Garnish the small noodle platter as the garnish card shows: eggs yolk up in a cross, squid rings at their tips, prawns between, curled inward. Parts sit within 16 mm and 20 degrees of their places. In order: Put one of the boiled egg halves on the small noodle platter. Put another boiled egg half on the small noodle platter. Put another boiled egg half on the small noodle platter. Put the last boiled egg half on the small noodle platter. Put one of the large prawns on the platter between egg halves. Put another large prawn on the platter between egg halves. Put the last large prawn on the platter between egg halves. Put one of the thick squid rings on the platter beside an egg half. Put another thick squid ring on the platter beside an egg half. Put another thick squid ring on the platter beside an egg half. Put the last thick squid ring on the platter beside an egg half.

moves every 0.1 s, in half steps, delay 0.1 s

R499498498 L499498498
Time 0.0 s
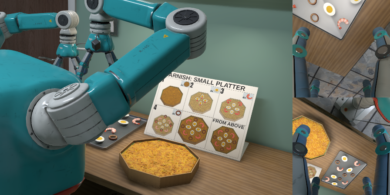C518 R466557475500600500428500569126t500427623i572500623m500572623r428500623e523517431 L426579548499600500571500430126t500573623i573500623m500427623r427500623e356536558

R499494498 L499494498
R499484498e502500508 L499484498e502500504
R497470499e503494512 L497470499e503492505
R497458499e501482511 L497458499e504480505
R499450498e500474509 L499448498e505474502
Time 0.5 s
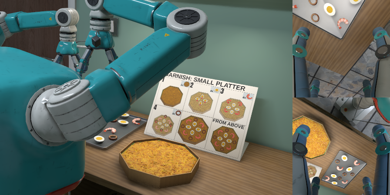C518 R466554475500600500428500569126t500427623i572500623m500572623r428500623e523516433 L426576548499600500571500430126t500573623i573500623m500427623r427500623e356535559

R499444498e497468508 L499442498e505468502
R499446498e498466505 L499446498e505466502
R499452498e498466505 L499452498e503468501
R499456498e500468504 L499456498e503468501
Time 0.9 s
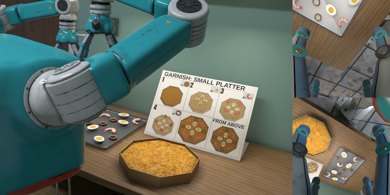C518 R466543475500600500428500569126t500427623i572500623m500572623r428500623e523510434 L426565547499600500571500430126t500573623i573500623m500427623r427500623e357529559

R497456499e500466504 L500456500e503468501
R497458499e500466504 L498458501e503466501
R499456498e499464503 L497456499e503466501
R499456498e499466503 L499456498e503466501
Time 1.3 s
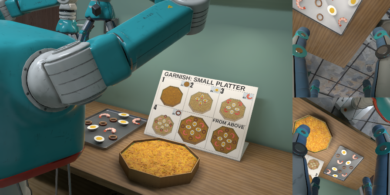C518 R466534475500600500428500569126t500427623i572500623m500572623r428500623e523502435 L426556548499600500571500430126t500573623i573500623m500427623r427500623e358522559

R499456498e500468504 L499458498e503468501
R499458498e500468504 L499458498e503468501
R497458499e500468504 L499458498e504470503
R497464499e501472506 L499462498e504472503
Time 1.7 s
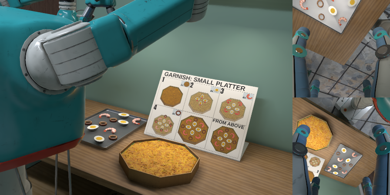C518 R466525475500600500428500569126t500427623i572500623m500572623r428500623e523495436 L426547548499600500571500430126t500573623i573500623m500427623r427500623e358514560

R499474498e503480505 L499472498e501478502
R499486498e502492504 Le501492502
Re499500503
hold
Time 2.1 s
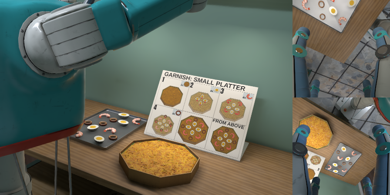C518 R466520475499600500428500569126t500427623i572500623m500572623r428500623e523491437 L426542548499600500571500430126t500573623i573500623m500427623r427500623e359510560

hold
R499496498
hold
B500500495
B500500486
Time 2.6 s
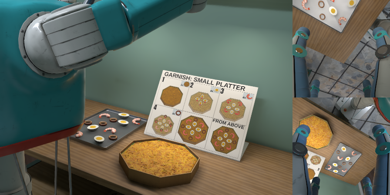C518 R466520475500600500428500569126t500427623i572500623m500572623r428500623e523491437 L426542548499600500571500430126t500573623i573500623m500427623r427500623e359510560

B500500473
B500499461
L501496497 B500498452
R502498499 B500497444
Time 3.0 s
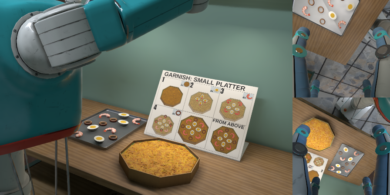C518 R469520472500600500432500574126t500427623i572500623m500572623r428500623e523491430 L434542547499600500566500425126t500573623i573500623m500427623r427500623e367510564

R502498499 B500495437
B500494429
B500491426
L501498497 B500489423
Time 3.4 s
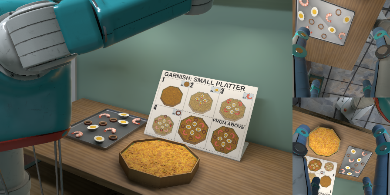C518 R475520463500600500447500585126t500427623i572500623m500572623r428500623e521491412 L454542543499600500552500414126t500573623i573500623m500427623r427500623e392510572

R499498498 B501486421
B502484421
R502498499 B502481426
B502479433
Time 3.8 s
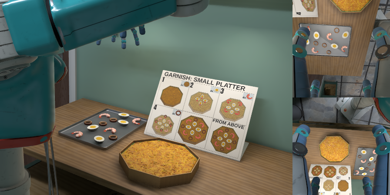C518 R480520449500600500468500595126t500427623i572500623m500572623r428500623e513491389 L479542532499600500530500405126t500573623i573500623m500427623r427500623e426510575

B502477439
B502474449
B501472456
B500470463
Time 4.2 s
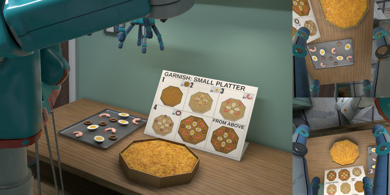C518 R483520439500600500486500599126t500427623i572500623m500572623r428500623e503491372 L497542520499600500512500401126t500573623i573500623m500427623r427500623e455510571

B500469471
B500467479
L496496500 B499466492
hold
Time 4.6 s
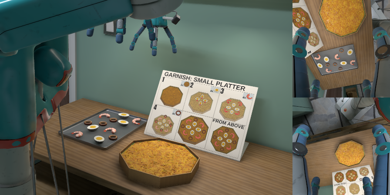C518 R485520432500600500497500600126t500427623i572500623m500572623r428500623e498491365 L508542511499600500501500400126t500573623i573500623m500427623r427500623e469510568

hold
hold
hold
hold
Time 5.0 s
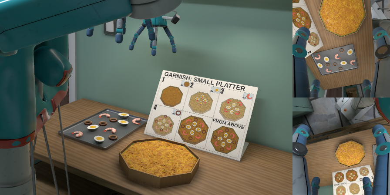C518 R485520432500600500497500600126t500427623i572500623m500572623r428500623e498491365 L507542512500600500501500400126t500573623i573500623m500427623r427500623e468510568

hold
hold
hold
hold
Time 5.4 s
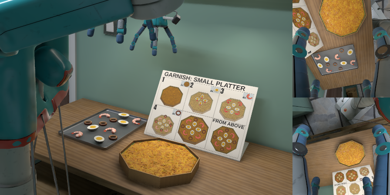C518 R485520432500600500497500600126t500427623i572500623m500572623r428500623e498491365 L507542512499600500501500400126t500573623i573500623m500427623r427500623e468510568

L485502516500496500500t500497500i497500500m500503500r503500500e477488513 B500500500
L467506533500494500500t500489500i489500500m500511500r511500500e449476528
L451516550500494500500t500488500i488500500m500512500r512500500e422476541
L440526561500492500500t500489500i489500500m500511500r511500500
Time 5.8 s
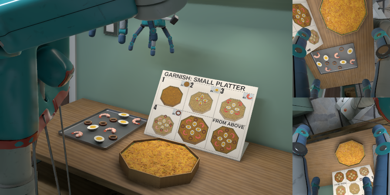C518 R486520432499600500497500600126t500427623i572500623m500572623r428500623e499491365 L505543515499600500504500400125t500569623i569500624m500431624r431500624e463508571

L436538570499492498500t500493500i489500500m500511500r511500500
L439548577499494498500t500494500i489500500m500511500r511500500
L444556582500492500500t500495500i489500500m500511500r511500500
L449558579500492500500t500495500i489500500m500511500r511500500
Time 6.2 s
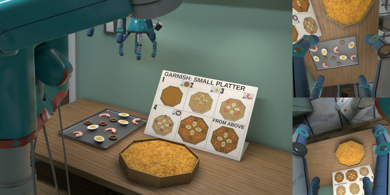C518 R485520432500600500497500600126t500427623i572500623m500572623r428500623e499491365 L492551530500600500509500400098t500557624i555500624m500445624r445500624e440503580

L454564579502492499500t500494500i489500500m500511500r511500500
L460566579502492499500t500492500i489500500m500511500r511500500
L470570581500494500500t500491500i489500500m500511500r511500500
L477574582500494500500t500491500i495500500m500505500r505500500
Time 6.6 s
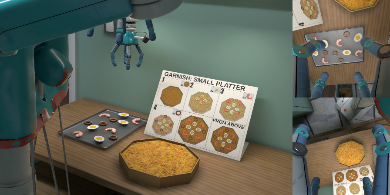C518 R485520432500600500497500600126t500427623i572500623m500572623r428500623e498491365 L483563545500600500514500401082t500551624i544500624m500456624r456500624e420492579

L483576581500492500500t500491500i495500500m500505500r505500500
L489576580500492500500t500498499i497500499m500503499r503500499
L494578580502492499500t500496499i490500498m500510498r510500498
L497578579502492499500t500496500i498500500m500502500r502500500
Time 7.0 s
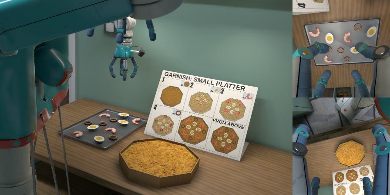C518 R485520432500600500497500600126t500427623i572500623m500572623r428500623e498491365 L479582565499600499520500402062t500540623i536500623m500464623r464500623e418491579

L502580579500492500500
L505580577500492500500t500496501i503500501m500497501r497500501
L507580576502494499500t500497500
L511578574502494499500
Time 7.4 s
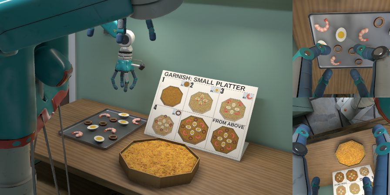C518 R485520432500600500497500600126t500427623i572500623m500572623r428500623e498491365 L480600582499600499526500403056t500536623i533500623m500467623r467500623e423501582

L511576570502492499500
L510568564501492497500
L507554552499492498500
L506540537500494500500
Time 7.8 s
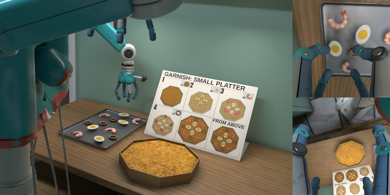C518 R485520432500600500497500600126t500427623i572500623m500572623r428500623e498491365 L482617597500600500531500405055t500534623i534500623m500466623r466500623e429515584

L504520518502496499500
hold
hold
hold
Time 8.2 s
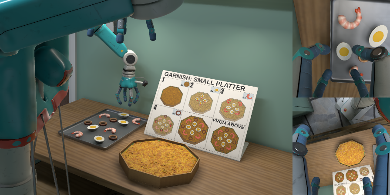C518 R485520432500600500497500600126t500427623i572500623m500572623r428500623e498491365 L483622602500600500534500406055t500534623i534500623m500466623r466500623e432521584

hold
hold
L498496501
hold
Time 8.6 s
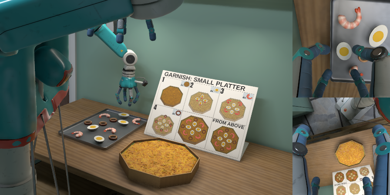C518 R485520432500600500497500600126t500427623i572500623m500572623r428500623e498491365 L483622602500600500534500406055t500534623i534500623m500466623r466500623e431521584

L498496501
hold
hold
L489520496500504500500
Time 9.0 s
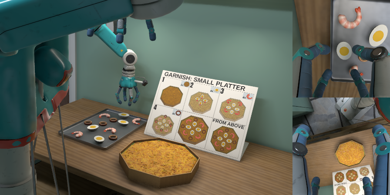C518 R485520432500600500497500600126t500427623i572500623m500572623r428500623e498491365 L483622602500600500534500406055t500534623i534500623m500466623r466500623e431520584

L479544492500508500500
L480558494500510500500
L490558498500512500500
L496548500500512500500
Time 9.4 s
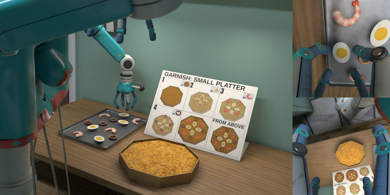C518 R485520432500600500497500600126t500427623i572500623m500572623r428500623e498491365 L480630601500600500529500404055t500534623i534500623m500466623r466500623e432525584

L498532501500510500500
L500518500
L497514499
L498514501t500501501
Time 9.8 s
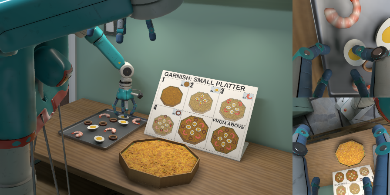C518 R485520432500600500497500600126t500427623i572500623m500572623r428500623e498491365 L480637601500600499523499403054t500534623i534500623m500466623r466500623e433531583

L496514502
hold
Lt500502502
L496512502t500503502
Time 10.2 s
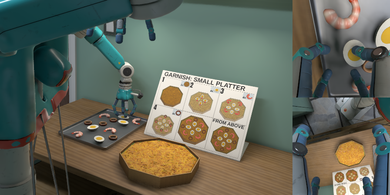C518 R485520432500600501497499600126t500427623i572500623m500572623r428500623e498491365 L480637600501600498523498403053t500533622i534500623m500466623r466500623e433531583

L496502502
L496488502
L497464499
L499442498
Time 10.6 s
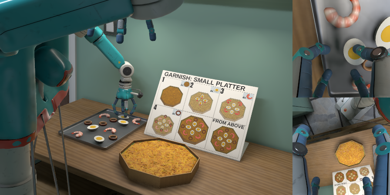C518 R485520432500600500497500600126t500427623i572500623m500572623r428500623e498491365 L480636601500600499523499403056t500535624i534500623m500466623r466500623e433530583

L497436499504500500500t500499500
L496446500t500499499
L498468501503500501500
Lt500499499
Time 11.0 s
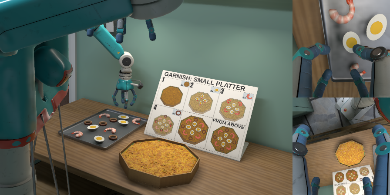C518 R485520432500600500497500600126t500427623i572500623m500572623r428500623e498491365 L480624601500600501523501403055t500535624i534500623m500466623r466500623e430521584

hold
hold
hold
hold
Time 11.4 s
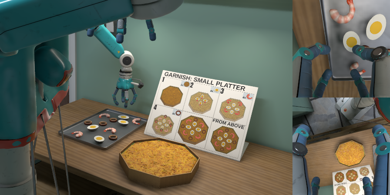C518 R485520432500600500497500600126t500427623i572500623m500572623r428500623e498491365 L480624601500600502523502403055t500534623i534500623m500466623r466500623e430520584

L500504491500490500500
L501510484500478500500
L503514479498470501500
L503516479497466499500
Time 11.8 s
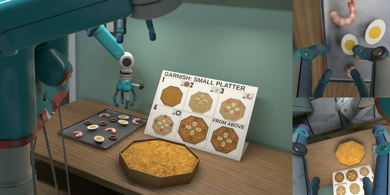C518 R485520432500600500497500600126t500427623i572500623m500572623r428500623e498491365 L480625599499600502533502406055t500534623i534500623m500466623r466500623e430520584

L502518481499466498500
L500518487499468498500
L501520488499468498500
L499524494500466500500
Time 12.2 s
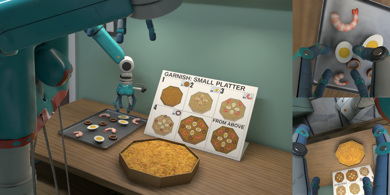C518 R485520432500600500497500600126t500427623i572500623m500572623r428500623e498491365 L481630595500600500555500417055t500534623i534500623m500466623r466500623e431523584

L499524498500468500500
L498524501500474500500
L498524501499484498500
L498524501e512514497
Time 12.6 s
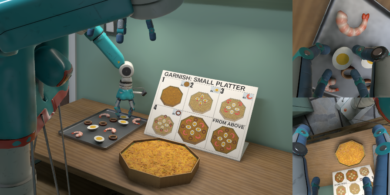C518 R485520432500600500497500600126t500427623i572500623m500572623r428500623e498491365 L481635594499600500572501430055t500534623i534500623m500466623r466500623e433527583

L499518498e510514498
L502508499500500500500e504510498
L497504499e502506499
hold
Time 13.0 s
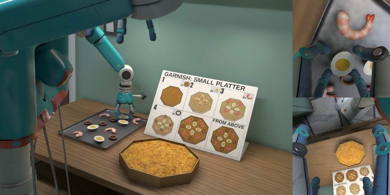C518 R485520432500600500497500600126t500427623i572500623m500572623r428500623e498491365 L481639594500600500573500431055t500534623i534500623m500466623r466500623e434530583

hold
hold
Lt500496500i495500500m500505500r505500500
hold
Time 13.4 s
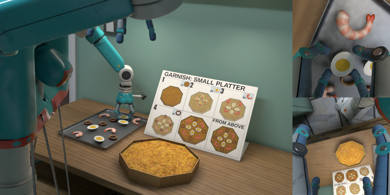C518 R485520432500600500497500600126t500427623i572500623m500572623r428500623e498491365 L481639594500600500572500431055t500534623i534500623m500466623r466500623e434530583

Lt500496500i495500500m500506500r505500500
Lt500496500i495500500m500505500r505500500
Lt500496500
Lt500498499i495500498m500505498r505500498
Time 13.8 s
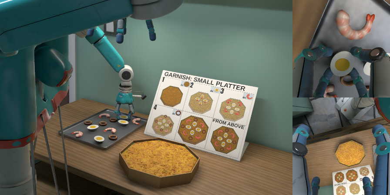C518 R485520432500600500497500600126t500427623i572500623m500572623r428500623e498491365 L481639594500600500572500431045t500530623i528500623m500471624r471500624e434530583

Lt500495498i492500497m500511496r510500496
Lt500492497i488500495m500515494r514500495
L500490500i490500496r512500496
L500480500
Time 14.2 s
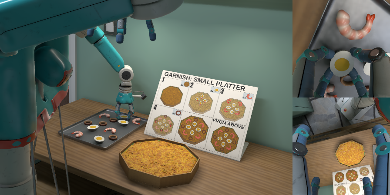C518 R485520432500600500497500600126t500427623i572500623m500572623r428500623e498491365 L480639594500600500572500431042t500528622i524500622m500473623r474500622e434530583

L500464496i492500497m500512496
L503446488
L508434470500502500500
L515432447500504500500
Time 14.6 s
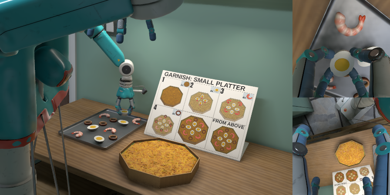C518 R485520432500600500497500600126t500427623i572500623m500572623r428500623e498491365 L481631592500600500572500431042t500528622i524500622m500473623r474500622e433525584

L522438425500506500500
L526448410498506501500
L529462402499506503500
L532474399500506500500
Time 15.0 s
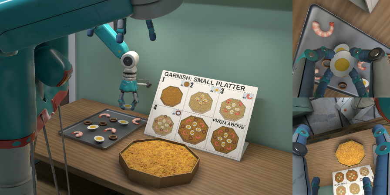C518 R485520432500600500497500600126t500427623i572500623m500572623r428500623e498491365 L486619576500600500570500428042t500528622i524500622m500473623r474500622e432517584

L533482396500506500500
L533488396500504500500
L533494396498506501500
L530498395498506501500
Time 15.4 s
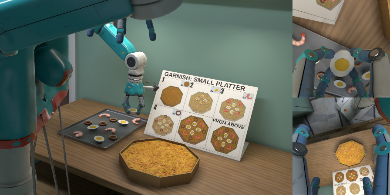C518 R485520432500600500497500600126t500427623i572500623m500572623r428500623e498491365 L493616553500600500567500425042t500528622i524500622m500473623r474500622e438521582

L532500394500506500500e562546477
L533502396500506500500e567542473
L533506396500506500500
L531508397500506500500
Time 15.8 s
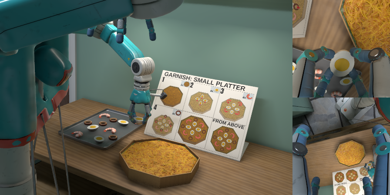C518 R485520432500600500497500600126t500427623i572500623m500572623r428500623e498491365 L500616531500600500563500422042t500528622i524500622m500473623r474500622e451530578

L530508400500506500500
L527510403500506500500
L524512416499506498500
L519510433499506498500
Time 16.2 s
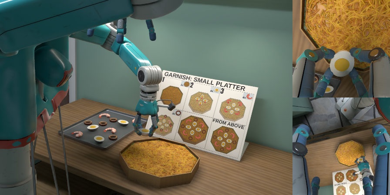C518 R485520432500600500497500600126t500427623i572500623m500572623r428500623e498491365 L506619510499600500559500419042t500528622i524500622m500473623r474500622e465541568

L512506459
L503500483500502500500
hold
hold
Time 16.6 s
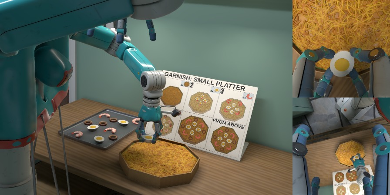C518 R485520432500600500497500600126t500427623i572500623m500572623r428500623e498491365 L508620502500600500557500418042t500528622i524500622m500473623r474500622e471545561

L498498501
L498500501
L494512501500502500500
L488526503500504500500
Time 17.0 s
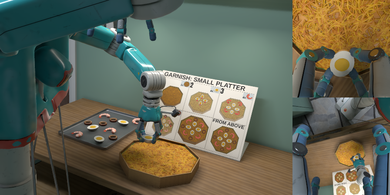C518 R485520432500600500497500600126t500427623i572500623m500572623r428500623e498491365 L508621502500600500557500418042t500528622i524500622m500473623r474500622e471545561

L488534503500504500500
L494534501500504500500
L496532500500504500500
L498526501500504500500
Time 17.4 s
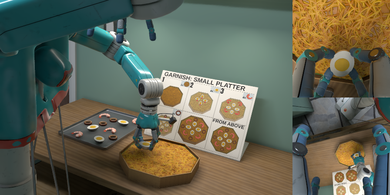C518 R485520432500600500497500600126t500427623i572500623m500572623r428500623e498491365 L506627503499600500555500417042t500528622i524500622m500473623r474500622e470549560

L498518501
L500510500t500492497
hold
hold
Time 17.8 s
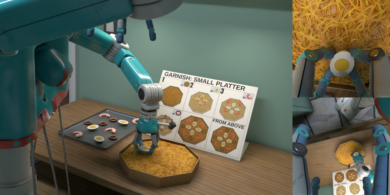C518 R485520432500600500497500600126t500427623i572500623m500572623r428500623e498491365 L506632503499600500554500416042t500528622i523500621m500473623r474500622e470551559

hold
Lt500494498i494500498m500509497r508500497
Lt500498499i498500499m500503499r503500499
L497498499t500501500i501500500m500499500r499500500
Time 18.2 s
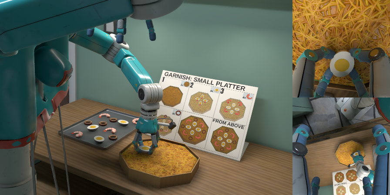C518 R485520432500600500497500600126t500427623i572500623m500572623r428500623e498491365 L506632503499600500554500416042t500528622i523500621m500473623r474500622e470551559

L497496499t500502500i502500500m500498500r498500500
L500494500t500503500i503500500m500497500r497500500
L500490500t500503500i503500500m500497500r497500500
L498480501
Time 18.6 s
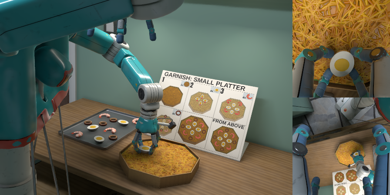C518 R485520432500600500497500600126t500427623i572500623m500572623r428500623e498491365 L506632503499600500554500416047t500531622i526500621m500470623r471500623e470551559

L496470502t500501500i504500500m500498500r497500500
L491456509i504500501
L482446522t500501500i505500501m500498500r498500500
L467446542500490500500t500501500r498500500
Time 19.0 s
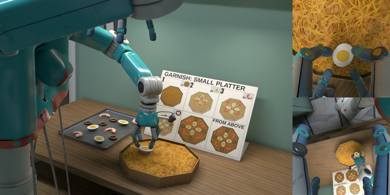C518 R485520432500600500497500600126t500427623i572500623m500572623r428500623e498491365 L505625504499600500554500416051t500532622i530500622m500468623r468500623e469548562

L451452561500478500500t500501501i503500501
L438464569500472500500t500501501
L430474568500472500500
L424488560500472500500
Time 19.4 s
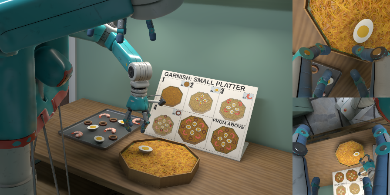C518 R485520432500600500497500600126t500427623i572500623m500572623r428500623e498491365 L497616515500600500564500423054t500533623i533500623m500466623r467500623e459538572

L419498554500472500500
L413508545500474500500e431460528
L410514538500474500500e439462520
L407520528500472500500
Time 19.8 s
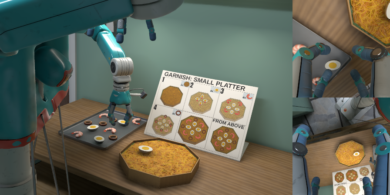C518 R485520432500600500497500600126t500427623i572500623m500572623r428500623e498491365 L477616529500600500580500440054t500534623i533500623m500466623r466500623e443529581

L410524520500472500500
L427520514500472500500
L447516510501474502500
L471508505501484502500
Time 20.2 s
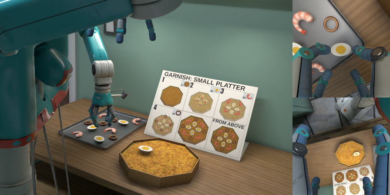C518 R485520432500600500497500600126t500427623i572500623m500572623r428500623e499491365 L460621533500600499591500458054t500534623i533500623m500466623r466500623e432524584

L490502502
L498498501
hold
L499500498500498500500i501500500
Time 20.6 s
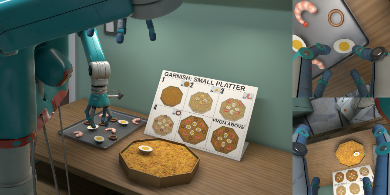C518 R485520432500600500497500600126t500427623i572500623m500572623r428500623e499491365 L458622533499600500593500462054t500534623i533500623m500466623r466500623e430524584

L503514496500488500500
L508528494499478498500
L506536495499472498500
L505536497500470500500
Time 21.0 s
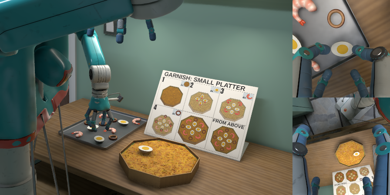C518 R485520432500600500497500600126t500427623i572500623m500572623r428500623e498491365 L459626532500600499596500473054t500534623i534500623m500466623r466500623e431528584

L502536499502470499500
L502536499502474499500
L500534500500484500500
L500528500
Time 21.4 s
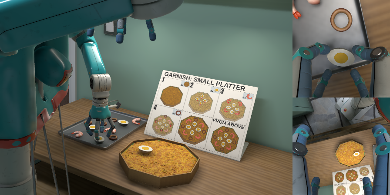C518 R485520432500600500497500600126t500427623i572500623m500572623r428500623e498491365 L460634532500600500600500493054t500534623i534500623m500466623r466500623e431536583

L497518499
L497510499
hold
L500500500
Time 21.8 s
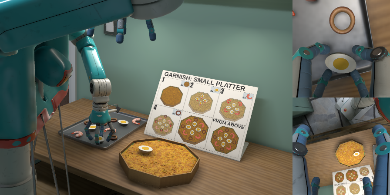C518 R485520432500600500497500600126t500427623i572500623m500572623r428500623e498491365 L460638532500600500600500493054t500534623i534500623m500466623r466500623e431540582

hold
hold
Lt500496500i496500500m500504500r503500500
Lt500495500i495500500r504500500
Lt500495500m500504500
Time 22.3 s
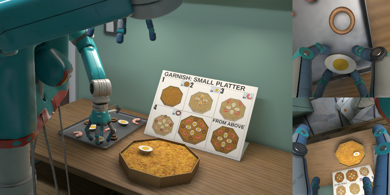C518 R485520432500600500497500600126t500427623i572500623m500572623r428500623e498491365 L460639532500600500600500493051t500532623i533500623m500468623r467500623e431540582

Lt500495500i495500500m500504500r504500500
Li496500500m500504500r504500500
hold
Lt500498499i495500498m500504499r504500499
Lt500495497i490500496m500508497r509500497
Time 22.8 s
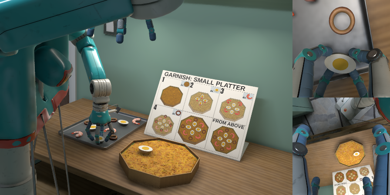C518 R485520432500600500497500600126t500427623i572500623m500572623r428500623e498491365 L460639532500600500600500493041t500526623i529500624m500472623r471500623e431540582

L498496501t500492497i486500495m500512496r513500496
L498486501r513500496
L499472498m500511496
L506454493t500495498
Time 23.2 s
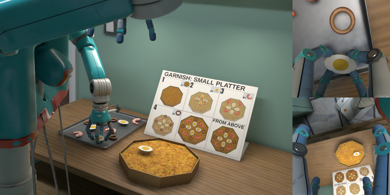C518 R485520432500600500497500600126t500427623i572500623m500572623r428500623e498491365 L460638532500600500600500493037t500524622i527500622m500474622r472500623e431539582

L515442484e515468504
L534436469500510500500
L553438453500522500500
L564448443500532500500
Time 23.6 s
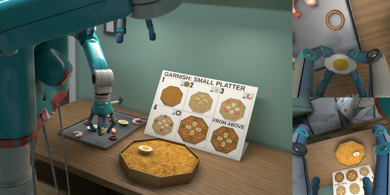C518 R485520432500600500497500600126t500427623i572500623m500572623r428500623e498491365 L464627529500600500600500491037t500524622i527500622m500474622r472500623e434534582

L570460438500536500500
L572472437500536500500
L575480434500536500500
L575490434500536500500
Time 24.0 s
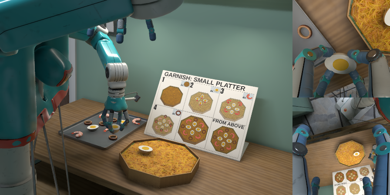C518 R485520432500600500497500600126t500427623i572500623m500572623r428500623e498491365 L478618516500600500594500466037t500524622i527500622m500474622r472500623e448539577

L575496434500536500500e584526445
L575500434500536500500
L575502434500536500500
L573506435500538500500
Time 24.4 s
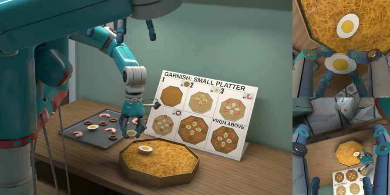C518 R485520432500600500497500600126t500427623i572500623m500572623r428500623e498491365 L494618501500600500582500442037t500524622i527500622m500474622r472500623e466546565

L570508438500536500500
L558508450499532498500
L540506463499528498500
L520502482499516498500
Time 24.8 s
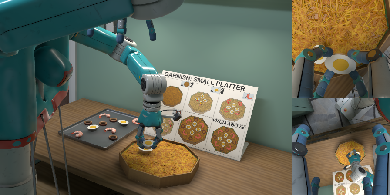C518 R485520432500600500497500600126t500427623i572500623m500572623r428500623e498491365 L509620488500600500563500423037t500524622i527500622m500474622r472500623e478549552

hold
L498498501
L498498501500500500500
hold
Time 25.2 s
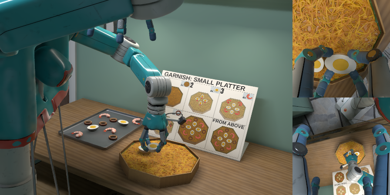C518 R485520432500600500497500600126t500427623i572500623m500572623r428500623e498491365 L512620486500600500558500418037t500524622i527500622m500474622r472500623e480549549

hold
L500512500500502500500
L502526499
L499532498500504500500
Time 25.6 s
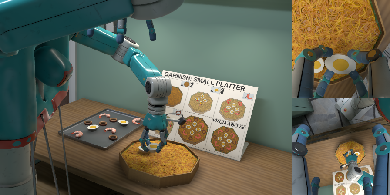C518 R485520432500600500497500600126t500427623i572500623m500572623r428500623e498491365 L512622486500600500557500418037t500524622i527500622m500474622r472500623e480550548

L499530498500504500500
L500528500500504500500
L500526500499504498500
L497520499
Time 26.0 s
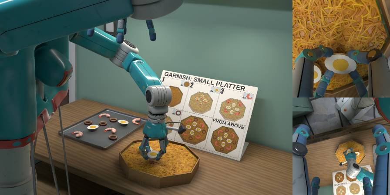C518 R485520432500600500497500600126t500427623i572500623m500572623r428500623e498491365 L513629486500600500555500416037t500524622i527500622m500474622r472500623e480553547

L497512499500502500500
hold
hold
L498498501t500496499i491500497m500508498r509500497
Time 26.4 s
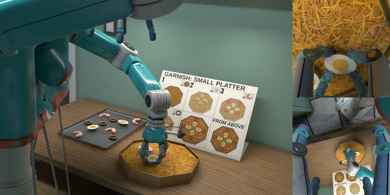C518 R485520432500600500497500600126t500427623i572500623m500572623r428500623e498491365 L512632485500600500553500415036t500524622i527500622m500474622r472500622e479555546

Lt500499499i497500499m500503499r503500499
L498496501t500501500i501500500m500499500r499500500
L498494501t500502500i502500500m500498500r498500500
L498492501t500503500i503500500m500497500r497500500
L500490500t500504500i504500500m500496500r496500500
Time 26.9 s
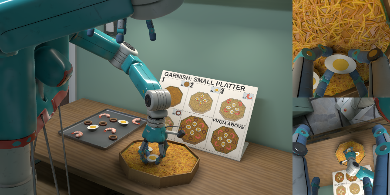C518 R485520432500600500497500600126t500427623i572500623m500572623r428500623e498491365 L512632486500600500553500415040t500526622i529500623m500472622r470500623e479555546

L499482498
L496472502t500504500i502500500r499500500
L489456510t500504501m500498500
L481444520t500504501i501500500r500500501
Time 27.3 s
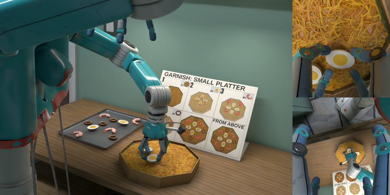C518 R485520432500600500497500600126t500427623i572500623m500572623r428500623e498491365 L512627486500600500553500415048t500530622i533500623m500468623r467500623e480553547

L463442539500506500500
L447446556500512500500m500499500r499500500
L433456569500516500500
L429468575500516500500
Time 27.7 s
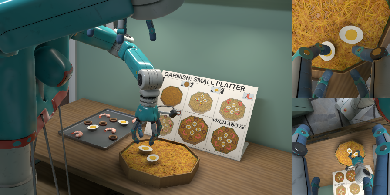C518 R485520432500600500497500600126t500427623i572500623m500572623r428500623e498491365 L504616495500600500548500413052t500533623i533500623m500467623r467500623e475545557

L427480579501516502500
L429486580501516502500
L428494581500516500500
L426500582500516500500
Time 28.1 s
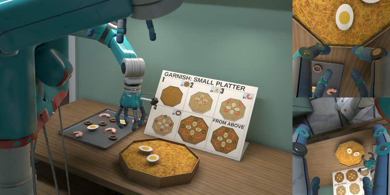C518 R485520432500600500497500600126t500427623i572500623m500572623r428500623e498491365 L489612513500600500538500407053t500533623i533500623m500467623r466500623e460535572

L425504580501516502500
L428506581501516502500
L428508581500516500500
L428512581500516500500
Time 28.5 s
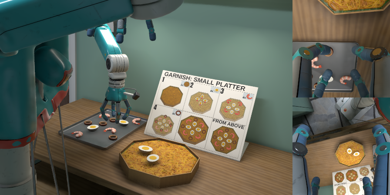C518 R485520432500600500497500600126t500427623i572500623m500572623r428500623e498491365 L474613530500600500526500404053t500533623i533500623m500467623r466500623e441524582

L425516580500516500500
L428518578500516500500
L430520577502516499500
L438520571502516499500
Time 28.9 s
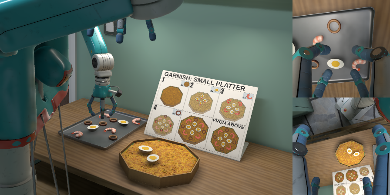C518 R485520432500600500497500600126t500427623i572500623m500572623r428500623e498491365 L458617548500600500514500401053t500533623i533500623m500467623r466500623e426511584

L450518557501516502500
L462514542501514502500
L479506521500510500500
L493500508
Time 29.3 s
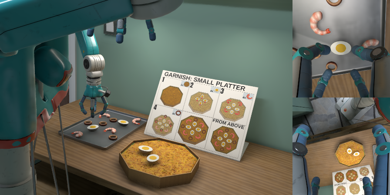C518 R485520432500600500497500600126t500427623i572500623m500572623r428500623e498491365 L449621559500600500504500400053t500533623i533500623m500467623r466500623e421505583

hold
hold
hold
hold
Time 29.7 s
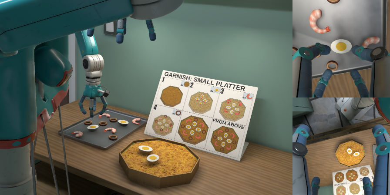C518 R485520432500600500497500600126t500427623i572500623m500572623r428500623e498491365 L448621559500600500502500400053t500533623i533500623m500467623r466500623e421504583

L502522499t500501500i501500500m500499500
L502548499
L500560500500498500500
L500556500
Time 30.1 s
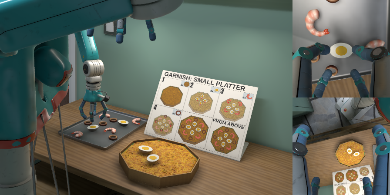C518 R485520432500600500497500600126t500427623i572500623m500572623r428500623e498491365 L449628559500600500503500400054t500534623i534500623m500466623r466500623e422510584

L499544498e517542503
L500532500e518530500
L501520502e511522499
L498510501
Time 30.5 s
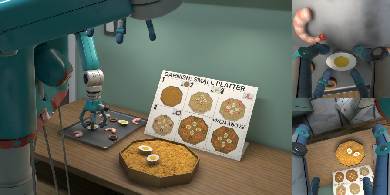C518 R485520432500600500497500600126t500427623i572500623m500572623r428500623e498491365 L449638559500600500503500400055t500534623i534500623m500466623r466500623e426519584

hold
hold
hold
hold
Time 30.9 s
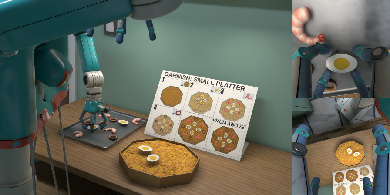C518 R485520432500600500497500600126t500427623i572500623m500572623r428500623e498491365 L449638559500600500503500400055t500534623i534500623m500466623r466500623e426520584

Lt500496500i496500500m500504500r504500500
hold
Lt500496500i496500500r504500500
Lt500496500i496500500m500504500r504500500
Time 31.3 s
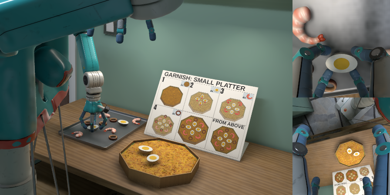C518 R485520432500600500497500600126t500427623i572500623m500572623r428500623e498491365 L449638559500600500503500400048t500531623i531500623m500469623r469500623e426520584

Lt500496500i496500500r504500500
Li496500500m500504500r504500500
Lr503500499
Lt500495498i493500498m500507498r508500497
Lt500492497i488500496m500512496r513500496
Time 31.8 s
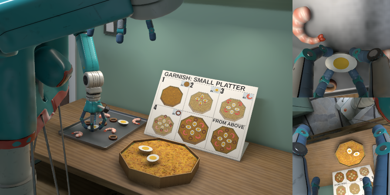C518 R485520432500600500497500600126t500427623i572500623m500572623r428500623e498491365 L449638559500600500503500400043t500528623i528500623m500472623r472500623e426520584

Lt500492497r512500496
L500492500i489500496
L499482498
L503464496
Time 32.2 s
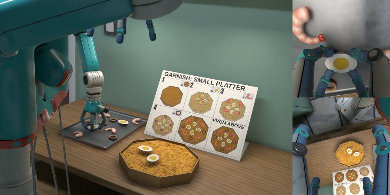C518 R485520432500600500497500600126t500427623i572500623m500572623r428500623e498491365 L449638559500600500503500400040t500526622i527500623m500473622r474500622e426520584

L510446493
L526438481500498500500
L546436467500494500500
L564442457500492500500
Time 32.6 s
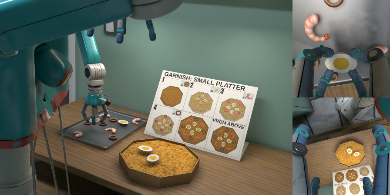C518 R485520432500600500497500600126t500427623i572500623m500572623r428500623e498491365 L452628557500600500504500400040t500526622i526500622m500473622r474500622e425513584

L572452451498490501500
L576464446498490501500
L581474446500490500500
L583482445500492500500
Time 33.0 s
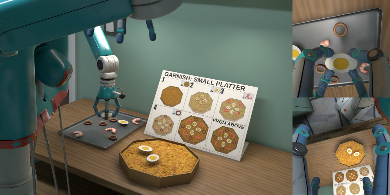C518 R485520432500600500497500600126t500427623i572500623m500572623r428500623e498491365 L467618547500600500510500401040t500526622i526500622m500473622r474500622e430513584

L583490445500492500500
L582494444499490498500e575546480
L584496443499490498500
L583498445500492500500
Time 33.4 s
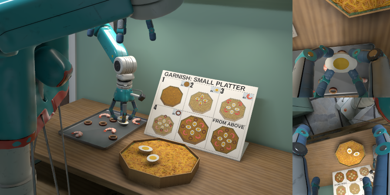C518 R485520432500600500497500600126t500427623i572500623m500572623r428500623e498491365 L484616535500600500517500401040t500526622i526500622m500473622r474500622e444523581

L583502445500492500500
L583502445499490498500
L580504445499490498500
L580508445500492500500
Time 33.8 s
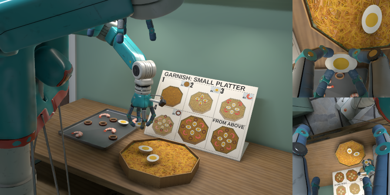C518 R485520432500600500497500600126t500427623i572500623m500572623r428500623e498491365 L502617523500600500524500403040t500526622i526500622m500473622r474500622e459533573

L581510446500492500500
L571510453499490498500
L554508464499490498500
L533504476
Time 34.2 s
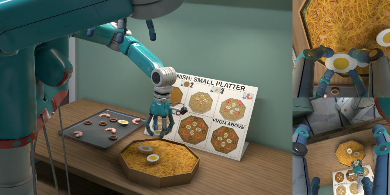C518 R485520432500600500497500600126t500427623i572500623m500572623r428500623e498491365 L519620511500600500530500405040t500526622i526500622m500473622r474500622e473540561

L513500490502498499500
hold
hold
hold
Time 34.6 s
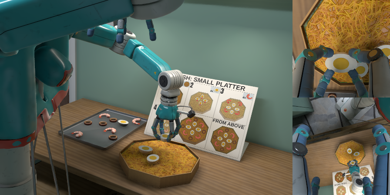C518 R485520432500600500497500600126t500427623i572500623m500572623r428500623e498491365 L524621508500600500533500406040t500526622i526500622m500473622r474500622e476542557

hold
L496512502499498498500
L495526504
L495532504500498500500
L498530501500496500500
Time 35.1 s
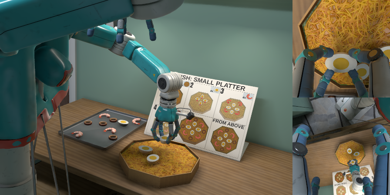C518 R485520432500600500497500600126t500427623i572500623m500572623r428500623e498491365 L523624509500600500534500406040t500526622i526500622m500473622r474500622e476544557

L498528501
L498526501500498500500
L497518499
L497510499
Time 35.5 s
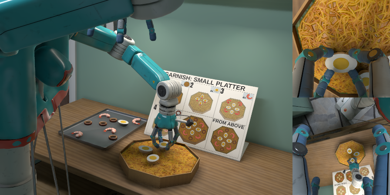C518 R485520432500600500497500600126t500427623i572500623m500572623r428500623e498491365 L523630509500600500536500407040t500526622i526500622m500473622r474500622e476547556

hold
L498500501
hold
hold
Lt500496499i495500499m500506499r506501499
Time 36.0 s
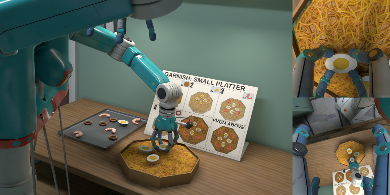C518 R485520432500600500497500600126t500427623i572500623m500572623r428500623e498491365 L523632509500600500536500407041t500527623i527500623m500473623r473500623e476548555

L498498501t500501500i499500500m500501500r501500500
L498496501t500502500i501500500m500499500r499500500
Lt500503500i503500500m500497500r497500500
L498494501t500503500i504500500m500496500r496500500
L498490501t500503500m500496500
L500480500t500503500i503500500r497500500
L498472501i502500500m500498500r497500500
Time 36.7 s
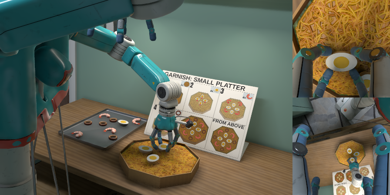C518 R485520432500600500497500600126t500427623i572500623m500572623r428500623e498491365 L523631509500600500536500407049t500531623i531500623m500469623r469500623e476547555

L491456509t500502500i502500500
L483444521m500499500
L470440545500502500500
L456448565500506500500i501500500
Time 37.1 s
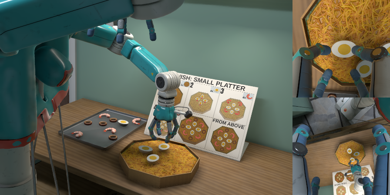C518 R485520432500600500497500600126t500427623i572500623m500572623r428500623e498491365 L521621512500600500536500407052t500533623i533500623m500467623r467500623e474542560

L448460578500508500500
L445470581500508500500
L444480584500508500500
L444490584500508500500
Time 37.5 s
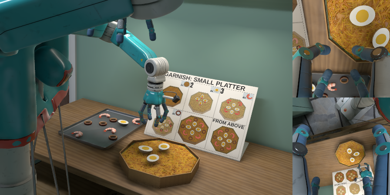C518 R485520432500600500497500600126t500427623i572500623m500572623r428500623e498491365 L511614529501600500530500405053t500533623i533500623m500467623r467500623e462533572

L444498584499508503500m500499500
L444502586501508502500
L444506586500508500500
L445510586500510500500
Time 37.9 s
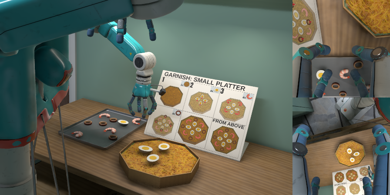C518 R485520432500600500497500600126t500427623i572500623m500572623r428500623e499491365 L499614548500600500525500403053t500533623i533500623m500466623r467500623e447524580

L445514586500508500500
L446518583500508500500
L445520581500508500500
L449520579500508500500
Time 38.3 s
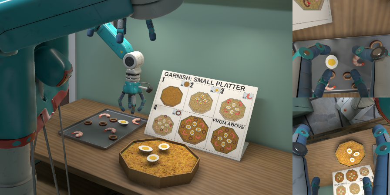C518 R485520432500600500497500600126t500427623i572500623m500572623r428500623e499491365 L488618566500600500518500402054t500533623i533500623m500466623r467500623e436518583

L459518564502508499500
L470516545502508499500
L484508523
L494500507
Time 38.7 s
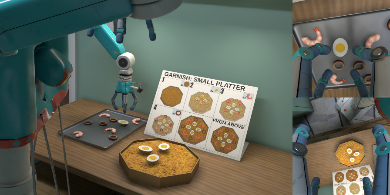C518 R485520432500600500497500600126t500427623i572500623m500572623r428500623e498491365 L480622578500600500513500401054t500533623i533500623m500466623r467500623e430515584

hold
hold
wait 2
L500524500t500501500i501500500r499500500e517514499
L501550502e520532500
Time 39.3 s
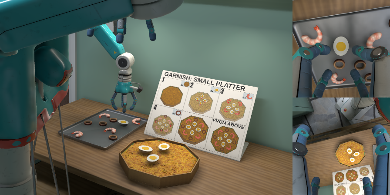C518 R485520432500600500497500600126t500427623i572500623m500572623r428500623e498491365 L480622578500600500513500401054t500533623i533500623m500466623r467500623e430515584

L502560504500502500500
L499558503
L498546501
L497532499
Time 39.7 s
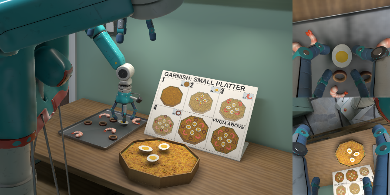C518 R485520432500600500497500600126t500427623i572500623m500572623r428500623e498491365 L481635579500600500512500401054t500534623i534500623m500466623r466500623e435523583

L498518501
L500510500
hold
hold
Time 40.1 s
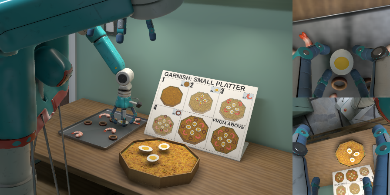C518 R485520432500600500497500600126t500427623i572500623m500572623r428500623e498491365 L480639579500600500512500401054t500534623i534500623m500466623r466500623e436528583

hold
Lt500496500i496500500m500504500r505500500
hold
Lt500496500i496500500
Lt500496500i496500500m500504500r505500500
Lt500496500i496500500m500504500r504500500
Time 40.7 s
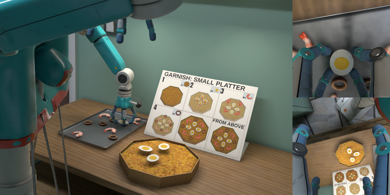C518 R485520432500600500497500600126t500427623i572500623m500572623r428500623e498491365 L480639579500600500512500401047t500530623i531500623m500470623r470500623e436528583

Lt500498500i498500500m500502500r501500500
Lt500497499i495500499m500505499r505500498
Lt500494498i491500497m500510497r510500497
Lt500492497i487500495m500513495r513500495
Li488500496m500512496r512500496
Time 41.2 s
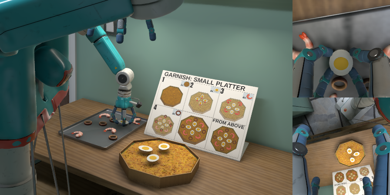C518 R485520432500600500497500600126t500427623i572500623m500572623r428500623e498491365 L480639579500600500512500401041t500527622i527500623m500473623r473500622e436528583

L497492499
L497480499
L503464496i490500497
L506446488
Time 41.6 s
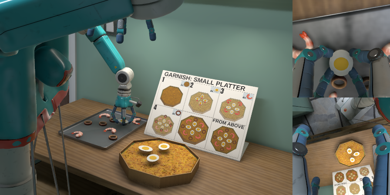C518 R485520432500600500497500600126t500427623i572500623m500572623r428500623e498491365 L480637579500600500512500401040t500526622i526500622m500474622r474500622e435526583

L514436473
L525434450500496500500
L537440434498494501500
L542450425498494501500
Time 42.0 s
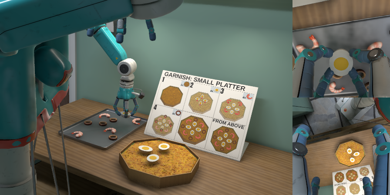C518 R485520432500600500497500600126t500427623i572500623m500572623r428500623e498491365 L484625573500600500513500401040t500526622i527500622m500474622r474500622e434519583

L546462419500494500500
L547472418500494500500
L547480416500494500500
L546486414498494501500e558532482
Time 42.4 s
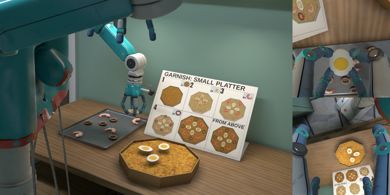C518 R485520432500600500497500600126t500427623i572500623m500572623r428500623e498491365 L493617556500600500517500402039t500526622i527500622m500474622r474500622e440521582

L549492413498494501500e566534476
L550496414500494500500
L548498415500496500500
L548498415500494500500
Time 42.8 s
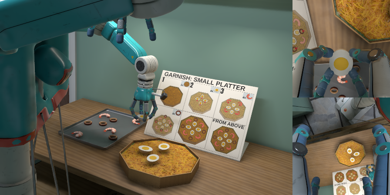C518 R485520432500600500497500600126t500427623i572500623m500572623r428500623e499491365 L504616537500600500522500402039t500526622i527500622m500474622r474500622e453528577

L548500415500494500500
L548502413499494498500
L548504413499494498500
L548506415500494500500
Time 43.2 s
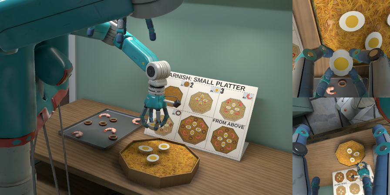C518 R485520432500600500497500600126t500427623i572500623m500572623r428500623e499491365 L514616519500600500526500403039t500526622i527500622m500474622r474500622e467536568

L548508415500494500500
L548510415
L542510425501494497500
L530508442499494498500
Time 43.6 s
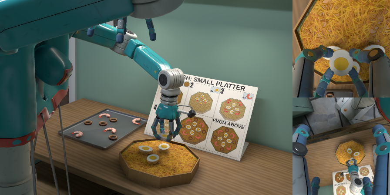C518 R485520432500600500497500600126t500427623i572500623m500572623r428500623e499491365 L524619500499600500530500404039t500526622i527500622m500474622r474500622e479543553

L519506465500496500500
L507500486500498500500
hold
hold
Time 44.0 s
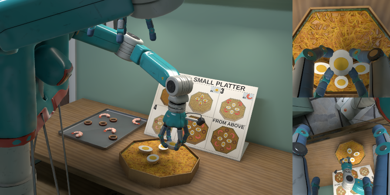C518 R485520432500600500497500600126t500427623i572500623m500572623r428500623e499491365 L529620492500600500533500406039t500526622i527500622m500474622r474500622e484545545

L498498501
L498506501
L498520501
L497530499
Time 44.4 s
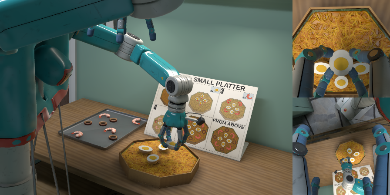C518 R485520432500600500497500600126t500427623i572500623m500572623r428500623e499491365 L529621492500600500533500406039t500526622i527500622m500474622r474500622e484546545

L499534498
L500532500
L498530501
L497522499i489501497r511501497
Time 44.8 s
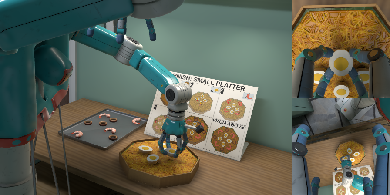C518 R485520432500600500497500600126t500427623i572500623m500572623r428500623e499491365 L529628492500600500533500406039t500526622i527500622m500474622r474500622e484549543

L498514501
L498506501i489501496r511501496
hold
Li490501496r511501496
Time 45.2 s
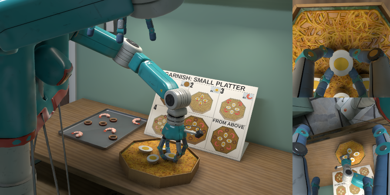C518 R485520432500600500497500600126t500427623i572500623m500572623r428500623e499491365 L529632492500600500533500406039t500526622i526500622m500474622r474500622e483551542

hold
Li490501497r511501497
Lt500497499i495501499m500505499r506501499
L498498501t500501500i499500500m500501500r501500500
Lt500502500i501500500m500499500r499500500
L498496501t500503500i503500500m500497500r497500500
Lt500503500i504500500m500496500r496500500
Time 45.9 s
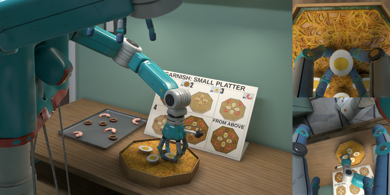C518 R485520432500600500497500600126t500427623i572500623m500572623r428500623e499491365 L529632492500600500533500406043t500528622i528500622m500472623r473500623e483551542

L499492498t500503500
L499486498m500497500r496500500
L498476501t500502500i502500500m500498500
L494464507i502500500m500498500r497500500
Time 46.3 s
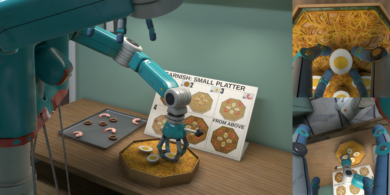C518 R485520432500600500497500600126t500427623i572500623m500572623r428500623e499491365 L529630492500600500533500406049t500531622i531500623m500469623r469500623e483551542

L491450518t500502501
L480444538500502500500i502500501
L470446563500508500500
L459454581500512500500m500499500
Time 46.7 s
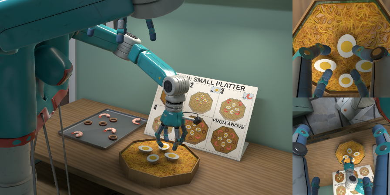C518 R485520432500600500497500600126t500427623i572500623m500572623r428500623e499491365 L527620498500600500532500405053t500534623i533500623m500467623r467500623e482545549

L452462591500514500500
L450470595500514500500
L443478595501514502500
L437486592501514502500
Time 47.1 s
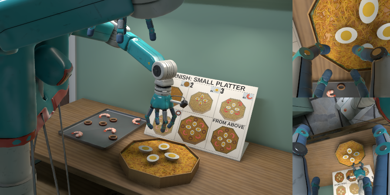C518 R485520432500600500497500600126t500427623i572500623m500572623r428500623e499491365 L517613518501600500522500402054t500534623i534500623m500467623r466500623e470536565

L432490590500514500500
L426496582500514500500
L417498577500514500500
L410502567500514500500
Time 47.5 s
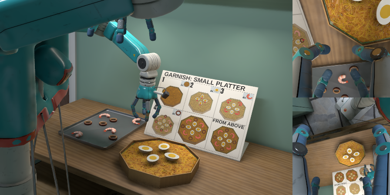C518 R485520432500600500497500600126t500427623i572500623m500572623r428500623e499491365 L502612536500600500511500401054t500534623i534500623m500466623r466500623e454527577

L404504554501514502500
L399508543501514502500
L393512535500514500500
L392514524500514500500
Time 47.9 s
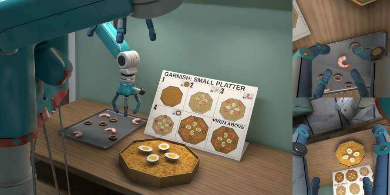C518 R485520432500600500497500600126t500427623i572500623m500572623r428500623e499491365 L482614548500600500501500400054t500534623i534500623m500466623r466500623e437517583

L390514515500514500500
L389516508500514500500
L389518504501512502500
L393520498501512502500
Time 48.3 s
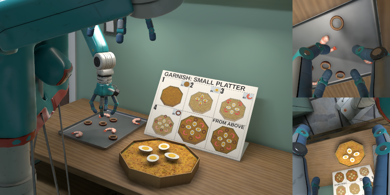C518 R485520432500600500497500600126t500427623i572500623m500572623r428500623e499491365 L458617551500600500491500400054t500534623i534500623m500466623r466500623e425508583

L400520494500514500500
L413518495500514500500
L434516496500514500500
L457510498500512500500
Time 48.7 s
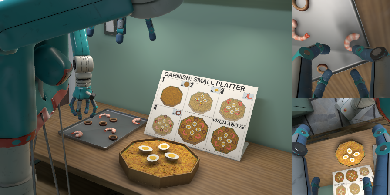C518 R485520432500600500497500600126t500427623i572500623m500572623r428500623e499491365 L438621550500600499481499402054t500534623i534500623m500466623r466500623e420505583

hold
hold
L500498500
hold
L506506493t500495500i494500500m500504501r505500500
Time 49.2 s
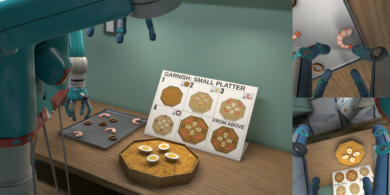C518 R485520432500600500497500600126t500427623i572500623m500572623r428500623e499491365 L434622550500600499477499403054t500534623i534500623m500466623r466500623e419505583

L517518479
L526530470502500499500t500495500i494500500m500504500e524554509
L527536472t500498500i498500500r502500500
L520542477t500495499i494500498m500506498r506500499
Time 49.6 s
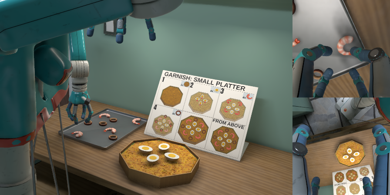C518 R485520432500600500497500600126t500427623i572500623m500572623r428500623e499491365 L437626547500600500477500403046t500529623i529500623m500470623r470500623e421512584

L507548488t500498500i498500500m500503500r502500500
L502546495500502500500t500497499i495500498m500504499r504500499
L500538500t500501501i501500501m500500501r500500501
L500526500t500501500
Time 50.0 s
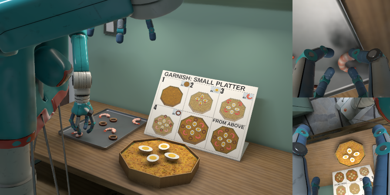C518 R485520432500600500497500600126t500427623i572500623m500572623r428500623e498491365 L440636543500600500476500403039t500526623i525500623m500473623r474500623e425525584

L500514500i502500501
L500506500
hold
hold
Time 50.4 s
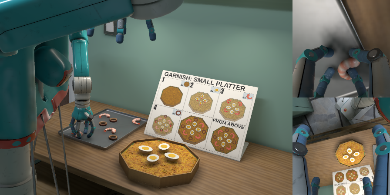C518 R485520432500600500497500600126t500427623i572500623m500572623r428500623e498491365 L440640543500600500476500403040t500527623i526500623m500473623r474500623e426528584

Lr499500500
hold
Lt500496500i495500500m500505500r505500500
L498498501r505500500
Lt500496500m500505500
Lt500496500i495500500m500505500r505500500
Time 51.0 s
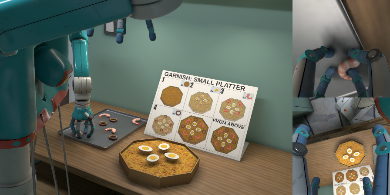C518 R485520432500600500497500600126t500427623i572500623m500572623r428500623e498491365 L440640543500600500476500403035t500524623i524500623m500476623r476500623e426528584

L500492500t500499500i498500499m500503499r502500499
L499482498t500496498i493500497m500507497r507500497
L504464498t500493497i489500495m500511495r512500495
L512446497i491500496m500509496r511500496
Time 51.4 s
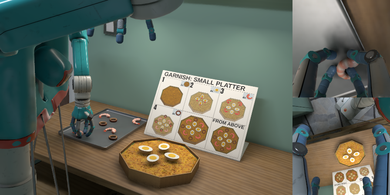C518 R485520432500600500497500600126t500427623i572500623m500572623r428500623e498491365 L440639544500600500476500403030t500523623i520500623m500479623r478500623e426527584

L529438491500506500500t500495498i497500499m500505498r508500497
L547440482500518500500
L560448478500528500500m500504498
L567456477501534502500
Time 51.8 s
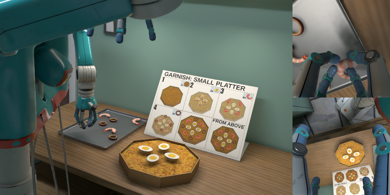C518 R485520432500600500497500600126t500427623i572500623m500572623r428500623e498491365 L446627541500600500470500405027t500521622i512500619m500481622r479500622e426518584

L572464475501536502500
L575470471498538501500
L577478470498538501500
L576482469500538500500
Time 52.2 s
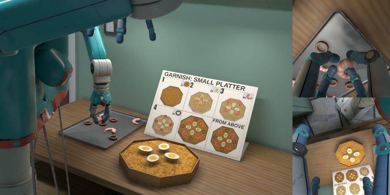C518 R485520432500600500497500600126t500427623i572500623m500572623r428500623e498491365 L462620536500600500446500416027t500521622i513500620m500481622r479500622e433519583

L576486464500538500500e560524487
L574490460500538500500e565524483
L573492457500538500500e567526477
L569494454500538500500m500504499r508501497
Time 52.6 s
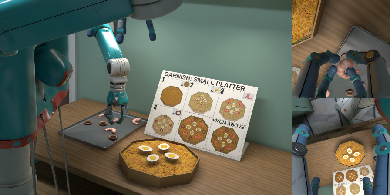C518 R485520432500600500497500600126t500427623i572500623m500572623r428500623e498491365 L478617528500600500425500434027t500521622i513500620m500481622r479500622e446524580

L567496450500538500500r508501497
L564498448499536498500r508501497
L561498442499536498500r508502497
L558498440500538500500r508502497
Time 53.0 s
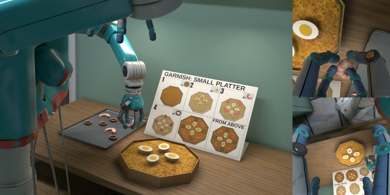C518 R485520432500600500497500600126t500427623i572500623m500572623r428500623e498491365 L493617518500600500409500458027t500521622i513500620m500481622r479500622e460530573

L554500437502538499500r508502497
L551502434502538499500r508502497
L549504430500538500500r508502496
L546504429500538500500r508502496
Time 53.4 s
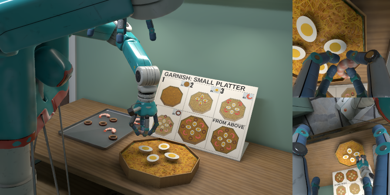C518 R485520432500600500497500600126t500427623i572500623m500572623r428500623e498491365 L505618504500600501401500485027t500521622i513500620m500481622r479500623e473535563

L544506429500538500500r508502496
L541506428499538498500r508502497
L538506427499538498500r508502497
L537508425500538500500r508502497
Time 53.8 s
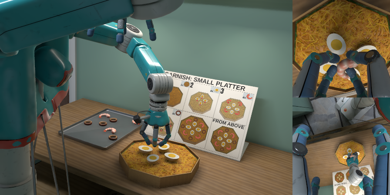C518 R485520432500600500497500600126t500427623i572500623m500572623r428500623e498491365 L514619488500600500401500514027t500521622i513500620m500481622r479500622e484539549

L534508431500536500500r508502497
L527508445500530500500r508502497
L516504464499522498500r508502497
L506502484r508502497
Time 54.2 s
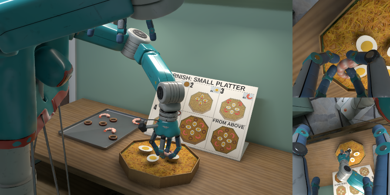C518 R485520432500600500497500600126t500427623i572500623m500572623r428500623e498491365 L522622474500600501408499539027t500521622i513500620m500481622r479500622e491542534

Lr508502497
L498498501500500500500r508502497
Lr508502497
Lr508503497
L499504498500498500500r508503497
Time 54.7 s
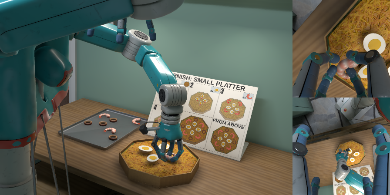C518 R485520432500600500497500600126t500427623i572500623m500572623r428500623e498491365 L522622472500600500410500543027t500521622i513500620m500481622r479500622e492542532

L499516498500496500500r508503497
L498528496500496500500r508503497
L499532498500494500500r508503497
L499530498500494500500r508503497
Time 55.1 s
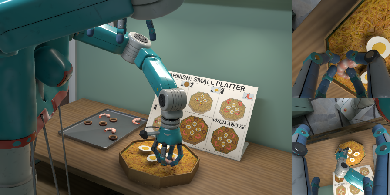C518 R485520432500600500497500600126t500427623i572500623m500572623r428500623e498491365 L522627471500600500409500541027t500521622i513500620m500481622r479500622e492544531

L500528500500494500500r508503497
L497524499r508503497
L498514501499498498500r508503497
L500504500r508503497
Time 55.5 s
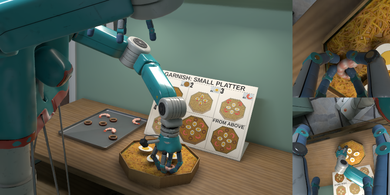C518 R485520432500600500497500600126t500427623i572500623m500572623r428500623e498491365 L523633471499600500408499538027t500521622i513500620m500481622r479500622e491548529

L498500501m499504499r508503497
Lm499504499r508503497
Lm499504499r508503497
Lt500495498m499504498r509503496
Lt500498499m500502499r504502498
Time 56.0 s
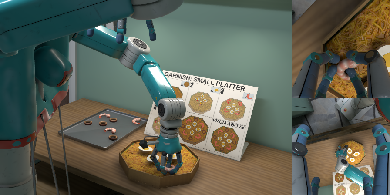C518 R485520432500600500497500600126t500427623i572500623m500572623r428500623e498491365 L523634471500600500407500538027t500521622i513500620m500481622r479500622e491549529

L500496500t500501500m500500501r500500501
Lt500502500i502500500m500498500r498500500
L498494501t500503500i503500500m500497500r497500500
L498494501
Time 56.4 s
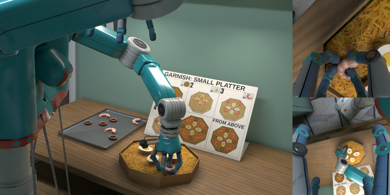C518 R485520432500600500497500600126t500427623i572500623m500572623r428500623e498491365 L523633471500600500407500538029t500523622i513500620m500480623r478500623e491549529

L500492500i502500500
L499486498i506500501m500497500
L497476499i508500503m500497501r499500501
L493464503t500501501i508500503m500497501
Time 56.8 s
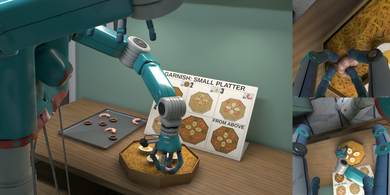C518 R485520432500600500497500600126t500427623i572500623m500572623r428500623e498491365 L523632471500600500407500538034t500525622i516500620m500478622r476500622e491548529

L484450512r499500501
L467446529501494502500i504500501r499500500
L447446547500484500500m500499500
L432454563500476500500
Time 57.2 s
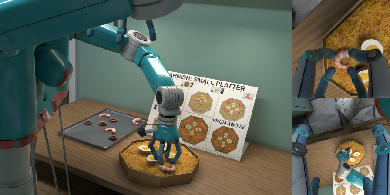C518 R485520432500600500497500600126t500427623i572500623m500572623r428500623e498491365 L519623474500600500407500536037t500526623i524500623m500475623r475500623e491542535

L426462573500474500500
L424472578500474500500
L423480581501474502500
L427486585501474502500
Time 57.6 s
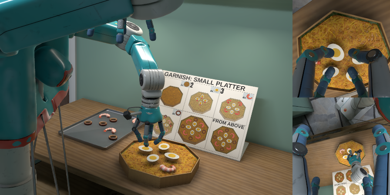C518 R485520432500600500497500600126t500427623i572500623m500572623r428500623e498491365 L507616487501600500402501521038t500526623i525500623m500474623r474500623e481536554

L433490587500474500500
L437494592500476500500
L443498595501476502500
L451500603501474502500
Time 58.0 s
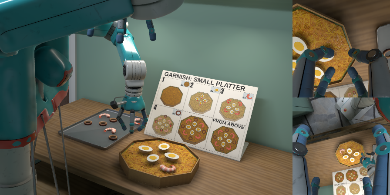C518 R485520432500600500497500600126t500427623i572500623m500572623r428500623e498491365 L491613508500600500400500499038t500526623i525500623m500474623r474500623e465530570

L461502605500474500500
L471502607500474500500
L481504609500474500500
L492508610500474500500
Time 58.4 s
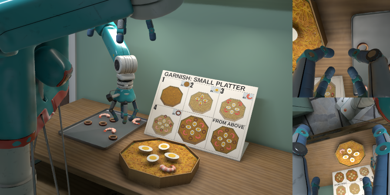C518 R485520432500600500497500600126t500427623i572500623m500572623r428500623e498491365 L483614531500600500402500480038t500526623i525500623m500474623r474500623e447520580

L501510610500474500500
L508510611500476500500
L515512610500476500500e487484502
L520512608502474499500
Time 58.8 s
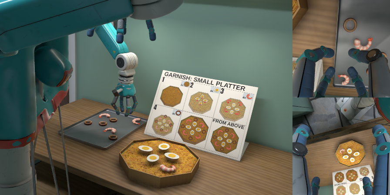C518 R485520432500600500497500600126t500427623i572500623m500572623r428500623e498491365 L483616555499600500408499462038t500526623i525500623m500474623r474500623e437514583

L525514605501474497500
L526518601500474500500
L526516596500474500500
L523514582500474500500
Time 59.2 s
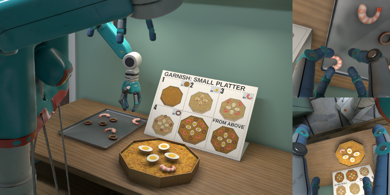C518 R485520432500600500497500600126t500427623i572500623m500572623r428500623e499491365 L489620577500600500417500445038t500526623i525500623m500474623r474500623e437515582

L518512562500474500500
L512506539501480497500
L504502518
hold
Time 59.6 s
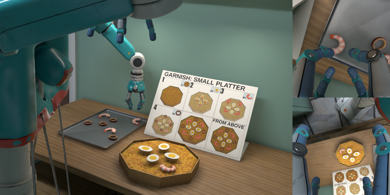C518 R485520432500600500497500600126t500427623i572500623m500572623r428500623e499491365 L493623591500600500428500431038t500526623i525500623m500474623r474500623e440520582

hold
hold
L497500495500488500500t500501500i501500500m500499500r499500500
L497506488500476500500
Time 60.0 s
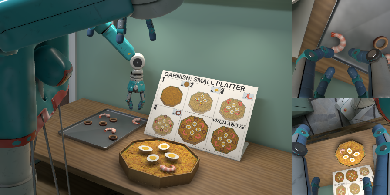C518 R485520432500600500497500600126t500427623i572500623m500572623r428500623e499491365 L493624592500600500429500430038t500526623i525500623m500474623r474500623e440520582

L496508486500468500500
L496508486500464500500
L495508489500462500500
L495510489500462500500
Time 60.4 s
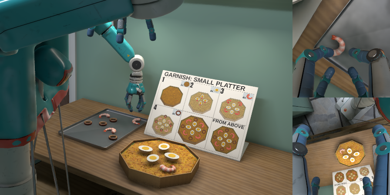C518 R485520432500600500497500600126t500427623i572500623m500572623r428500623e499491365 L493626589500600500448500414040t500526623i526500623m500474623r473500623e441521582

L495510489500462500500
L497510488500462500500
L498512490498464501500
L498512490498464501500
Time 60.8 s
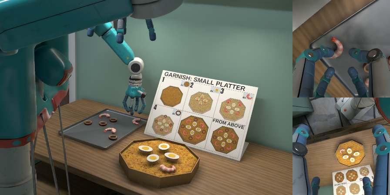C518 R485520432500600500497500600126t500427623i572500623m500572623r428500623e499491365 L492628587500600500474500403040t500527623i526500623m500474623r473500623e441522582

L497512493500462500500
L497512493502462499500
L497514495499462498500e510506498
L498514496499462498500
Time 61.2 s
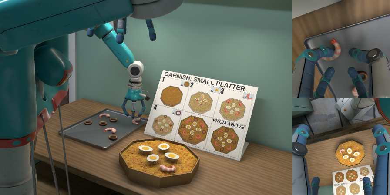C518 R485520432500600500497500600126t500427623i572500623m500572623r428500623e499491365 L491632585500600501502501400040t500527623i526500623m500474623r473500623e443524581

L499512498500462500500
L499512498500462500500
L498514501500464500500
L498514501500464500500
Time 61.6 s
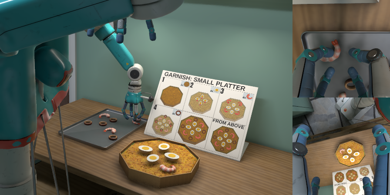C518 R485520432500600500497500600126t500427623i572500623m500572623r428500623e498491365 L491635585500600500530500405040t500527623i526500623m500474623r473500623e444526581

L499514498500466500500
L498514501500472500500
L498516501500484500500
L500516500
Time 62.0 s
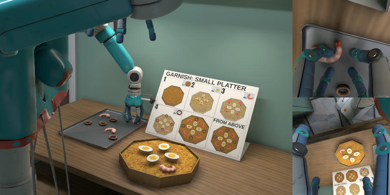C518 R485520432500600500497500600126t500427623i572500623m500572623r428500623e498491365 L491639585500600500551500414040t500527623i526500623m500474623r473500623e445528580

L500512500
L500506500
L499502498
hold
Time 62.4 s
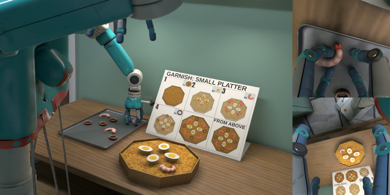C518 R485520432500600500497500600126t500427623i572500623m500572623r428500623e498491365 L491641585500600500551500414040t500527623i526500623m500474623r473500623e446530580

hold
Lt500495500i492500500m500508500r508500500
Li490500500m500510500r510500500
Lt500495500i495500500m500505500
L500500500t500495500i495500500m500505500r505500500
Lt500495500i497500500m500504500r503500500
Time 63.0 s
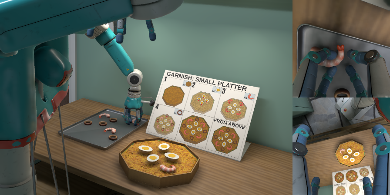C518 R485520432500600500497500600126t500427623i572500623m500572623r428500623e498491365 L491641585500600500551500414028t500522623i519500623m500480623r481500623e446530580

Lt500499499i498500499m500502499r501500499
Lt500497498i493500497m500507497r506500497
Lt500494496i489500494m500511494r511500494
L499494498t500493497i487500494m500513494r511500495
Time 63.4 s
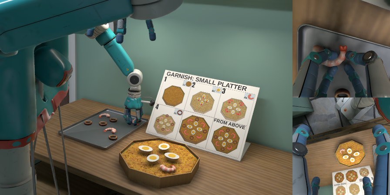C518 R485520432500600500497500600126t500427623i572500623m500572623r428500623e498491365 L491641585500600500551500414024t500519623i518500623m500481623r484500623e446530580

L499482498
L498462496t500496499i491500496m500508497r501500500
L497444488t500498499i491500496
L494434468500496500500t500499500i493500497m500505498r497500502
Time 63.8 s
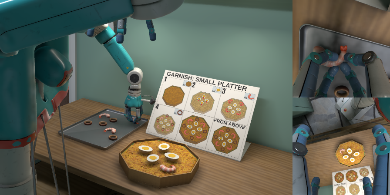C518 R485520432500600500497500600126t500427623i572500623m500572623r428500623e498491365 L491638584500600500551500414018t500516621i516500622m500484622r494500618e445528580

L489434443500492500500
L486440425500488500500
L486450414500486500500t500499499
L487462407498486501500
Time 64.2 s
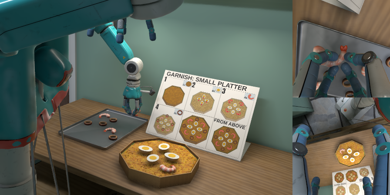C518 R485520432500600500497500600126t500427623i572500623m500572623r428500623e498491365 L489625574500600501556500417018t500516622i516500622m500484622r492500619e441517582

L488472404498486501500i492500496
L491480400500486500500m501506497e520500495
L493488397500486500500e533512491
L496494398500488500500i491500496m501507497r501500499
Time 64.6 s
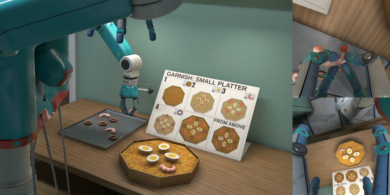C518 R485520432500600500497500600126t500427623i572500623m500572623r428500623e498491365 L487618553500600500564500423019t500516621i516500622m500484622r492500619e441515581

L499496399498486501500t500498499m501507497
L506498400498486501500m501507497
L508500399500486500500m501507497
L512502399500486500500i490500495m501508496
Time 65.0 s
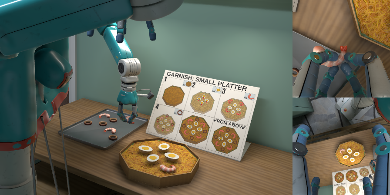C518 R485520432500600500497500600126t500427623i572500623m500572623r428500623e498491365 L487618531500600500571500430018t500516621i516500622m500484622r492500619e451521578

L517504399500486500500m501508496
L519506400500488500500m501508496r501500499
L523508403500488500500t500497499m501508496e570546443
L525510402500486500500m501508497e568542437
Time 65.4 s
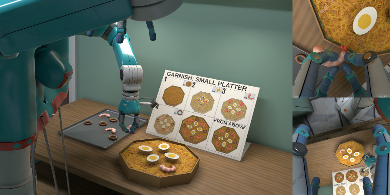C518 R485520432500600500497500600126t500427623i572500623m500572623r428500623e498491365 L490619510500600500578500437018t500516621i516500622m500484622r492500618e466532570

L524510405500486500500m501508496r501500500
L521512417500486500500m501508496
L518508436499488498500i489499495m501508496
L512506459499490498500m501508496
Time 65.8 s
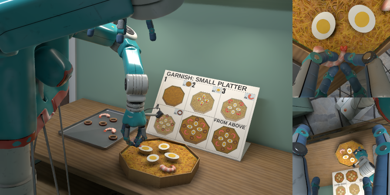C518 R485520432500600500497500600126t500427623i572500623m500572623r428500623e498491365 L495622490499600501584501445018t500516621i516500622m500485622r493500618e478541555

L503500483m501508497
Lm501508497
Lm502508496
L498498501i490499495m502508496
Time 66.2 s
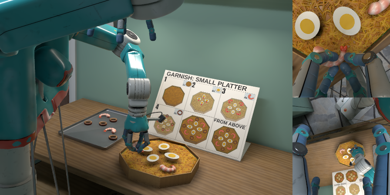C518 R485520432500600500497500600126t500427623i572500623m500572623r428500623e498491365 L496623485500600500586500449018t500516621i516500622m500484622r494500618e481544551

Li490499495m502508496
Li489499495m502508496
L498498501i489499495m502508496
Li489499495m502508496
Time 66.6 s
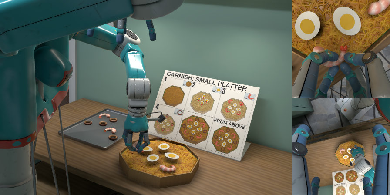C518 R485520432500600500497500600126t500427623i572500623m500572623r428500623e498491365 L496623485500600500586500449018t500516621i516500622m500485622r494500618e481544551

Li489499495m502508496
Li489499495m502508496
L498498501i489499495m502508496
L498500501500498500500i489499494m502508496
L497508499500492500500i489499494m502508496
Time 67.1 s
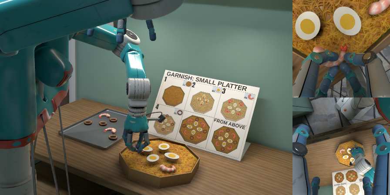C518 R485520432500600500497500600126t500427623i572500623m500572623r428500623e498491365 L496623485500600500586500449018t500516621i516500622m500485622r494500618e481544551

L496516497500484500500i489499494m502508496
L495520498500482500500i489499495m502508496
L496522500500480500500i489499495m502508496
L498522501500480500500i489499495m502508496
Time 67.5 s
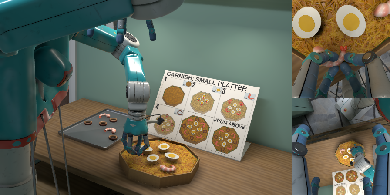C518 R485520432500600500497500600126t500427623i572500623m500572623r428500623e498491365 L496626485500600500590500457018t500516621i516500622m500485622r494500618e480547551

L498522501500482500500i489499494m502508496
L500520500500488500500t500498499i489499494m502508496
L499520498i489499494m502508496
L497516499i489499494m502508496
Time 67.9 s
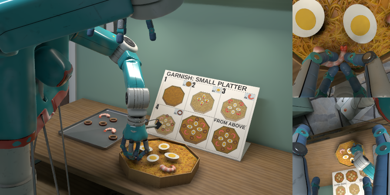C518 R485520432500600500497500600126t500427623i572500623m500572623r428500623e498491365 L496631485499600500595501469018t500516621i516500622m500485622r494500618e479551550

L498508501i489499494m502508496
Li489499495m502509496
L498504501i488499495m502510496r501500500
Li488499495m502510496
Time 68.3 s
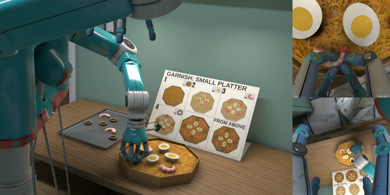C518 R485520432500600500497500600126t500427623i572500623m500572623r428500623e498491365 L496633484500600500595500469018t500515621i516500621m500484622r494500618e478552549

Li488499495m502510496
Lt500497499i490500496
Lt500500499i494500497m500505497r495500501
L498502501t500506502i503500500m500496500r486500504
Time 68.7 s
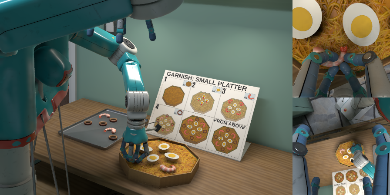C518 R485520432500600500497500600126t500427623i572500623m500572623r428500623e498491365 L496633484500600500595500469017t500515621i516500622m500484622r495500618e478552549

Lt500510502i509500501m500491501r481500505
L498498501t500511503i510500501m500490501r484500504
L496494502t500508502i509500502m500490502
L498492501t500507501i506500501r493500501
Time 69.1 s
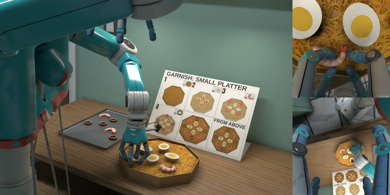C518 R485520432500600500497500600126t500427623i572500623m500572623r428500623e498491365 L496633484500600500595501469033t500524622i523500622m500477622r478500622e478552549

L498484501t500504501i502500501m500498501r497500501
L496472502t500499500i499500500
L494456512i499500500
L490444525m500501500e495458531
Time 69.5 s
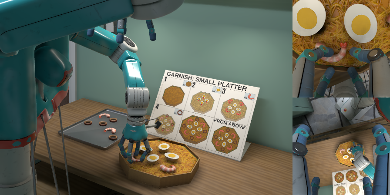C518 R485520432500600500497500600126t500427623i572500623m500572623r428500623e498491365 L495630485499600500595501469042t500528623i527500623m500473623r474500623e478550550

L479442550500504500500e479446550
L472446571500508500500
L467458584500510500500
L463468590500510500500
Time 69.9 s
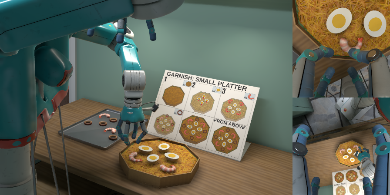C518 R485520432500600500497500600126t500427623i572500623m500572623r428500623e498491365 L491618497500600500594500466039t500526623i526500623m500474623r474500623e474540560

L463476595500508500500
L465484594500508500500
L463490595500508500500
L463494595500510500500
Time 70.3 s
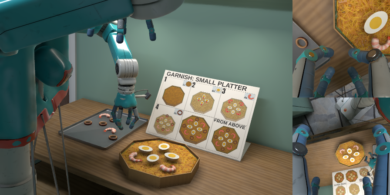C518 R485520432500600500497500600126t500427623i572500623m500572623r428500623e498491365 L484614517500600500592500460039t500526623i526500623m500474623r474500623e458528575

L463496595501510502500
L463498595501508502500
L464498597500508500500
L464500597500508500500
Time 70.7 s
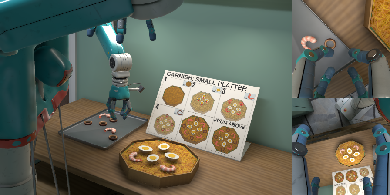C518 R485520432500600500497500600126t500427623i572500623m500572623r428500623e498491365 L477614538499600500589501454039t500526623i526500623m500474623r474500623e441517582

L463502595500510500500
L463506595502510499500
L463508595502510499500
L463508595500508500500
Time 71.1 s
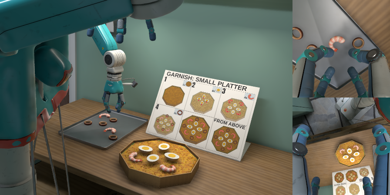C518 R485520432500600500497500600126t500427623i572500623m500572623r428500623e498491365 L470615558500600500585500448039t500526623i526500623m500474623r474500623e429508583

L464510597500508500500
L466512596500510500500
L465514594500510500500
L465514594500510500500
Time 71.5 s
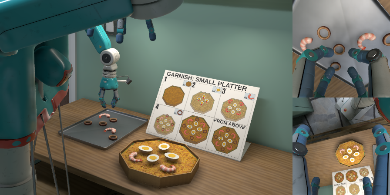C518 R485520432500600500497500600126t500427623i572500623m500572623r428500623e498491365 L462618579499600500582500442039t500526623i526500623m500474623r474500623e423504582

L466516591500510500500
L468518586502510499500
L473516570502510499500
L479512550500508500500
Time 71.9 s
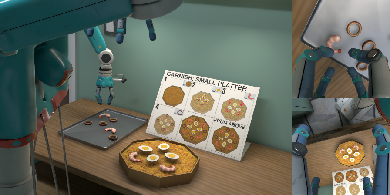C518 R485520432500600500497500600126t500427623i572500623m500572623r428500623e498491365 L456622598500600500578500437039t500526623i526500623m500474623r474500623e422505583

L489506527500506500500
hold
hold
hold
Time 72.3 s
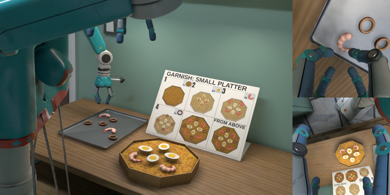C518 R485520432500600500497500600126t500427623i572500623m500572623r428500623e498491365 L454624603500600500576500435039t500526623i526500623m500474623r474500623e423507583

hold
hold
L499496498
hold
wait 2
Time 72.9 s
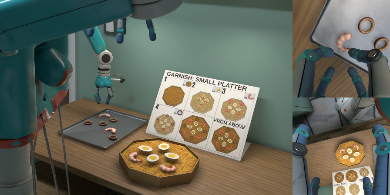C518 R485520432500600500497500600126t500427623i572500623m500572623r428500623e498491365 L454623603500600500576500435039t500526623i526500623m500474623r474500623e423507583

L513512505t500501500i501500500m500499500r499500500
L525528510e529534504
L527538510e535540503
L524540509
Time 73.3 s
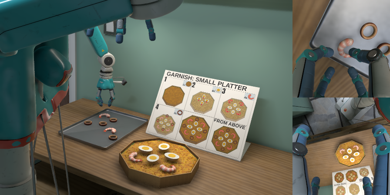C518 R485520432500600500497500600126t500427623i572500623m500572623r428500623e498491365 L457627605500600500576500435040t500527623i527500623m500473623r473500623e425510584

L512544506500498500500
L503544501
L500538500
L500530500
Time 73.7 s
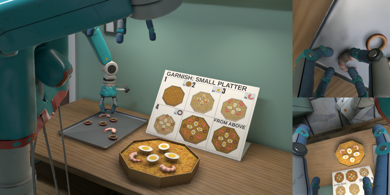C518 R485520432500600500497500600126t500427623i572500623m500572623r428500623e498491365 L460637605499600500576500435040t500527623i527500623m500473623r473500623e431519584

L500520500
L498510501
L498504501
hold
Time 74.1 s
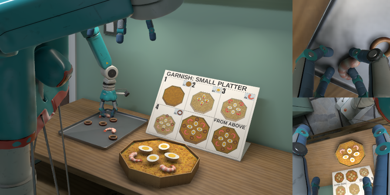C518 R485520432500600500497500600126t500427623i572500623m500572623r428500623e498491365 L460641605500600500576500435040t500527623i527500623m500473623r473500623e432524584

hold
Lt500495500i495500500m500505500r504500500
Li494500500r505500500
Lt500495500m500505500
Lt500496500i495500500m500505500r505500500
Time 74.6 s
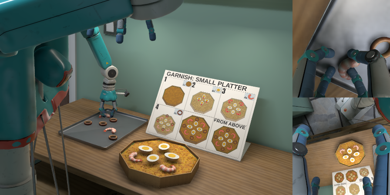C518 R485520432500600500497500600126t500427623i572500623m500572623r428500623e498491365 L460641605499600500576501435033t500523623i523500623m500476623r476500623e432524584

Lt500498499i498500499m500502499r502500499
Lt500495498i493500497m500506497r507500497
Lt500492496i489500495m500510495r511500495
Lt500491496i489500495m500511495r513500495
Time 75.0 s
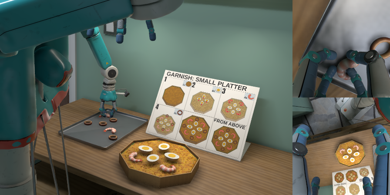C518 R485520432500600500497500600126t500427623i572500623m500572623r428500623e498491365 L460641605500600500576500435028t500521623i518500622m500480622r478500622e432524584

L497496499i492500496
L497486499t500493498i498500499m500507498r510500497
L499474498t500495499i502500502m500504499r507501498
L504456494t500495498i503500502r508501497
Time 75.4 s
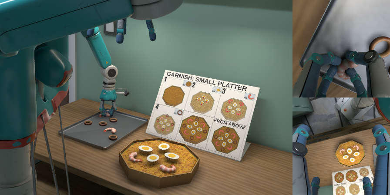C518 R485520432500600500497500600126t500427623i572500623m500572623r428500623e498491365 L460640605500600500576500435024t500519622i510500618m500482622r479500622e432523584

L510440484500502500500r508501497
L528432465500512500500r509501496
L543434446500522500500
L554442432500526500500
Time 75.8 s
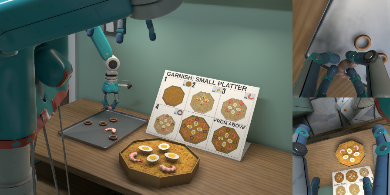C518 R485520432500600500497500600126t500427623i572500623m500572623r428500623e498491365 L464628600500600500572500431025t500519622i512500620m500481622r479500623e429513584

L562452424498528501500r508501497
L567466417498530501500r508501497
L569476417500530500500r508501497
L570484414500530500500r509501496
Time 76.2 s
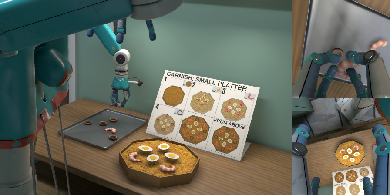C518 R485520432500600500497500600126t500427623i572500623m500572623r428500623e498491365 L477619583500600500556500417025t500519622i512500620m500481622r479500623e430509583

L572488413500530500500r509502496
L570492414500528500500m499504498r509502496
L570494414500528500500m499504498r508502496e567526486
L572496413500530500500m499504498r508502496e573526481
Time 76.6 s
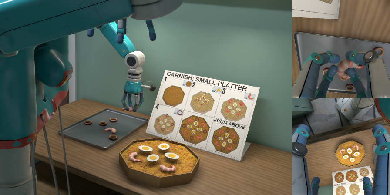C518 R485520432500600500497500600126t500427623i572500623m500572623r428500623e498491365 L493617565500600500536500407025t500519622i512500620m500481622r479500622e440513582

L572496413500530500500m499504499r509502497e573528477
L570498414498530501500m499504499r509502497e573530472
L570498414499530498500m499504499r509502497e576530464
L570500414499528498500m499505498r509502496
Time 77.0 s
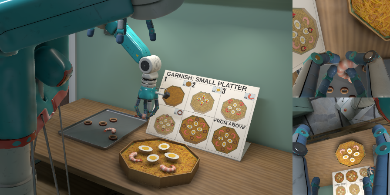C518 R485520432500600500497500600126t500427623i572500623m500572623r428500623e498491365 L508617546499600500514500401025t500519622i512500620m500481622r479500622e455519577

L570502414500528500500m499505498r509502496
L570504414500530500500m499505498r509502496
L570506414500530500500m499504498r509502496
L570506414500530500500m499504498r509502496
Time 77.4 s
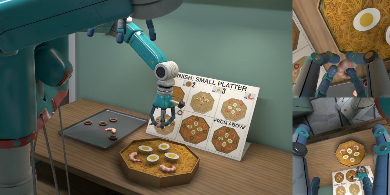C518 R485520432500600500497500600126t500427623i572500623m500572623r428500623e498491365 L523618527500600500492500400025t500519622i512500620m500481622r479500622e471526566

L568506415499530498500m499504498r509502496
L565508418499528498500m499504499r509502497
L560510425502528499500m499504499r509503497
L547508440502530499500m499504499r509503496
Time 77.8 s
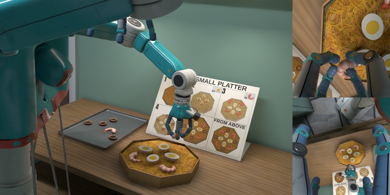C518 R485520432500600500497500600126t500427623i572500623m500572623r428500623e498491365 L538621509500600500471500404025t500519622i512500620m500481622r479500622e485532550

L533506458499526498500m499504498r509503496
L517502479499516498500m499504498r509503496
L504498494m499504498r509503496
Lm499504499r509503496
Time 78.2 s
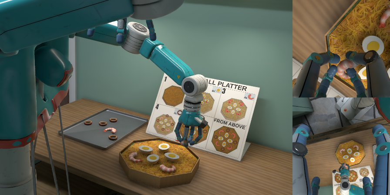C518 R485520432500600500497500600126t500427623i572500623m500572623r428500623e498491365 L544622501500600500457500410025t500519622i512500620m500481622r479500622e491536539

Lm499504499r509503496
L498500501m499504499r509503496
L501512502500498500500m499504498r510503496
L501524502500496500500m499504498r510503496
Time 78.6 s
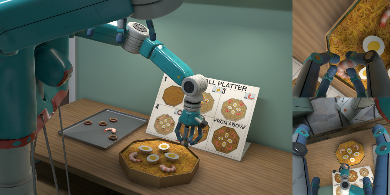C518 R485520432500600500497500600126t500427623i572500623m500572623r428500623e498491365 L544623501500600500457500410025t500519622i512500620m500481622r479500622e491536539

L499530503500494500500m498504498r510503496
L499530503500494500500m498504499r510503496
L498528501500496500500m498504499r510503496
L497526499500496500500m498504499r510503496
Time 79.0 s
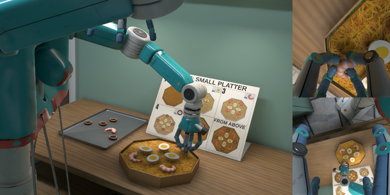C518 R485520432500600500497500600126t500427623i572500623m500572623r428500623e498491365 L544630502500600500460500408025t500519622i512500620m500481622r479500622e491540537

L498520501m498504498r510503496
L498510501m498504498r510503496
Lm498504498r510503496
L497498499m498504499r510503496
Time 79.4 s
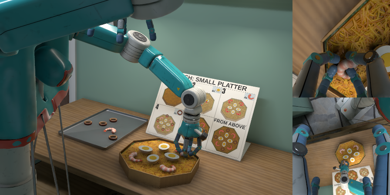C518 R485520432500600500497500600126t500427623i572500623m500572623r428500623e498491365 L544634502500600500462500408025t500519622i512500620m500481622r479500622e490543535

Lm498503499r510503496
Lm498503499r510503496
Lt500496499m499503499r508503497
L500498500t500499500m500501500r503501499
Lt500501500i501500500m500499500r499500500
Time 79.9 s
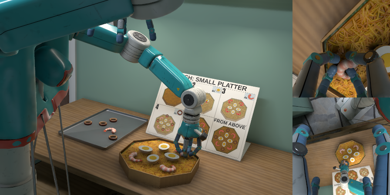C518 R485520432500600500497500600126t500427623i572500623m500572623r428500623e498491365 L544634502500600500462500408025t500519622i512500620m500481622r479500622e490543535

Lt500502500i502500500m500498500r498500500
L498496501t500503499i504500500m500496500r497500500
L498492501
L498488501t500502500r498500500
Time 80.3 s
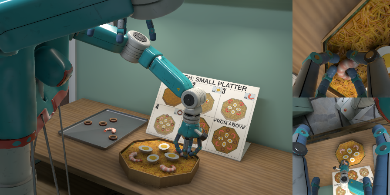C518 R485520432500600500497500600126t500427623i572500623m500572623r428500623e498491365 L544634502500600500462500408029t500522623i514500620m500480622r476500623e490544535

L497480499i506500501m500498500r499500500
L496470500t500502500i507500502m500498500
L490454507t500502501i508500503m500498501
L476444516500498500500
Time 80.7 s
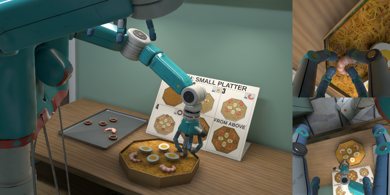C518 R485520432500600500497500600126t500427623i572500623m500572623r428500623e498491365 L544630502500600500462500408034t500524622i519500621m500477622r475500623e490541536

L456442529500492500500i504500502m500498501
L437448545500484500500m500499500
L427458552500480500500e453450578
L425468556500480500500i501500500
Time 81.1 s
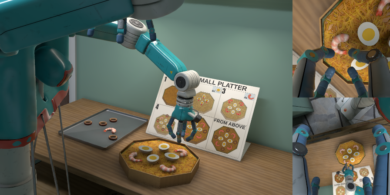C518 R485520432500600500497500600126t500427623i572500623m500572623r428500623e498491365 L536619508500600500467500406038t500526623i525500623m500475623r475500623e486532549

L421478557500480500500
L419486558498480501500
L419492558499480503500
L419496558501480502500
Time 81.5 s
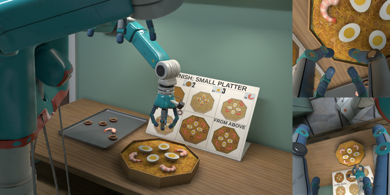C518 R485520432500600500497500600126t500427623i572500623m500572623r428500623e498491365 L520614521501600500482500402038t500526623i525500623m500475623r475500623e473524564

L419500558500480500500
L419502558500480500500
L419504558500480500500
L420508560500480500500
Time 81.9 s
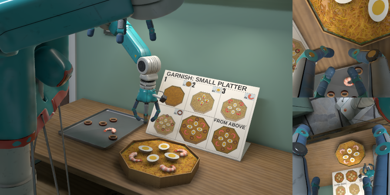C518 R485520432500600500497500600126t500427623i572500623m500572623r428500623e498491365 L503614533500600500497500400038t500526623i526500623m500475623r475500623e459519575

L420510560500480500500
L421512557501480502500
L421514557501480502500
L421518557500480500500
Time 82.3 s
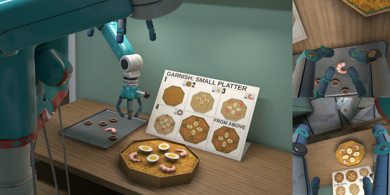C518 R485520432500600500497500600126t500427623i572500623m500572623r428500623e498491365 L486616546500600500512500401038t500526623i526500623m500475623r475500623e444515581

L421520557500480500500
L426520555500480500500
L440518546500480500500
L455514532500482500500
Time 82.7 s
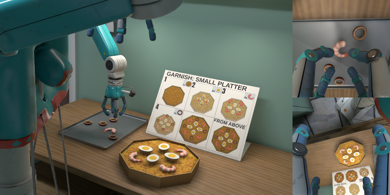C518 R485520432500600500497500600126t500427623i572500623m500572623r428500623e498491365 L470621559500600500527500404038t500526623i526500623m500474623r475500623e432510583

L477506517500488500500
hold
L498498501
hold
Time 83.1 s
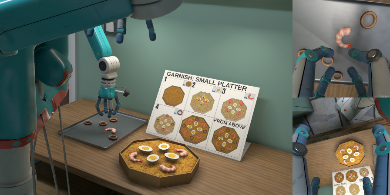C518 R485520432500600500497500600126t500427623i572500623m500572623r428500623e498491365 L464623563500600500536500407038t500526623i526500623m500474623r475500623e428509583

L502500499t500501500i501500500m500499500r499500501
L520510495
L536522492r499500500
L542532491e547532497
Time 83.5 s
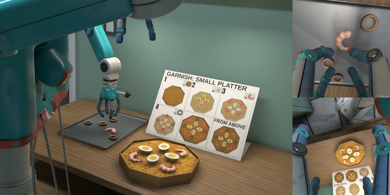C518 R485520432500600500497500600126t500427623i572500623m500572623r428500623e498491365 L467625563500600500535500406039t500526623i526500623m500474623r474500623e430510583

L537538494e548534495
L524546495500502500500e538540495
L508548498
L502540499
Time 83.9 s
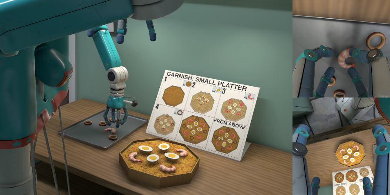C518 R485520432500600500497500600126t500427623i572500623m500572623r428500623e498491365 L473634561499600500535500406040t500527623i526500623m500474623r474500623e439518582

L500530500501500497500
L500520500
L498512501
hold
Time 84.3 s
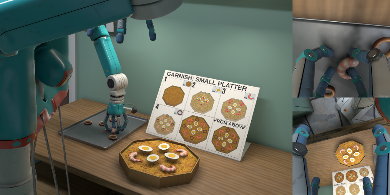C518 R485520432500600500497500600126t500427623i572500623m500572623r428500623e498491365 L473641561500600500535500406040t500527623i526500623m500474623r474500623e442524582

L498500501
hold
Lr499500501
Lt500496500i496500500m500504500r503500501
Lt500495500i495500500m500505500r504500500
Lt500495500i495500500
Lt500495500i495500500m500505500r505500500
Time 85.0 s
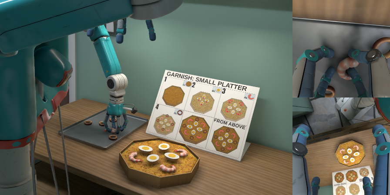C518 R485520432500600500497500600126t500427623i572500623m500572623r428500623e498491365 L473641561500600500535500406035t500524623i524500623m500476623r475500623e442524581

hold
Lt500499500m500501500r501500500
Lt500496498i494500498m500506498r506500498
Lt500492496i490500495m500511495r511500495
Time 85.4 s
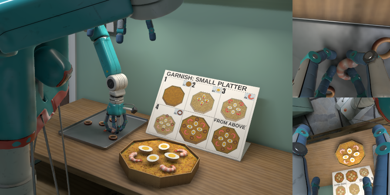C518 R485520432500600500497500600126t500427623i572500623m500572623r428500623e498491365 L473641561500600500535500406029t500521624i520500623m500479623r477500623e442524581

Lt500491495i489500494m500513494r513500494
L500488500t500492496m500511495r512500495
L499474498t500494497i498500499m500508496r509500496
L506454493t500496499i503500502m500506498r507500498
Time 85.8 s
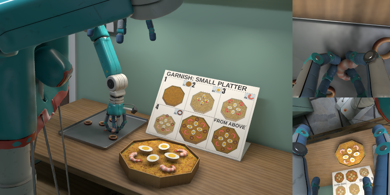C518 R485520432500600500497500600126t500427623i572500623m500572623r428500623e498491365 L473640561500600500535500406025t500519622i510500618m500481622r479500622e442524582

L513440485m500506497
L530434470500490500500
L546436456498476501500t500495498i501500500r508500497
L558446446498468501500
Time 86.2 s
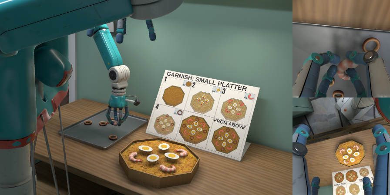C518 R485520432500600500497500600126t500427623i572500623m500572623r428500623e498491365 L477629558500600500537500407025t500520623i512500620m500481622r478500623e440518582

L563460441500464500500
L566472438500462500500
L568482437500462500500e563522479
L569492436500464500500e570526471
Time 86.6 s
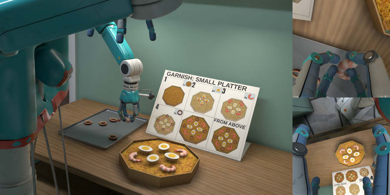C518 R485520432500600500497500600126t500427623i572500623m500572623r428500623e498491365 L490621545500600500560500420025t500520623i512500619m500481622r478500623e447519580

L571498435500464500500e571532467
L569504436499462498500e567532464
L566508438499462498500e562532462
L555506448500466500500
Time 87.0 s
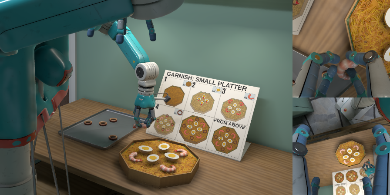C518 R485520432500600500497500600126t500427623i572500623m500572623r428500623e498491365 L505621532500600500579500439025t500520623i512500619m500481622r478500623e462525573

L539506462500472500500
L519504480499484498500m499505498r508501497
L505500496
Lm499505498r508501496
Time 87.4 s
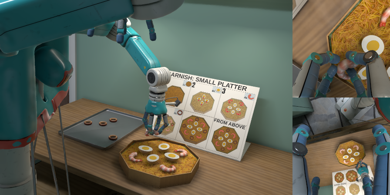C518 R485520432500600500497500600126t500427623i572500623m500572623r428500623e498491365 L514622523500600500590500456025t500520623i512500619m500481622r478500623e470530566

Lm499505498r508501496
L497498499500500500500m499505498r508501497
Lm499505498r508501497
L497504499m499505498r508501497
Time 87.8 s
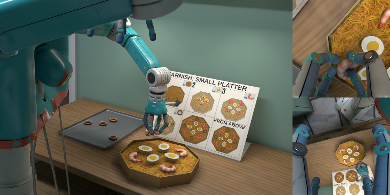C518 R485520432500600500497500600126t500427623i572500623m500572623r428500623e498491365 L514622523500600500590500456025t500520623i512500619m500481622r478500622e470530567

L496518500500498500500m499505498r508501497
L496528500500496500500m499505498r508501497
L498530501500496500500m499505498r508502497
L498530501500496500500m499505498r508502497
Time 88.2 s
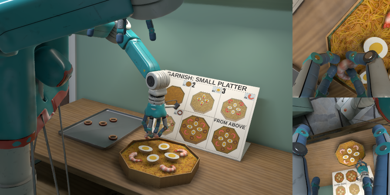C518 R485520432500600500497500600126t500427623i572500623m500572623r428500623e498491365 L514626523500600500591500458025t500519623i512500619m500481622r478500622e470532566

L497528499500496500500m499505498r508502497
L498522501500496500500m499505498r508502497
L500514500m499505498r508502497
L498506501m499505498r508502497
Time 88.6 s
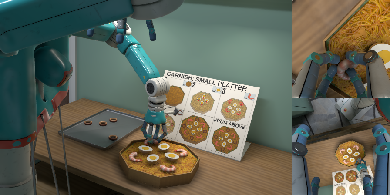C518 R485520432500600500497500600126t500427623i572500623m500572623r428500623e498491365 L513633523500600500592500460025t500519623i512500619m500481622r478500622e471536564

Lm499505498r508502497
L497498499m499505498r508502497
Lm499505498r509502497
Lm499505498r509502497
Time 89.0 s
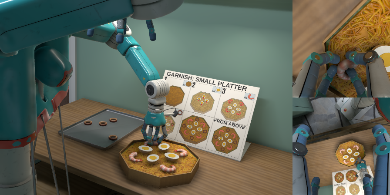C518 R485520432500600500497500600126t500427623i572500623m500572623r428500623e498491365 L513634523500600500592500461025t500519622i512500619m500481622r478500622e471537564

Lt500498499m499503499r504501498
Lt500501500m500501500r499500500
Lt500502500i502500500m500499500r498500500
Lt500503500i503500500m500497500r497500500
L500496500t500503500i504500500m500496500r497500500
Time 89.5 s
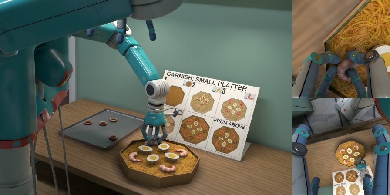C518 R485520432500600500497500600126t500427623i572500623m500572623r428500623e498491365 L513634523500600500592500461027t500521623i513500619m500480622r476500622e471537564

L500492500
L500484500t500502500i505500501
L497476499t500502500i507500502m500498500r501500500
L494464505i507500503m500498501
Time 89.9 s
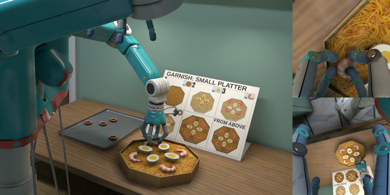C518 R485520432500600500497500600126t500427623i572500623m500572623r428500623e498491365 L514632523500600500592500461034t500524623i517500620m500477622r474500622e471536564

L487450515i507500503m500498501r500500501
L476442533
L461444554500498500500m500499500
L450452568
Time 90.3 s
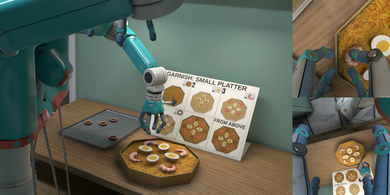C518 R485520432500600500497500600126t500427623i572500623m500572623r428500623e498491365 L510622528500600500592500461037t500525623i524500623m500475623r474500623e467530569

L445464575500498500500i501500500
L442476578500498500500
L441486581500498500500
L441494581500498500500
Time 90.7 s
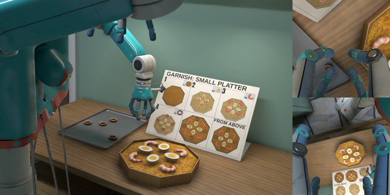C518 R485520432500600500497500600126t500427623i572500623m500572623r428500623e498491365 L499615545500600500593500462037t500525623i525500623m500475623r474500623e452520578

L441500581
L442504583500498500500
L444508582500496500500
L444512582
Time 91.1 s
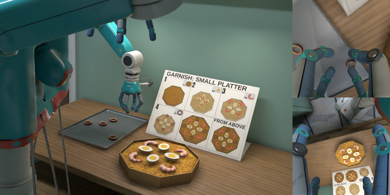C518 R485520432500600500497500600126t500427623i572500623m500572623r428500623e498491365 L487616562500600500593500464037t500525623i525500623m500475623r474500623e439513582

L443514580500498500500
L443518580
L446520577500498500500
L451520570
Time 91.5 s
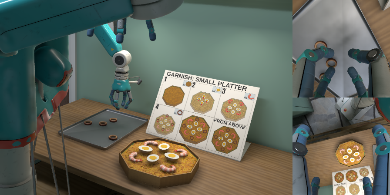C518 R485520432500600500497500600126t500427623i572500623m500572623r428500623e498491365 L475620580500600500594500465037t500525623i525500623m500475623r474500623e430509583

L461518554500498500500
L474512534502498499500
L489504514
hold
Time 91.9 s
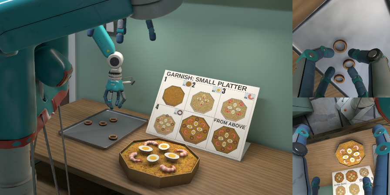C518 R485520432500600500497500600126t500427623i572500623m500572623r428500623e498491365 L468624590500600500594500467037t500525623i525500623m500475623r474500623e428510583

hold
L497524499t500505500i504500500m500496500r496500499
L496550500r496500499e529534502
L494562501r497500500
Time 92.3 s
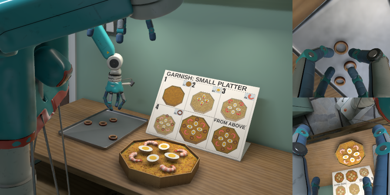C518 R485520432500600500497500600126t500427623i572500623m500572623r428500623e498491365 L468627590500600500594500467041t500527623i527500623m500473623r473500623e428511583

L501558502500498500500m500498500
L497548499
L497532499500500500500
L498520501
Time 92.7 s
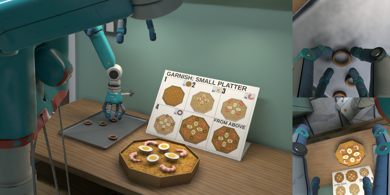C518 R485520432500600500497500600126t500427623i572500623m500572623r428500623e498491365 L468639590500600500595500468046t500530623i529500623m500471623r471500623e434520583

L500510500
L500502500
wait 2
Lt500496500i496500500m500504500r505500500
hold
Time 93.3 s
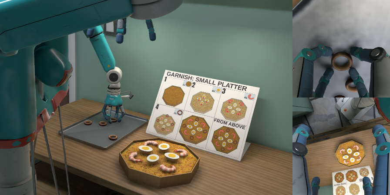C518 R485520432500600500497500600126t500427623i572500623m500572623r428500623e498491365 L468641590500600500594500467046t500530623i529500623m500471623r471500623e435522583

Li496500500m500504500
Lt500496500i495500500m500505500r505500500
hold
Lt500496500m500504500
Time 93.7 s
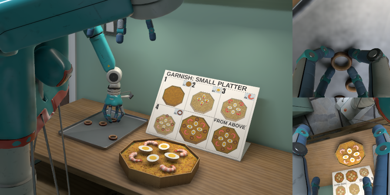C518 R485520432500600500497500600126t500427623i572500623m500572623r428500623e498491365 L468641590500600500594500467036t500525623i524500623m500475623r476500623e435522583

Lt500499500i497500499m500502499r503500499
Lt500496498i492500497m500507497r508500497
Lt500493497i487500495m500512495r513500495
hold
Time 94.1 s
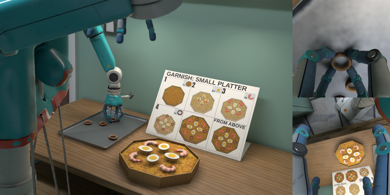C518 R485520432500600500497500600126t500427623i572500623m500572623r428500623e498491365 L468641590500600500594500467033t500524622i523500623m500477622r477500623e435522583

L500492500
L500482500
L500464496
L502446486
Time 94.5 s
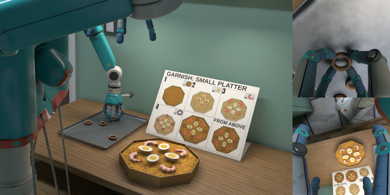C518 R485520432500600500497500600126t500427623i572500623m500572623r428500623e498491365 L468639590500600500594500467032t500523622i522500623m500478622r478500622e435521583

L508434470500494500500
L517432448500486500500
L525438426500480500500
L531448410498478501500
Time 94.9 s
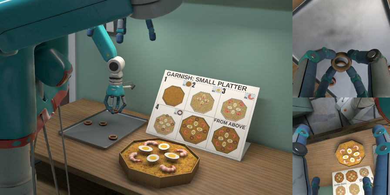C518 R485520432500600500497500600126t500427623i572500623m500572623r428500623e498491365 L470626582500600500596500474032t500523622i522500623m500478622r478500622e431512583

L534462400498478501500
L536474394500476500500
L535484393500476500500
L536492394498478501500
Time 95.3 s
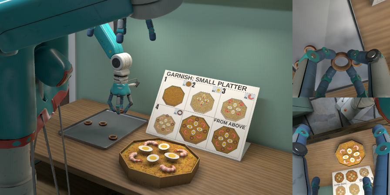C518 R485520432500600500497500600126t500427623i572500623m500572623r428500623e498491365 L477619563500600500599500488032t500523622i522500623m500478622r478500622e433511583

L538498393498478501500e564534490
L537500392500476500500
L537502392500476500500
L537508392500476500500
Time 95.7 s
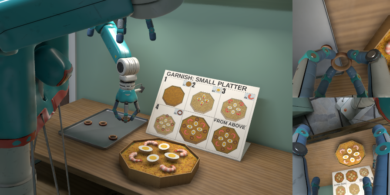C518 R485520432500600500497500600126t500427623i572500623m500572623r428500623e498491365 L486618537500600500600500507032t500523622i522500623m500478622r478500622e446518580

L537510396500478500500
L533510402500478500500e572550460
L527510416499476498500e562542458
L521510437499476498500
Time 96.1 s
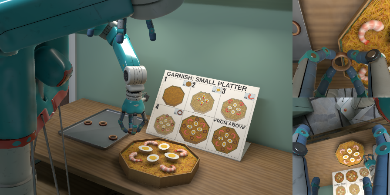C518 R485520432500600500497500600126t500427623i572500623m500572623r428500623e498491365 L493621515500600500597500523032t500523622i522500623m500478622r478500622e462530572

L512506459500482500500
L503502483500492500500
hold
hold
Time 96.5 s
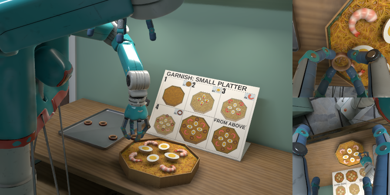C518 R485520432500600500497500600126t500427623i572500623m500572623r428500623e498491365 L495622508500600500594500533032t500523622i522500623m500478622r478500622e468535567

hold
hold
L498510501
L496524500
L496532500
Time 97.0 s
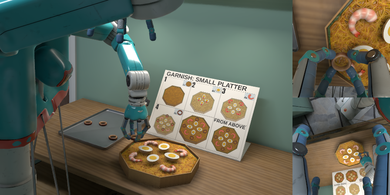C518 R485520432500600500497500600126t500427623i572500623m500572623r428500623e498491365 L495623508500600500594500533032t500523622i522500623m500478622r478500622e468536567

L498532501
L498530501
L499526498t500493497i489501495m500510496r510501496
L500518500
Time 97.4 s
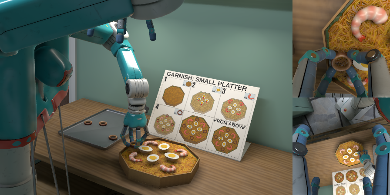C518 R485520432500600500497500600126t500427623i572500623m500572623r428500623e498491365 L495631508500600500594500533032t500523622i522500623m500478622r478500622e468540565

L498510501i489501495r510501496
Li490501495r510501495
L497500499i490501496r510501496
Li490501496r510501496
Li490501496r510501496
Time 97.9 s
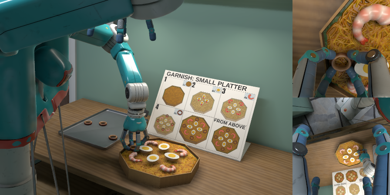C518 R485520432500600500497500600126t500427623i572500623m500572623r428500623e498491365 L495634508500600500594500533031t500523622i522500622m500478622r478500622e468542565

Lt500495498i492501497m500507497r508501497
L500498500t500498499i497500499m500502499r503500499
L500496500t500501500i501500500m500499500r499500500
Lt500502500i502500500m500498500r498500500
L498494501t500502500i502500500r498500500
L498492501m500499500
L497490499
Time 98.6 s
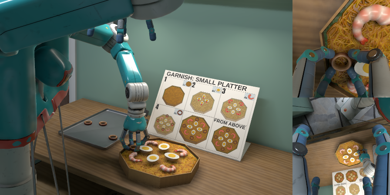C518 R485520432500600500497500600126t500427623i572500623m500572623r428500623e498491365 L495633508500600500594500533036t500525622i524500622m500476622r476500622e468542565

L499482498i501500500m500499500r499500500
L498472501t500501500i502500500m500498500r498500500
L492456511t500501501m500497501r497500501
L485444525t500502501i502500501e482456524
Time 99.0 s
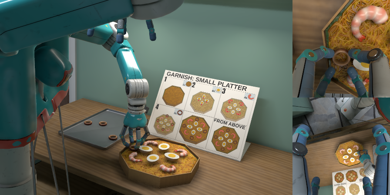C518 R485520432500600500497500600126t500427623i572500623m500572623r428500623e498491365 L495629508500600500594500533038t500526622i525500622m500475622r475500622e468540566

L473444546500498500500i502500501e464442537
L462450564
L454460575500496500500m500499500
L452470580500496500500
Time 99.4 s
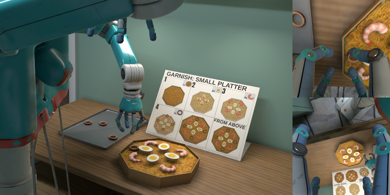C518 R485520432500600500497500600126t500427623i572500623m500572623r428500623e498491365 L489618519500600500594500534041t500527623i527500623m500473623r473500623e460529573

L451480583500496500500
L452488585
L450498586500496500500
L452504585
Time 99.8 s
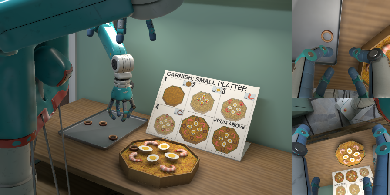C518 R485520432500600500497500600126t500427623i572500623m500572623r428500623e499491365 L480615535500600500593500537042t500527623i527500623m500472623r473500623e443518581

L451506587500496500500
L452508585500496500500
L452512585500496500500
L452516585501496502500
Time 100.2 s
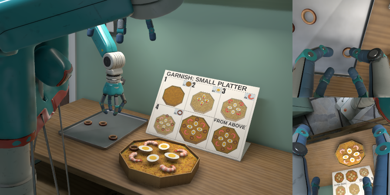C518 R485520432500600500497500600126t500427623i572500623m500572623r428500623e499491365 L469617556500600500592500540042t500527623i527500623m500472623r473500623e430509583

L453520582500496500500
L455522579500496500500
L463518566500496500500
L472514549502496499500
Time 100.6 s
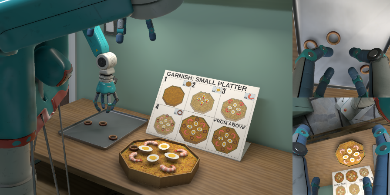C518 R485520432500600500497500600126t500427623i572500623m500572623r428500623e499491365 L460622573500600499591500542042t500527623i527500623m500472623r473500623e424505583

L485508525
hold
hold
hold
hold
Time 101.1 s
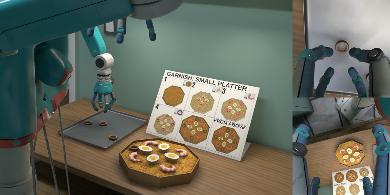C518 R485520432500600500497500600126t500427623i572500623m500572623r428500623e498491365 L457623578500600500590500544042t500527623i527500623m500472623r473500623e423505583

L498524496t500502500i502500500m500498500r497500500
L497550495
L498562496r498500500
L499558498e532548503
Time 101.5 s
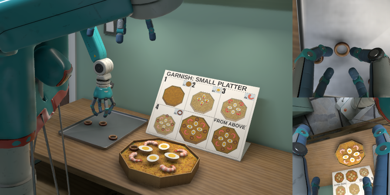C518 R485520432500600500497500600126t500427623i572500623m500572623r428500623e498491365 L457630577500600500590500544045t500529623i529500623m500471623r471500623e425510584

L497546499500500500500
L500532500
L498520501
L500510500
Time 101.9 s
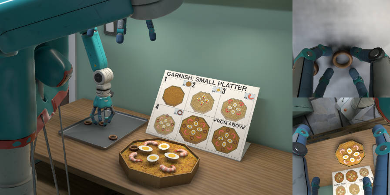C518 R485520432500600500497500600126t500427623i572500623m500572623r428500623e498491365 L457640577500600500590500544046t500529623i529500623m500470623r471500623e430518584

hold
hold
Lt500495500i495500500m500504500r505500500
hold
L498500501t500495500i495500500m500504500r505500500
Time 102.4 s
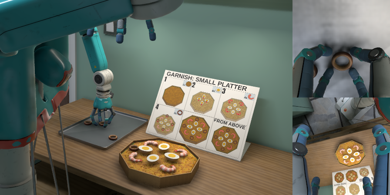C518 R485520432500600500497500600126t500427623i572500623m500572623r428500623e498491365 L457641577500600500590500544045t500529623i529500623m500471623r471500623e431519584

Lt500496500i495500500m500504500r505500500
Lt500497500m500504500
Lt500498499i496500499m500503499r504500499
Lt500495498i491500497m500508497r508500497
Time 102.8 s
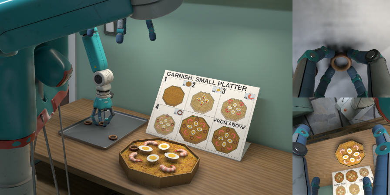C518 R485520432500600500497500600126t500427623i572500623m500572623r428500623e498491365 L457641577500600500590500544035t500523623i524500623m500475623r476500623e431519584

Lt500491496i487500494m500512495r513500494
L500494500
L499482498
L503462496r511500496
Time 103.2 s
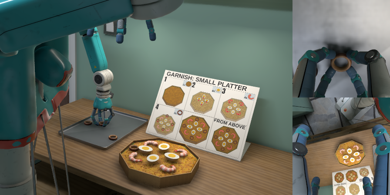C518 R485520432500600500497500600126t500427623i572500623m500572623r428500623e498491365 L457641577500600500590500544031t500522622i522500622m500477622r478500622e431519584

L509446491i489500496m500511496
L524436480
L544432466498502501500
L560438454498504501500
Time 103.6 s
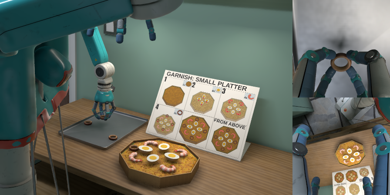C518 R485520432500600500497500600126t500427623i572500623m500572623r428500623e498491365 L459631575500600500590500544031t500521622i522500622m500477622r478500622e428512584

L569450445500504500500
L576462440
L579472438500502500500
L580482436498504501500
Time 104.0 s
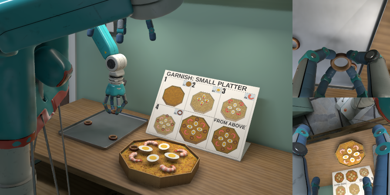C518 R485520432500600500497500600126t500427623i572500623m500572623r428500623e498491365 L474620564500600500591500541031t500521622i522500622m500477622r478500622e431510583

L580490436e564534490
L579494438500504500500e574534483
L579496438
L583498437499504498500
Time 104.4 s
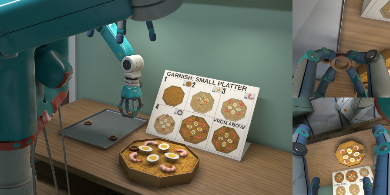C518 R485520432500600500497500600126t500427623i572500623m500572623r428500623e498491365 L491618550499600500592501539031t500521622i522500622m500477622r478500622e444517581

L580502436
L580504436500504500500
L579506438
L579508438500504500500
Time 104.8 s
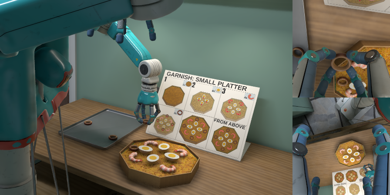C518 R485520432500600500497500600126t500427623i572500623m500572623r428500623e498491365 L508619536499600500593501536031t500521622i522500622m500477622r478500622e460525574

L577508439
L567510446501504497500
L551508458501504497500
L530506475
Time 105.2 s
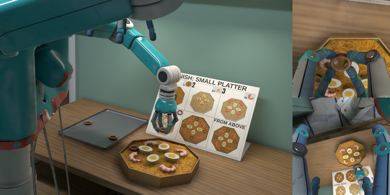C518 R485520432500600500497500600126t500427623i572500623m500572623r428500623e498491365 L525621523499600500594501534031t500521622i522500622m500477622r478500622e474532562

L513500490
hold
hold
hold
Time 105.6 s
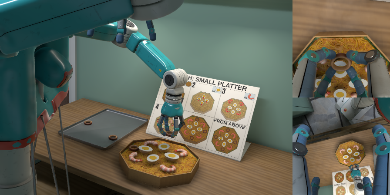C518 R485520432500600500497500600126t500427623i572500623m500572623r428500623e498491365 L529622520500600500594500533031t500521622i522500622m500477622r478500622e478534559

hold
hold
L496498502
hold
hold
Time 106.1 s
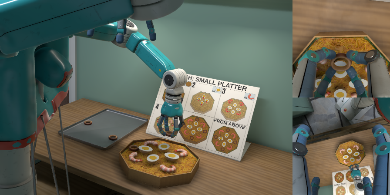C518 R485520432500600500497500600126t500427623i572500623m500572623r428500623e498491365 L529622520500600500594500533031t500521622i522500622m500477622r478500622e478534559

hold
L496510502
L496524502e505510491
L496532500
L497532499
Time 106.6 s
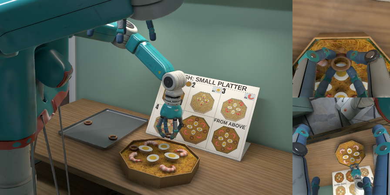C518 R485520432500600500497500600126t500427623i572500623m500572623r428500623e498491365 L528625520500600500594500533031t500521622i522500622m500477622r478500622e478535558

L498532501
L500526500
L498516501
L497510499
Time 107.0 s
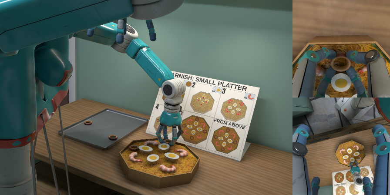C518 R485520432500600500497500600126t500427623i572500623m500572623r428500623e498491365 L528632520500600500594500533031t500521622i522500622m500477622r478500622e478539556

hold
hold
hold
hold
L498498501t500495498i492501497m500508497r508501497
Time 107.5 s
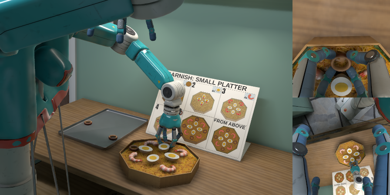C518 R485520432500600500497500600126t500427623i572500623m500572623r428500623e498491365 L528634520500600500594500533031t500521622i522500622m500477622r478500622e478540556

Lt500498499i497500499m500503499r503500499
Lt500501500i501500500m500499500r499500500
Lt500502500i502500500m500498500r498500500
L498494501t500503500i503500500m500497500r497500500
L498488501
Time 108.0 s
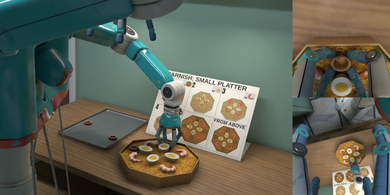C518 R485520432500600500497500600126t500427623i572500623m500572623r428500623e498491365 L528634520500600500594500533035t500523622i523500622m500475622r476500623e478540556

L499478498i502500500
L497470499t500502500i502500500r498500500
L489456505i502500500
L476444514t500502501m500499501
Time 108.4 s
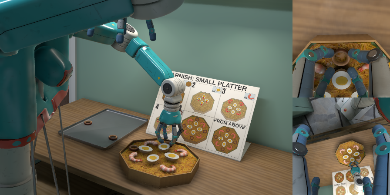C518 R485520432500600500497500600126t500427623i572500623m500572623r428500623e499491365 L528629520500600500594500533039t500526622i526500623m500473622r474500623e478538557

L454440528498502501500
L431446541i501500501r499500501
L419458549501502502500
L416468551
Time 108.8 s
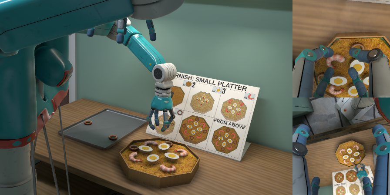C518 R485520432500600500497500600126t500427623i572500623m500572623r428500623e498491365 L517618527500600499595500532042t500527623i527500623m500472623r473500623e470529567

L413478554500502500500
L411486555500502500500
L411492555500504500500
L410496553
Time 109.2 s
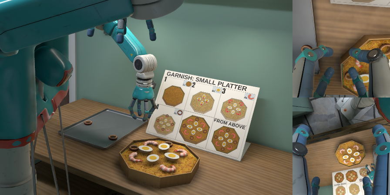C518 R485520432500600500497500600126t500427623i572500623m500572623r428500623e499491365 L499614539500600500595500531042t500527623i528500623m500472623r472500623e454521577

L411500555
L413502554501502502500
L413504554
L411508555500502500500
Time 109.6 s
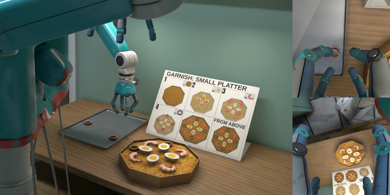C518 R485520432500600500497500600126t500427623i572500623m500572623r428500623e499491365 L480614551500600500596500529042t500527623i528500623m500472623r472500623e438513582

L411510555
L413512554500502500500
L413514554500504500500
L413518554
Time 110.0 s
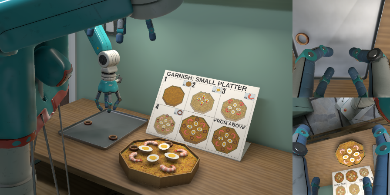C518 R485520432500600500497500600126t500427623i572500623m500572623r428500623e499491365 L462617563500600500596500528042t500527623i528500623m500472623r472500623e425505583

L417520553500502500500
L419520549
L435518540500502500500
L452514529
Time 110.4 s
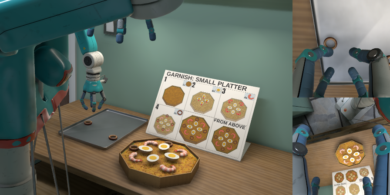C518 R485520432500600500497500600126t500427623i572500623m500572623r428500623e499491365 L444621574500600499596500526042t500527623i528500623m500472623r472500623e419500582

L475506516500502500500
hold
hold
hold
hold
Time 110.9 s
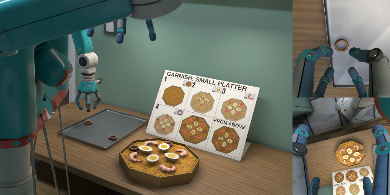C518 R485520432500600500497500600126t500427623i572500623m500572623r428500623e498491365 L440623577500600499597500525042t500527623i528500623m500472623r472500623e418500582

hold
L501498497
hold
L502498499
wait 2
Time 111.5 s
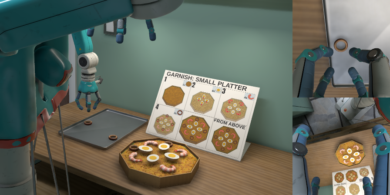C518 R485520432500600500497500600126t500427623i572500623m500572623r428500623e498491365 L440623577500600499597500525042t500527623i528500623m500472623r472500623e418500582

L498524501t500502500i502500500m500498500r498500500
L496552502
L497564504
L499560503e533552509
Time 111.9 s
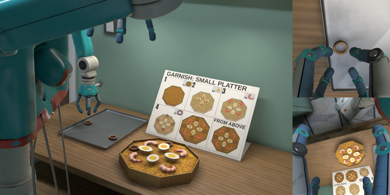C518 R485520432500600500497500600126t500427623i572500623m500572623r428500623e498491365 L440629577500600499597500525044t500529623i529500624m500471623r471500624e420505583

L500546500503500501500e527546505
L502530499
L498520501
L498510501
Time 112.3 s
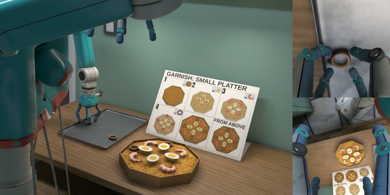C518 R485520432500600500497500600126t500427623i572500623m500572623r428500623e498491365 L440639577499600500597501525045t500529623i529500624m500471623r470500624e425515584

L500504500
hold
Lr499500500
Lm500499500
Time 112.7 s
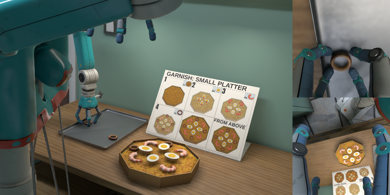C518 R485520432500600500497500600126t500427623i572500623m500572623r428500623e498491365 L440641577499600500597501525045t500529623i530500623m500471623r471500623e426516584

L498500501t500495500i495500500m500504500r504500500
Lt500494500
L498498501i494500500
Lt500496500i494500500m500505500r504500500
L498496501t500499500i498500500m500502500r502500500
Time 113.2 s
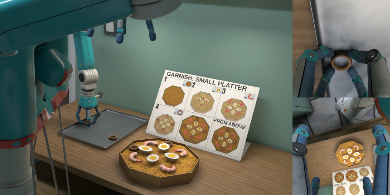C518 R485520432500600500497500600126t500427623i572500623m500572623r428500623e498491365 L440641577499600500597501525036t500524623i525500623m500474623r474500623e426516584

L498486501t500495498i494500497m500505498r505500498
L500474500t500492496i490500495m500510496r510500496
L505454491t500493497i491500496m500509497r509500497
L511440481
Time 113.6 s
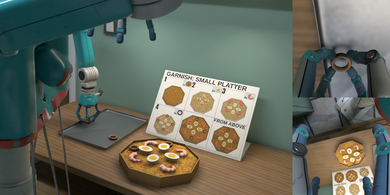C518 R485520432500600500497500600126t500427623i572500623m500572623r428500623e498491365 L440637577499600500597501525031t500521622i522500622m500477622r477500622e425514584

L524434462
L536436441500498500500m500508497
L548446424r508500497
L556456416498498501500t500494498i492500497m500509497
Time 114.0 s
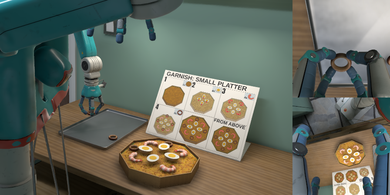C518 R485520432500600500497500600126t500427623i572500623m500572623r428500623e498491365 L446624567500600501597500526031t500521622i522500622m500477622r477500622e421504583

L559468410
L560478407500498500500i491500497r509500497
L562486407
L562490407499498498500e573554496
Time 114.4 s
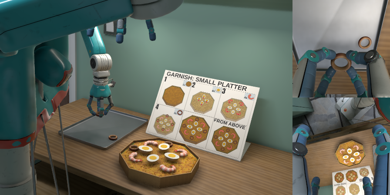C518 R485520432500600500497500600126t500427623i572500623m500572623r428500623e498491365 L459618548499600501596500527030t500521622i522500622m500477622r477500622e426508583

L562494407497496499500t500493497m500510496r510500496e583556489
L563494404i490500496e588560485
L561496405500498500500e590562475
L562498407500498500500e594558465
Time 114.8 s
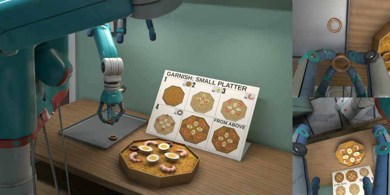C518 R485520432500600500497500600126t500427623i572500623m500572623r428500623e498491365 L472617527500600500596500529030t500521622i521500622m500477622r478500622e443519581

L562500407m500511496r510500496e594552456
L562502407500498500500r511500496e593550445
L560504407i489500496m500511495e587548437
L560506407499498498500t500492497e581544428
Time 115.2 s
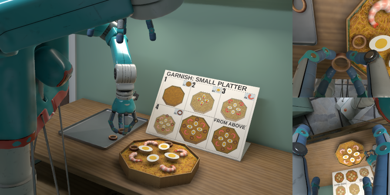C518 R485520432500600500497500600126t500427623i572500623m500572623r428500623e498491365 L485618507499600500595500530030t500521622i521500622m500478622r478500622e463531571

L560508407
L560508407500498500500
L557508411500498500500
L552510418
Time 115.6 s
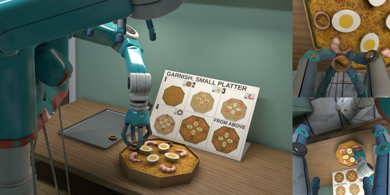C518 R485520432500600500497500600126t500427623i572500623m500572623r428500623e498491365 L498620487499600500595500531029t500520622i521500622m500478622r478500622e479540555

L541510436499498498500
L529508453
L513502476500498500500
L503498492
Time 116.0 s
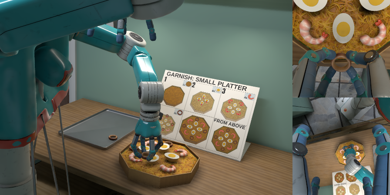C518 R485520432500600500497500600126t500427623i572500623m500572623r428500623e498491365 L506623474500600500595500532029t500520622i521500622m500478622r478500622e487545541

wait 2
L498498501
hold
L497498504
hold
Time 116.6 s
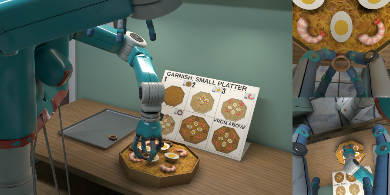C518 R485520432500600500497500600126t500427623i572500623m500572623r428500623e498491365 L506623474500600500594500533029t500520622i521500622m500478622r478500622e487545540

hold
hold
L499510498
L501524497
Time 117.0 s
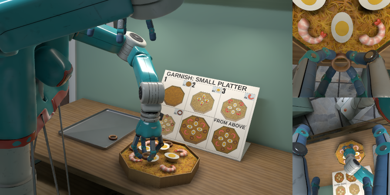C518 R485520432500600500497500600126t500427623i572500623m500572623r428500623e498491365 L506623475500600500594500533029t500520622i521500622m500478622r478500622e487545541

L499530498
L499530498
L499528498
L497526499
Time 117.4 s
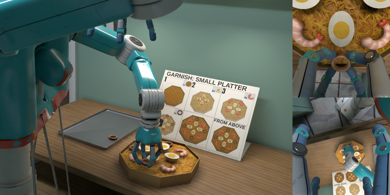C518 R485520432500600500497500600126t500427623i572500623m500572623r428500623e498491365 L507629474499600500594500533029t500520622i521500622m500478622r478500622e486549539

L498520501
L500510500499500498500m500511496r512499495
L500502500
hold
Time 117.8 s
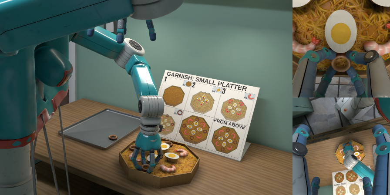C518 R485520432500600500497500600126t500427623i572500623m500572623r428500623e498491365 L507633474500600500594500533029t500520622i521500622m500478622r478500622e486552538

hold
Lt500496499i495500498m500506498r506500498
L497496499t500499500i499500500m500501500r500500501
Lt500502500i502500500m500498500r498500500
L498494501t500503500i503500500m500497500r497500500
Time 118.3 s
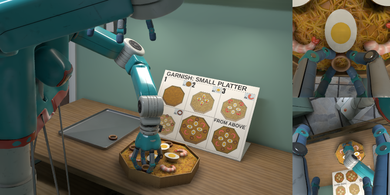C518 R485520432500600500497500600126t500427623i572500623m500572623r428500623e498491365 L506633474500600500594500533031t500521623i522500623m500477623r477500623e486552538

Lt500503500i503500500m500497500r497500500
L500490500t500502500e506490499
L499482498t500503500i502500500m500499500r499500500
L498470501t500503500i502500500m500499500r499500500
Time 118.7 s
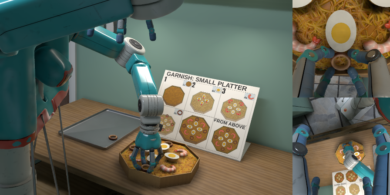C518 R485520432500600500497500600126t500427623i572500623m500572623r428500623e498491365 L507632474500600500594500533037t500524623i525500623m500474623r474500623e486551538

L492456511r499500500
L485444525i502500500
L474444543t500501500r499500500
L464450564500502500500
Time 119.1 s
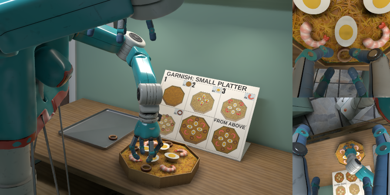C518 R485520432500600500497500600126t500427623i572500623m500572623r428500623e498491365 L505623478500600500594500533041t500527623i527500623m500473623r473500623e486545542

L458460575m500499500
L454470579501504502500
L453482582
L454490581500502500500e439462567
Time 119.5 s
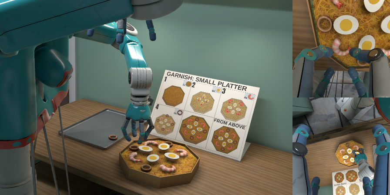C518 R485520432500600500497500600126t500427623i572500623m500572623r428500623e498491365 L496615494500600500595500531042t500528623i528500623m500472623r473500623e478537558

L455498583500502500500
L453502584500504500500
L453506582
L453508584500502500500
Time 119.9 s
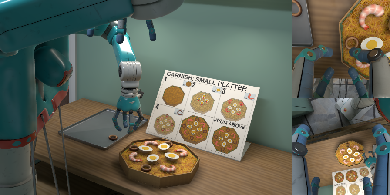C518 R485520432500600500497500600126t500427623i572500623m500572623r428500623e498491365 L487615512500600500596500529042t500528623i528500623m500472623r473500623e464530571

L455512583500502500500
L454516581500504500500
L454520581
L456522580502502499500e446466517
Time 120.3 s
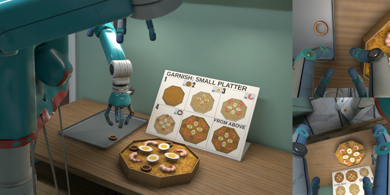C518 R485520432500600500497500600126t500427623i572500623m500572623r428500623e498491365 L478619530500600499596500527042t500528623i528500623m500472623r473500623e448523579

L465518565502504499500
L473514546
L485508525
hold
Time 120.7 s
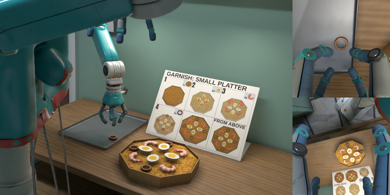C518 R485520432500600500497500600126t500427623i572500623m500572623r428500623e499491365 L471623542500600500597500525042t500528623i528500623m500472623r473500623e439518582

L498498501
hold
L500502500t500502500i502500500m500498500r498500500
L500524500
L499548503
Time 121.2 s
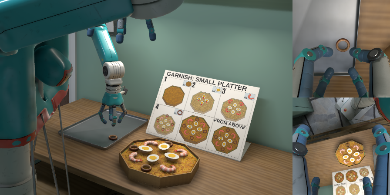C518 R485520432500600500497500600126t500427623i572500623m500572623r428500623e499491365 L471624543500600500597500525044t500528623i528500623m500472623r472500623e438518582

L500560504
L499558503
L500546500
L500532500
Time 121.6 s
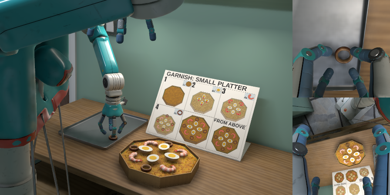C518 R485520432500600500497500600126t500427623i572500623m500572623r428500623e499491365 L471637543500600500597500525046t500530623i530500623m500470623r471500623e442527581

L499520498
L498510501
L498502501
hold
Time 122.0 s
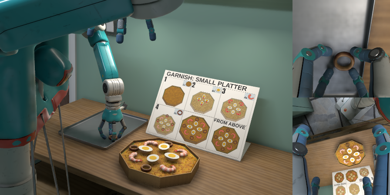C518 R485520432500600500497500600126t500427623i572500623m500572623r428500623e499491365 L471641543500600500597500525046t500530623i530500623m500470623r471500623e443531581

hold
Lt500495500i496500500m500504500r504500500
hold
Lt500495500
Lt500495500i496500500m500504500r504500500
Li496500500r504500500
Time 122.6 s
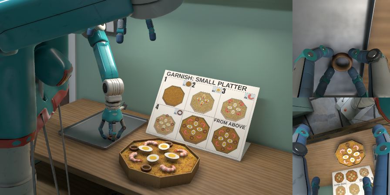C518 R485520432500600500497500600126t500427623i572500623m500572623r428500623e499491365 L471641543500600500597500525038t500525623i526500623m500474623r474500623e443531581

Li496500500m500504500
Lt500498499i498500499m500502499r502500499
L500500500t500495497i494500497m500507497r507500497
Lt500491496i489500495m500512495r512500495
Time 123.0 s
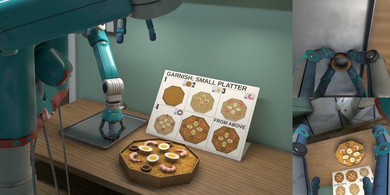C518 R485520432500600500497500600126t500427623i572500623m500572623r428500623e499491365 L471641543500600500597500525034t500522623i524500623m500475623r476500623e443531581

hold
L499492498t500493497
L497480499
L503462496
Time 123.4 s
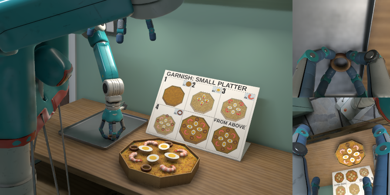C518 R485520432500600500497500600126t500427623i572500623m500572623r428500623e499491365 L471641543500600500597500525030t500521622i522500622m500477622r478500622e443531581

L509446491
L526436479e513464498
L543434464e524472495
L559440452501498502500
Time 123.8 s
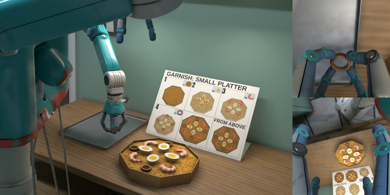C518 R485520432500600500497500600126t500427623i572500623m500572623r428500623e499491365 L474631541500600500597500525030t500520622i522500622m500477622r478500622e443524581

L567452444499496503500
L571462440
L573472439500498500500
L577482437500498500500
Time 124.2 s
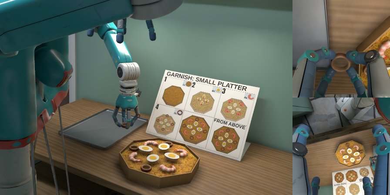C518 R485520432500600500497500600126t500427623i572500623m500572623r428500623e498491365 L487620530499600500596501527030t500520622i522500622m500477622r478500622e453524578

L577488437499498498500
L577494437499498498500e572522451
L577496437500496500500
L577498437
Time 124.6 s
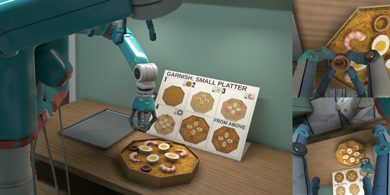C518 R485520432500600500497500600126t500427623i572500623m500572623r428500623e498491365 L504618516500600500596500528030t500520622i522500622m500477622r478500622e467529569

L577500437
L577504437499498498500
L577504437499496498500
L575508438
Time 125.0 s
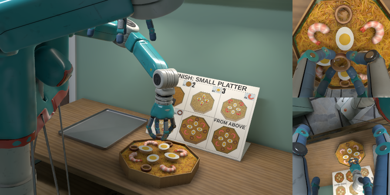C518 R485520432500600500497500600126t500427623i572500623m500572623r428500623e498491365 L521619502499600500595501530030t500520622i522500622m500477622r478500622e481535555

L575508438
L566510447500498500500
L549508459
L530506475499498498500
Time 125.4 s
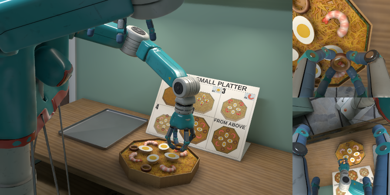C518 R485520432500600500497500600126t500427623i572500623m500572623r428500623e498491365 L536621489499600500595501532030t500520622i522500622m500477622r478500622e490540538

L512500488
L501498497
hold
hold
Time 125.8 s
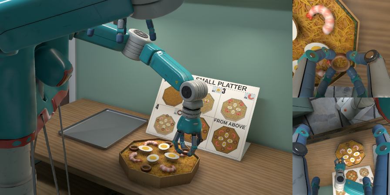C518 R485520432500600500497500600126t500427623i572500623m500572623r428500623e498491365 L540622486499600500595501533030t500520622i522500622m500477622r478500622e492541533

L499510503
L500524504
L500532504502500499500
L499532503
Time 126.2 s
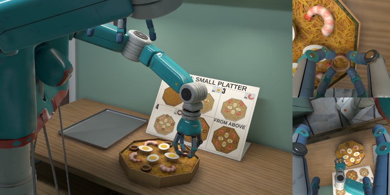C518 R485520432500600500497500600126t500427623i572500623m500572623r428500623e498491365 L541625486500600499595501533030t500520622i522500622m500477622r478500622e492543532

L500528500
L498524501
L498518501
L497510499
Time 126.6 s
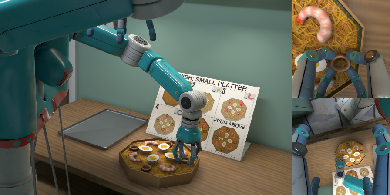C518 R485520432500600500497500600126t500427623i572500623m500572623r428500623e498491365 L541632487500600500595500533030t500520622i522500622m500477622r478500622e491547529

hold
hold
L500498500
hold
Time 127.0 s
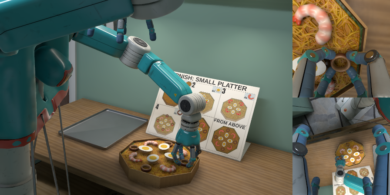C518 R485520432500600500497500600126t500427623i572500623m500572623r428500623e498491365 L541634486500600500595500533030t500520622i522500622m500477622r478500622e491548529

hold
hold
hold
Lt500497499i495500498m500506498r505500498
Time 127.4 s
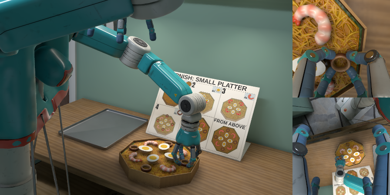C518 R485520432500600500497500600126t500427623i572500623m500572623r428500623e498491365 L541634486500600500595500533030t500520622i522500622m500477622r478500622e491548529

Lt500499500i499500500m500501500r501500500
Lt500502500i502500500m500498500r498500500
L498496501t500503500i503500500m500497500r497500500
L498494501
L498488501
L497480499t500502500
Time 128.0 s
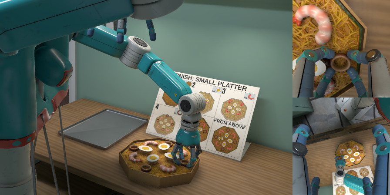C518 R485520432500600500497500600126t500427623i572500623m500572623r428500623e498491365 L541634486500600500595500533036t500523622i525500622m500474622r475500622e491548529

L497470499t500503501i501500501m500499501r499500501
L498452501i502500501r498500501
L495434504t500502501m500499501
L489418514
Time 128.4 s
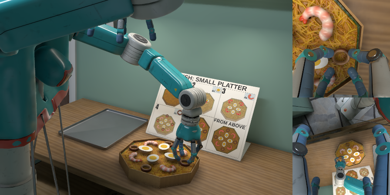C518 R485520432500600500497500600126t500427623i572500623m500572623r428500623e498491365 L541628487500600500595500533040t500526623i526500623m500473623r474500623e492544531

L481410525t500501500
L473412537
L469418546
L463428557
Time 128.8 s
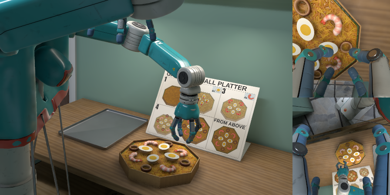C518 R485520432500600500497500600126t500427623i572500623m500572623r428500623e498491365 L537610492500600500594499533041t500527623i527500623m500473623r473500623e490533542

L457440564
L452456571e453460564
L450472577
L449488579
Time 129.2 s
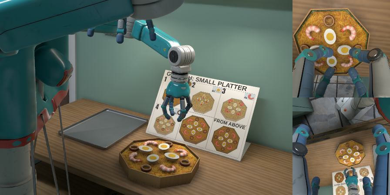C518 R485520432500600500497500600126t500427623i572500623m500572623r428500623e499491365 L529597505500600500594499533041t500527623i527500623m500473623r473500623e481524557

L448500578
L456506567
L468506548
L483502526
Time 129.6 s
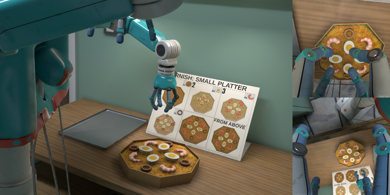C518 R485520432500600500497500600126t500427623i572500623m500572623r428500623e499491365 L519597522500600500594500533041t500527623i527500623m500473623r473500623e469520568

hold
hold
hold
hold
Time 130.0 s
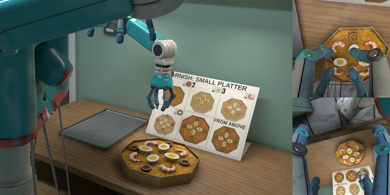C518 R485520432500600500497500600126t500427623i572500623m500572623r428500623e499491365 L518597525500600500594500533041t500527623i527500623m500473623r473500623e466519570

hold
hold
hold
hold
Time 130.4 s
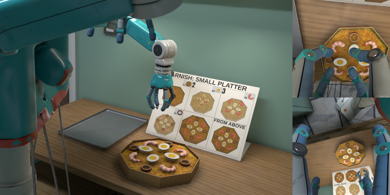C518 R485520432500600500497500600126t500427623i572500623m500572623r428500623e499491365 L518597525500600500594500533041t500527623i527500623m500473623r473500623e466519570

hold
hold
hold
hold
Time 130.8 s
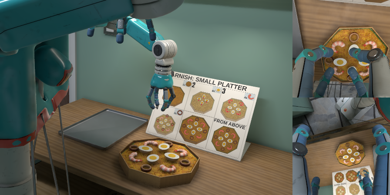C518 R485520432500600500497500600126t500427623i572500623m500572623r428500623e499491365 L518597525500600500594500533041t500527623i527500623m500473623r473500623e466519570

done
